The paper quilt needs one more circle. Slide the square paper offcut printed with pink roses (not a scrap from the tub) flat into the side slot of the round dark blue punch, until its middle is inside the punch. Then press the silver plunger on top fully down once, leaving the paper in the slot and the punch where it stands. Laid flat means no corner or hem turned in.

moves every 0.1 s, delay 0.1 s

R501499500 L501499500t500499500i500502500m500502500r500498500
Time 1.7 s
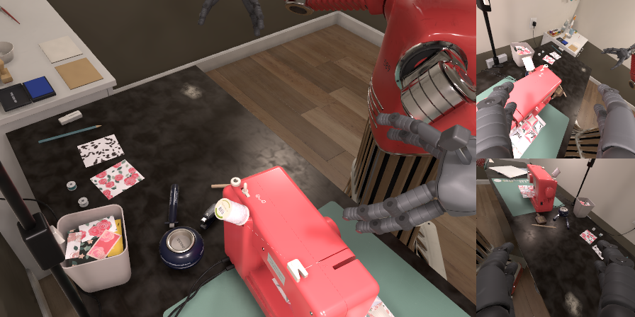C545 R496620496491556417403478496126t518426647i518574647m482574647r482426647e554639582 L547599346433551553540465585126t518574647i518426647m482426647r482574647e628638327

Lt500500499
Lt500486504i500514504m500514504r500486504
Lt500478506i500514504m500514504r500486504
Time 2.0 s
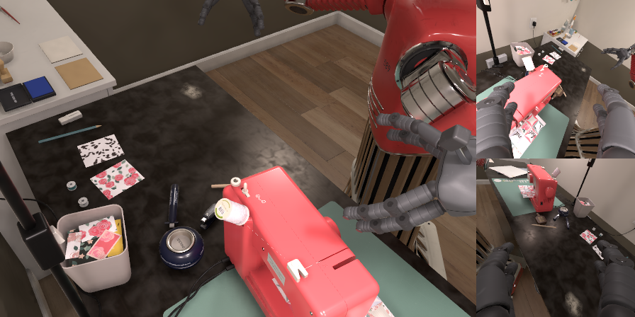C545 R496620496491556417403478496126t518426647i518574647m482574647r482426647e554639582 L547599346433551553540465585126t518573646i518428647m482428647r482572647e628638327

Lt500478506i500514504m500514504r500486504
Lt500478504i500513503m500513503r500486503
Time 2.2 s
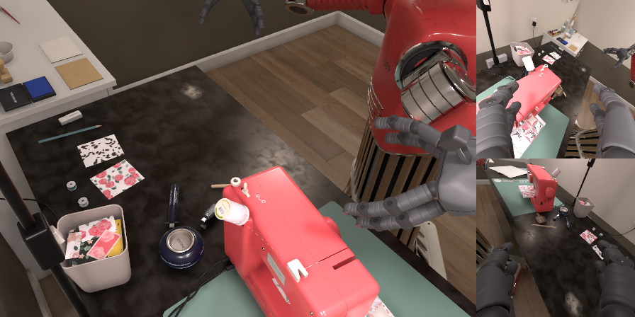C545 R496620496491556417403478496126t518426647i518574647m482574647r482426647e554639582 L547599346433551553540465585104t518558651i518438650m482438650r482562650e628638327

Lt500477502i500510501m500510501r500486502
Lt500477500r500486501
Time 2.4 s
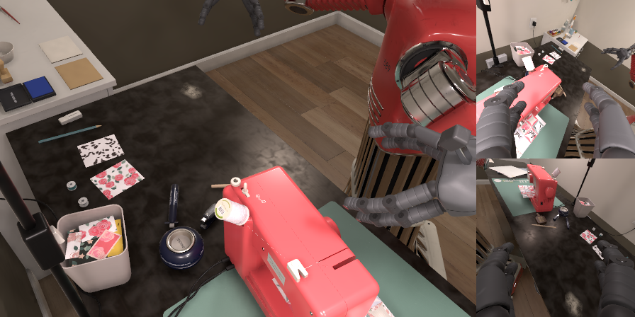C545 R496620496491556417403478496126t518426647i518574647m482574647r482426647e554639582 L547599346433551553540465585085t518546653i518445651m482445651r482555652e628638327

Lt500477498i500505500m500505500r500486501
Lt500476495i500505499m500505499r500486500
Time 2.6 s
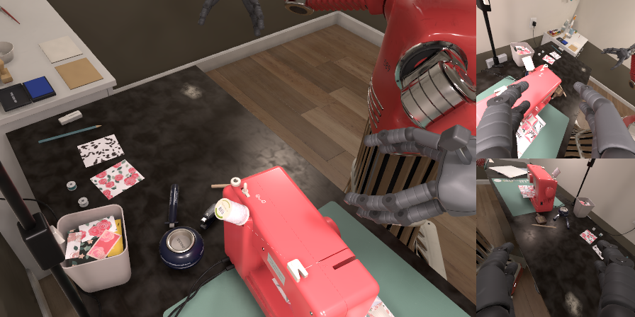C545 R496620496491556417403478496126t518426647i518574647m482574647r482426647e554639582 L547599346433551553540465585065t518530654i518450651m482450651r482546652e628638327

Lt500475493r500486500
Lt500479491i500504499m500504499r500486499
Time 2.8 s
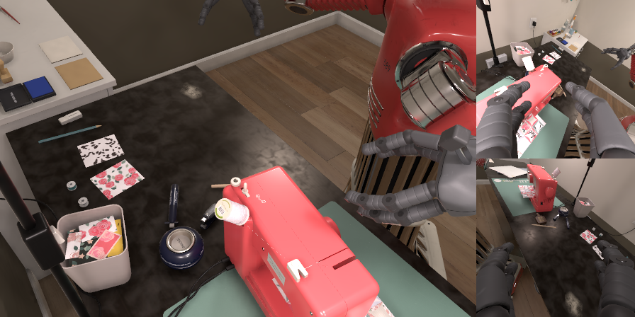C545 R496620496491556417403478496126t518426647i518574647m482574647r482426647e554639582 L547599346433551553540465585047t518515651i518453651m482453651r482538652e628638327

Lt500485491i500505499m500505499r500486498
Lt500490492i500505499m500505499r500486498
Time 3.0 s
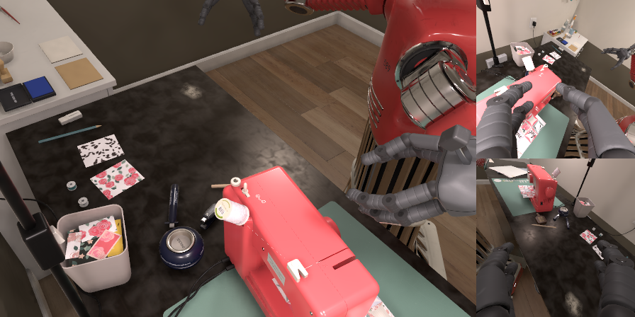C545 R496620496491556417403478496126t518426647i518574647m482574647r482426647e554639582 L547599346433551553540465585031t518501645i518455651m482455651r482530652e628638327

Li500505499m500505499r500486497
Li500505499m500505499r500486497
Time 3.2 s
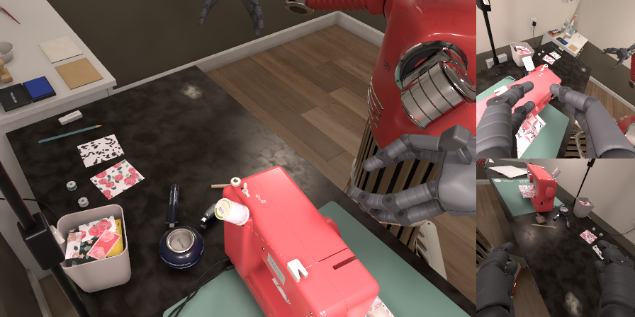C545 R496620496491556417403478496126t518426647i518574647m482574647r482426647e554639582 L547599346433551553540465585022t518496640i518458650m482458650r482522651e628638327

L501498500i500505499m500505499r500487496
Li500504498m500504498r500487495
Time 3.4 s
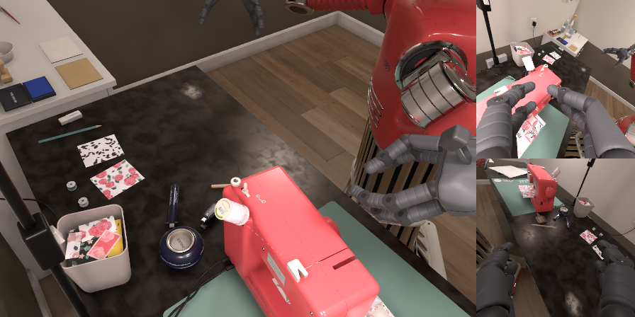C545 R496620496491556417403478496126t518426647i518574647m482574647r482426647e554639582 L547599346433551553540465585018t518494639i518461649m482461649r482513649e628638327

Li500504498m500504498
Li500504498m500504498r500493496
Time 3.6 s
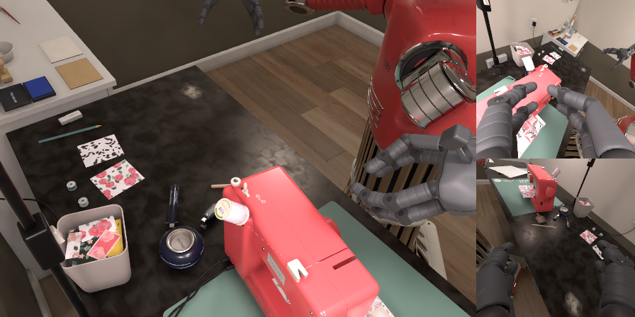C545 R496620496491556417403478496126t518426647i518574647m482574647r482426647e554639582 L547599346433551553540465585015t518494639i518464648m482464648r482506646e628638327

Lr500495497
L500498500r500496496
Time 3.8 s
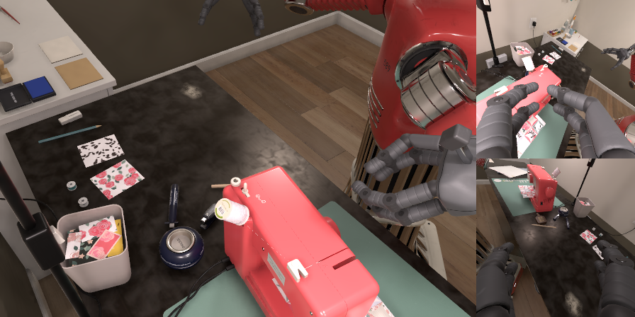C545 R496620496491556417403478496126t518426647i518574647m482574647r482426647e554639582 L547599346433551553540465585012t518494639i518466647m482466647r482502644e628638327

L499497501r500496497
L495495502502501501500r500497497
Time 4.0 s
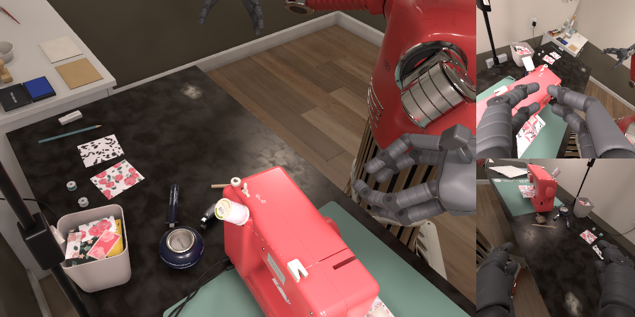C545 R496620496491556417403478496126t518426647i518574647m482574647r482426647e554639582 L547599346433551553540465585011t518494639i518467647m482467647r482499642e628638327

L491493505503502502500r500497497
L486489507505502502500r500498497
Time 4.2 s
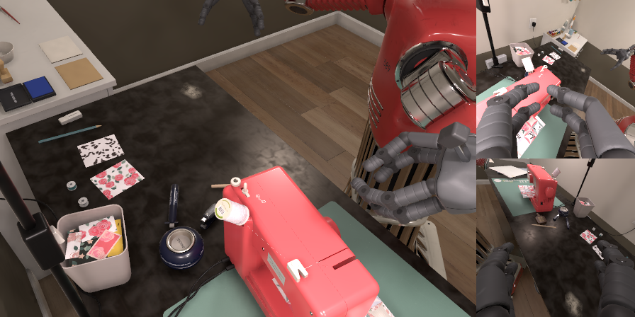C545 R496620496491556417403478496126t518426647i518574647m482574647r482426647e554639582 L546598347433550555542464584011t518494639i518467647m482467647r482498640e626637326

L481486510507502502500
L476483513509503503500
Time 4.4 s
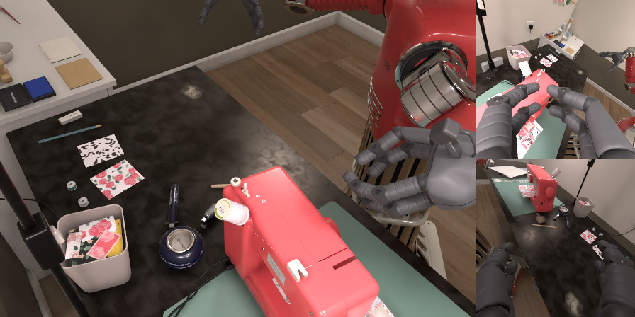C545 R496620496491556417403478496126t518426647i518574647m482574647r482426647e554639582 L542595349433546558543461581011t518494639i518467647m482467647r482496638e624636324

L473480515510503503500
L470477518512504503500e482486490
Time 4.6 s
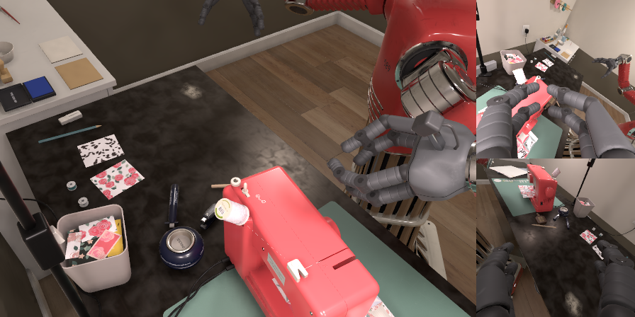C545 R496620496491556417403478496126t518426647i518574647m482574647r482426647e554639582 L536591352434541563547457577011t518494639i518467647m482467647r482496637e620634322

L467476521513504503500
R500498500 L464475523515504502500
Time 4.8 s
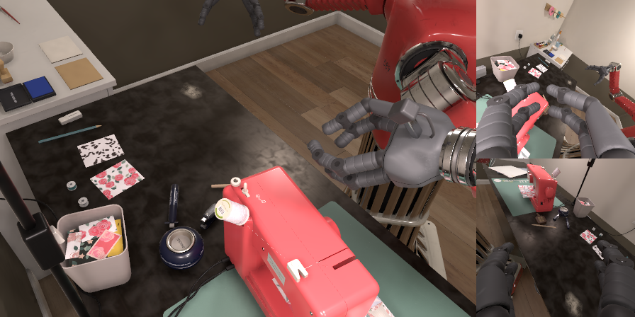C545 R496620496491556417403478496126t518426647i518574647m482574647r482426647e553639582 L529586356435534568550451571011t518494639i518467647m482467647r482496637e616631320

L461473525517504501500
L459472526519503499500
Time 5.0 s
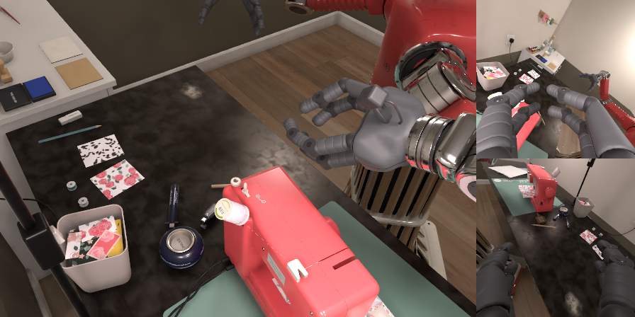C545 R496620496491556417403478496126t518426647i518574647m482574647r482426647e553639582 L521580362437525574552443564011t518494639i518467647m482467647r482496637e609627318

L457473528520503498500
L455475529521502497500
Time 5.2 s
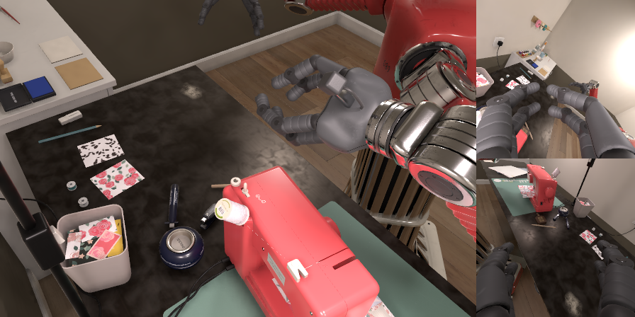C545 R496620496491556417403478496126t518426647i518574647m482574647r482426647e553639582 L511574368440515578553434553011t518494639i518467647m482467647r482496637e602623316

L453478529521501495500
L452481529521500493500
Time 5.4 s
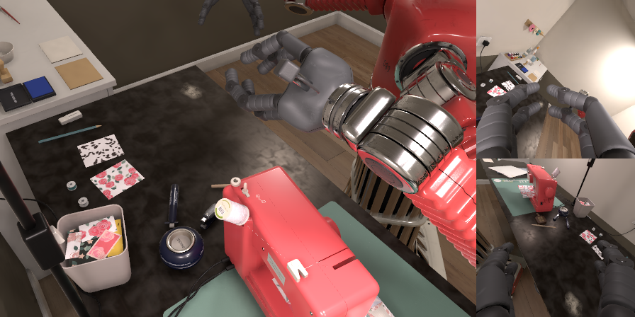C545 R496620496491556417403478496126t518426647i518574647m482574647r482426647e553639582 L501569374441504581552425541011t518494639i518467647m482467647r482496637e595618314

L451485529521499492500
L450490528520498491500
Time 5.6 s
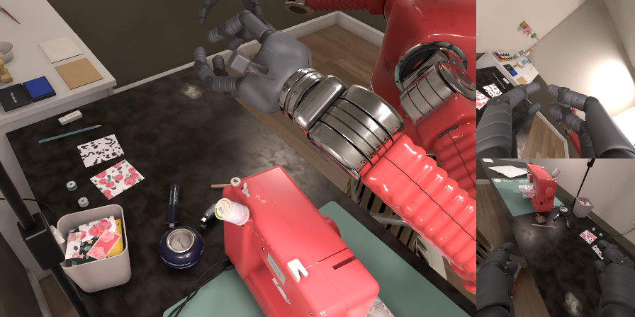C545 R496620496491556417403478496126t518426647i518574647m482574647r482426647e553639582 L490565381442495581547417529011t518494639i518467647m482467647r482496637e587614314

L450495528520497489500
L450499527519496489500
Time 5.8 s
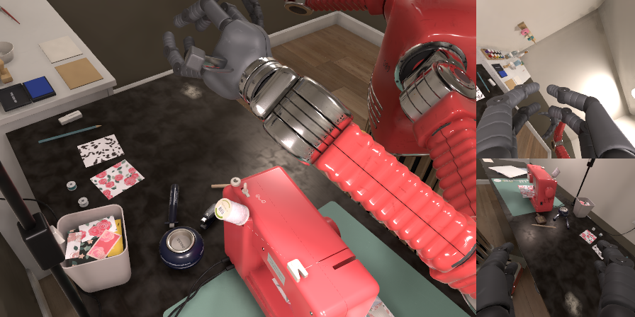C545 R496620496491556417403478496126t518426647i518574647m482574647r482426647e553639582 L478563387440487579540410516011t518494639i518467647m482467647r482496637e579610315

L451505526517494488500
L453511524516493488500
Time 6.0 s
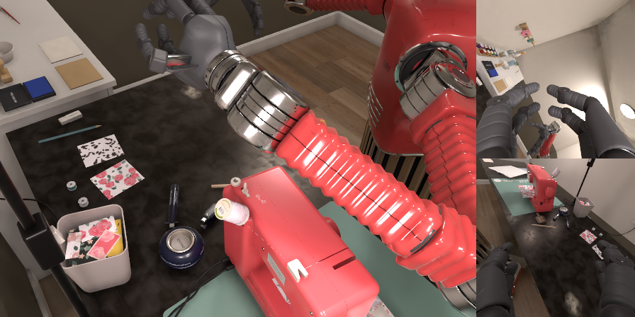C545 R496620496491556417403478496126t518426647i518574647m482574647r482426647e553639582 L467564393436482575532405504011t518494639i518467647m482467647r482496637e570606317

Re501500500 L455514523515493488500e468485511
L457518521513492488500
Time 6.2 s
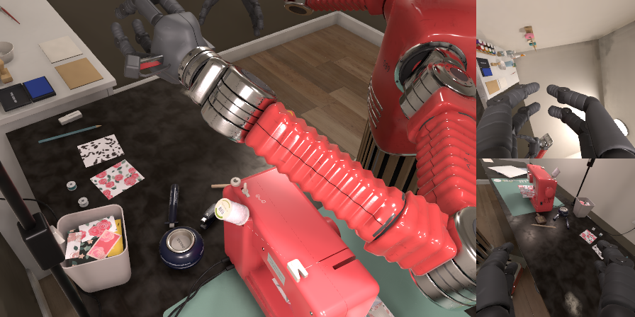C545 R496620496491556417403478496126t518426647i518574647m482574647r482426647e553639582 L457567398431480570523403494011t518494639i518467647m482467647r482496637e563604319

L460521520511491489500
L464525518509491489500
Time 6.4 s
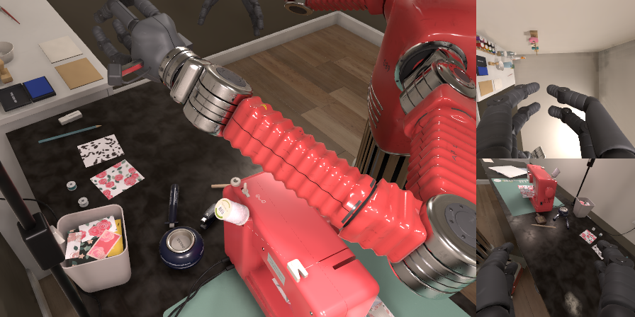C545 R496620496491556417403478496126t518426647i518574647m482574647r482426647e554639582 L447571402426480564515402487011t518494639i518467647m482467647r482496637e556601322

L469524514508491490500
L476521511507492492500
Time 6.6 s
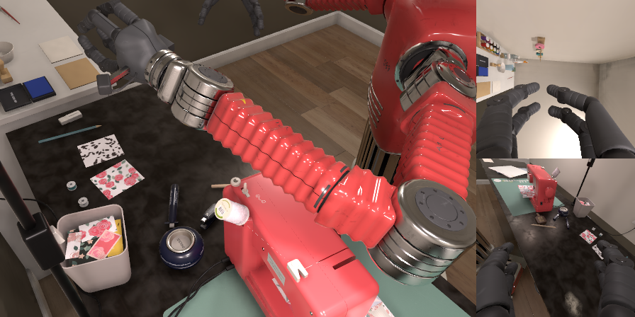C545 R496620496491556417403478496126t518426647i518574647m482574647r482426647e554639582 L439576405420482558508402481011t518494639i518467647m482467647r482496637e551598325

L479522511506492493500
L482519508504493494500
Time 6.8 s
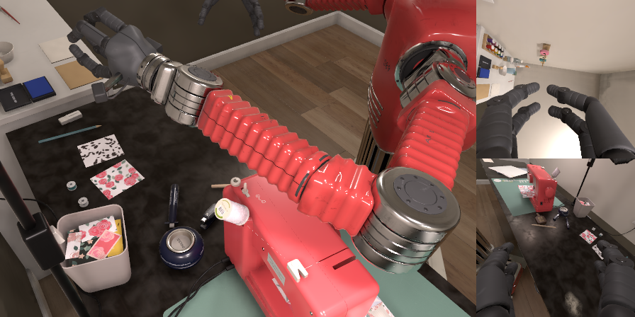C545 R496620496491556417403478496126t518426647i518574647m482574647r482426647e554639582 L434582408416484552504403476011t518494639i518467647m482467647r482496637e547597327

L486516507503494495500
L490513505502495496500e490493508
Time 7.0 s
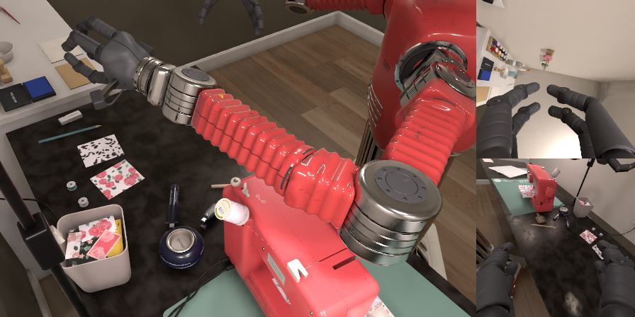C545 R496620496491556417403478496126t518426647i518574647m482574647r482426647e554639582 L429586409413486547501404473011t518494639i518467647m482467647r482496637e543596329

L494509503502496497500e493494506
L497505502501497498500e496495504
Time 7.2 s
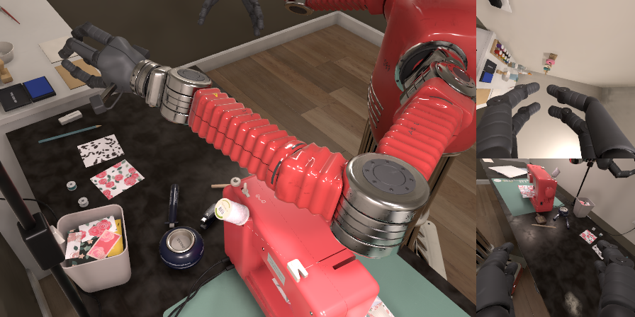C545 R496620496491556417403478496126t518426647i518574647m482574647r482426647e554639582 L427589410411488544499404472011t518494639i518467647m482467647r482496637e542595331

L499503502
hold
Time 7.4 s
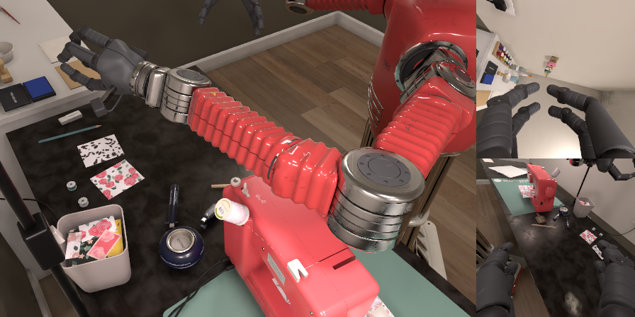C545 R496620496491556417403478496126t518426647i518574647m482574647r482426647e553639582 L426591411410489542498404471011t518494639i518467647m482467647r482496637e541594331

hold
hold
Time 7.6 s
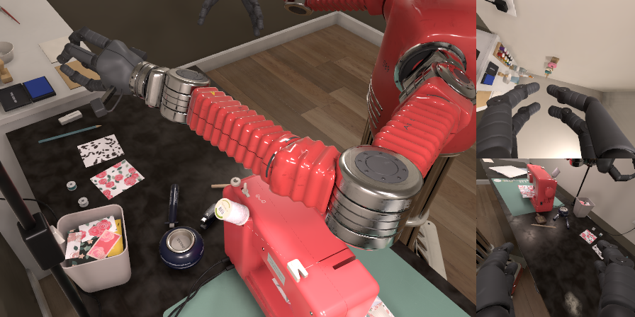C545 R496620496491556417403478496126t518426647i518574647m482574647r482426647e553639582 L426591411410489542498404471011t518494639i518467647m482467647r482496637e541594331

hold
hold
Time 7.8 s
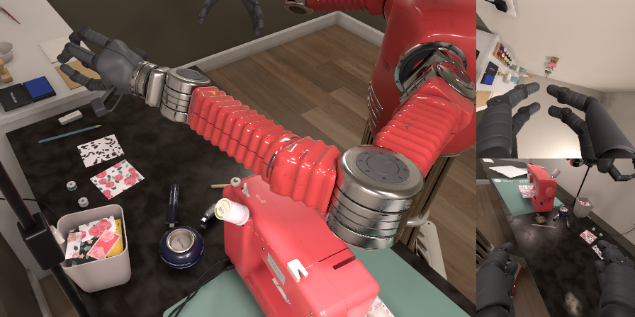C545 R496620496491556417403478496126t518426647i518574647m482574647r482426647e553639582 L426591411410489542498404471011t518494639i518467647m482467647r482496637e541594331

R501497500 L501499499
R501495500e501497499 Le500500500
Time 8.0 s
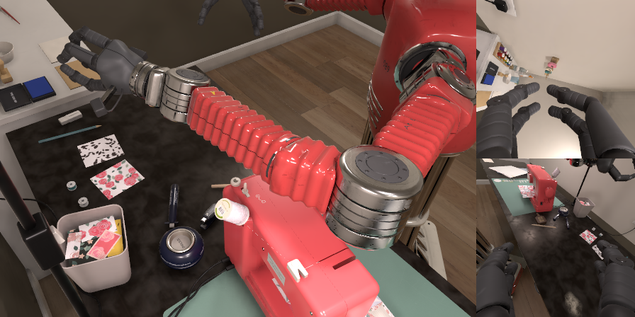C545 R496620496491556417403478496126t518426647i518574647m482574647r482426647e553639582 L426591411410489542498404471011t518494639i518467647m482467647r482496637e541594331

R501493500e502495499 Le499498500
R502492499e502493499 L501499500e499497501
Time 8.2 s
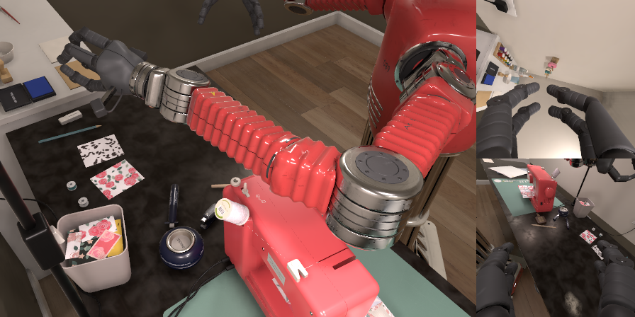C545 R496619496491556417403478496126t518426647i518574647m482574647r482426647e554638581 L426590411410489542498404471011t518494639i518467647m482467647r482496637e541594331

R501491500e502492498 Le499497501
R501489500e502491498 Le500495501
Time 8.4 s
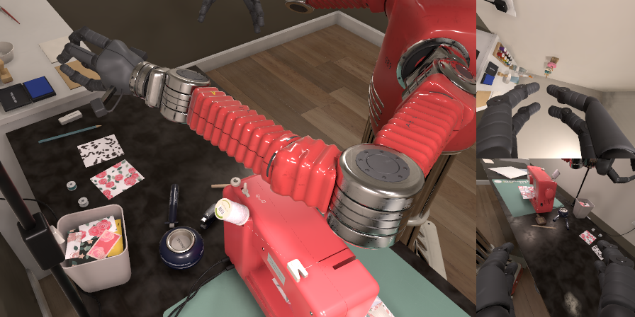C545 R496617496491556417403478496126t518426647i518574647m482574647r482426647e554636581 L426591411410489542498404471011t518494639i518467647m482467647r482496637e541593331

R501486500e502489498 Le500494501
R501485500e502487498 Le500494501
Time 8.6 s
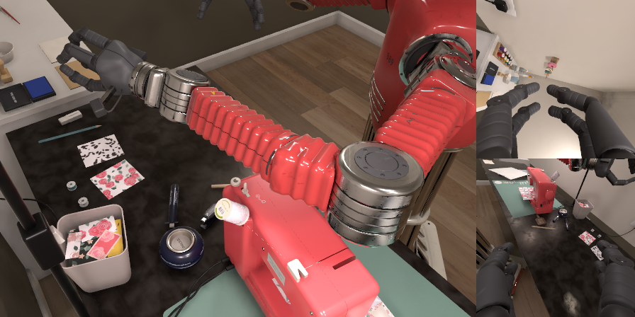C545 R496615496491556417403478496126t518426647i518574647m482574647r482426647e554633581 L426591411410489543498404471011t518494639i518467647m482467647r482496637e541592332

R501484499e502485498 Le500493501
R502483499e502484498 Le500492501
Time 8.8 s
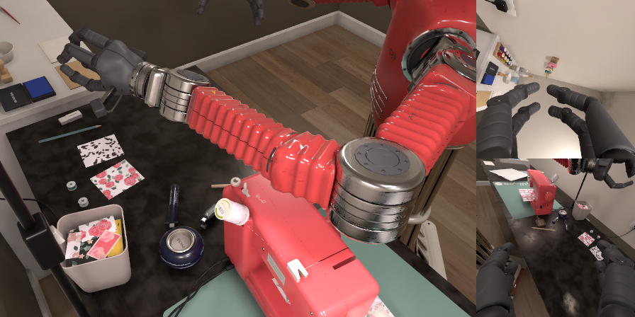C545 R496612496491555417403478496126t518426647i518574647m482574647r482426647e554630580 L426591411410489542498404471011t518494639i518467647m482467647r482496637e541590332

R501481500e503483498 Le500491502
R501481500e503482498 Le499491502
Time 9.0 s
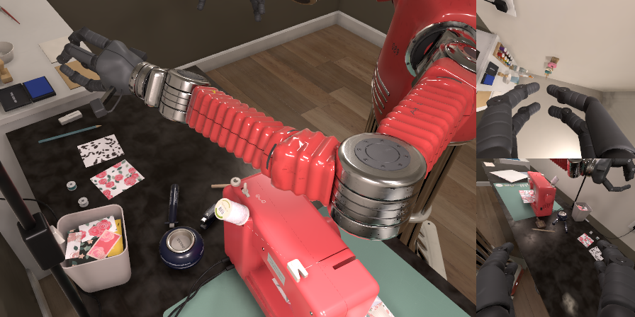C545 R497608496491556417403478496126t518426647i518574647m482574647r482426647e555626579 L426591411410489542498404471011t518494639i518467647m482467647r482496637e541588332

R501479500e503480498 Le499490502
R501479500e503480498 Le499489502
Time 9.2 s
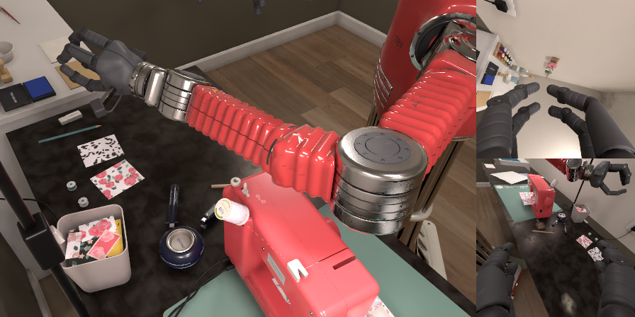C545 R496604496491556417403478496126t518426647i518574647m482574647r482426647e555622579 L426591411410489542498404471011t518494639i518467647m482467647r482496637e541586332

R501478500e502480498 Le499489502
R501478500e501480497 Le499490502
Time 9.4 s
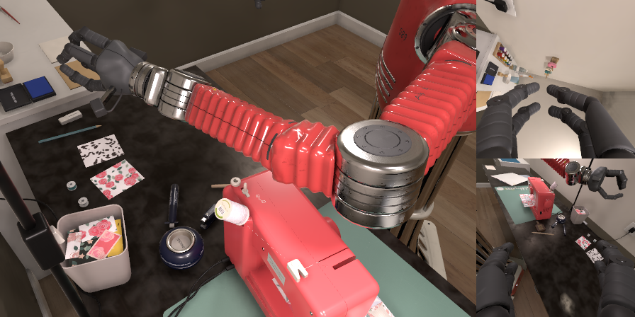C545 R496599496491556417403478496126t518426647i518574647m482574647r482426647e556617579 L426591411410489543498404471011t518494639i518467647m482467647r482496637e541583333

R501477500e501480497 Le499490503
R501476499500500501500e501478497 Le499490503
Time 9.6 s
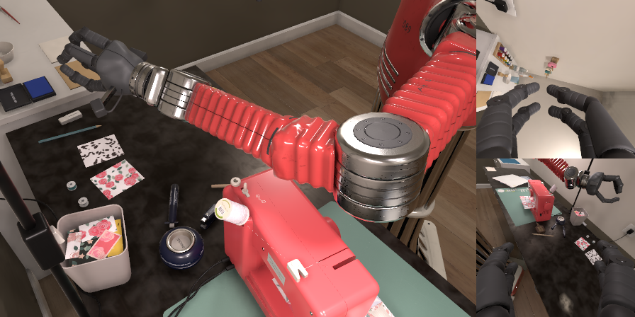C545 R496595496491556417403478496126t518426647i518574647m482574647r482426647e556613578 L426591411410489542498404471011t518494639i518467647m482467647r482496637e541581333

R501476500e502478498 Le499489503
R501477500e502478498 Le499488503
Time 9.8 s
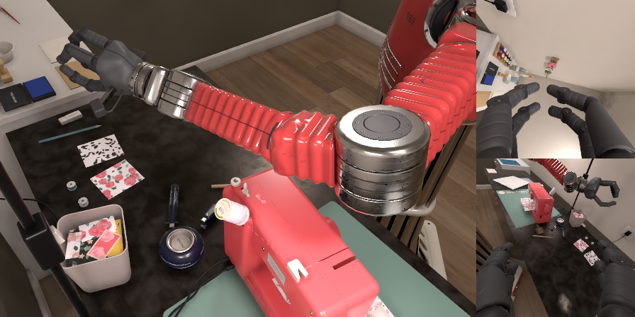C545 R496590496491556417403477496126t518426647i518574647m482574647r482426647e556608577 L426591411410489543498404471011t518494639i518467647m482467647r482496637e541578334

R501478500e502479498 Le499488504
R501478500e501479498 Le499488504
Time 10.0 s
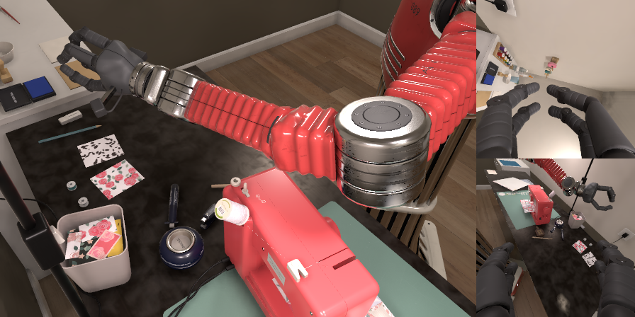C545 R496585496491555417403477496126t518426647i518574647m482574647r482426647e557603577 L426591411410489542498404471011t518494639i518467647m482467647r482496637e540576335

R501478500e501480498 Le498489504
R501481500e501482498 Le498490504
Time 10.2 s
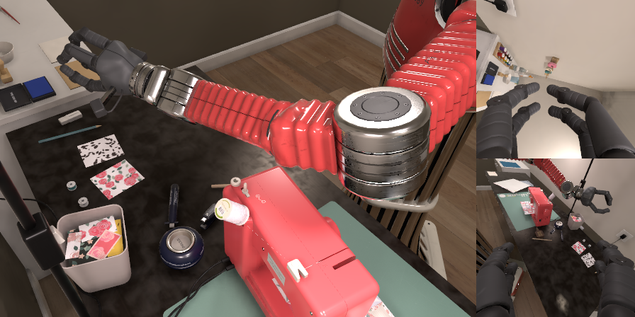C545 R496580496491556417403477496126t518426647i518574647m482574647r482426647e557598576 L426591411410489543498404471011t518494639i518467647m482467647r482496637e540573336

R501480500e501481498 Le499489504
R501480500e502481498 Le498489504
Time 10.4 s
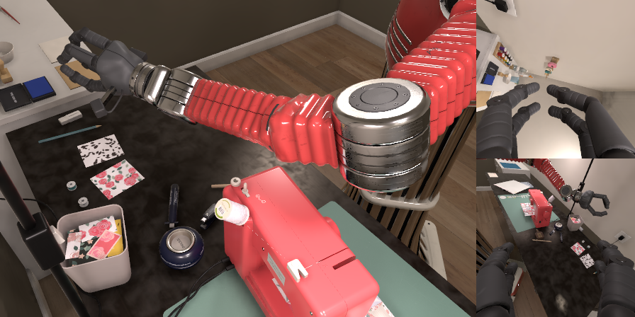C545 R496576496491556417403477496126t518426647i518574647m482574647r482426647e557594576 L426591411410489542498404471011t518494639i518467647m482467647r482496637e540571336

R501480499e502481498 Le498488505
R501480499e502480498 L501498500e498488505
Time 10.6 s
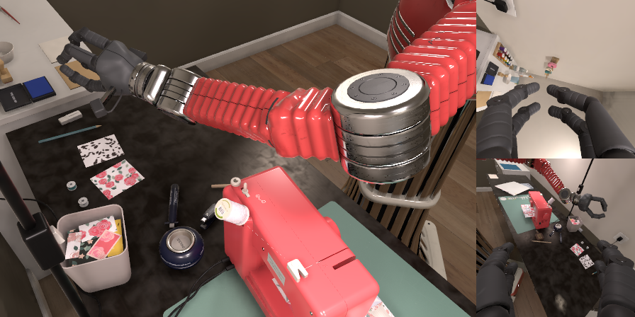C545 R496572496491555417403477496126t518426647i518574647m482574647r482426647e558590576 L426591411410489543498404471011t518494639i518467647m482467647r482496637e539568337

R501481500e502480498 Le498487505
R501482500e502481499 Le497487506
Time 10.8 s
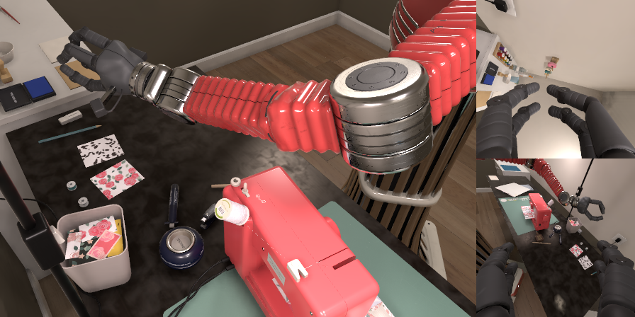C545 R496568496491555417403477496126t518426647i518574647m482574647r482426647e558585575 L426591411410489543498404471011t518494639i518467647m482467647r482496637e539565338

R501484500e502484499 Le497489505
R501484500e501485498 Le498491504
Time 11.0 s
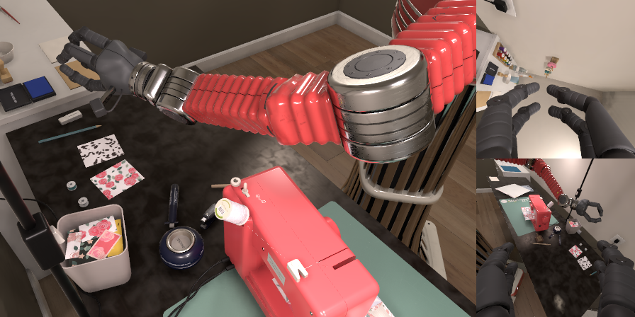C545 R496565496491556417403477496126t518426647i518574647m482574647r482426647e559582575 L426591411410489543498404471011t518494639i518467647m482467647r482496637e538563340

R501485500e500487498 L501498500e498493504
R501486500e500489499 Le498494503
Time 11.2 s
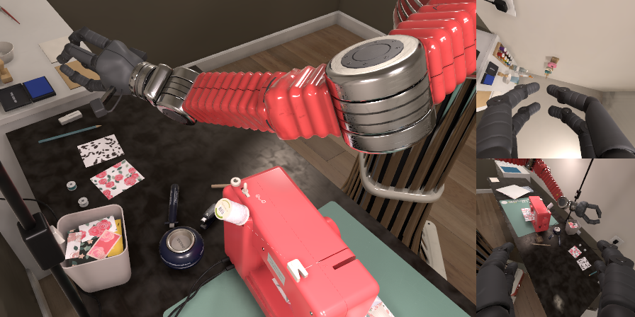C545 R496561496491556417403477496126t518426647i518574647m482574647r482426647e559579575 L426591411410489542498404471011t518494639i518467647m482467647r482496637e538561340

R501489500e500491499 Le499495503
R501490500e500492499
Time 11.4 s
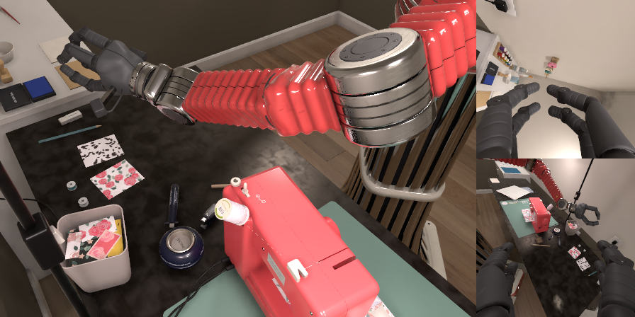C545 R496559496491556417403477496126t518426647i518574647m482574647r482426647e559577574 L426591411410489543498404471011t518494639i518467647m482467647r482496637e538560341

R501492500e500494499 L501497499
R501494500e500496499
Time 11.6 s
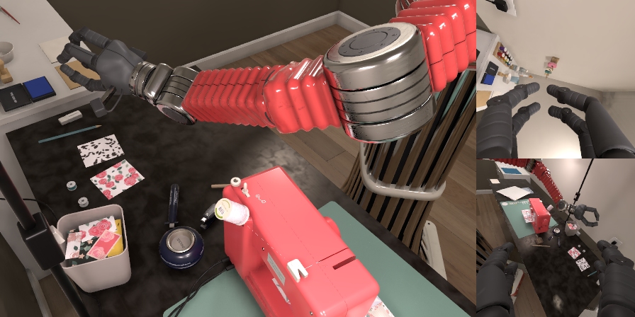C545 R496557496491556417403477496126t518426647i518574647m482574647r482426647e559576574 L426591411410489542498404471011t518494639i518467647m482467647r482496637e538559341

R501495500
hold
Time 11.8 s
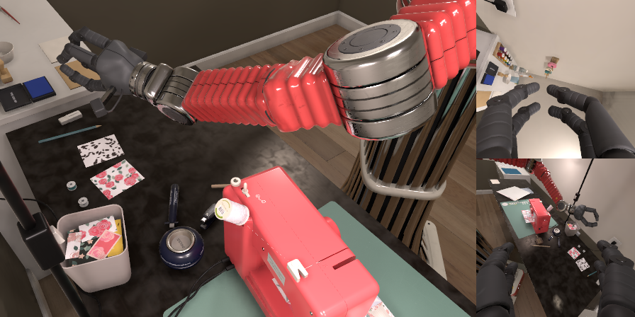C545 R496557496491556417403477496126t518426647i518574647m482574647r482426647e559575574 L426591411410489542498404471011t518494639i518467647m482467647r482496637e537559342

R501498500500500499500
hold
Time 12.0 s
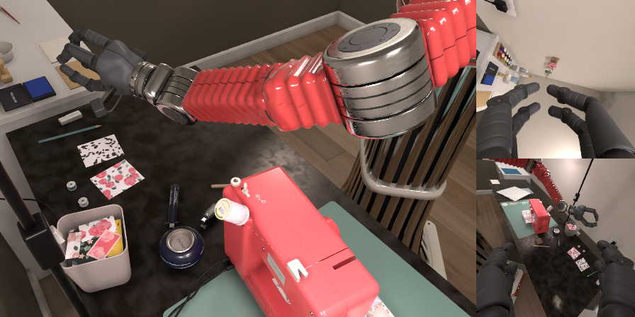C545 R496557497491556417403477496126t518426647i518574647m482574647r482426647e559575574 L426591411410489542498404471011t518494639i518467647m482467647r482496637e537559342

R501498499500500500500
hold
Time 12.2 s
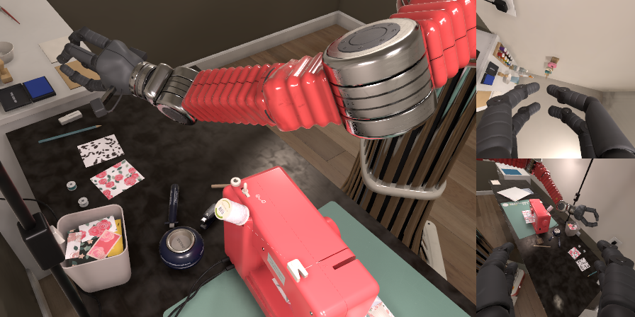C545 R496556497491556417403478496126t518426647i518574647m482574647r482426647e559575574 L426591411410489542498404471011t518494639i518467647m482467647r482496637e537559342

hold
L501497501501500501500
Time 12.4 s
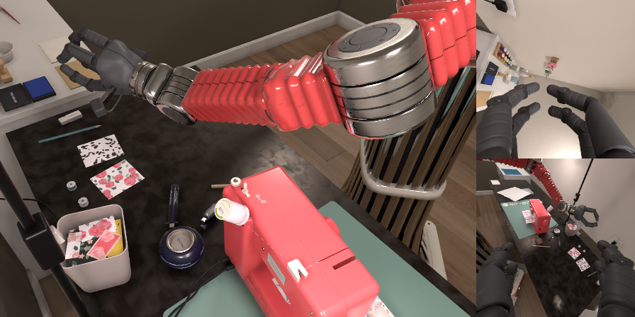C545 R496556496491556417403478496126t518426647i518574647m482574647r482426647e559575574 L426591411410489542498404471011t518494639i518467647m482467647r482496637e537559342

L500495504501499502500
L499493508502498503500
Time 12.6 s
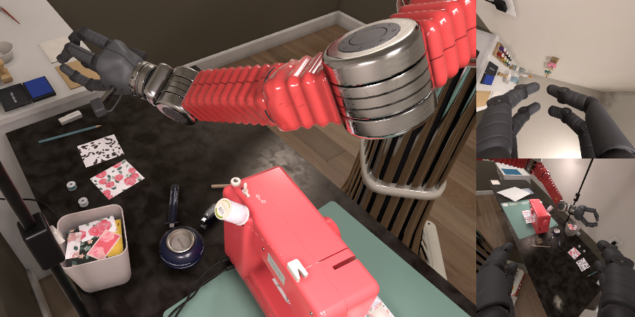C545 R496556496491556417403478496126t518426647i518574647m482574647r482426647e559575574 L426590411410488542499404471011t518494639i518467647m482467647r482496637e537559342

L498490511504497505500
L497488512505495506500e494513511
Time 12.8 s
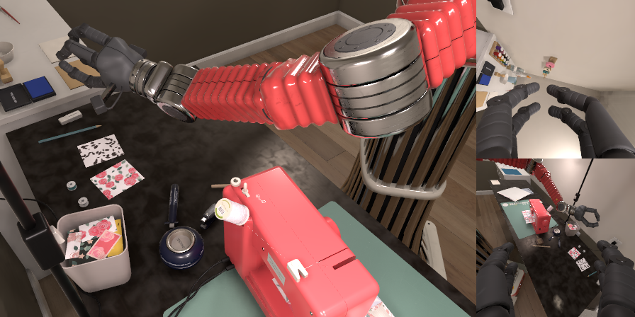C545 R496556496491556417403478496126t518426647i518574647m482574647r482426647e559575574 L426589413410485540502405469011t518494639i518467647m482467647r482496637e536560344

L497486513507493506500e495520513
L498487513508490506500e494521516
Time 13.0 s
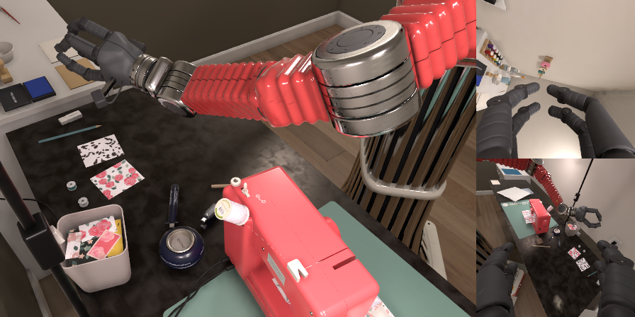C545 R496556496491556417403478496126t518426647i518574647m482574647r482426647e559575574 L425586416409479536508407465011t518494639i518467647m482467647r482496637e535564347

L498489511508488506500e493521519
L499493508509486505500e494526522
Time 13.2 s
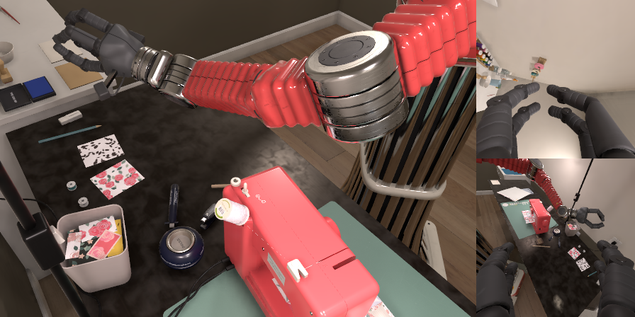C545 R496556496491556417403478496126t518426647i518574647m482574647r482426647e559575574 L424583418408473527515409460011t518494639i518467647m482467647r482496637e533569351

L500498502511482503500e496530524
L502506496511479500500e499533526
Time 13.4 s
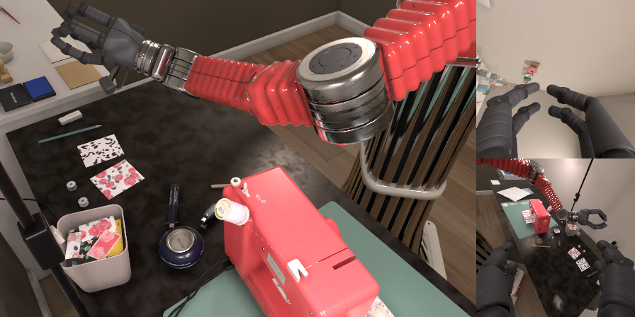C545 R496556496491556417403478496126t518426647i518574647m482574647r482426647e559575574 L423582419406469514522413456011t518494639i518467647m482467647r482496637e532575356

L505514492511477496500e502535527
L509524487511476492500e505536527
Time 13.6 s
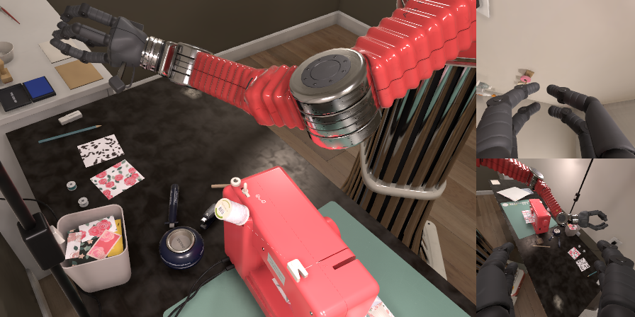C545 R496556496491556417403478496126t518426647i518574647m482574647r482426647e559575574 L424585417405469496529416453011t518494639i518467647m482467647r482496637e532583362

L513534482510475488500e508536527
L519545479509473484500e511537528
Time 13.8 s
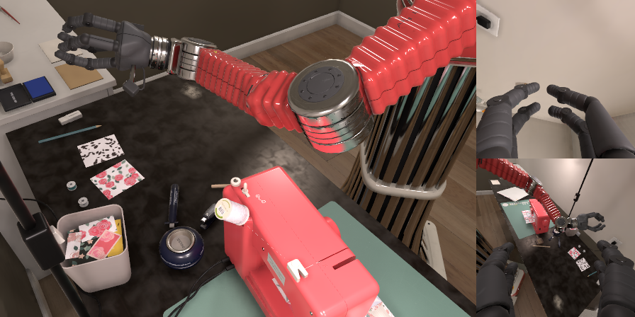C545 R496556496491556417403478496126t518426647i518574647m482574647r482426647e559575574 L426591413405477477531418452011t518494639i518467647m482467647r482496637e534590367

L525552478508474480500e514536528
L531557480508475476500e517533527
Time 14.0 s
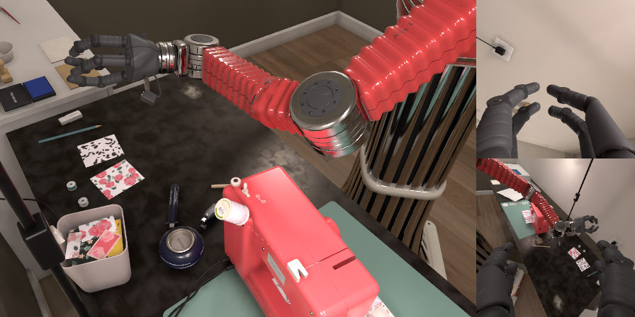C545 R496556496491556417403478496126t518426647i518574647m482574647r482426647e558575574 L430603408410492457530417453011t518494639i518467647m482467647r482496637e537598373

L538560482507477474500e519531526
L543561485507480473500e521529524
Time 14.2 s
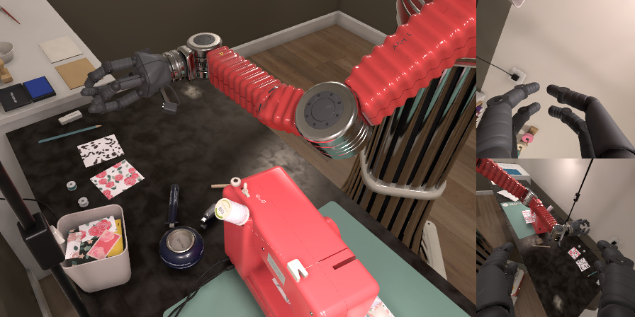C545 R496556496491556417403478496126t518426647i518574647m482574647r482426647e559575574 L438617403420512442522415452011t518494639i518467647m482467647r482496637e541605378

L547560487507481472500e521526522
L547553491506484473500e520522520
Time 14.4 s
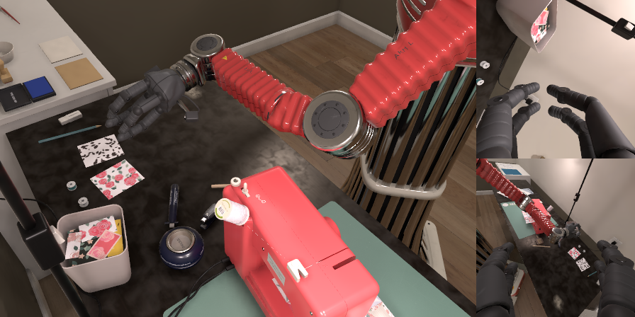C545 R496556496491556417403478496126t518426647i518574647m482574647r482426647e559575574 L448631400433531432511414450011t518494639i518467647m482467647r482496637e546611383

L546548495506487474500e519519518
L544541497506489476500e518516516
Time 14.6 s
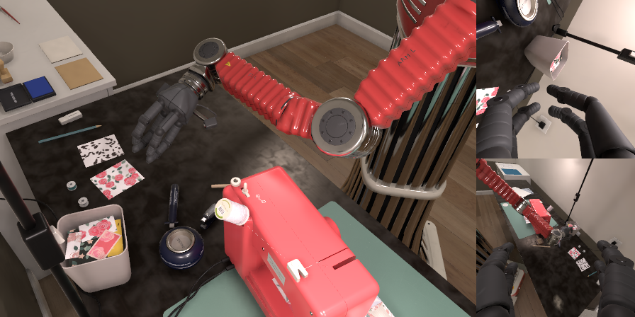C545 R496556496491556417403478496126t518426647i518574647m482574647r482426647e559575574 L459643398449546427499415447011t518494639i518467647m482467647r482496637e551615386

L539533498505491480500e515513513
L532524500504494484500e512509510
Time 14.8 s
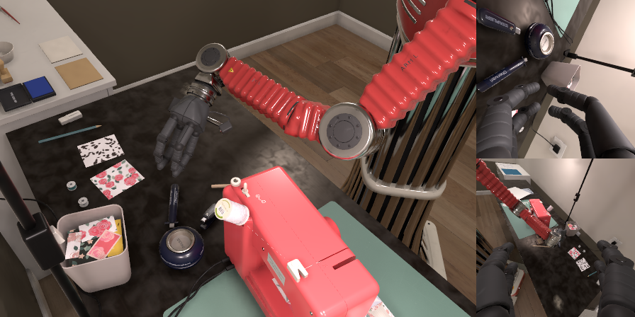C545 R496556496491556417403478496126t518426647i518574647m482574647r482426647e559575574 L469652398463557427489419442011t518494639i518467647m482467647r482496637e554618389

L523516501503496488500e508506507
L514508500501497493500e504503504
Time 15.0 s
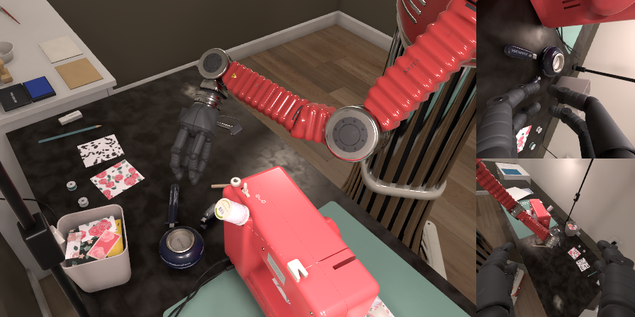C545 R496556496491556417403478496126t518426647i518574647m482574647r482426647e559575574 L475658398473563427482422440011t518494639i518467647m482467647r482496637e556620391

L506503500e502502502
Le501500501
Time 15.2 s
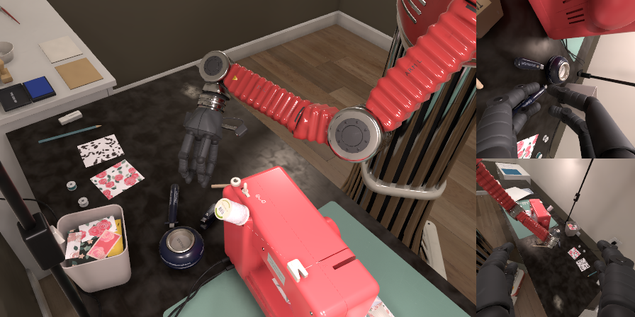C545 R496556496491556417403478496126t518426647i518574647m482574647r482426647e559575574 L478659398477564427480423439011t518494639i518467647m482467647r482496637e557620391

hold
hold
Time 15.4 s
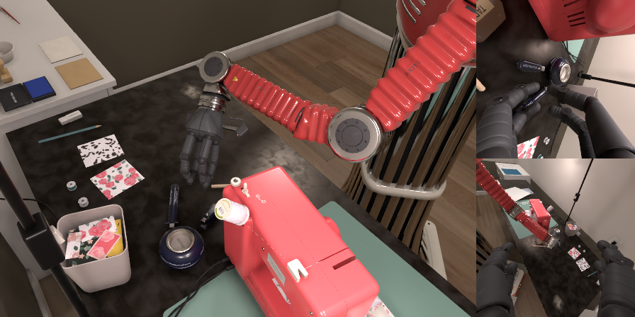C545 R496556496491556417403478496126t518426647i518574647m482574647r482426647e559575574 L478660398477564427480423439011t518494639i518467647m482467647r482496637e557620391

L495511491499504501500
L490524482498507501500
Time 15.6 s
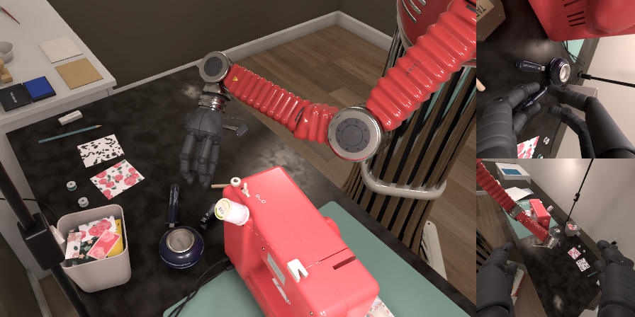C545 R496556496491556417403478496126t518426647i518574647m482574647r482426647e559575574 L476662397475563427479423440011t518494639i518467647m482467647r482496637e557620390

L490528481499507501500
L493525485499505501500
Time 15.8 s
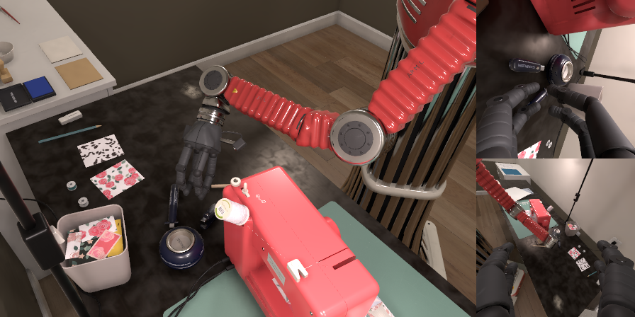C545 R496556496491556417403478496126t518426647i518574647m482574647r482426647e559575574 L474668392471562427477422442011t518494639i518467647m482467647r482496637e558620388

L499518490
L505511493
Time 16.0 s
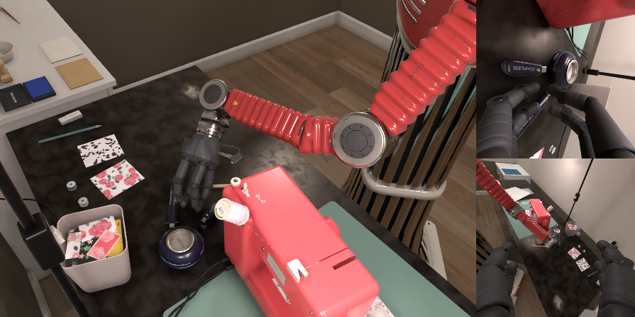C545 R496556496491556417403478496126t518426647i518574647m482574647r482426647e559575574 L473673390469562427476421443011t518494639i518467647m482467647r482496637e558620388

L510504493501499500500
L514500491500497500500
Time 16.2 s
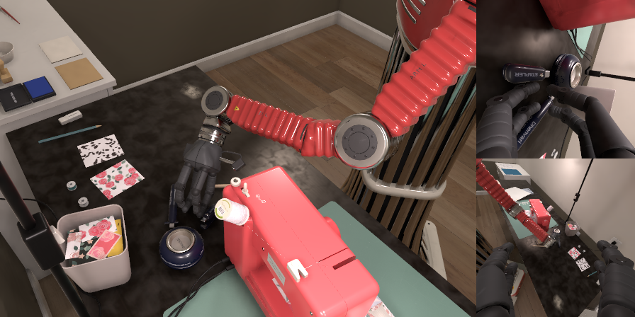C545 R496556496491556417403478496126t518426647i518574647m482574647r482426647e559575574 L475674388470562428476421443011t518494639i518467647m482467647r482496637e560621386

L515499490500497500500
L515499490500497500500
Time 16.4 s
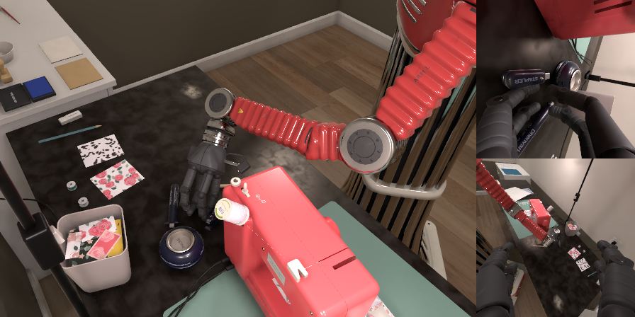C545 R496556496491556417403478496126t518426647i518574647m482574647r482426647e559575574 L479674386471562427478421442011t518494639i518467647m482467647r482496637e562622384

L516499490500497500500
L515499491500497500500
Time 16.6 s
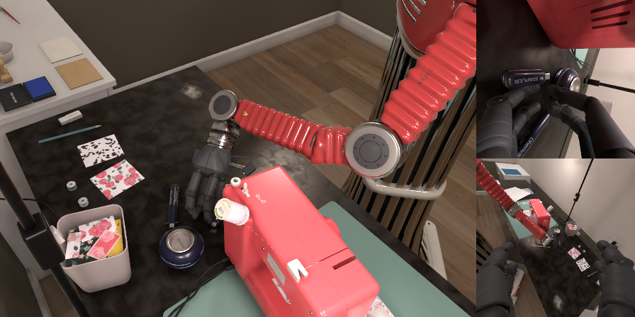C545 R496556496491556417403478496126t518426647i518574647m482574647r482426647e559575574 L482674384473562426479421442011t518494639i518467647m482467647r482496637e564623382

L510498494
L502496499
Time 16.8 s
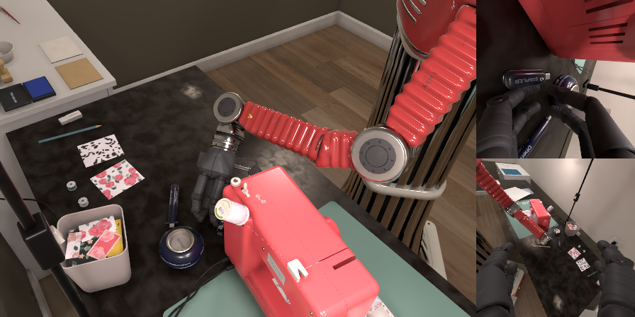C545 R496556496491556417403478496126t518426647i518574647m482574647r482426647e559575574 L484674383474562426480421441011t518494639i518467647m482467647r482496637e566623381

L492485506
L484473513500501500500
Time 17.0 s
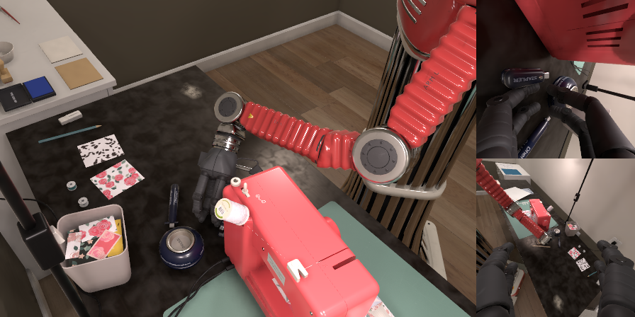C545 R496556496491556417403478496126t518426647i518574647m482574647r482426647e559575574 L483672384474562426480421442011t518494639i518467647m482467647r482496637e565623381

L480467518500503500500
L480471520500506499500
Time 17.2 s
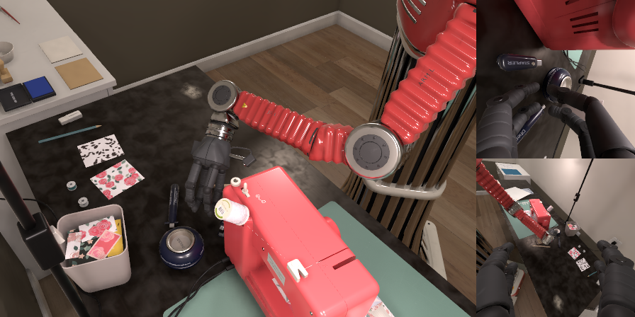C545 R496556496491556417403478496126t518426647i518574647m482574647r482426647e559575574 L478665388472562427479422442011t518494639i518467647m482467647r482496637e561621383

L476483520501512499500
L472495519501517499500
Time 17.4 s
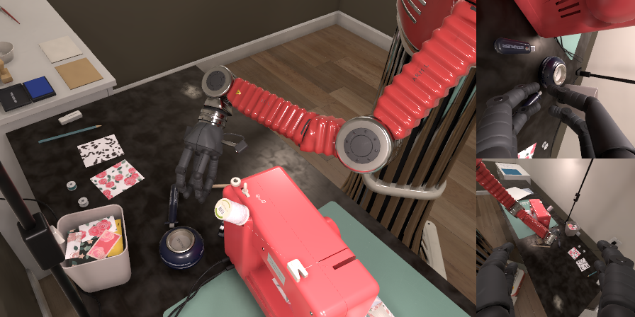C545 R496556496491556417403478496126t518426647i518574647m482574647r482426647e559575574 L473661392467563430473422443011t518494639i518467647m482467647r482496637e557619384

L470500518501519499500
L469500519502519498500
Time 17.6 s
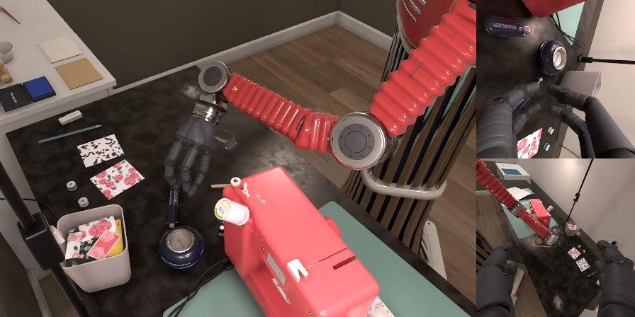C545 R496556496491556417403478496126t518426647i518574647m482574647r482426647e559575574 L465661396458564435464423447011t518494639i518467647m482467647r482496637e555618385

L470500519502519498500
L469500519502520499500
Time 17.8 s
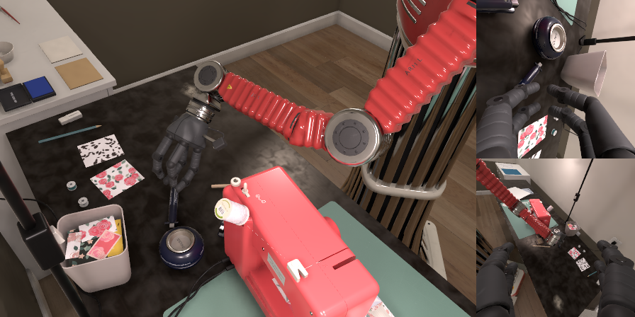C545 R496556496491556417403478496126t518426647i518574647m482574647r482426647e559575574 L458662401451565442456424452011t518494639i518467647m482467647r482496637e552616385

L469500519502520499500
L469500518502519499500
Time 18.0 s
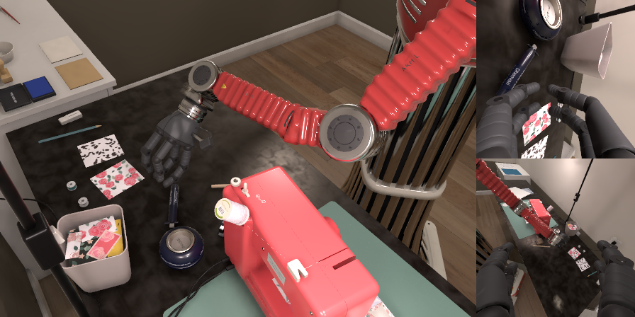C545 R496556496491556417403478496126t518426647i518574647m482574647r482426647e559575574 L451662405443566451448425458011t518494639i518467647m482467647r482496637e550614385

L469500518502519498500
L470501519502520498500
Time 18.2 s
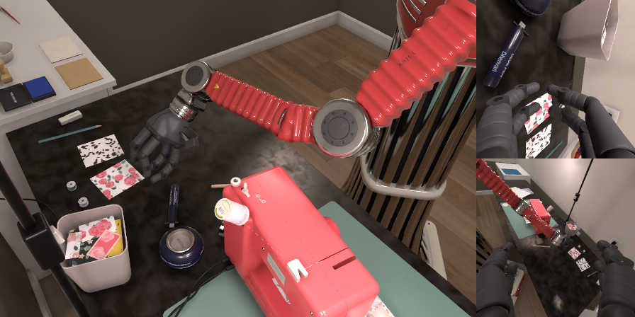C545 R496556496491556417403478496126t518426647i518574647m482574647r482426647e559575574 L444663409438568460442426465011t518494639i518467647m482467647r482496637e547612386

L469500519502520499500
L469500518502519499500
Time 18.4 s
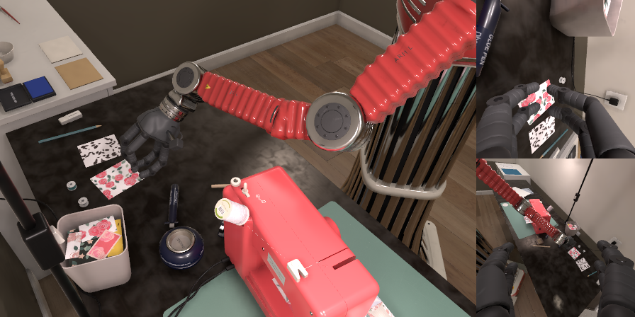C545 R496556496491556417403478496126t518426647i518574647m482574647r482426647e559575574 L437663414434569470437427473011t518494639i518467647m482467647r482496637e543609386

L469500519502520498500
L472500517502518498500
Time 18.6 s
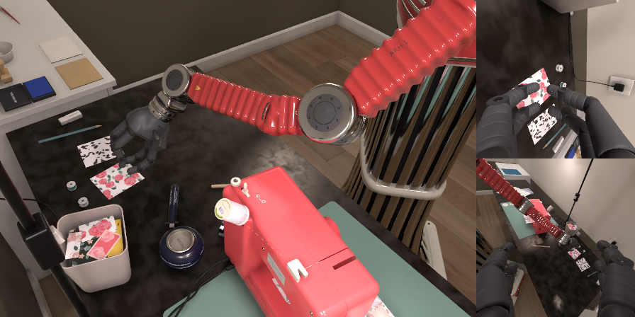C545 R496556496491556417403478496126t518426647i518574647m482574647r482426647e559575574 L430664418431570481432429482011t518494639i518467647m482467647r482496637e540606388

L482499510502511499500
L495498504501504500500
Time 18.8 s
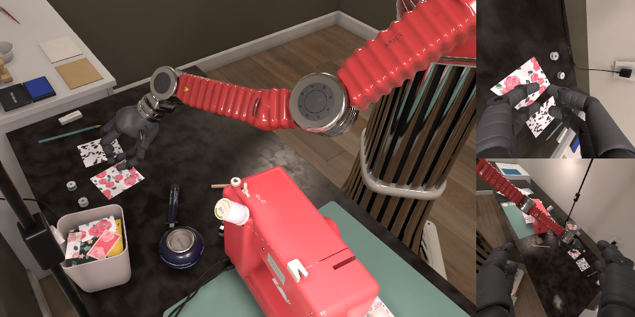C545 R496556496491556417403478496126t518426647i518574647m482574647r482426647e559575574 L425664421431571488430430487011t518494639i518467647m482467647r482496637e537603390

hold
hold
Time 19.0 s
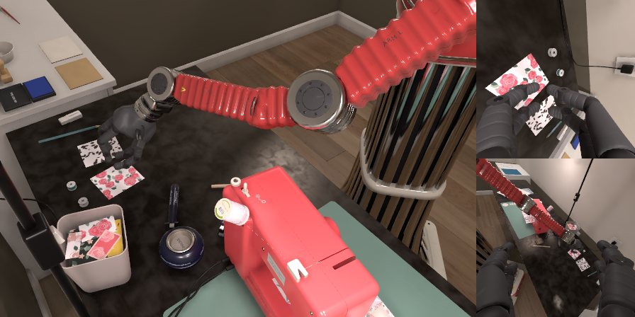C545 R496556496491556417403478496126t518426647i518574647m482574647r482426647e559575574 L425664421430571488430429488011t518494639i518467647m482467647r482496637e537603390

hold
L500499500
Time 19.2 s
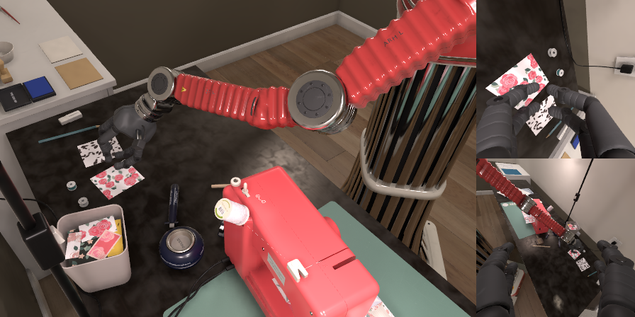C545 R496556496491556417403478496126t518426647i518574647m482574647r482426647e559575574 L425664421430571488430429488011t518494639i518467647m482467647r482496637e537603390

hold
hold
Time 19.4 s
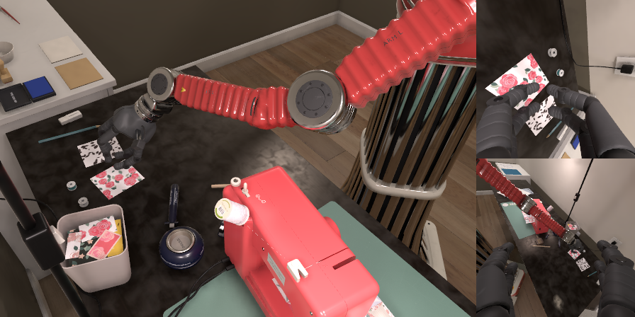C545 R496556496491556417403478496126t518426647i518574647m482574647r482426647e559575574 L425664421430571489430429488011t518494639i518467647m482467647r482496637e537603390

hold
hold
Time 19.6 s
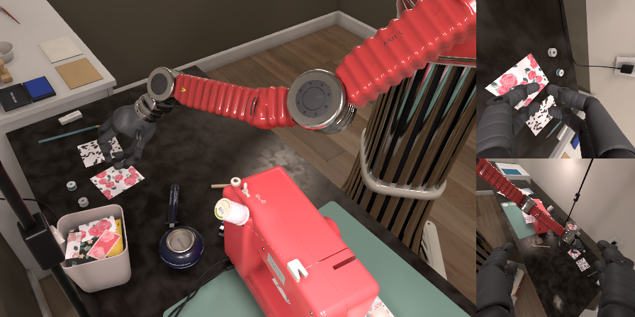C545 R496556496491556417403478496126t518426647i518574647m482574647r482426647e559575574 L425664421430571489430429488011t518494639i518467647m482467647r482496637e537603390

L495515496
L490530493500501500500
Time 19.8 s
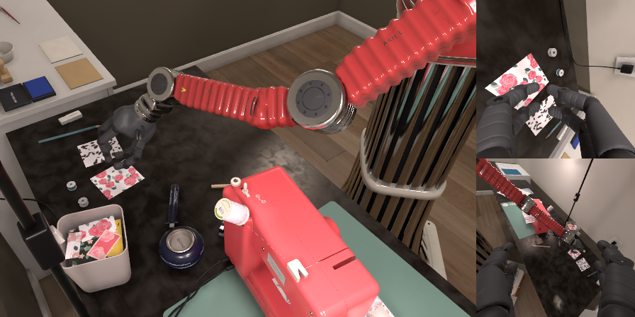C545 R496556496491556417403478496126t518426647i518574647m482574647r482426647e559575574 L424667421430571489430429488011t518494639i518467647m482467647r482496637e536603392

L493529495
L498520498
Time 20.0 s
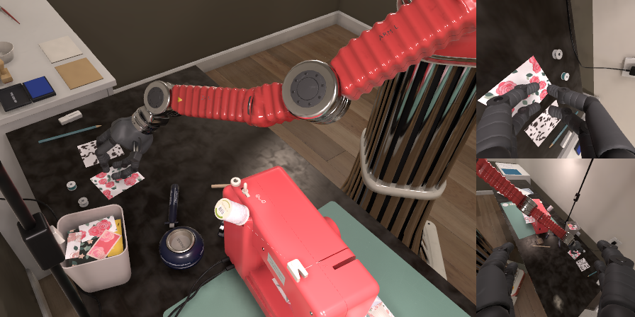C545 R496556496491556417403478496126t518426647i518574647m482574647r482426647e559575574 L422674419430571489430430489011t518494639i518467647m482467647r482496637e534601398

L501510499
L502503500
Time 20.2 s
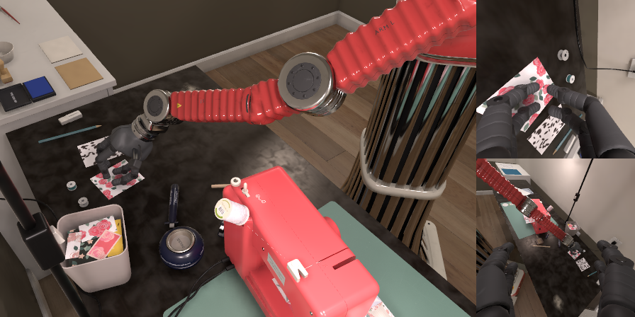C545 R496556496491556417403478496126t518426647i518574647m482574647r482426647e559575574 L422676419430571489430429489010t518494639i518468646m482468646r482496637e533601400

L506501501
L512501505
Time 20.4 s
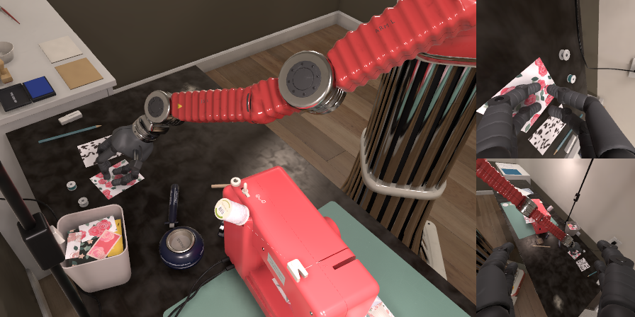C545 R496556496491556417403478496126t518426647i518574647m482574647r482426647e559575574 L422677420430571489430429489009t518494639i518469646m482469646r482496637e534601400

L524501511500501500500
L535500517500503500500
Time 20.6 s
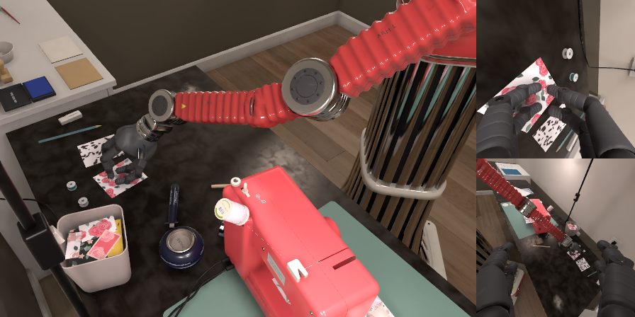C545 R496556496491556417403478496126t518426647i518574647m482574647r482426647e559575574 L427677422430571490430429489008t518494639i518470646m482470646r482496637e537605396

L540500519500504500500
L542500521500505500500
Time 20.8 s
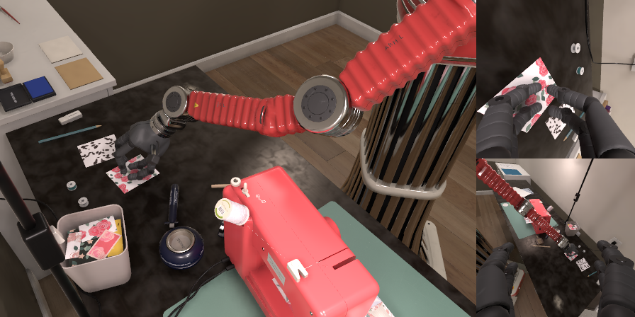C545 R496556496491556417403478496126t518426647i518574647m482574647r482426647e559575574 L435677426430571492430429491008t518494639i518470646m482470646r482496637e543610390

L541500521500505500500
L541500521500504500500e525517489
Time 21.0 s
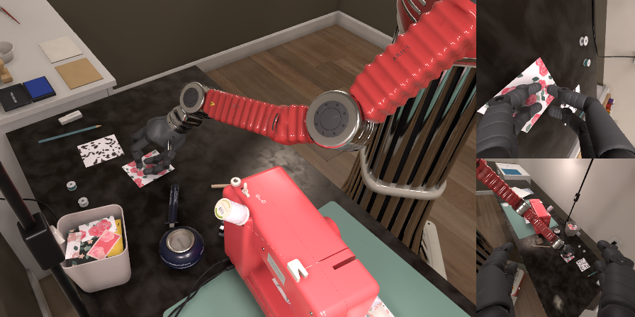C545 R496556496491556417403478496126t518426647i518574647m482574647r482426647e559575574 L444677431430571494429429494008t518494639i518470646m482470646r482496637e548613386

L542500521500504500500
L541500521500504500500
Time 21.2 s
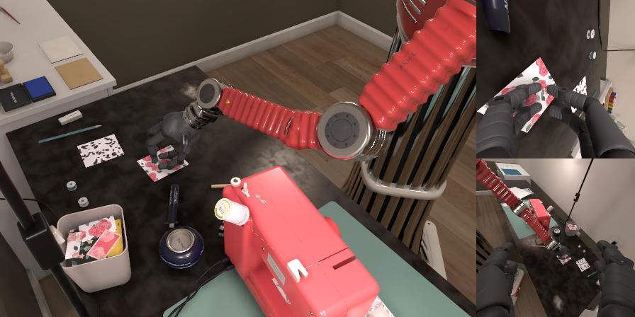C545 R496556496491556417403478496126t518426647i518574647m482574647r482426647e559575574 L453677436430571496429429496008t518494639i518470646m482470646r482496637e553617384

L541500521500505500500
L541500521500505500500
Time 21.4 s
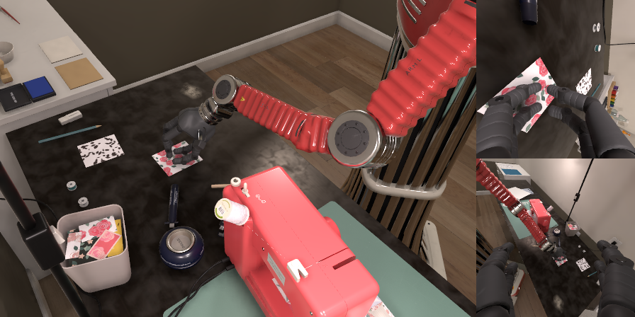C545 R496556496491556417403478496126t518426647i518574647m482574647r482426647e559575574 L461677441429571499429429499008t518494639i518470646m482470646r482496637e558619382

L541500520500504500500
L542500521500504500500
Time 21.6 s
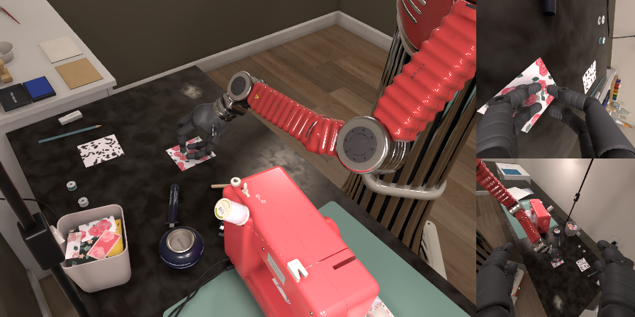C545 R496556496491556417403478496126t518426647i518574647m482574647r482426647e559575574 L470677445429571501429429501008t518494639i518470646m482470646r482496637e562621381

L541500521500504500500
L541500521500504500500
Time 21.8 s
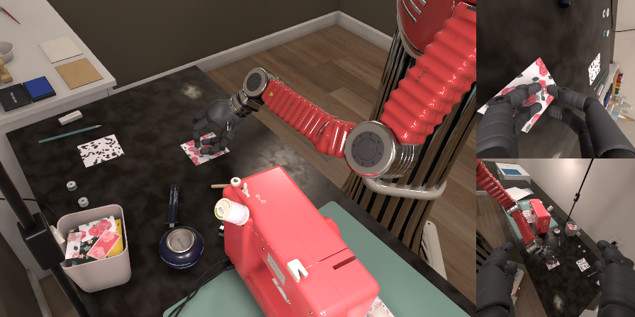C545 R496556496491556417403478496126t518426647i518574647m482574647r482426647e559575574 L478677450429571503429429503008t518494639i518470646m482470646r482496637e566623381

L541500521500505500500
L542500522500505500500
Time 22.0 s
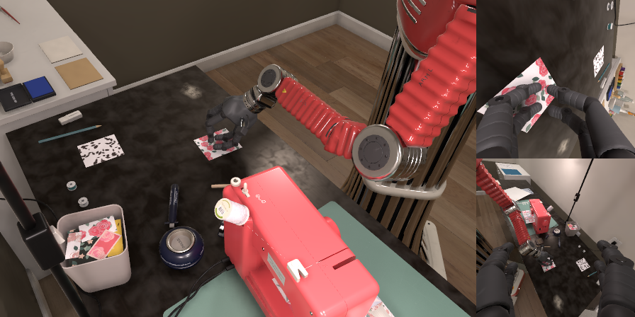C545 R496556496491556417403478496126t518426647i518574647m482574647r482426647e559575574 L487676455430571506429429505008t518494639i518470646m482470646r482496637e569624381

L542500521500504500500
L541500521500504500500
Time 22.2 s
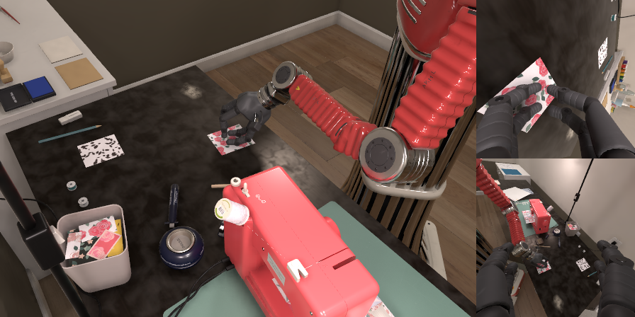C545 R496556496491556417403478496126t518426647i518574647m482574647r482426647e559575574 L496677459430571508430429508008t518494639i518470646m482470646r482496637e573626382

L538500519500504500500
L533500516500503500500
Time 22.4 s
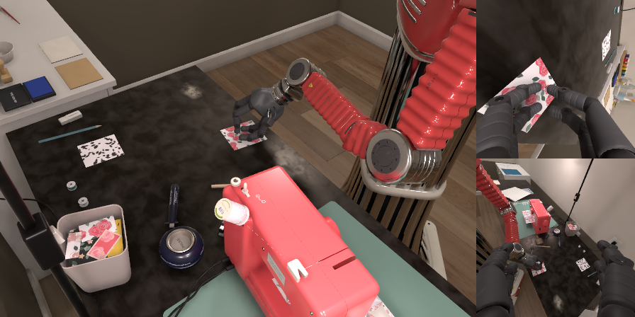C545 R496556496491556417403478496126t518426647i518574647m482574647r482426647e559575574 L504676464430571510430429510008t518494639i518470646m482470646r482496637e576627382

L525500513e515506507
L519500510
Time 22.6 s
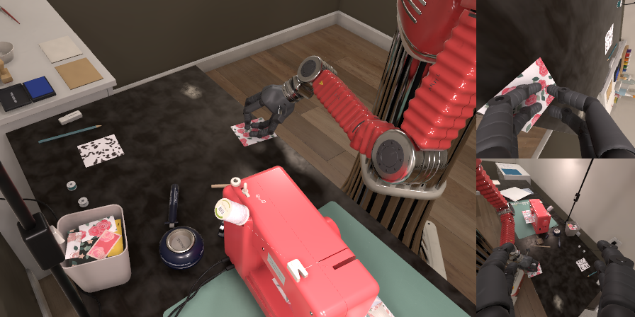C545 R496556496491556417403478496126t518426647i518574647m482574647r482426647e559575574 L509677467430571511430429511008t518494639i518470646m482470646r482496637e580629384

L512500506
L506500502
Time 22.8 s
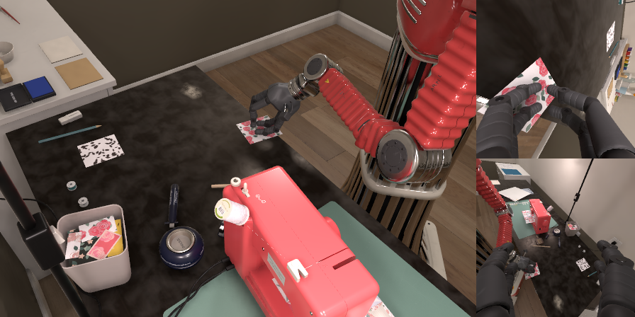C545 R496556496491556417403478496126t518426647i518574647m482574647r482426647e559575574 L512676468430571511430429511008t518494639i518470646m482470646r482496637e581629385

hold
hold
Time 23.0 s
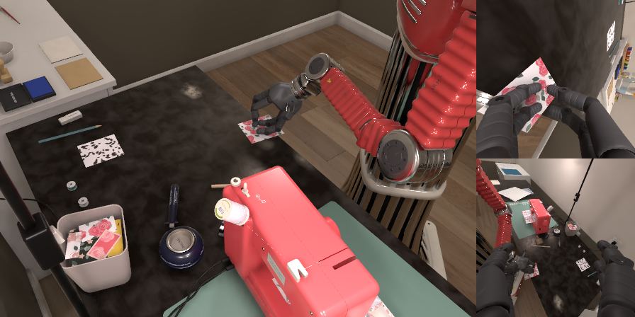C545 R496556496491556417403478496126t518426647i518574647m482574647r482426647e559575574 L512677468430571511430429511008t518494639i518470646m482470646r482496637e581629385

L501490500
L502482501500499500500
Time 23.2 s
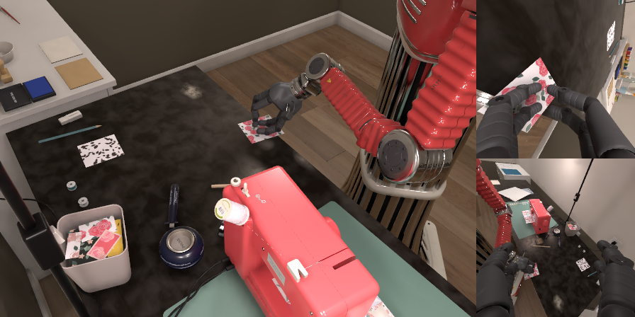C545 R496556496491556417403478496126t518426647i518574647m482574647r482426647e559575574 L512675469430571511430429511010t518494639i518468646m482468646r482496637e581629385

L509485503500492502500
L518492507500485504500
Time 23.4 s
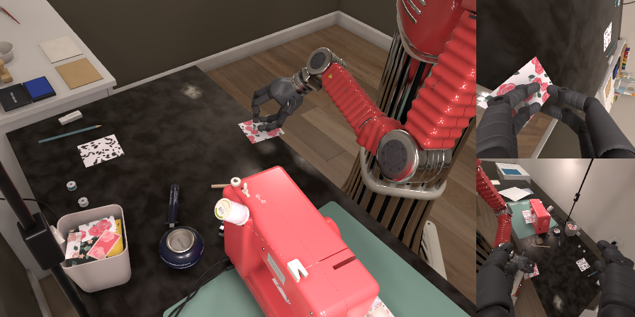C545 R496556496491556417403478496126t518426647i518574647m482574647r482426647e559575574 L514672469429570508430429507011t518494639i518468647m482468647r482496637e582630387

L523496509499482504500
L524497509499482504500
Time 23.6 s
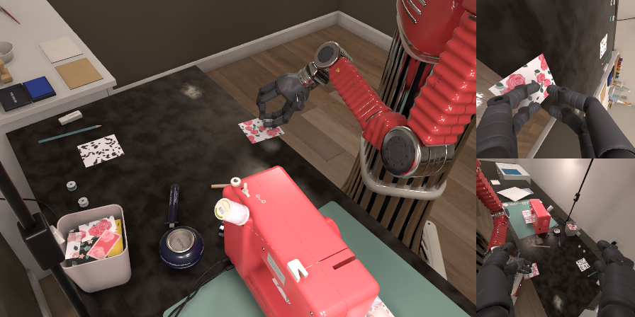C545 R496556496491556417403478496126t518426647i518574647m482574647r482426647e559575574 L518671471427568498432427499011t518494639i518467647m482467647r482496637e587632394

L524498509500481504500
L522499508500481505500
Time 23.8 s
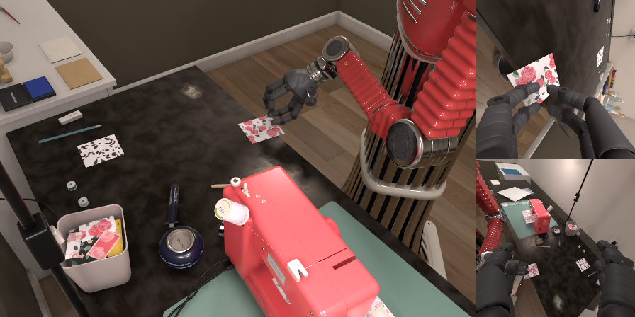C545 R496556496491556417403478496126t518426647i518574647m482574647r482426647e558575574 L523671472426566487435425489011t518494639i518467647m482467647r482496637e592633402

L520505507499482505500
L516513506498483505500
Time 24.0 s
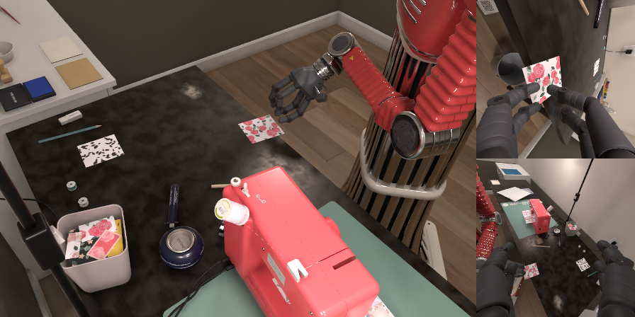C545 R496556496491556417403478496126t518426647i518574647m482574647r482426647e558575574 L528672474426563477440422481011t518494639i518467647m482467647r482496637e595633409

L509520503498487504500
L501522499499493503500
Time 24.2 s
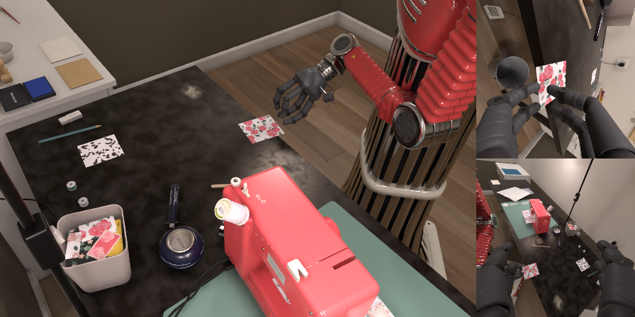C545 R496556496491556417403478496126t518426647i518574647m482574647r482426647e558575574 L530676474427560468445420476011t518494639i518467647m482467647r482496637e597632415

L494515496500497501500
L491506495500499500500
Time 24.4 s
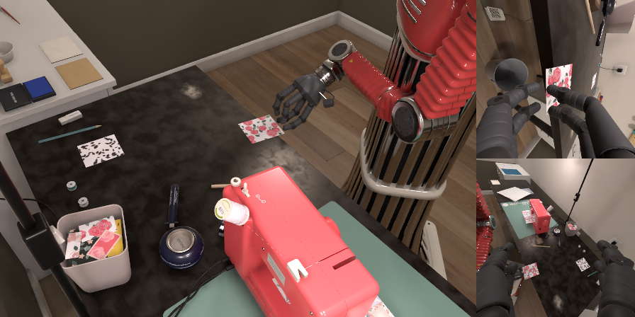C545 R496556496491556417403478496126t518426647i518574647m482574647r482426647e558575574 L529680473427559466447419475011t518494639i518467647m482467647r482496637e596632416

L490502496
L490500496
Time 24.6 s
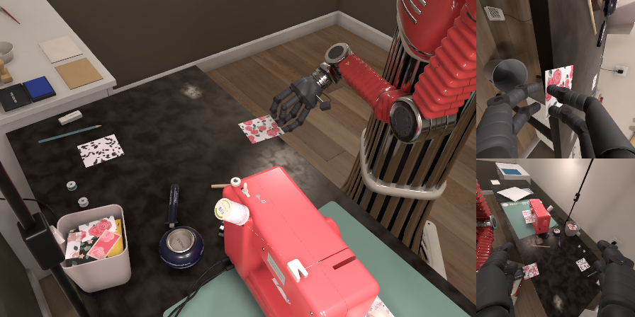C545 R496556496491556417403478496126t518426647i518574647m482574647r482426647e558575574 L526681472427559465447419475011t518494639i518467647m482467647r482496637e595632416

L494499497
L498499498
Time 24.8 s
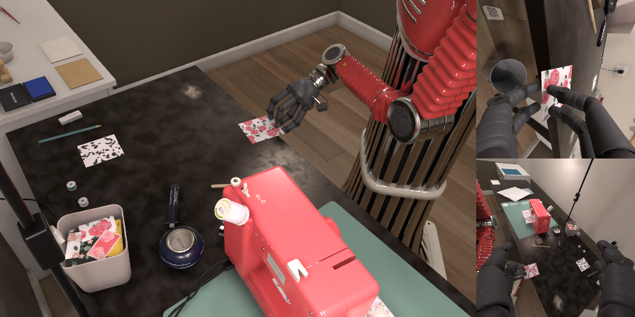C545 R496556496491556417403478496126t518426647i518574647m482574647r482426647e559575574 L525681472427559465447419475011t518494639i518467647m482467647r482496637e594632416

hold
hold
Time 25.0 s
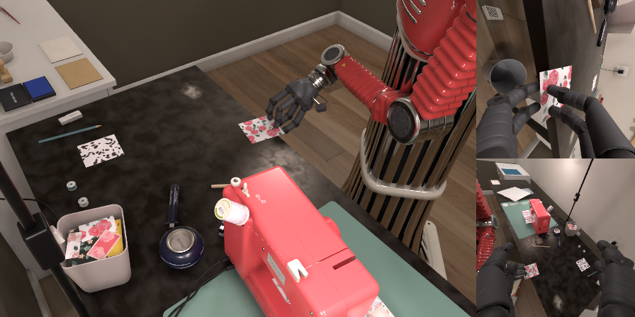C545 R496556496491556417403478496126t518426647i518574647m482574647r482426647e559575574 L525681472427559466447419475011t518494639i518467647m482467647r482496637e594632416

hold
Li500507501m500507501
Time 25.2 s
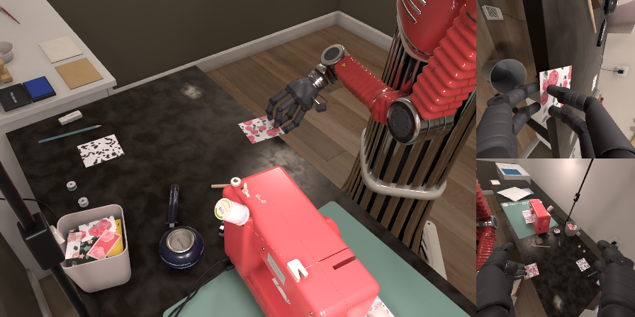C545 R496556496491556417403478496126t518426647i518574647m482574647r482426647e559575574 L525681472427559466447419475011t518494639i518467647m482467647r482496637e594632416

hold
Li500507501m500507501
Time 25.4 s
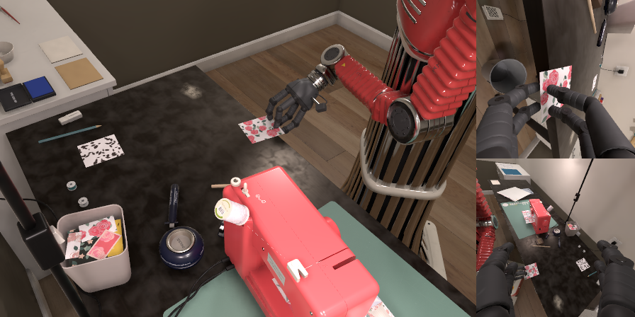C545 R496556496491556417403478496126t518426647i518574647m482574647r482426647e559575574 L525681472427559466447419475007t518494639i518471647m482471647r482496637e594632416

Li500509500m500509500
Li500509500m500509500
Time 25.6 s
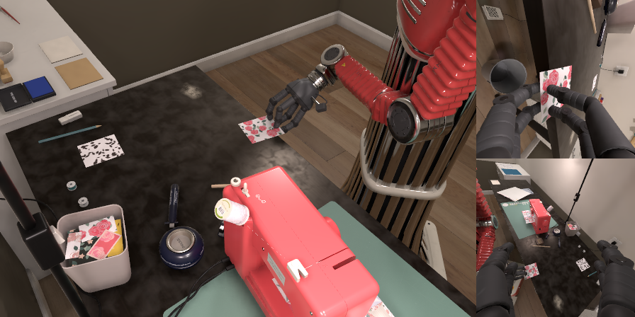C545 R496556496491556417403478496126t518426647i518574647m482574647r482426647e559575574 L525681472427559466447419475003t518494639i518475648m482475648r482496637e594632416

Li500509499m500509499
Li500507499m500507499
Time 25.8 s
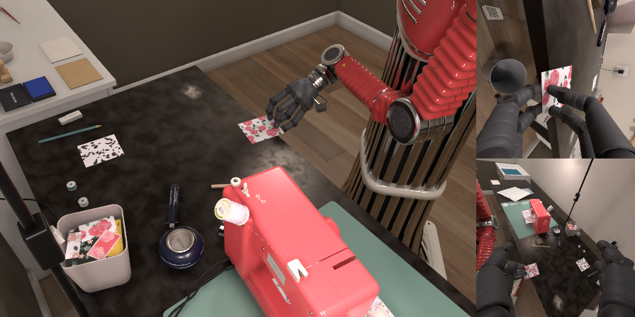C545 R496556496491556417403478496126t518426647i518574647m482574647r482426647e559575574 L525681472427559466447419475000t518494639i518481647m482481647r482496637e594632416

hold
hold
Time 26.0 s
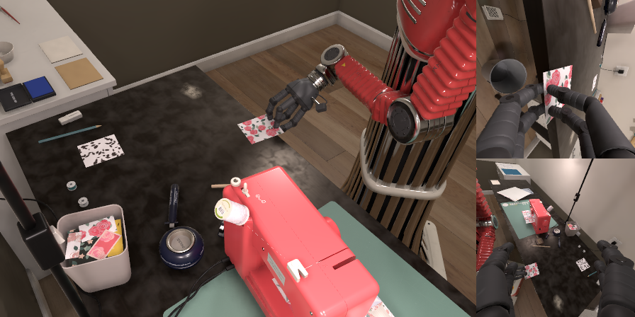C545 R496556496491556417403478496126t518426647i518574647m482574647r482426647e559575574 L525681472427559466447419475000t518495639i518482647m482484647r482496638e594632416

hold
L497488498
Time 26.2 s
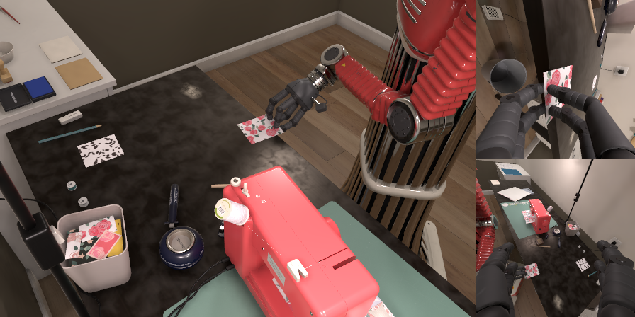C545 R496556496491556417403478496126t518426647i518574647m482574647r482426647e559575574 L525681472427559466447419475000t518495639i518483647m482484647r482497638e594632416

L494477495
L490475490500498500500
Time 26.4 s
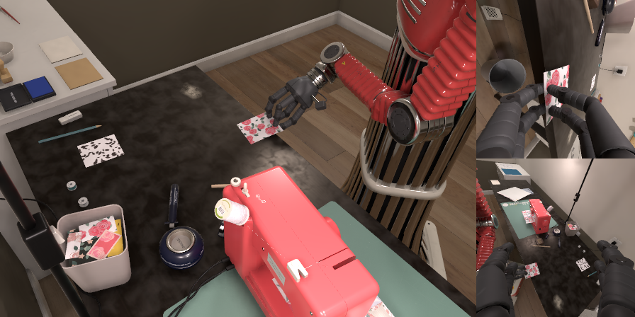C545 R496556496491556417403478496126t518426647i518574647m482574647r482426647e559575574 L523676471427559466447419475000t518495639i518483647m482484647r482497638e594632414

L486478485500494500500
L478485473500489500500
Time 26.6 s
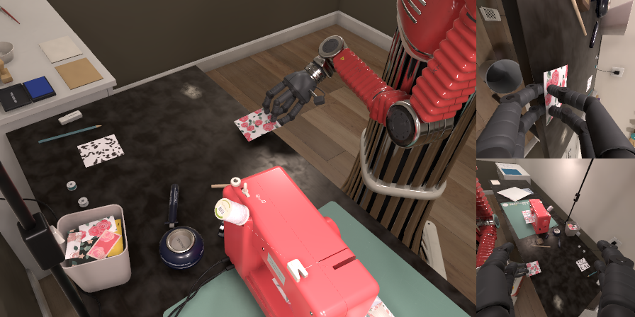C545 R496556496491556417403478496126t518426647i518574647m482574647r482426647e559575574 L520672467429559463448419472000t518495639i518483647m482484647r482497638e593632413

L472491463500484500500
L469494457500481501500
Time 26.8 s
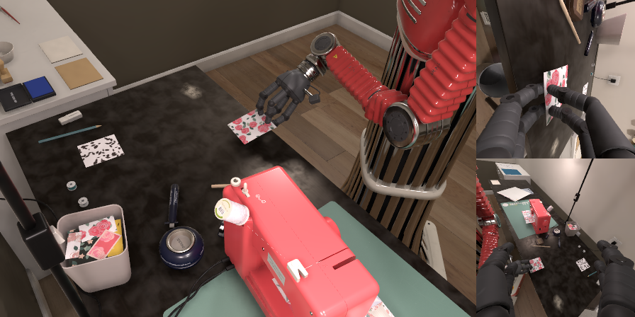C545 R496556496491556417403478496126t518426647i518574647m482574647r482426647e559575574 L514670459433559455451420467000t518495639i518483647m482484647r482497638e590632412

L469494456500481500500
L469494456500481500500
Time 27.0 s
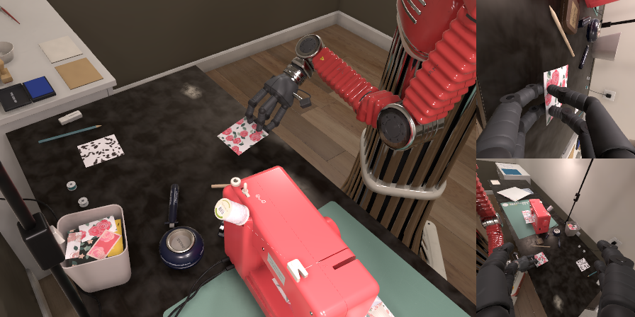C545 R496556496491556417403478496126t518426647i518574647m482574647r482426647e559575574 L508669449441559446456420460000t518495639i518483647m482484647r482497638e586631411

L469494458500482500500
L468494456500482500500
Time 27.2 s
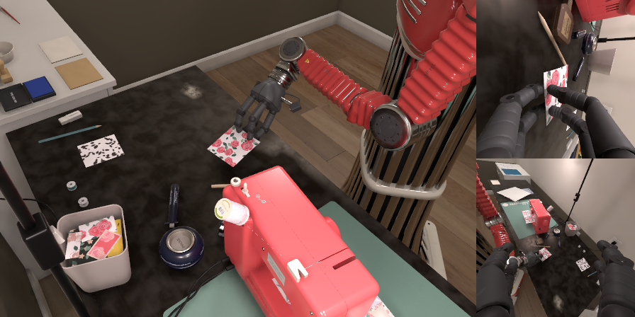C545 R496556496491556417403478496126t518426647i518574647m482574647r482426647e559575574 L501668439449560438462420454000t518495639i518483647m482484647r482497638e582630411

L469494457500482500500
L469494457500481500500
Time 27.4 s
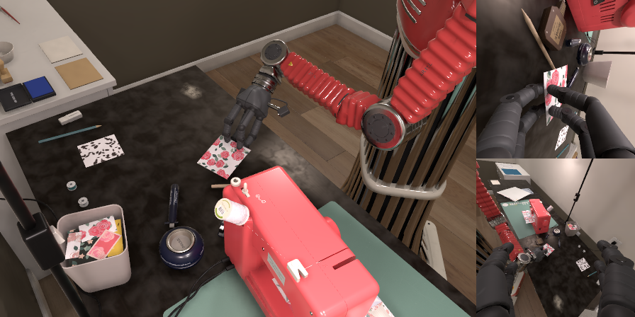C545 R496556496491556417403478496126t518426647i518574647m482574647r482426647e559575574 L494667429458560432469420449000t518495639i518483647m482484647r482497638e576629411

L472495459501482500500
L476498461501485500500
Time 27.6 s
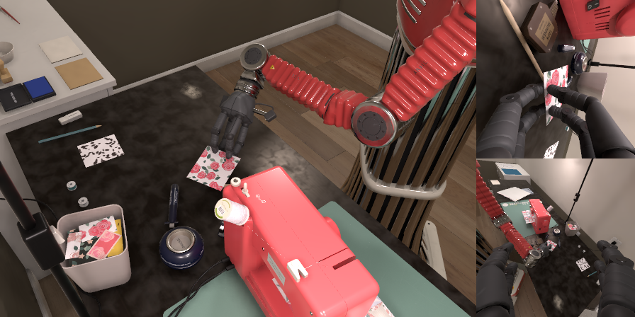C545 R496556496491556417403478496126t518426647i518574647m482574647r482426647e559575574 L488666420468560427476420445000t518495639i518483647m482484647r482497638e570627411

L481502463501489499500
L487505467502492499500
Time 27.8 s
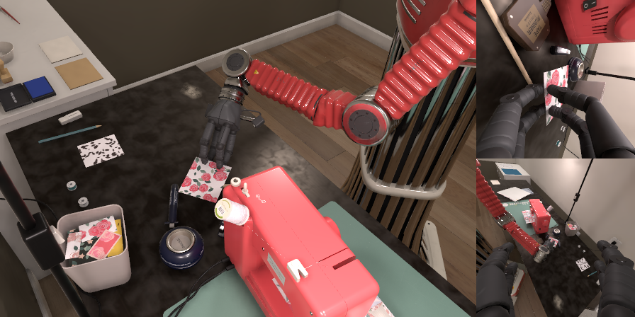C545 R496556496491556417403478496126t518426647i518574647m482574647r482426647e559575574 L484667412475561425481421442000t518495639i518483647m482484647r482497638e566625409

L491506470503493500500
L496504482502496500500
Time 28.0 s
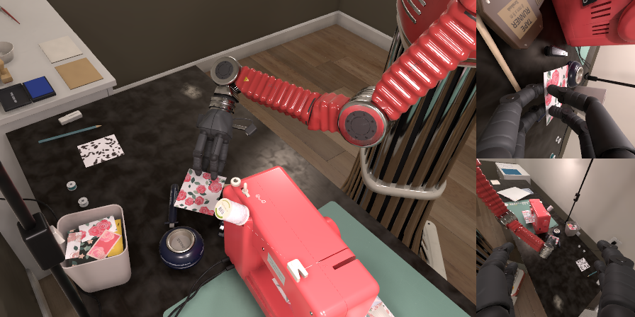C545 R496556496491556417403478496126t518426647i518574647m482574647r482426647e559575574 L482669405479562425484422440000t518495639i518483647m482484647r482497638e564625407

L500501494
L501499500
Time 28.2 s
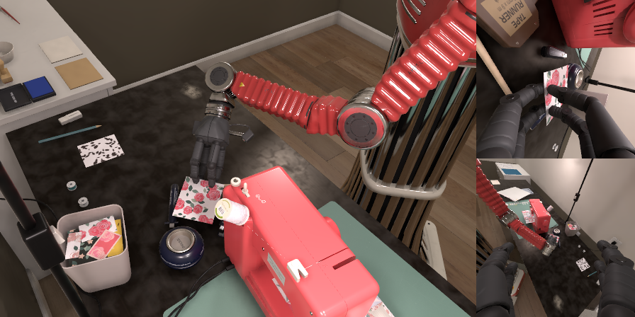C545 R496556496491556417403478496126t518426647i518574647m482574647r482426647e559575574 L482669403480563425484422439000t518495639i518483647m482484647r482497638e564625407

hold
hold
L500503499499501500500
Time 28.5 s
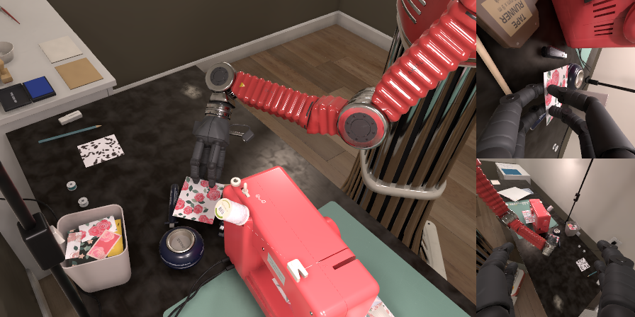C545 R496556496491556417403478496126t518426647i518574647m482574647r482426647e559575574 L482669403480563425484422439000t518495639i518483647m482484647r482497638e564625407

L501508498498501500500
L501510498498501500500
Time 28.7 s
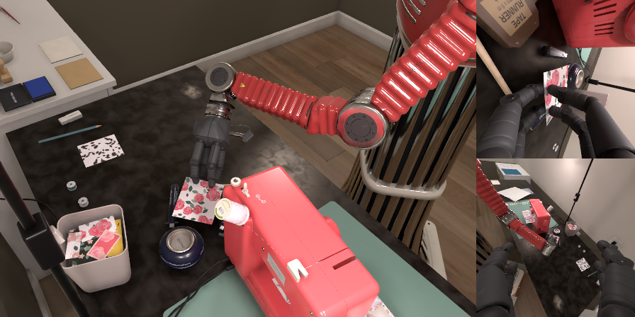C545 R496556496491556417403478496126t518426647i518574647m482574647r482426647e559575574 L482671403480562424484422440000t518495639i518483647m482484647r482497638e564625407

L500509498498501500500
L499506497
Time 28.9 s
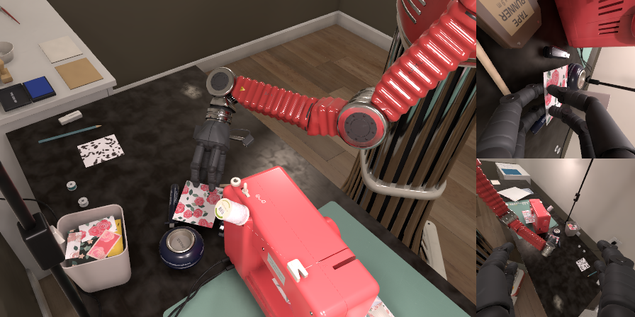C545 R496556496491556417403478496126t518426647i518574647m482574647r482426647e559575574 L482673403479561423483421441000t518495639i518483647m482484647r482497638e564624407

L499503496
L500500495
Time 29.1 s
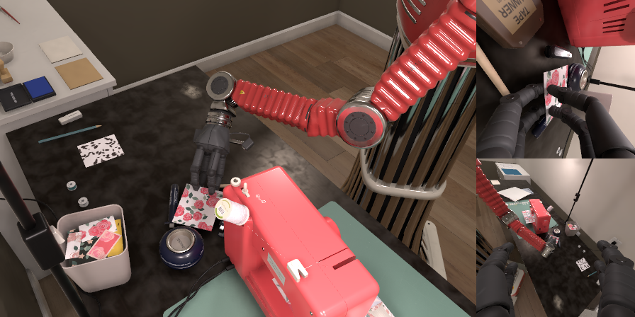C545 R496556496491556417403478496126t518426647i518574647m482574647r482426647e559575574 L481675402479560423483420442000t518495639i518483647m482484647r482497638e564624407

L500499494
L499499493
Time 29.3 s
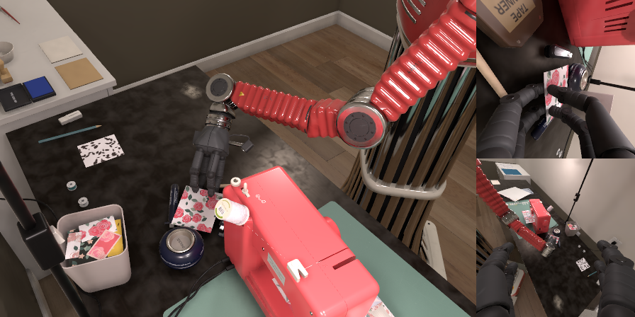C545 R496556496491556417403478496126t518426647i518574647m482574647r482426647e559575574 L481675401479560423483420442000t518495639i518483647m482484647r482497638e564624406

L498499493
L499499495
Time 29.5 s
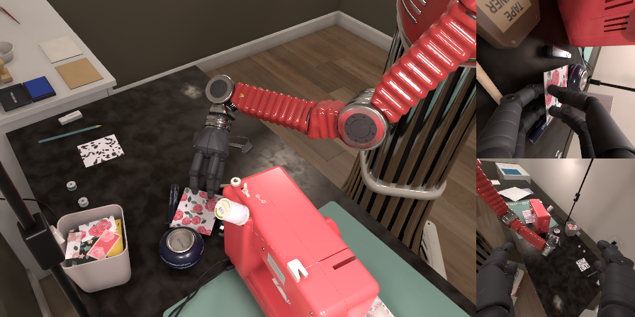C545 R496556496491556417403478496126t518426647i518574647m482574647r482426647e559575574 L481675399479560423483420442000t518495639i518483647m482484647r482497638e564624405

hold
hold
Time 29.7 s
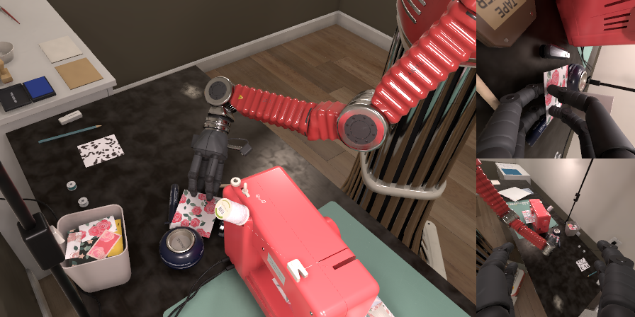C545 R496556496491556417403478496126t518426647i518574647m482574647r482426647e559575574 L480675398479560423483420442000t518495639i518483647m482484647r482497638e564624405

L501498500
hold
hold
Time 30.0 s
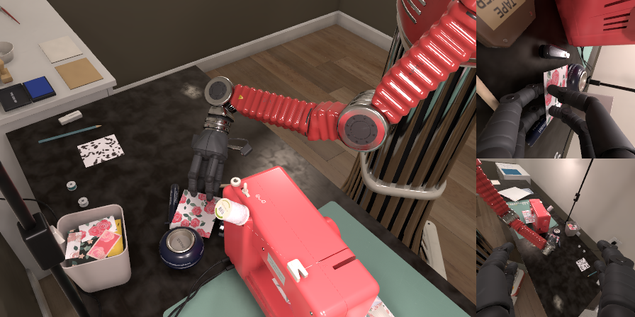C545 R496556496491556417403478496126t518426647i518574647m482574647r482426647e559575574 L481675398479560423483420442000t518495639i518483647m482484647r482497638e564624405

L499500493501500500500
L497501486503500499500
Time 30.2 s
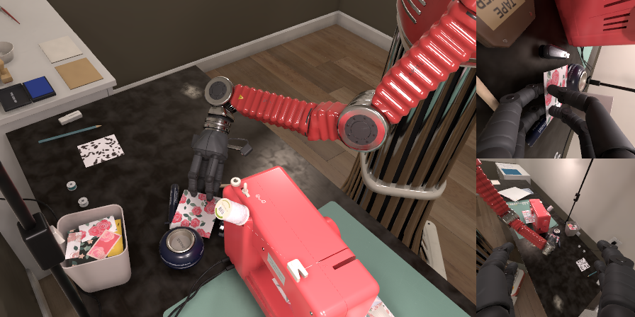C545 R496556496491556417403478496126t518426647i518574647m482574647r482426647e559575574 L480675397479561423483421442000t518495639i518483647m482484647r482497638e564625404

L496502483503500498500
L497502483503500498500
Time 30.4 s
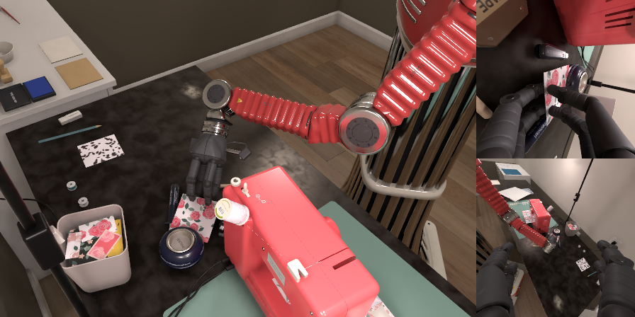C545 R496556496491556417403478496126t518426647i518574647m482574647r482426647e559575574 L479676394480563425482422440000t518495639i518483647m482484647r482497638e563624402

L497502484503500499500
L497501484503500500500
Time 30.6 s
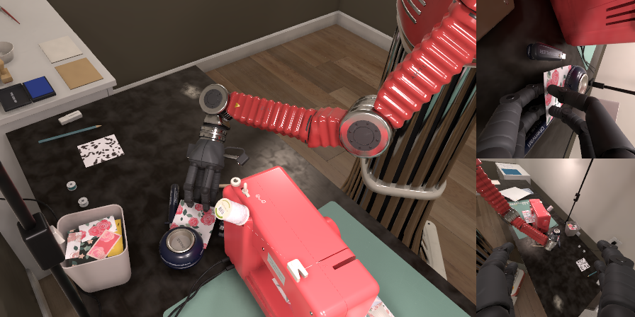C545 R496556496491556417403478496126t518426647i518574647m482574647r482426647e559575574 L479677390481565426481424438000t518495639i518483647m482484647r482497638e563624399

L496501484
L496501486502500501500
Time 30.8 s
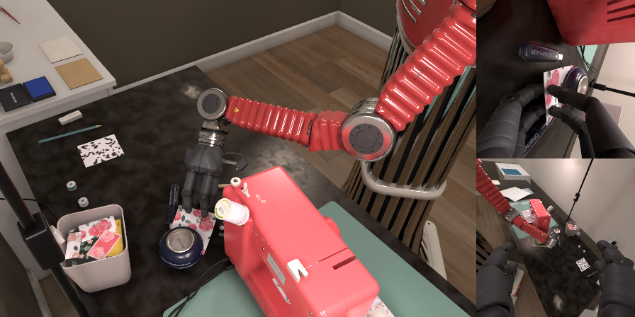C545 R496556496491556417403478496126t518426647i518574647m482574647r482426647e559575574 L478677387481566427481425437000t518495639i518483647m482484647r482497638e563624397

L497500488
L498499490
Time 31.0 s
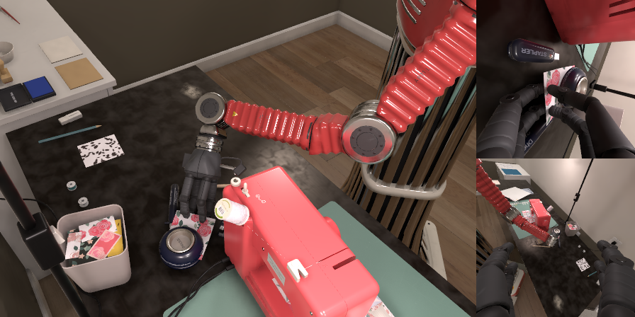C545 R496556496491556417403478496126t518426647i518574647m482574647r482426647e559575574 L477678384480567428482426436000t518495639i518483647m482484647r482497638e563624396

L499499495
hold
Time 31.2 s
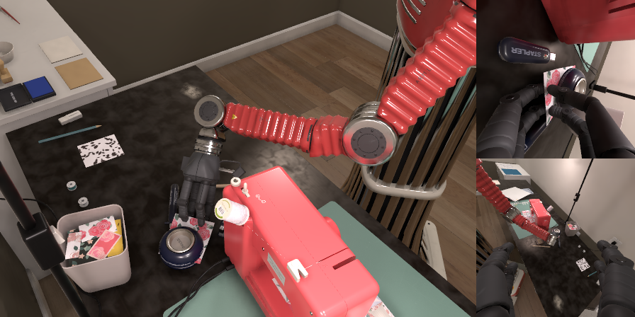C545 R496556496491556417403478496126t518426647i518574647m482574647r482426647e559575574 L477678383480567428482426436000t518495639i518483647m482484647r482497638e563624395

hold
Lt500506504i500498500m500497500r500504504
hold
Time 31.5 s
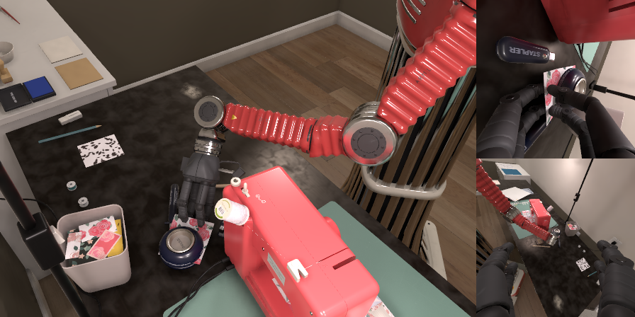C545 R496556496491556417403478496126t518426647i518574647m482574647r482426647e559575574 L477678383480567428482426436000t518495639i518483647m482484647r482497638e563624395

Li500498499
hold
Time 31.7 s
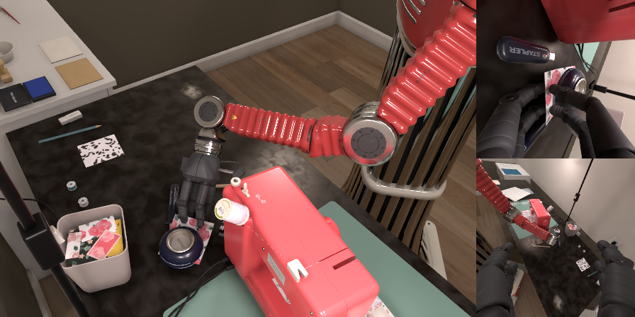C545 R496556496491556417403478496126t518426647i518574647m482574647r482426647e559575574 L477678383480567428482426436002t518500642i518481647m482482647r482500641e563624395

hold
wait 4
L503498509506499498500
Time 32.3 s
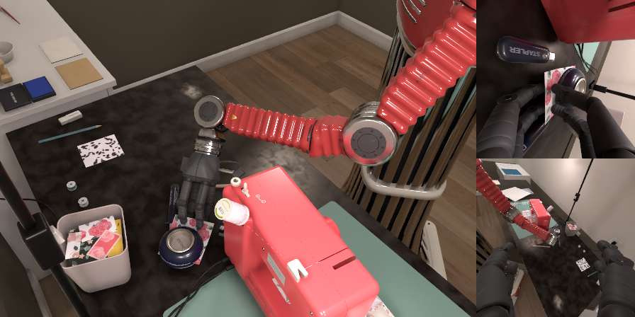C545 R496556496491556417403478496126t518426647i518574647m482574647r482426647e559575574 L477678383480567428482426436004t518500643i518481646m482481647r482500641e563624395

L505495518511498497500
L503481516510495498500
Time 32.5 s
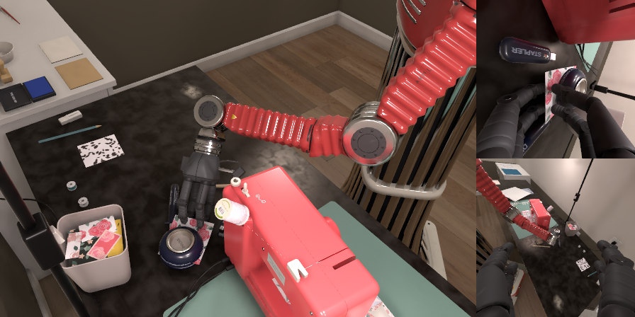C545 R496556496491556417403478496126t518426647i518574647m482574647r482426647e559575574 L477678386482571432481430431004t518500643i518481646m482481647r482500641e564624396

L500468505506492499500
L493465487506489499500
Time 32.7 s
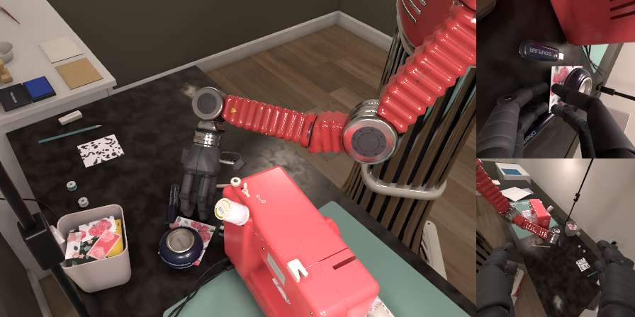C545 R496556496491556417403478496126t518426647i518574647m482574647r482426647e558575574 L478673389486576436484435426004t518500643i518481646m482481647r482500641e562624397

L488473471507487499500
L487487462507487499500
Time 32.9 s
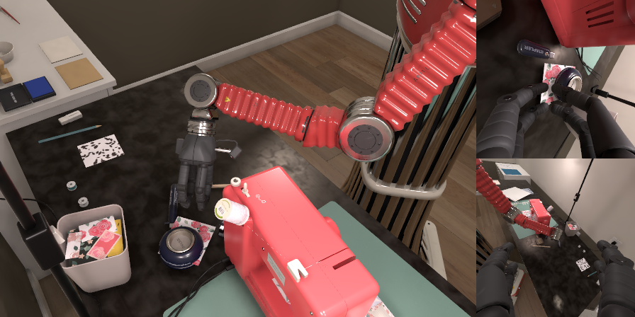C545 R496556496491556417403478496126t518426647i518574647m482574647r482426647e559575574 L476666385492579439490439422004t518501643i518481646m482481647r482500641e558621395

L489499460506489499500
L495502475503494500500
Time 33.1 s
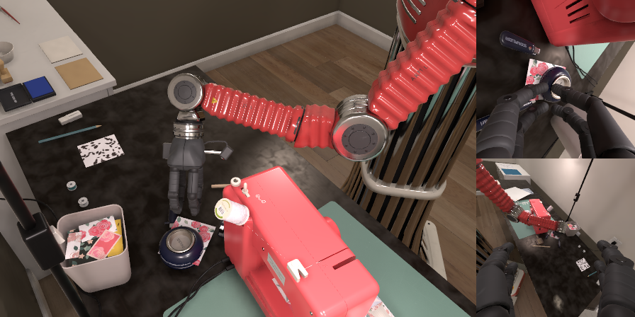C545 R496556496491556417403478496126t518426647i518574647m482574647r482426647e559575574 L473665376498582443497443418004t518501643i518481646m482481647r482500641e554619393

L499500491
hold
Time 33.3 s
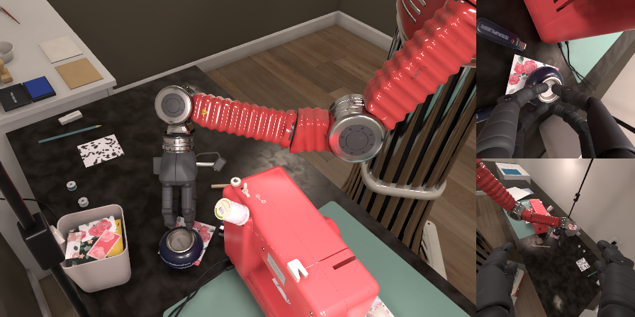C545 R496556496491556417403478496126t518426647i518574647m482574647r482426647e559575574 L472665372500583444500444417004t518501643i518481646m482481647r482500641e553618392

hold
hold
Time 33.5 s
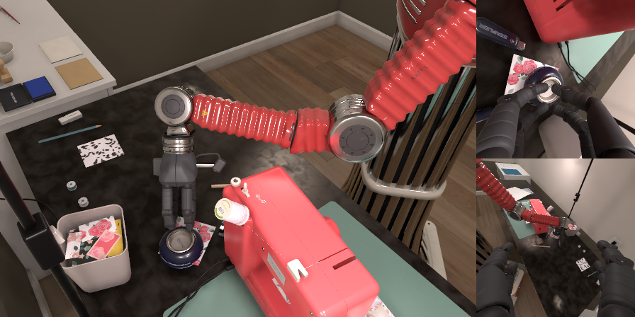C545 R496556496491556417403478496126t518426647i518574647m482574647r482426647e559575574 L473665372500583444500444417004t518501643i518481646m482481647r482500641e554618392

Lt500496501i500502502m500501502r500501503
Lt500480498i500504506m500499506r500503507
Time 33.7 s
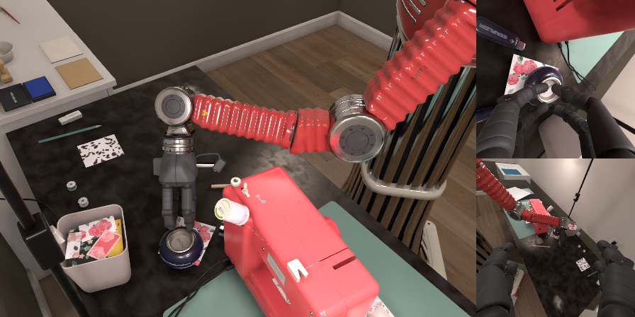C545 R496556496491556417403478496126t518426647i518574647m482574647r482426647e559575574 L472665372500583444500444417004t518500643i518481646m482481647r482500642e554618392

Lt500467493i500508508m500508507r500511512
Lt500466488i500505507m500509506r500506510
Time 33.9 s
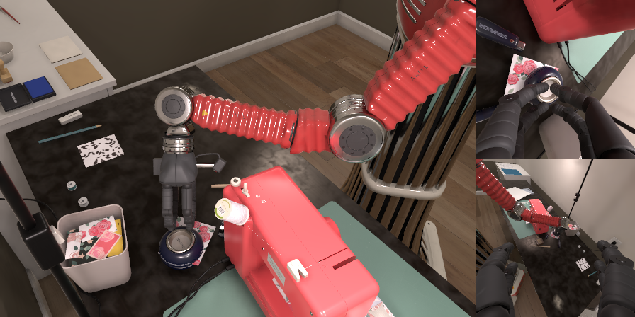C545 R496556496491556417403478496126t518426647i518574647m482574647r482426647e559575574 L472665372500583444500444417000t518491644i518480651m482480651r482503647e554618392

Li500511502m500510503r500502506
Lt500481488i500512500r500497501
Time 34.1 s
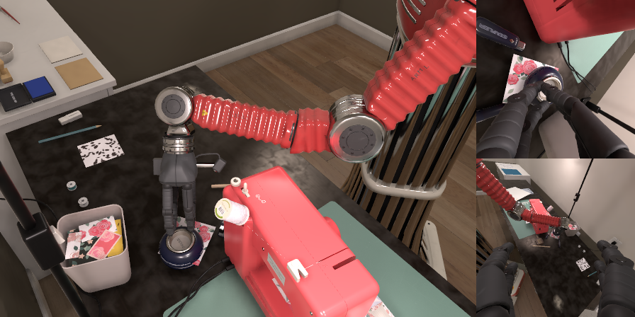C545 R496556496491556417403478496126t518426647i518574647m482574647r482426647e559575574 L472665372500583444500444417000t518480645i518471657m482485655r482510654e554618392

Lt500484488r500498500
Lt498490492i500517497m500505496r500497497
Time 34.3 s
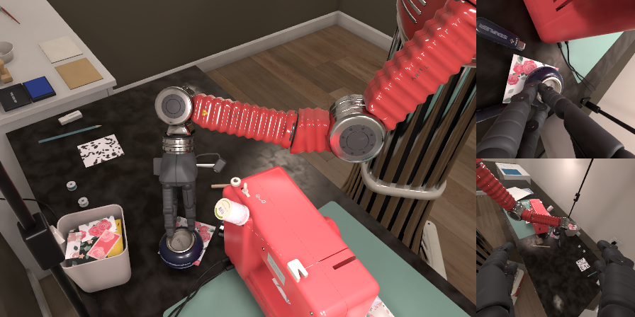C545 R496556496491556417403478496126t518426647i518574647m482574647r482426647e559575574 L472665372500583444500444417000t518478644i518469657m482489656r482508655e554618392

Lt493500497i500525483m500507485r500496486
Lt485516502i500525465m500504467r500500467
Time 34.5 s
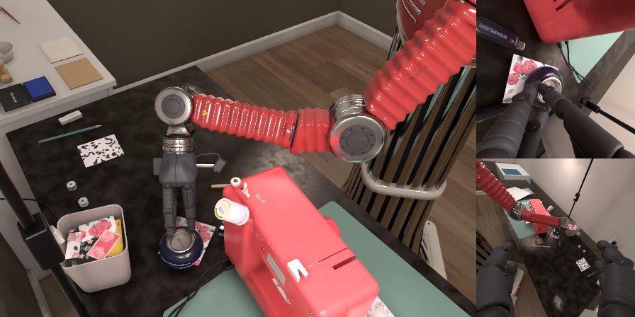C545 R496556496491556417403478496126t518426647i518574647m482574647r482426647e559575574 L472665372500583444500444417000t518479645i518471657m482492654r482506653e554618392

L501498500500499500500t486520501i500516456m500497458r500502459
Li500510464m500495466r500505468
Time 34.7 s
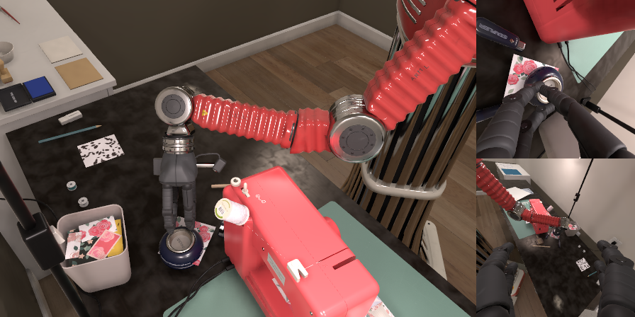C545 R496556496491556417403478496126t518426647i518574647m482574647r482426647e559575574 L473665372500583444500444417000t508487645i518483642m482494636r482506636e553618392

L500499500500500500500t497506499i500498482m500497483r500505482
Lt497504500i500496496m500498496r500504494
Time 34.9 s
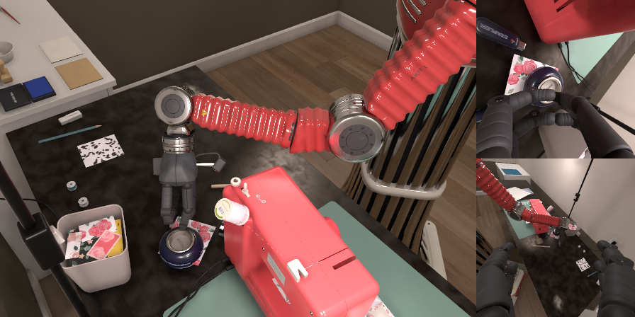C545 R496556496491556417403478496126t518426647i518574647m482574647r482426647e559575574 L473665372500583444501444417000t503499646i518489615m482491613r482508613e553618392

Li500499496m500498497r500502497
L501500499t498502500i500500496
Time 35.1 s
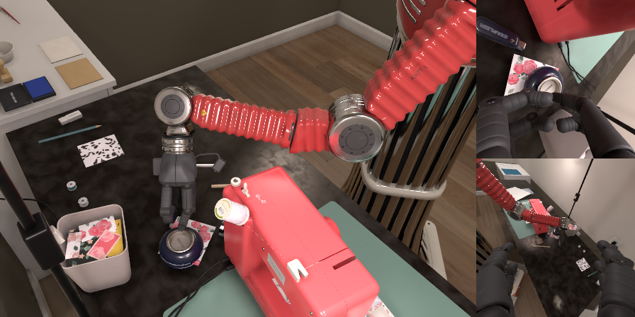C545 R496556496491556417403478496126t518426647i518574647m482574647r482426647e559575574 L472666372500583444500444417000t501500646i518487613m482490611r482510610e553618392

L500509496t499500500
L500519493i500501498
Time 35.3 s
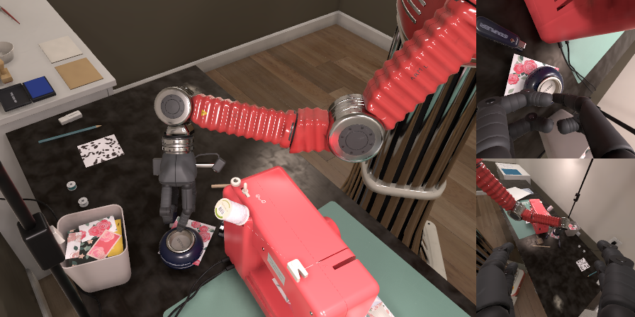C545 R496556496491556417403478496126t518426647i518574647m482574647r482426647e559575574 L472666372500583444500444417000t500501646i518488610m482489609r482511609e553618392

L500518495t500500501
L500514498t500499501i500501499
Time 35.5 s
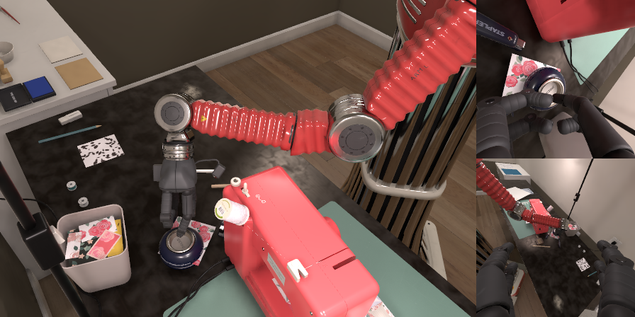C545 R496556496491556417403478496126t518426647i518574647m482574647r482426647e559575574 L472671370500583444500444417000t500501646i518488609m482489608r482511608e553618392

L500509501
L501507500
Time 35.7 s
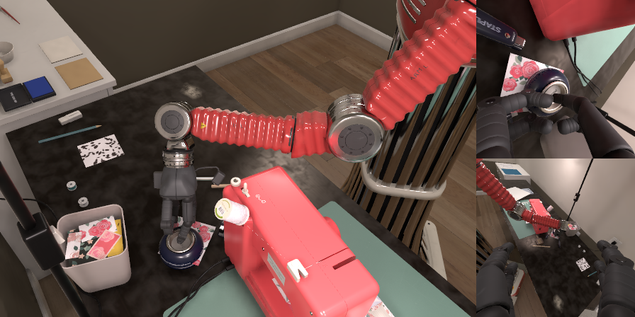C545 R496556496491556417403478496126t518426647i518574647m482574647r482426647e559575574 L472674370500583444501444417000t500500647i518488609m482489608r482511608e553618392

L501506500
L501507500
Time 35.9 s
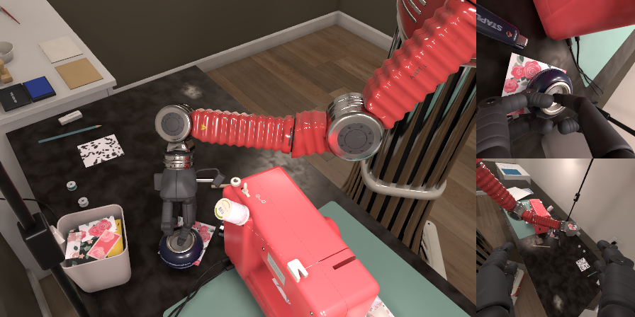C545 R496556496491556417403478496126t518426647i518574647m482574647r482426647e559575574 L472675370500583444501444417000t500501647i518489609m482489608r482511608e553618392

L501506500
L501505499
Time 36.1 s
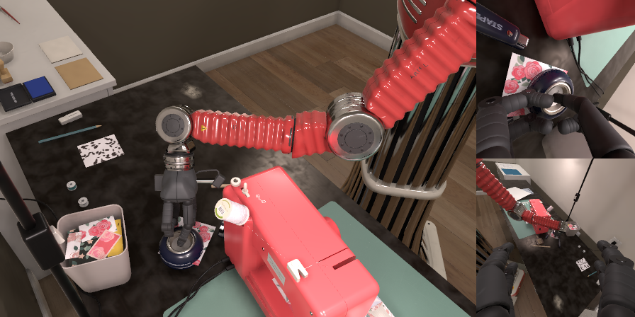C545 R496556496491556417403478496126t518426647i518574647m482574647r482426647e559575574 L472676370500583444501444417000t500501647i518489609m482489608r482511608e553618392

hold
Lt501497499
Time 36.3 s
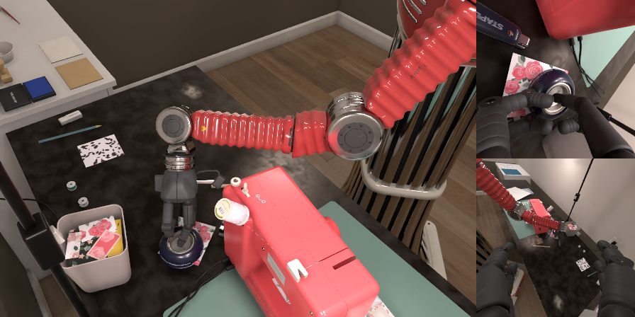C545 R496556497491556417403478496126t518426647i518574647m482574647r482426647e559575574 L472676370500583444501444417000t500501647i518489609m482489608r482511608e553618392

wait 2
L501494499
L501484499t500496499
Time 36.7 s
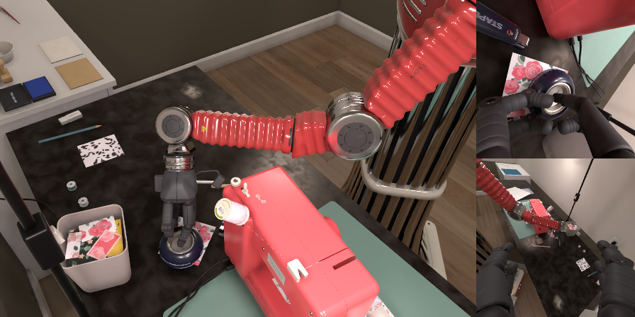C545 R496556496491556417403478496126t518426647i518574647m482574647r482426647e559575574 L472674370500583444501444417000t500501647i518489609m482489608r482511608e553618392

L501478501
L501471505499501500500t499500500
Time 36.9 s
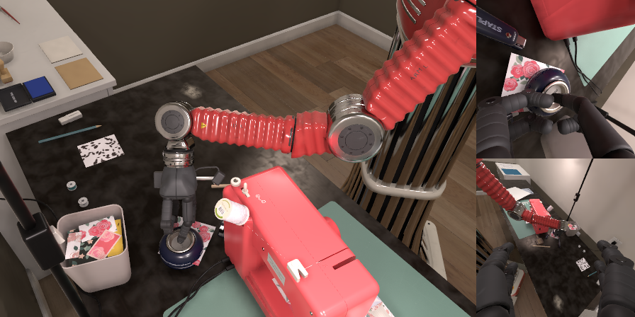C545 R496556496491556417403478496126t518426647i518574647m482574647r482426647e558575574 L472670370500583444500444417000t500498646i518489609m482489608r482511608e553618391

L503472518496504500500t500502500
L505475531493507501500
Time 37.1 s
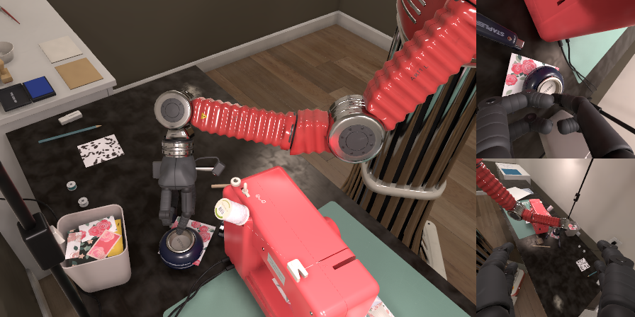C545 R496556496491556417403478496126t518426647i518574647m482574647r482426647e558575574 L472664374498581442498442419000t500499646i518489609m482489608r482511608e554618392

L505477539491508501500e506505519
L506477541491508501500
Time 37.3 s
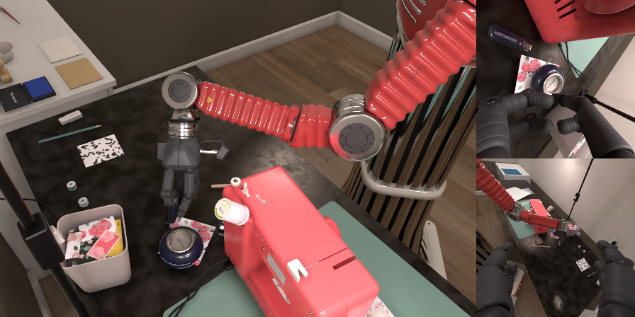C545 R496556496491556417403478496126t518426647i518574647m482574647r482426647e558575574 L473659382494578437494437423000t500500646i518489608m482489608r482511608e555620396

L506477543490508501500
L505480538491507500500
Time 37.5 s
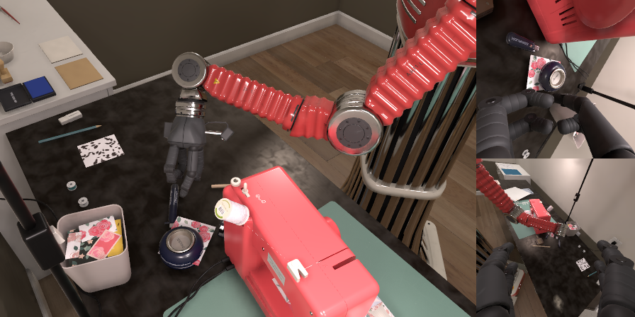C545 R496556496491556417403478496126t518426647i518574647m482574647r482426647e559575574 L474654391489573432490431428000t500500646i518489608m482489608r482511608e556620400

L503486525495505500500
hold
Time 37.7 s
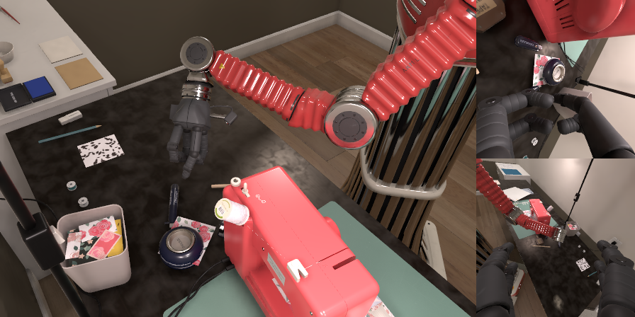C545 R496556497491556417403478496126t518426647i518574647m482574647r482426647e559575574 L474651397486570430487428432000t500500646i518489608m482489608r482511608e555620402

hold
hold
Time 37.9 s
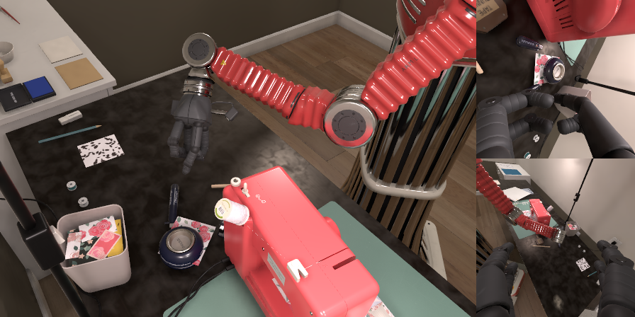C545 R496556496491556417403478496126t518426647i518574647m482574647r482426647e559575574 L474651397486570430487428432000t500500646i518489608m482489608r482511608e555620402

Lt500501500
Lt502511504i500497511m500497511r500504511
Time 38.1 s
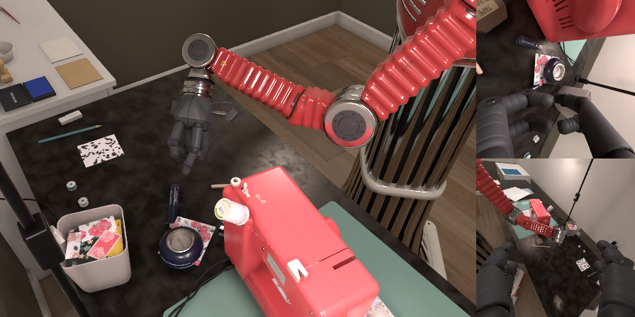C545 R496556496491556417403478496126t518426647i518574647m482574647r482426647e559575574 L474651397486570430486428432000t500500646i518489608m482489608r482511608e555620402

Lt507533508i500480531m500480531r500520531
Lt512555505i500454538m500454538r500546538
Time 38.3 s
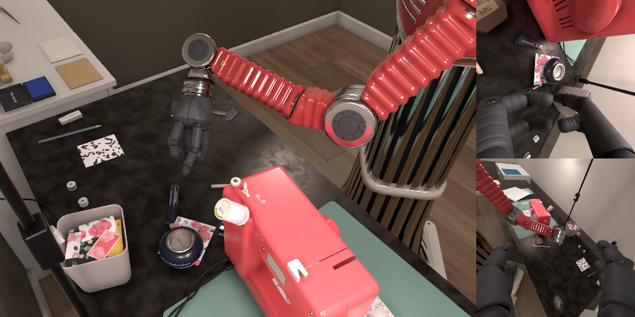C545 R496556496491556417403478496126t518426647i518574647m482574647r482426647e559575574 L474651397486570430487428432011t503512650i518485621m482485621r482515621e555620402

Lt513558497i500444526m500444526r500556526
Lt511542494i500459510m500459510r500541510
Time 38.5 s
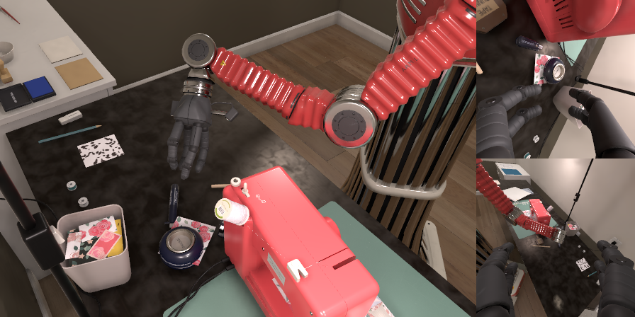C545 R496556496491556417403478496126t518426647i518574647m482574647r482426647e559575574 L474651397486570430487428432086t511551653i518449648m482449647r482550648e555620402

Lt507523494i500480500m500480500r500520500
Lt504509497i500491499m500491499r500509499
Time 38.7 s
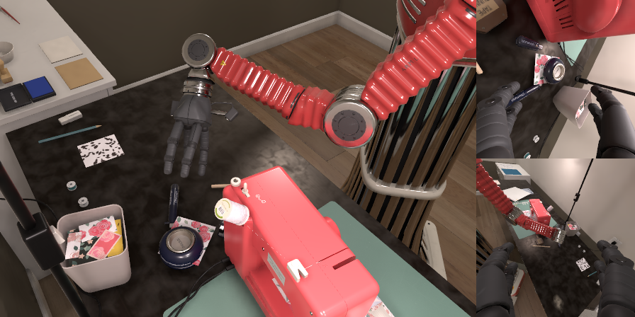C545 R496556496491556417403478496126t518426647i518574647m482574647r482426647e559575574 L474651397486570430487428432124t517571648i518431648m482430648r482569648e555620402

Li500495499r500505499
Li500497499
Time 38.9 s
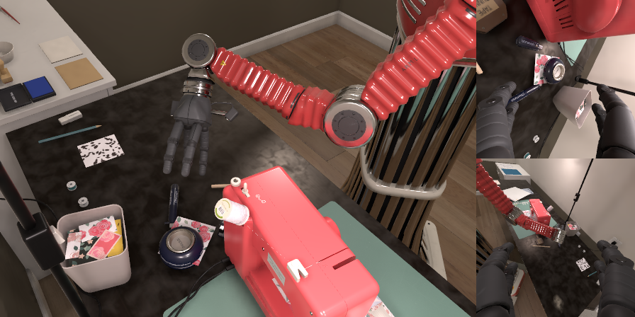C545 R496556496491556417403478496126t518426647i518574647m482574647r482426647e559575574 L474651397486570430487428432126t518574647i518427647m482426647r482573647e555620402

hold
hold
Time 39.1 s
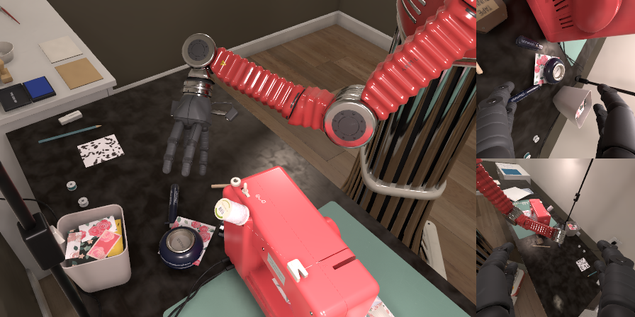C545 R496556496491556417403478496126t518426647i518574647m482574647r482426647e559575574 L474651397486570430487428432126t518574647i518426647m482426647r482574647e555620402

hold
hold
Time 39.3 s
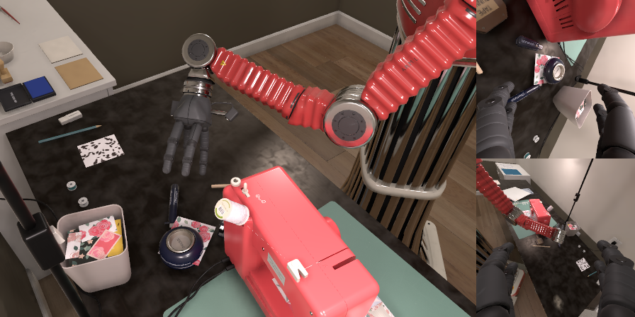C545 R496556496491556417403478496126t518426647i518574647m482574647r482426647e559575574 L474651397486570430487428432126t518574647i518426647m482426647r482574647e555620402

hold
hold
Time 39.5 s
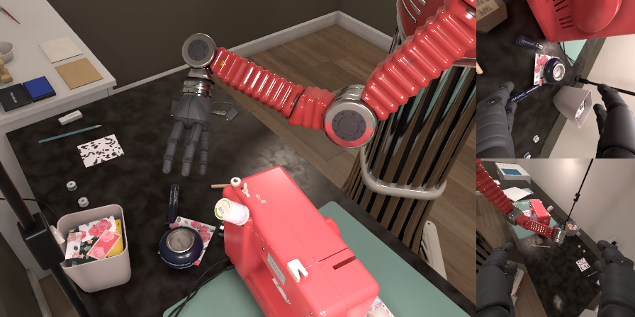C545 R496556496491556417403478496126t518426647i518574647m482574647r482426647e559575574 L474651397486570430487428432126t518574647i518426647m482426647r482574647e555620402

hold
hold
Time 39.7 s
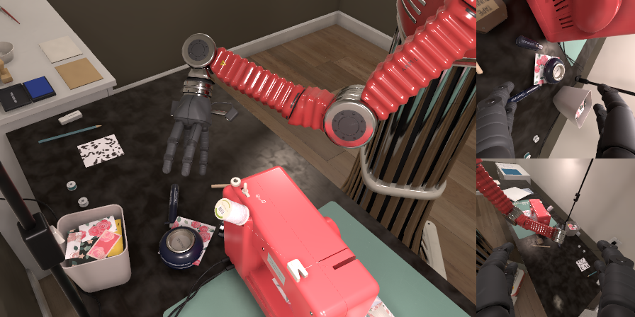C545 R496556496491556417403478496126t518426647i518574647m482574647r482426647e559575574 L474651397486570430487428432126t518574647i518426647m482426647r482574647e555620402

done
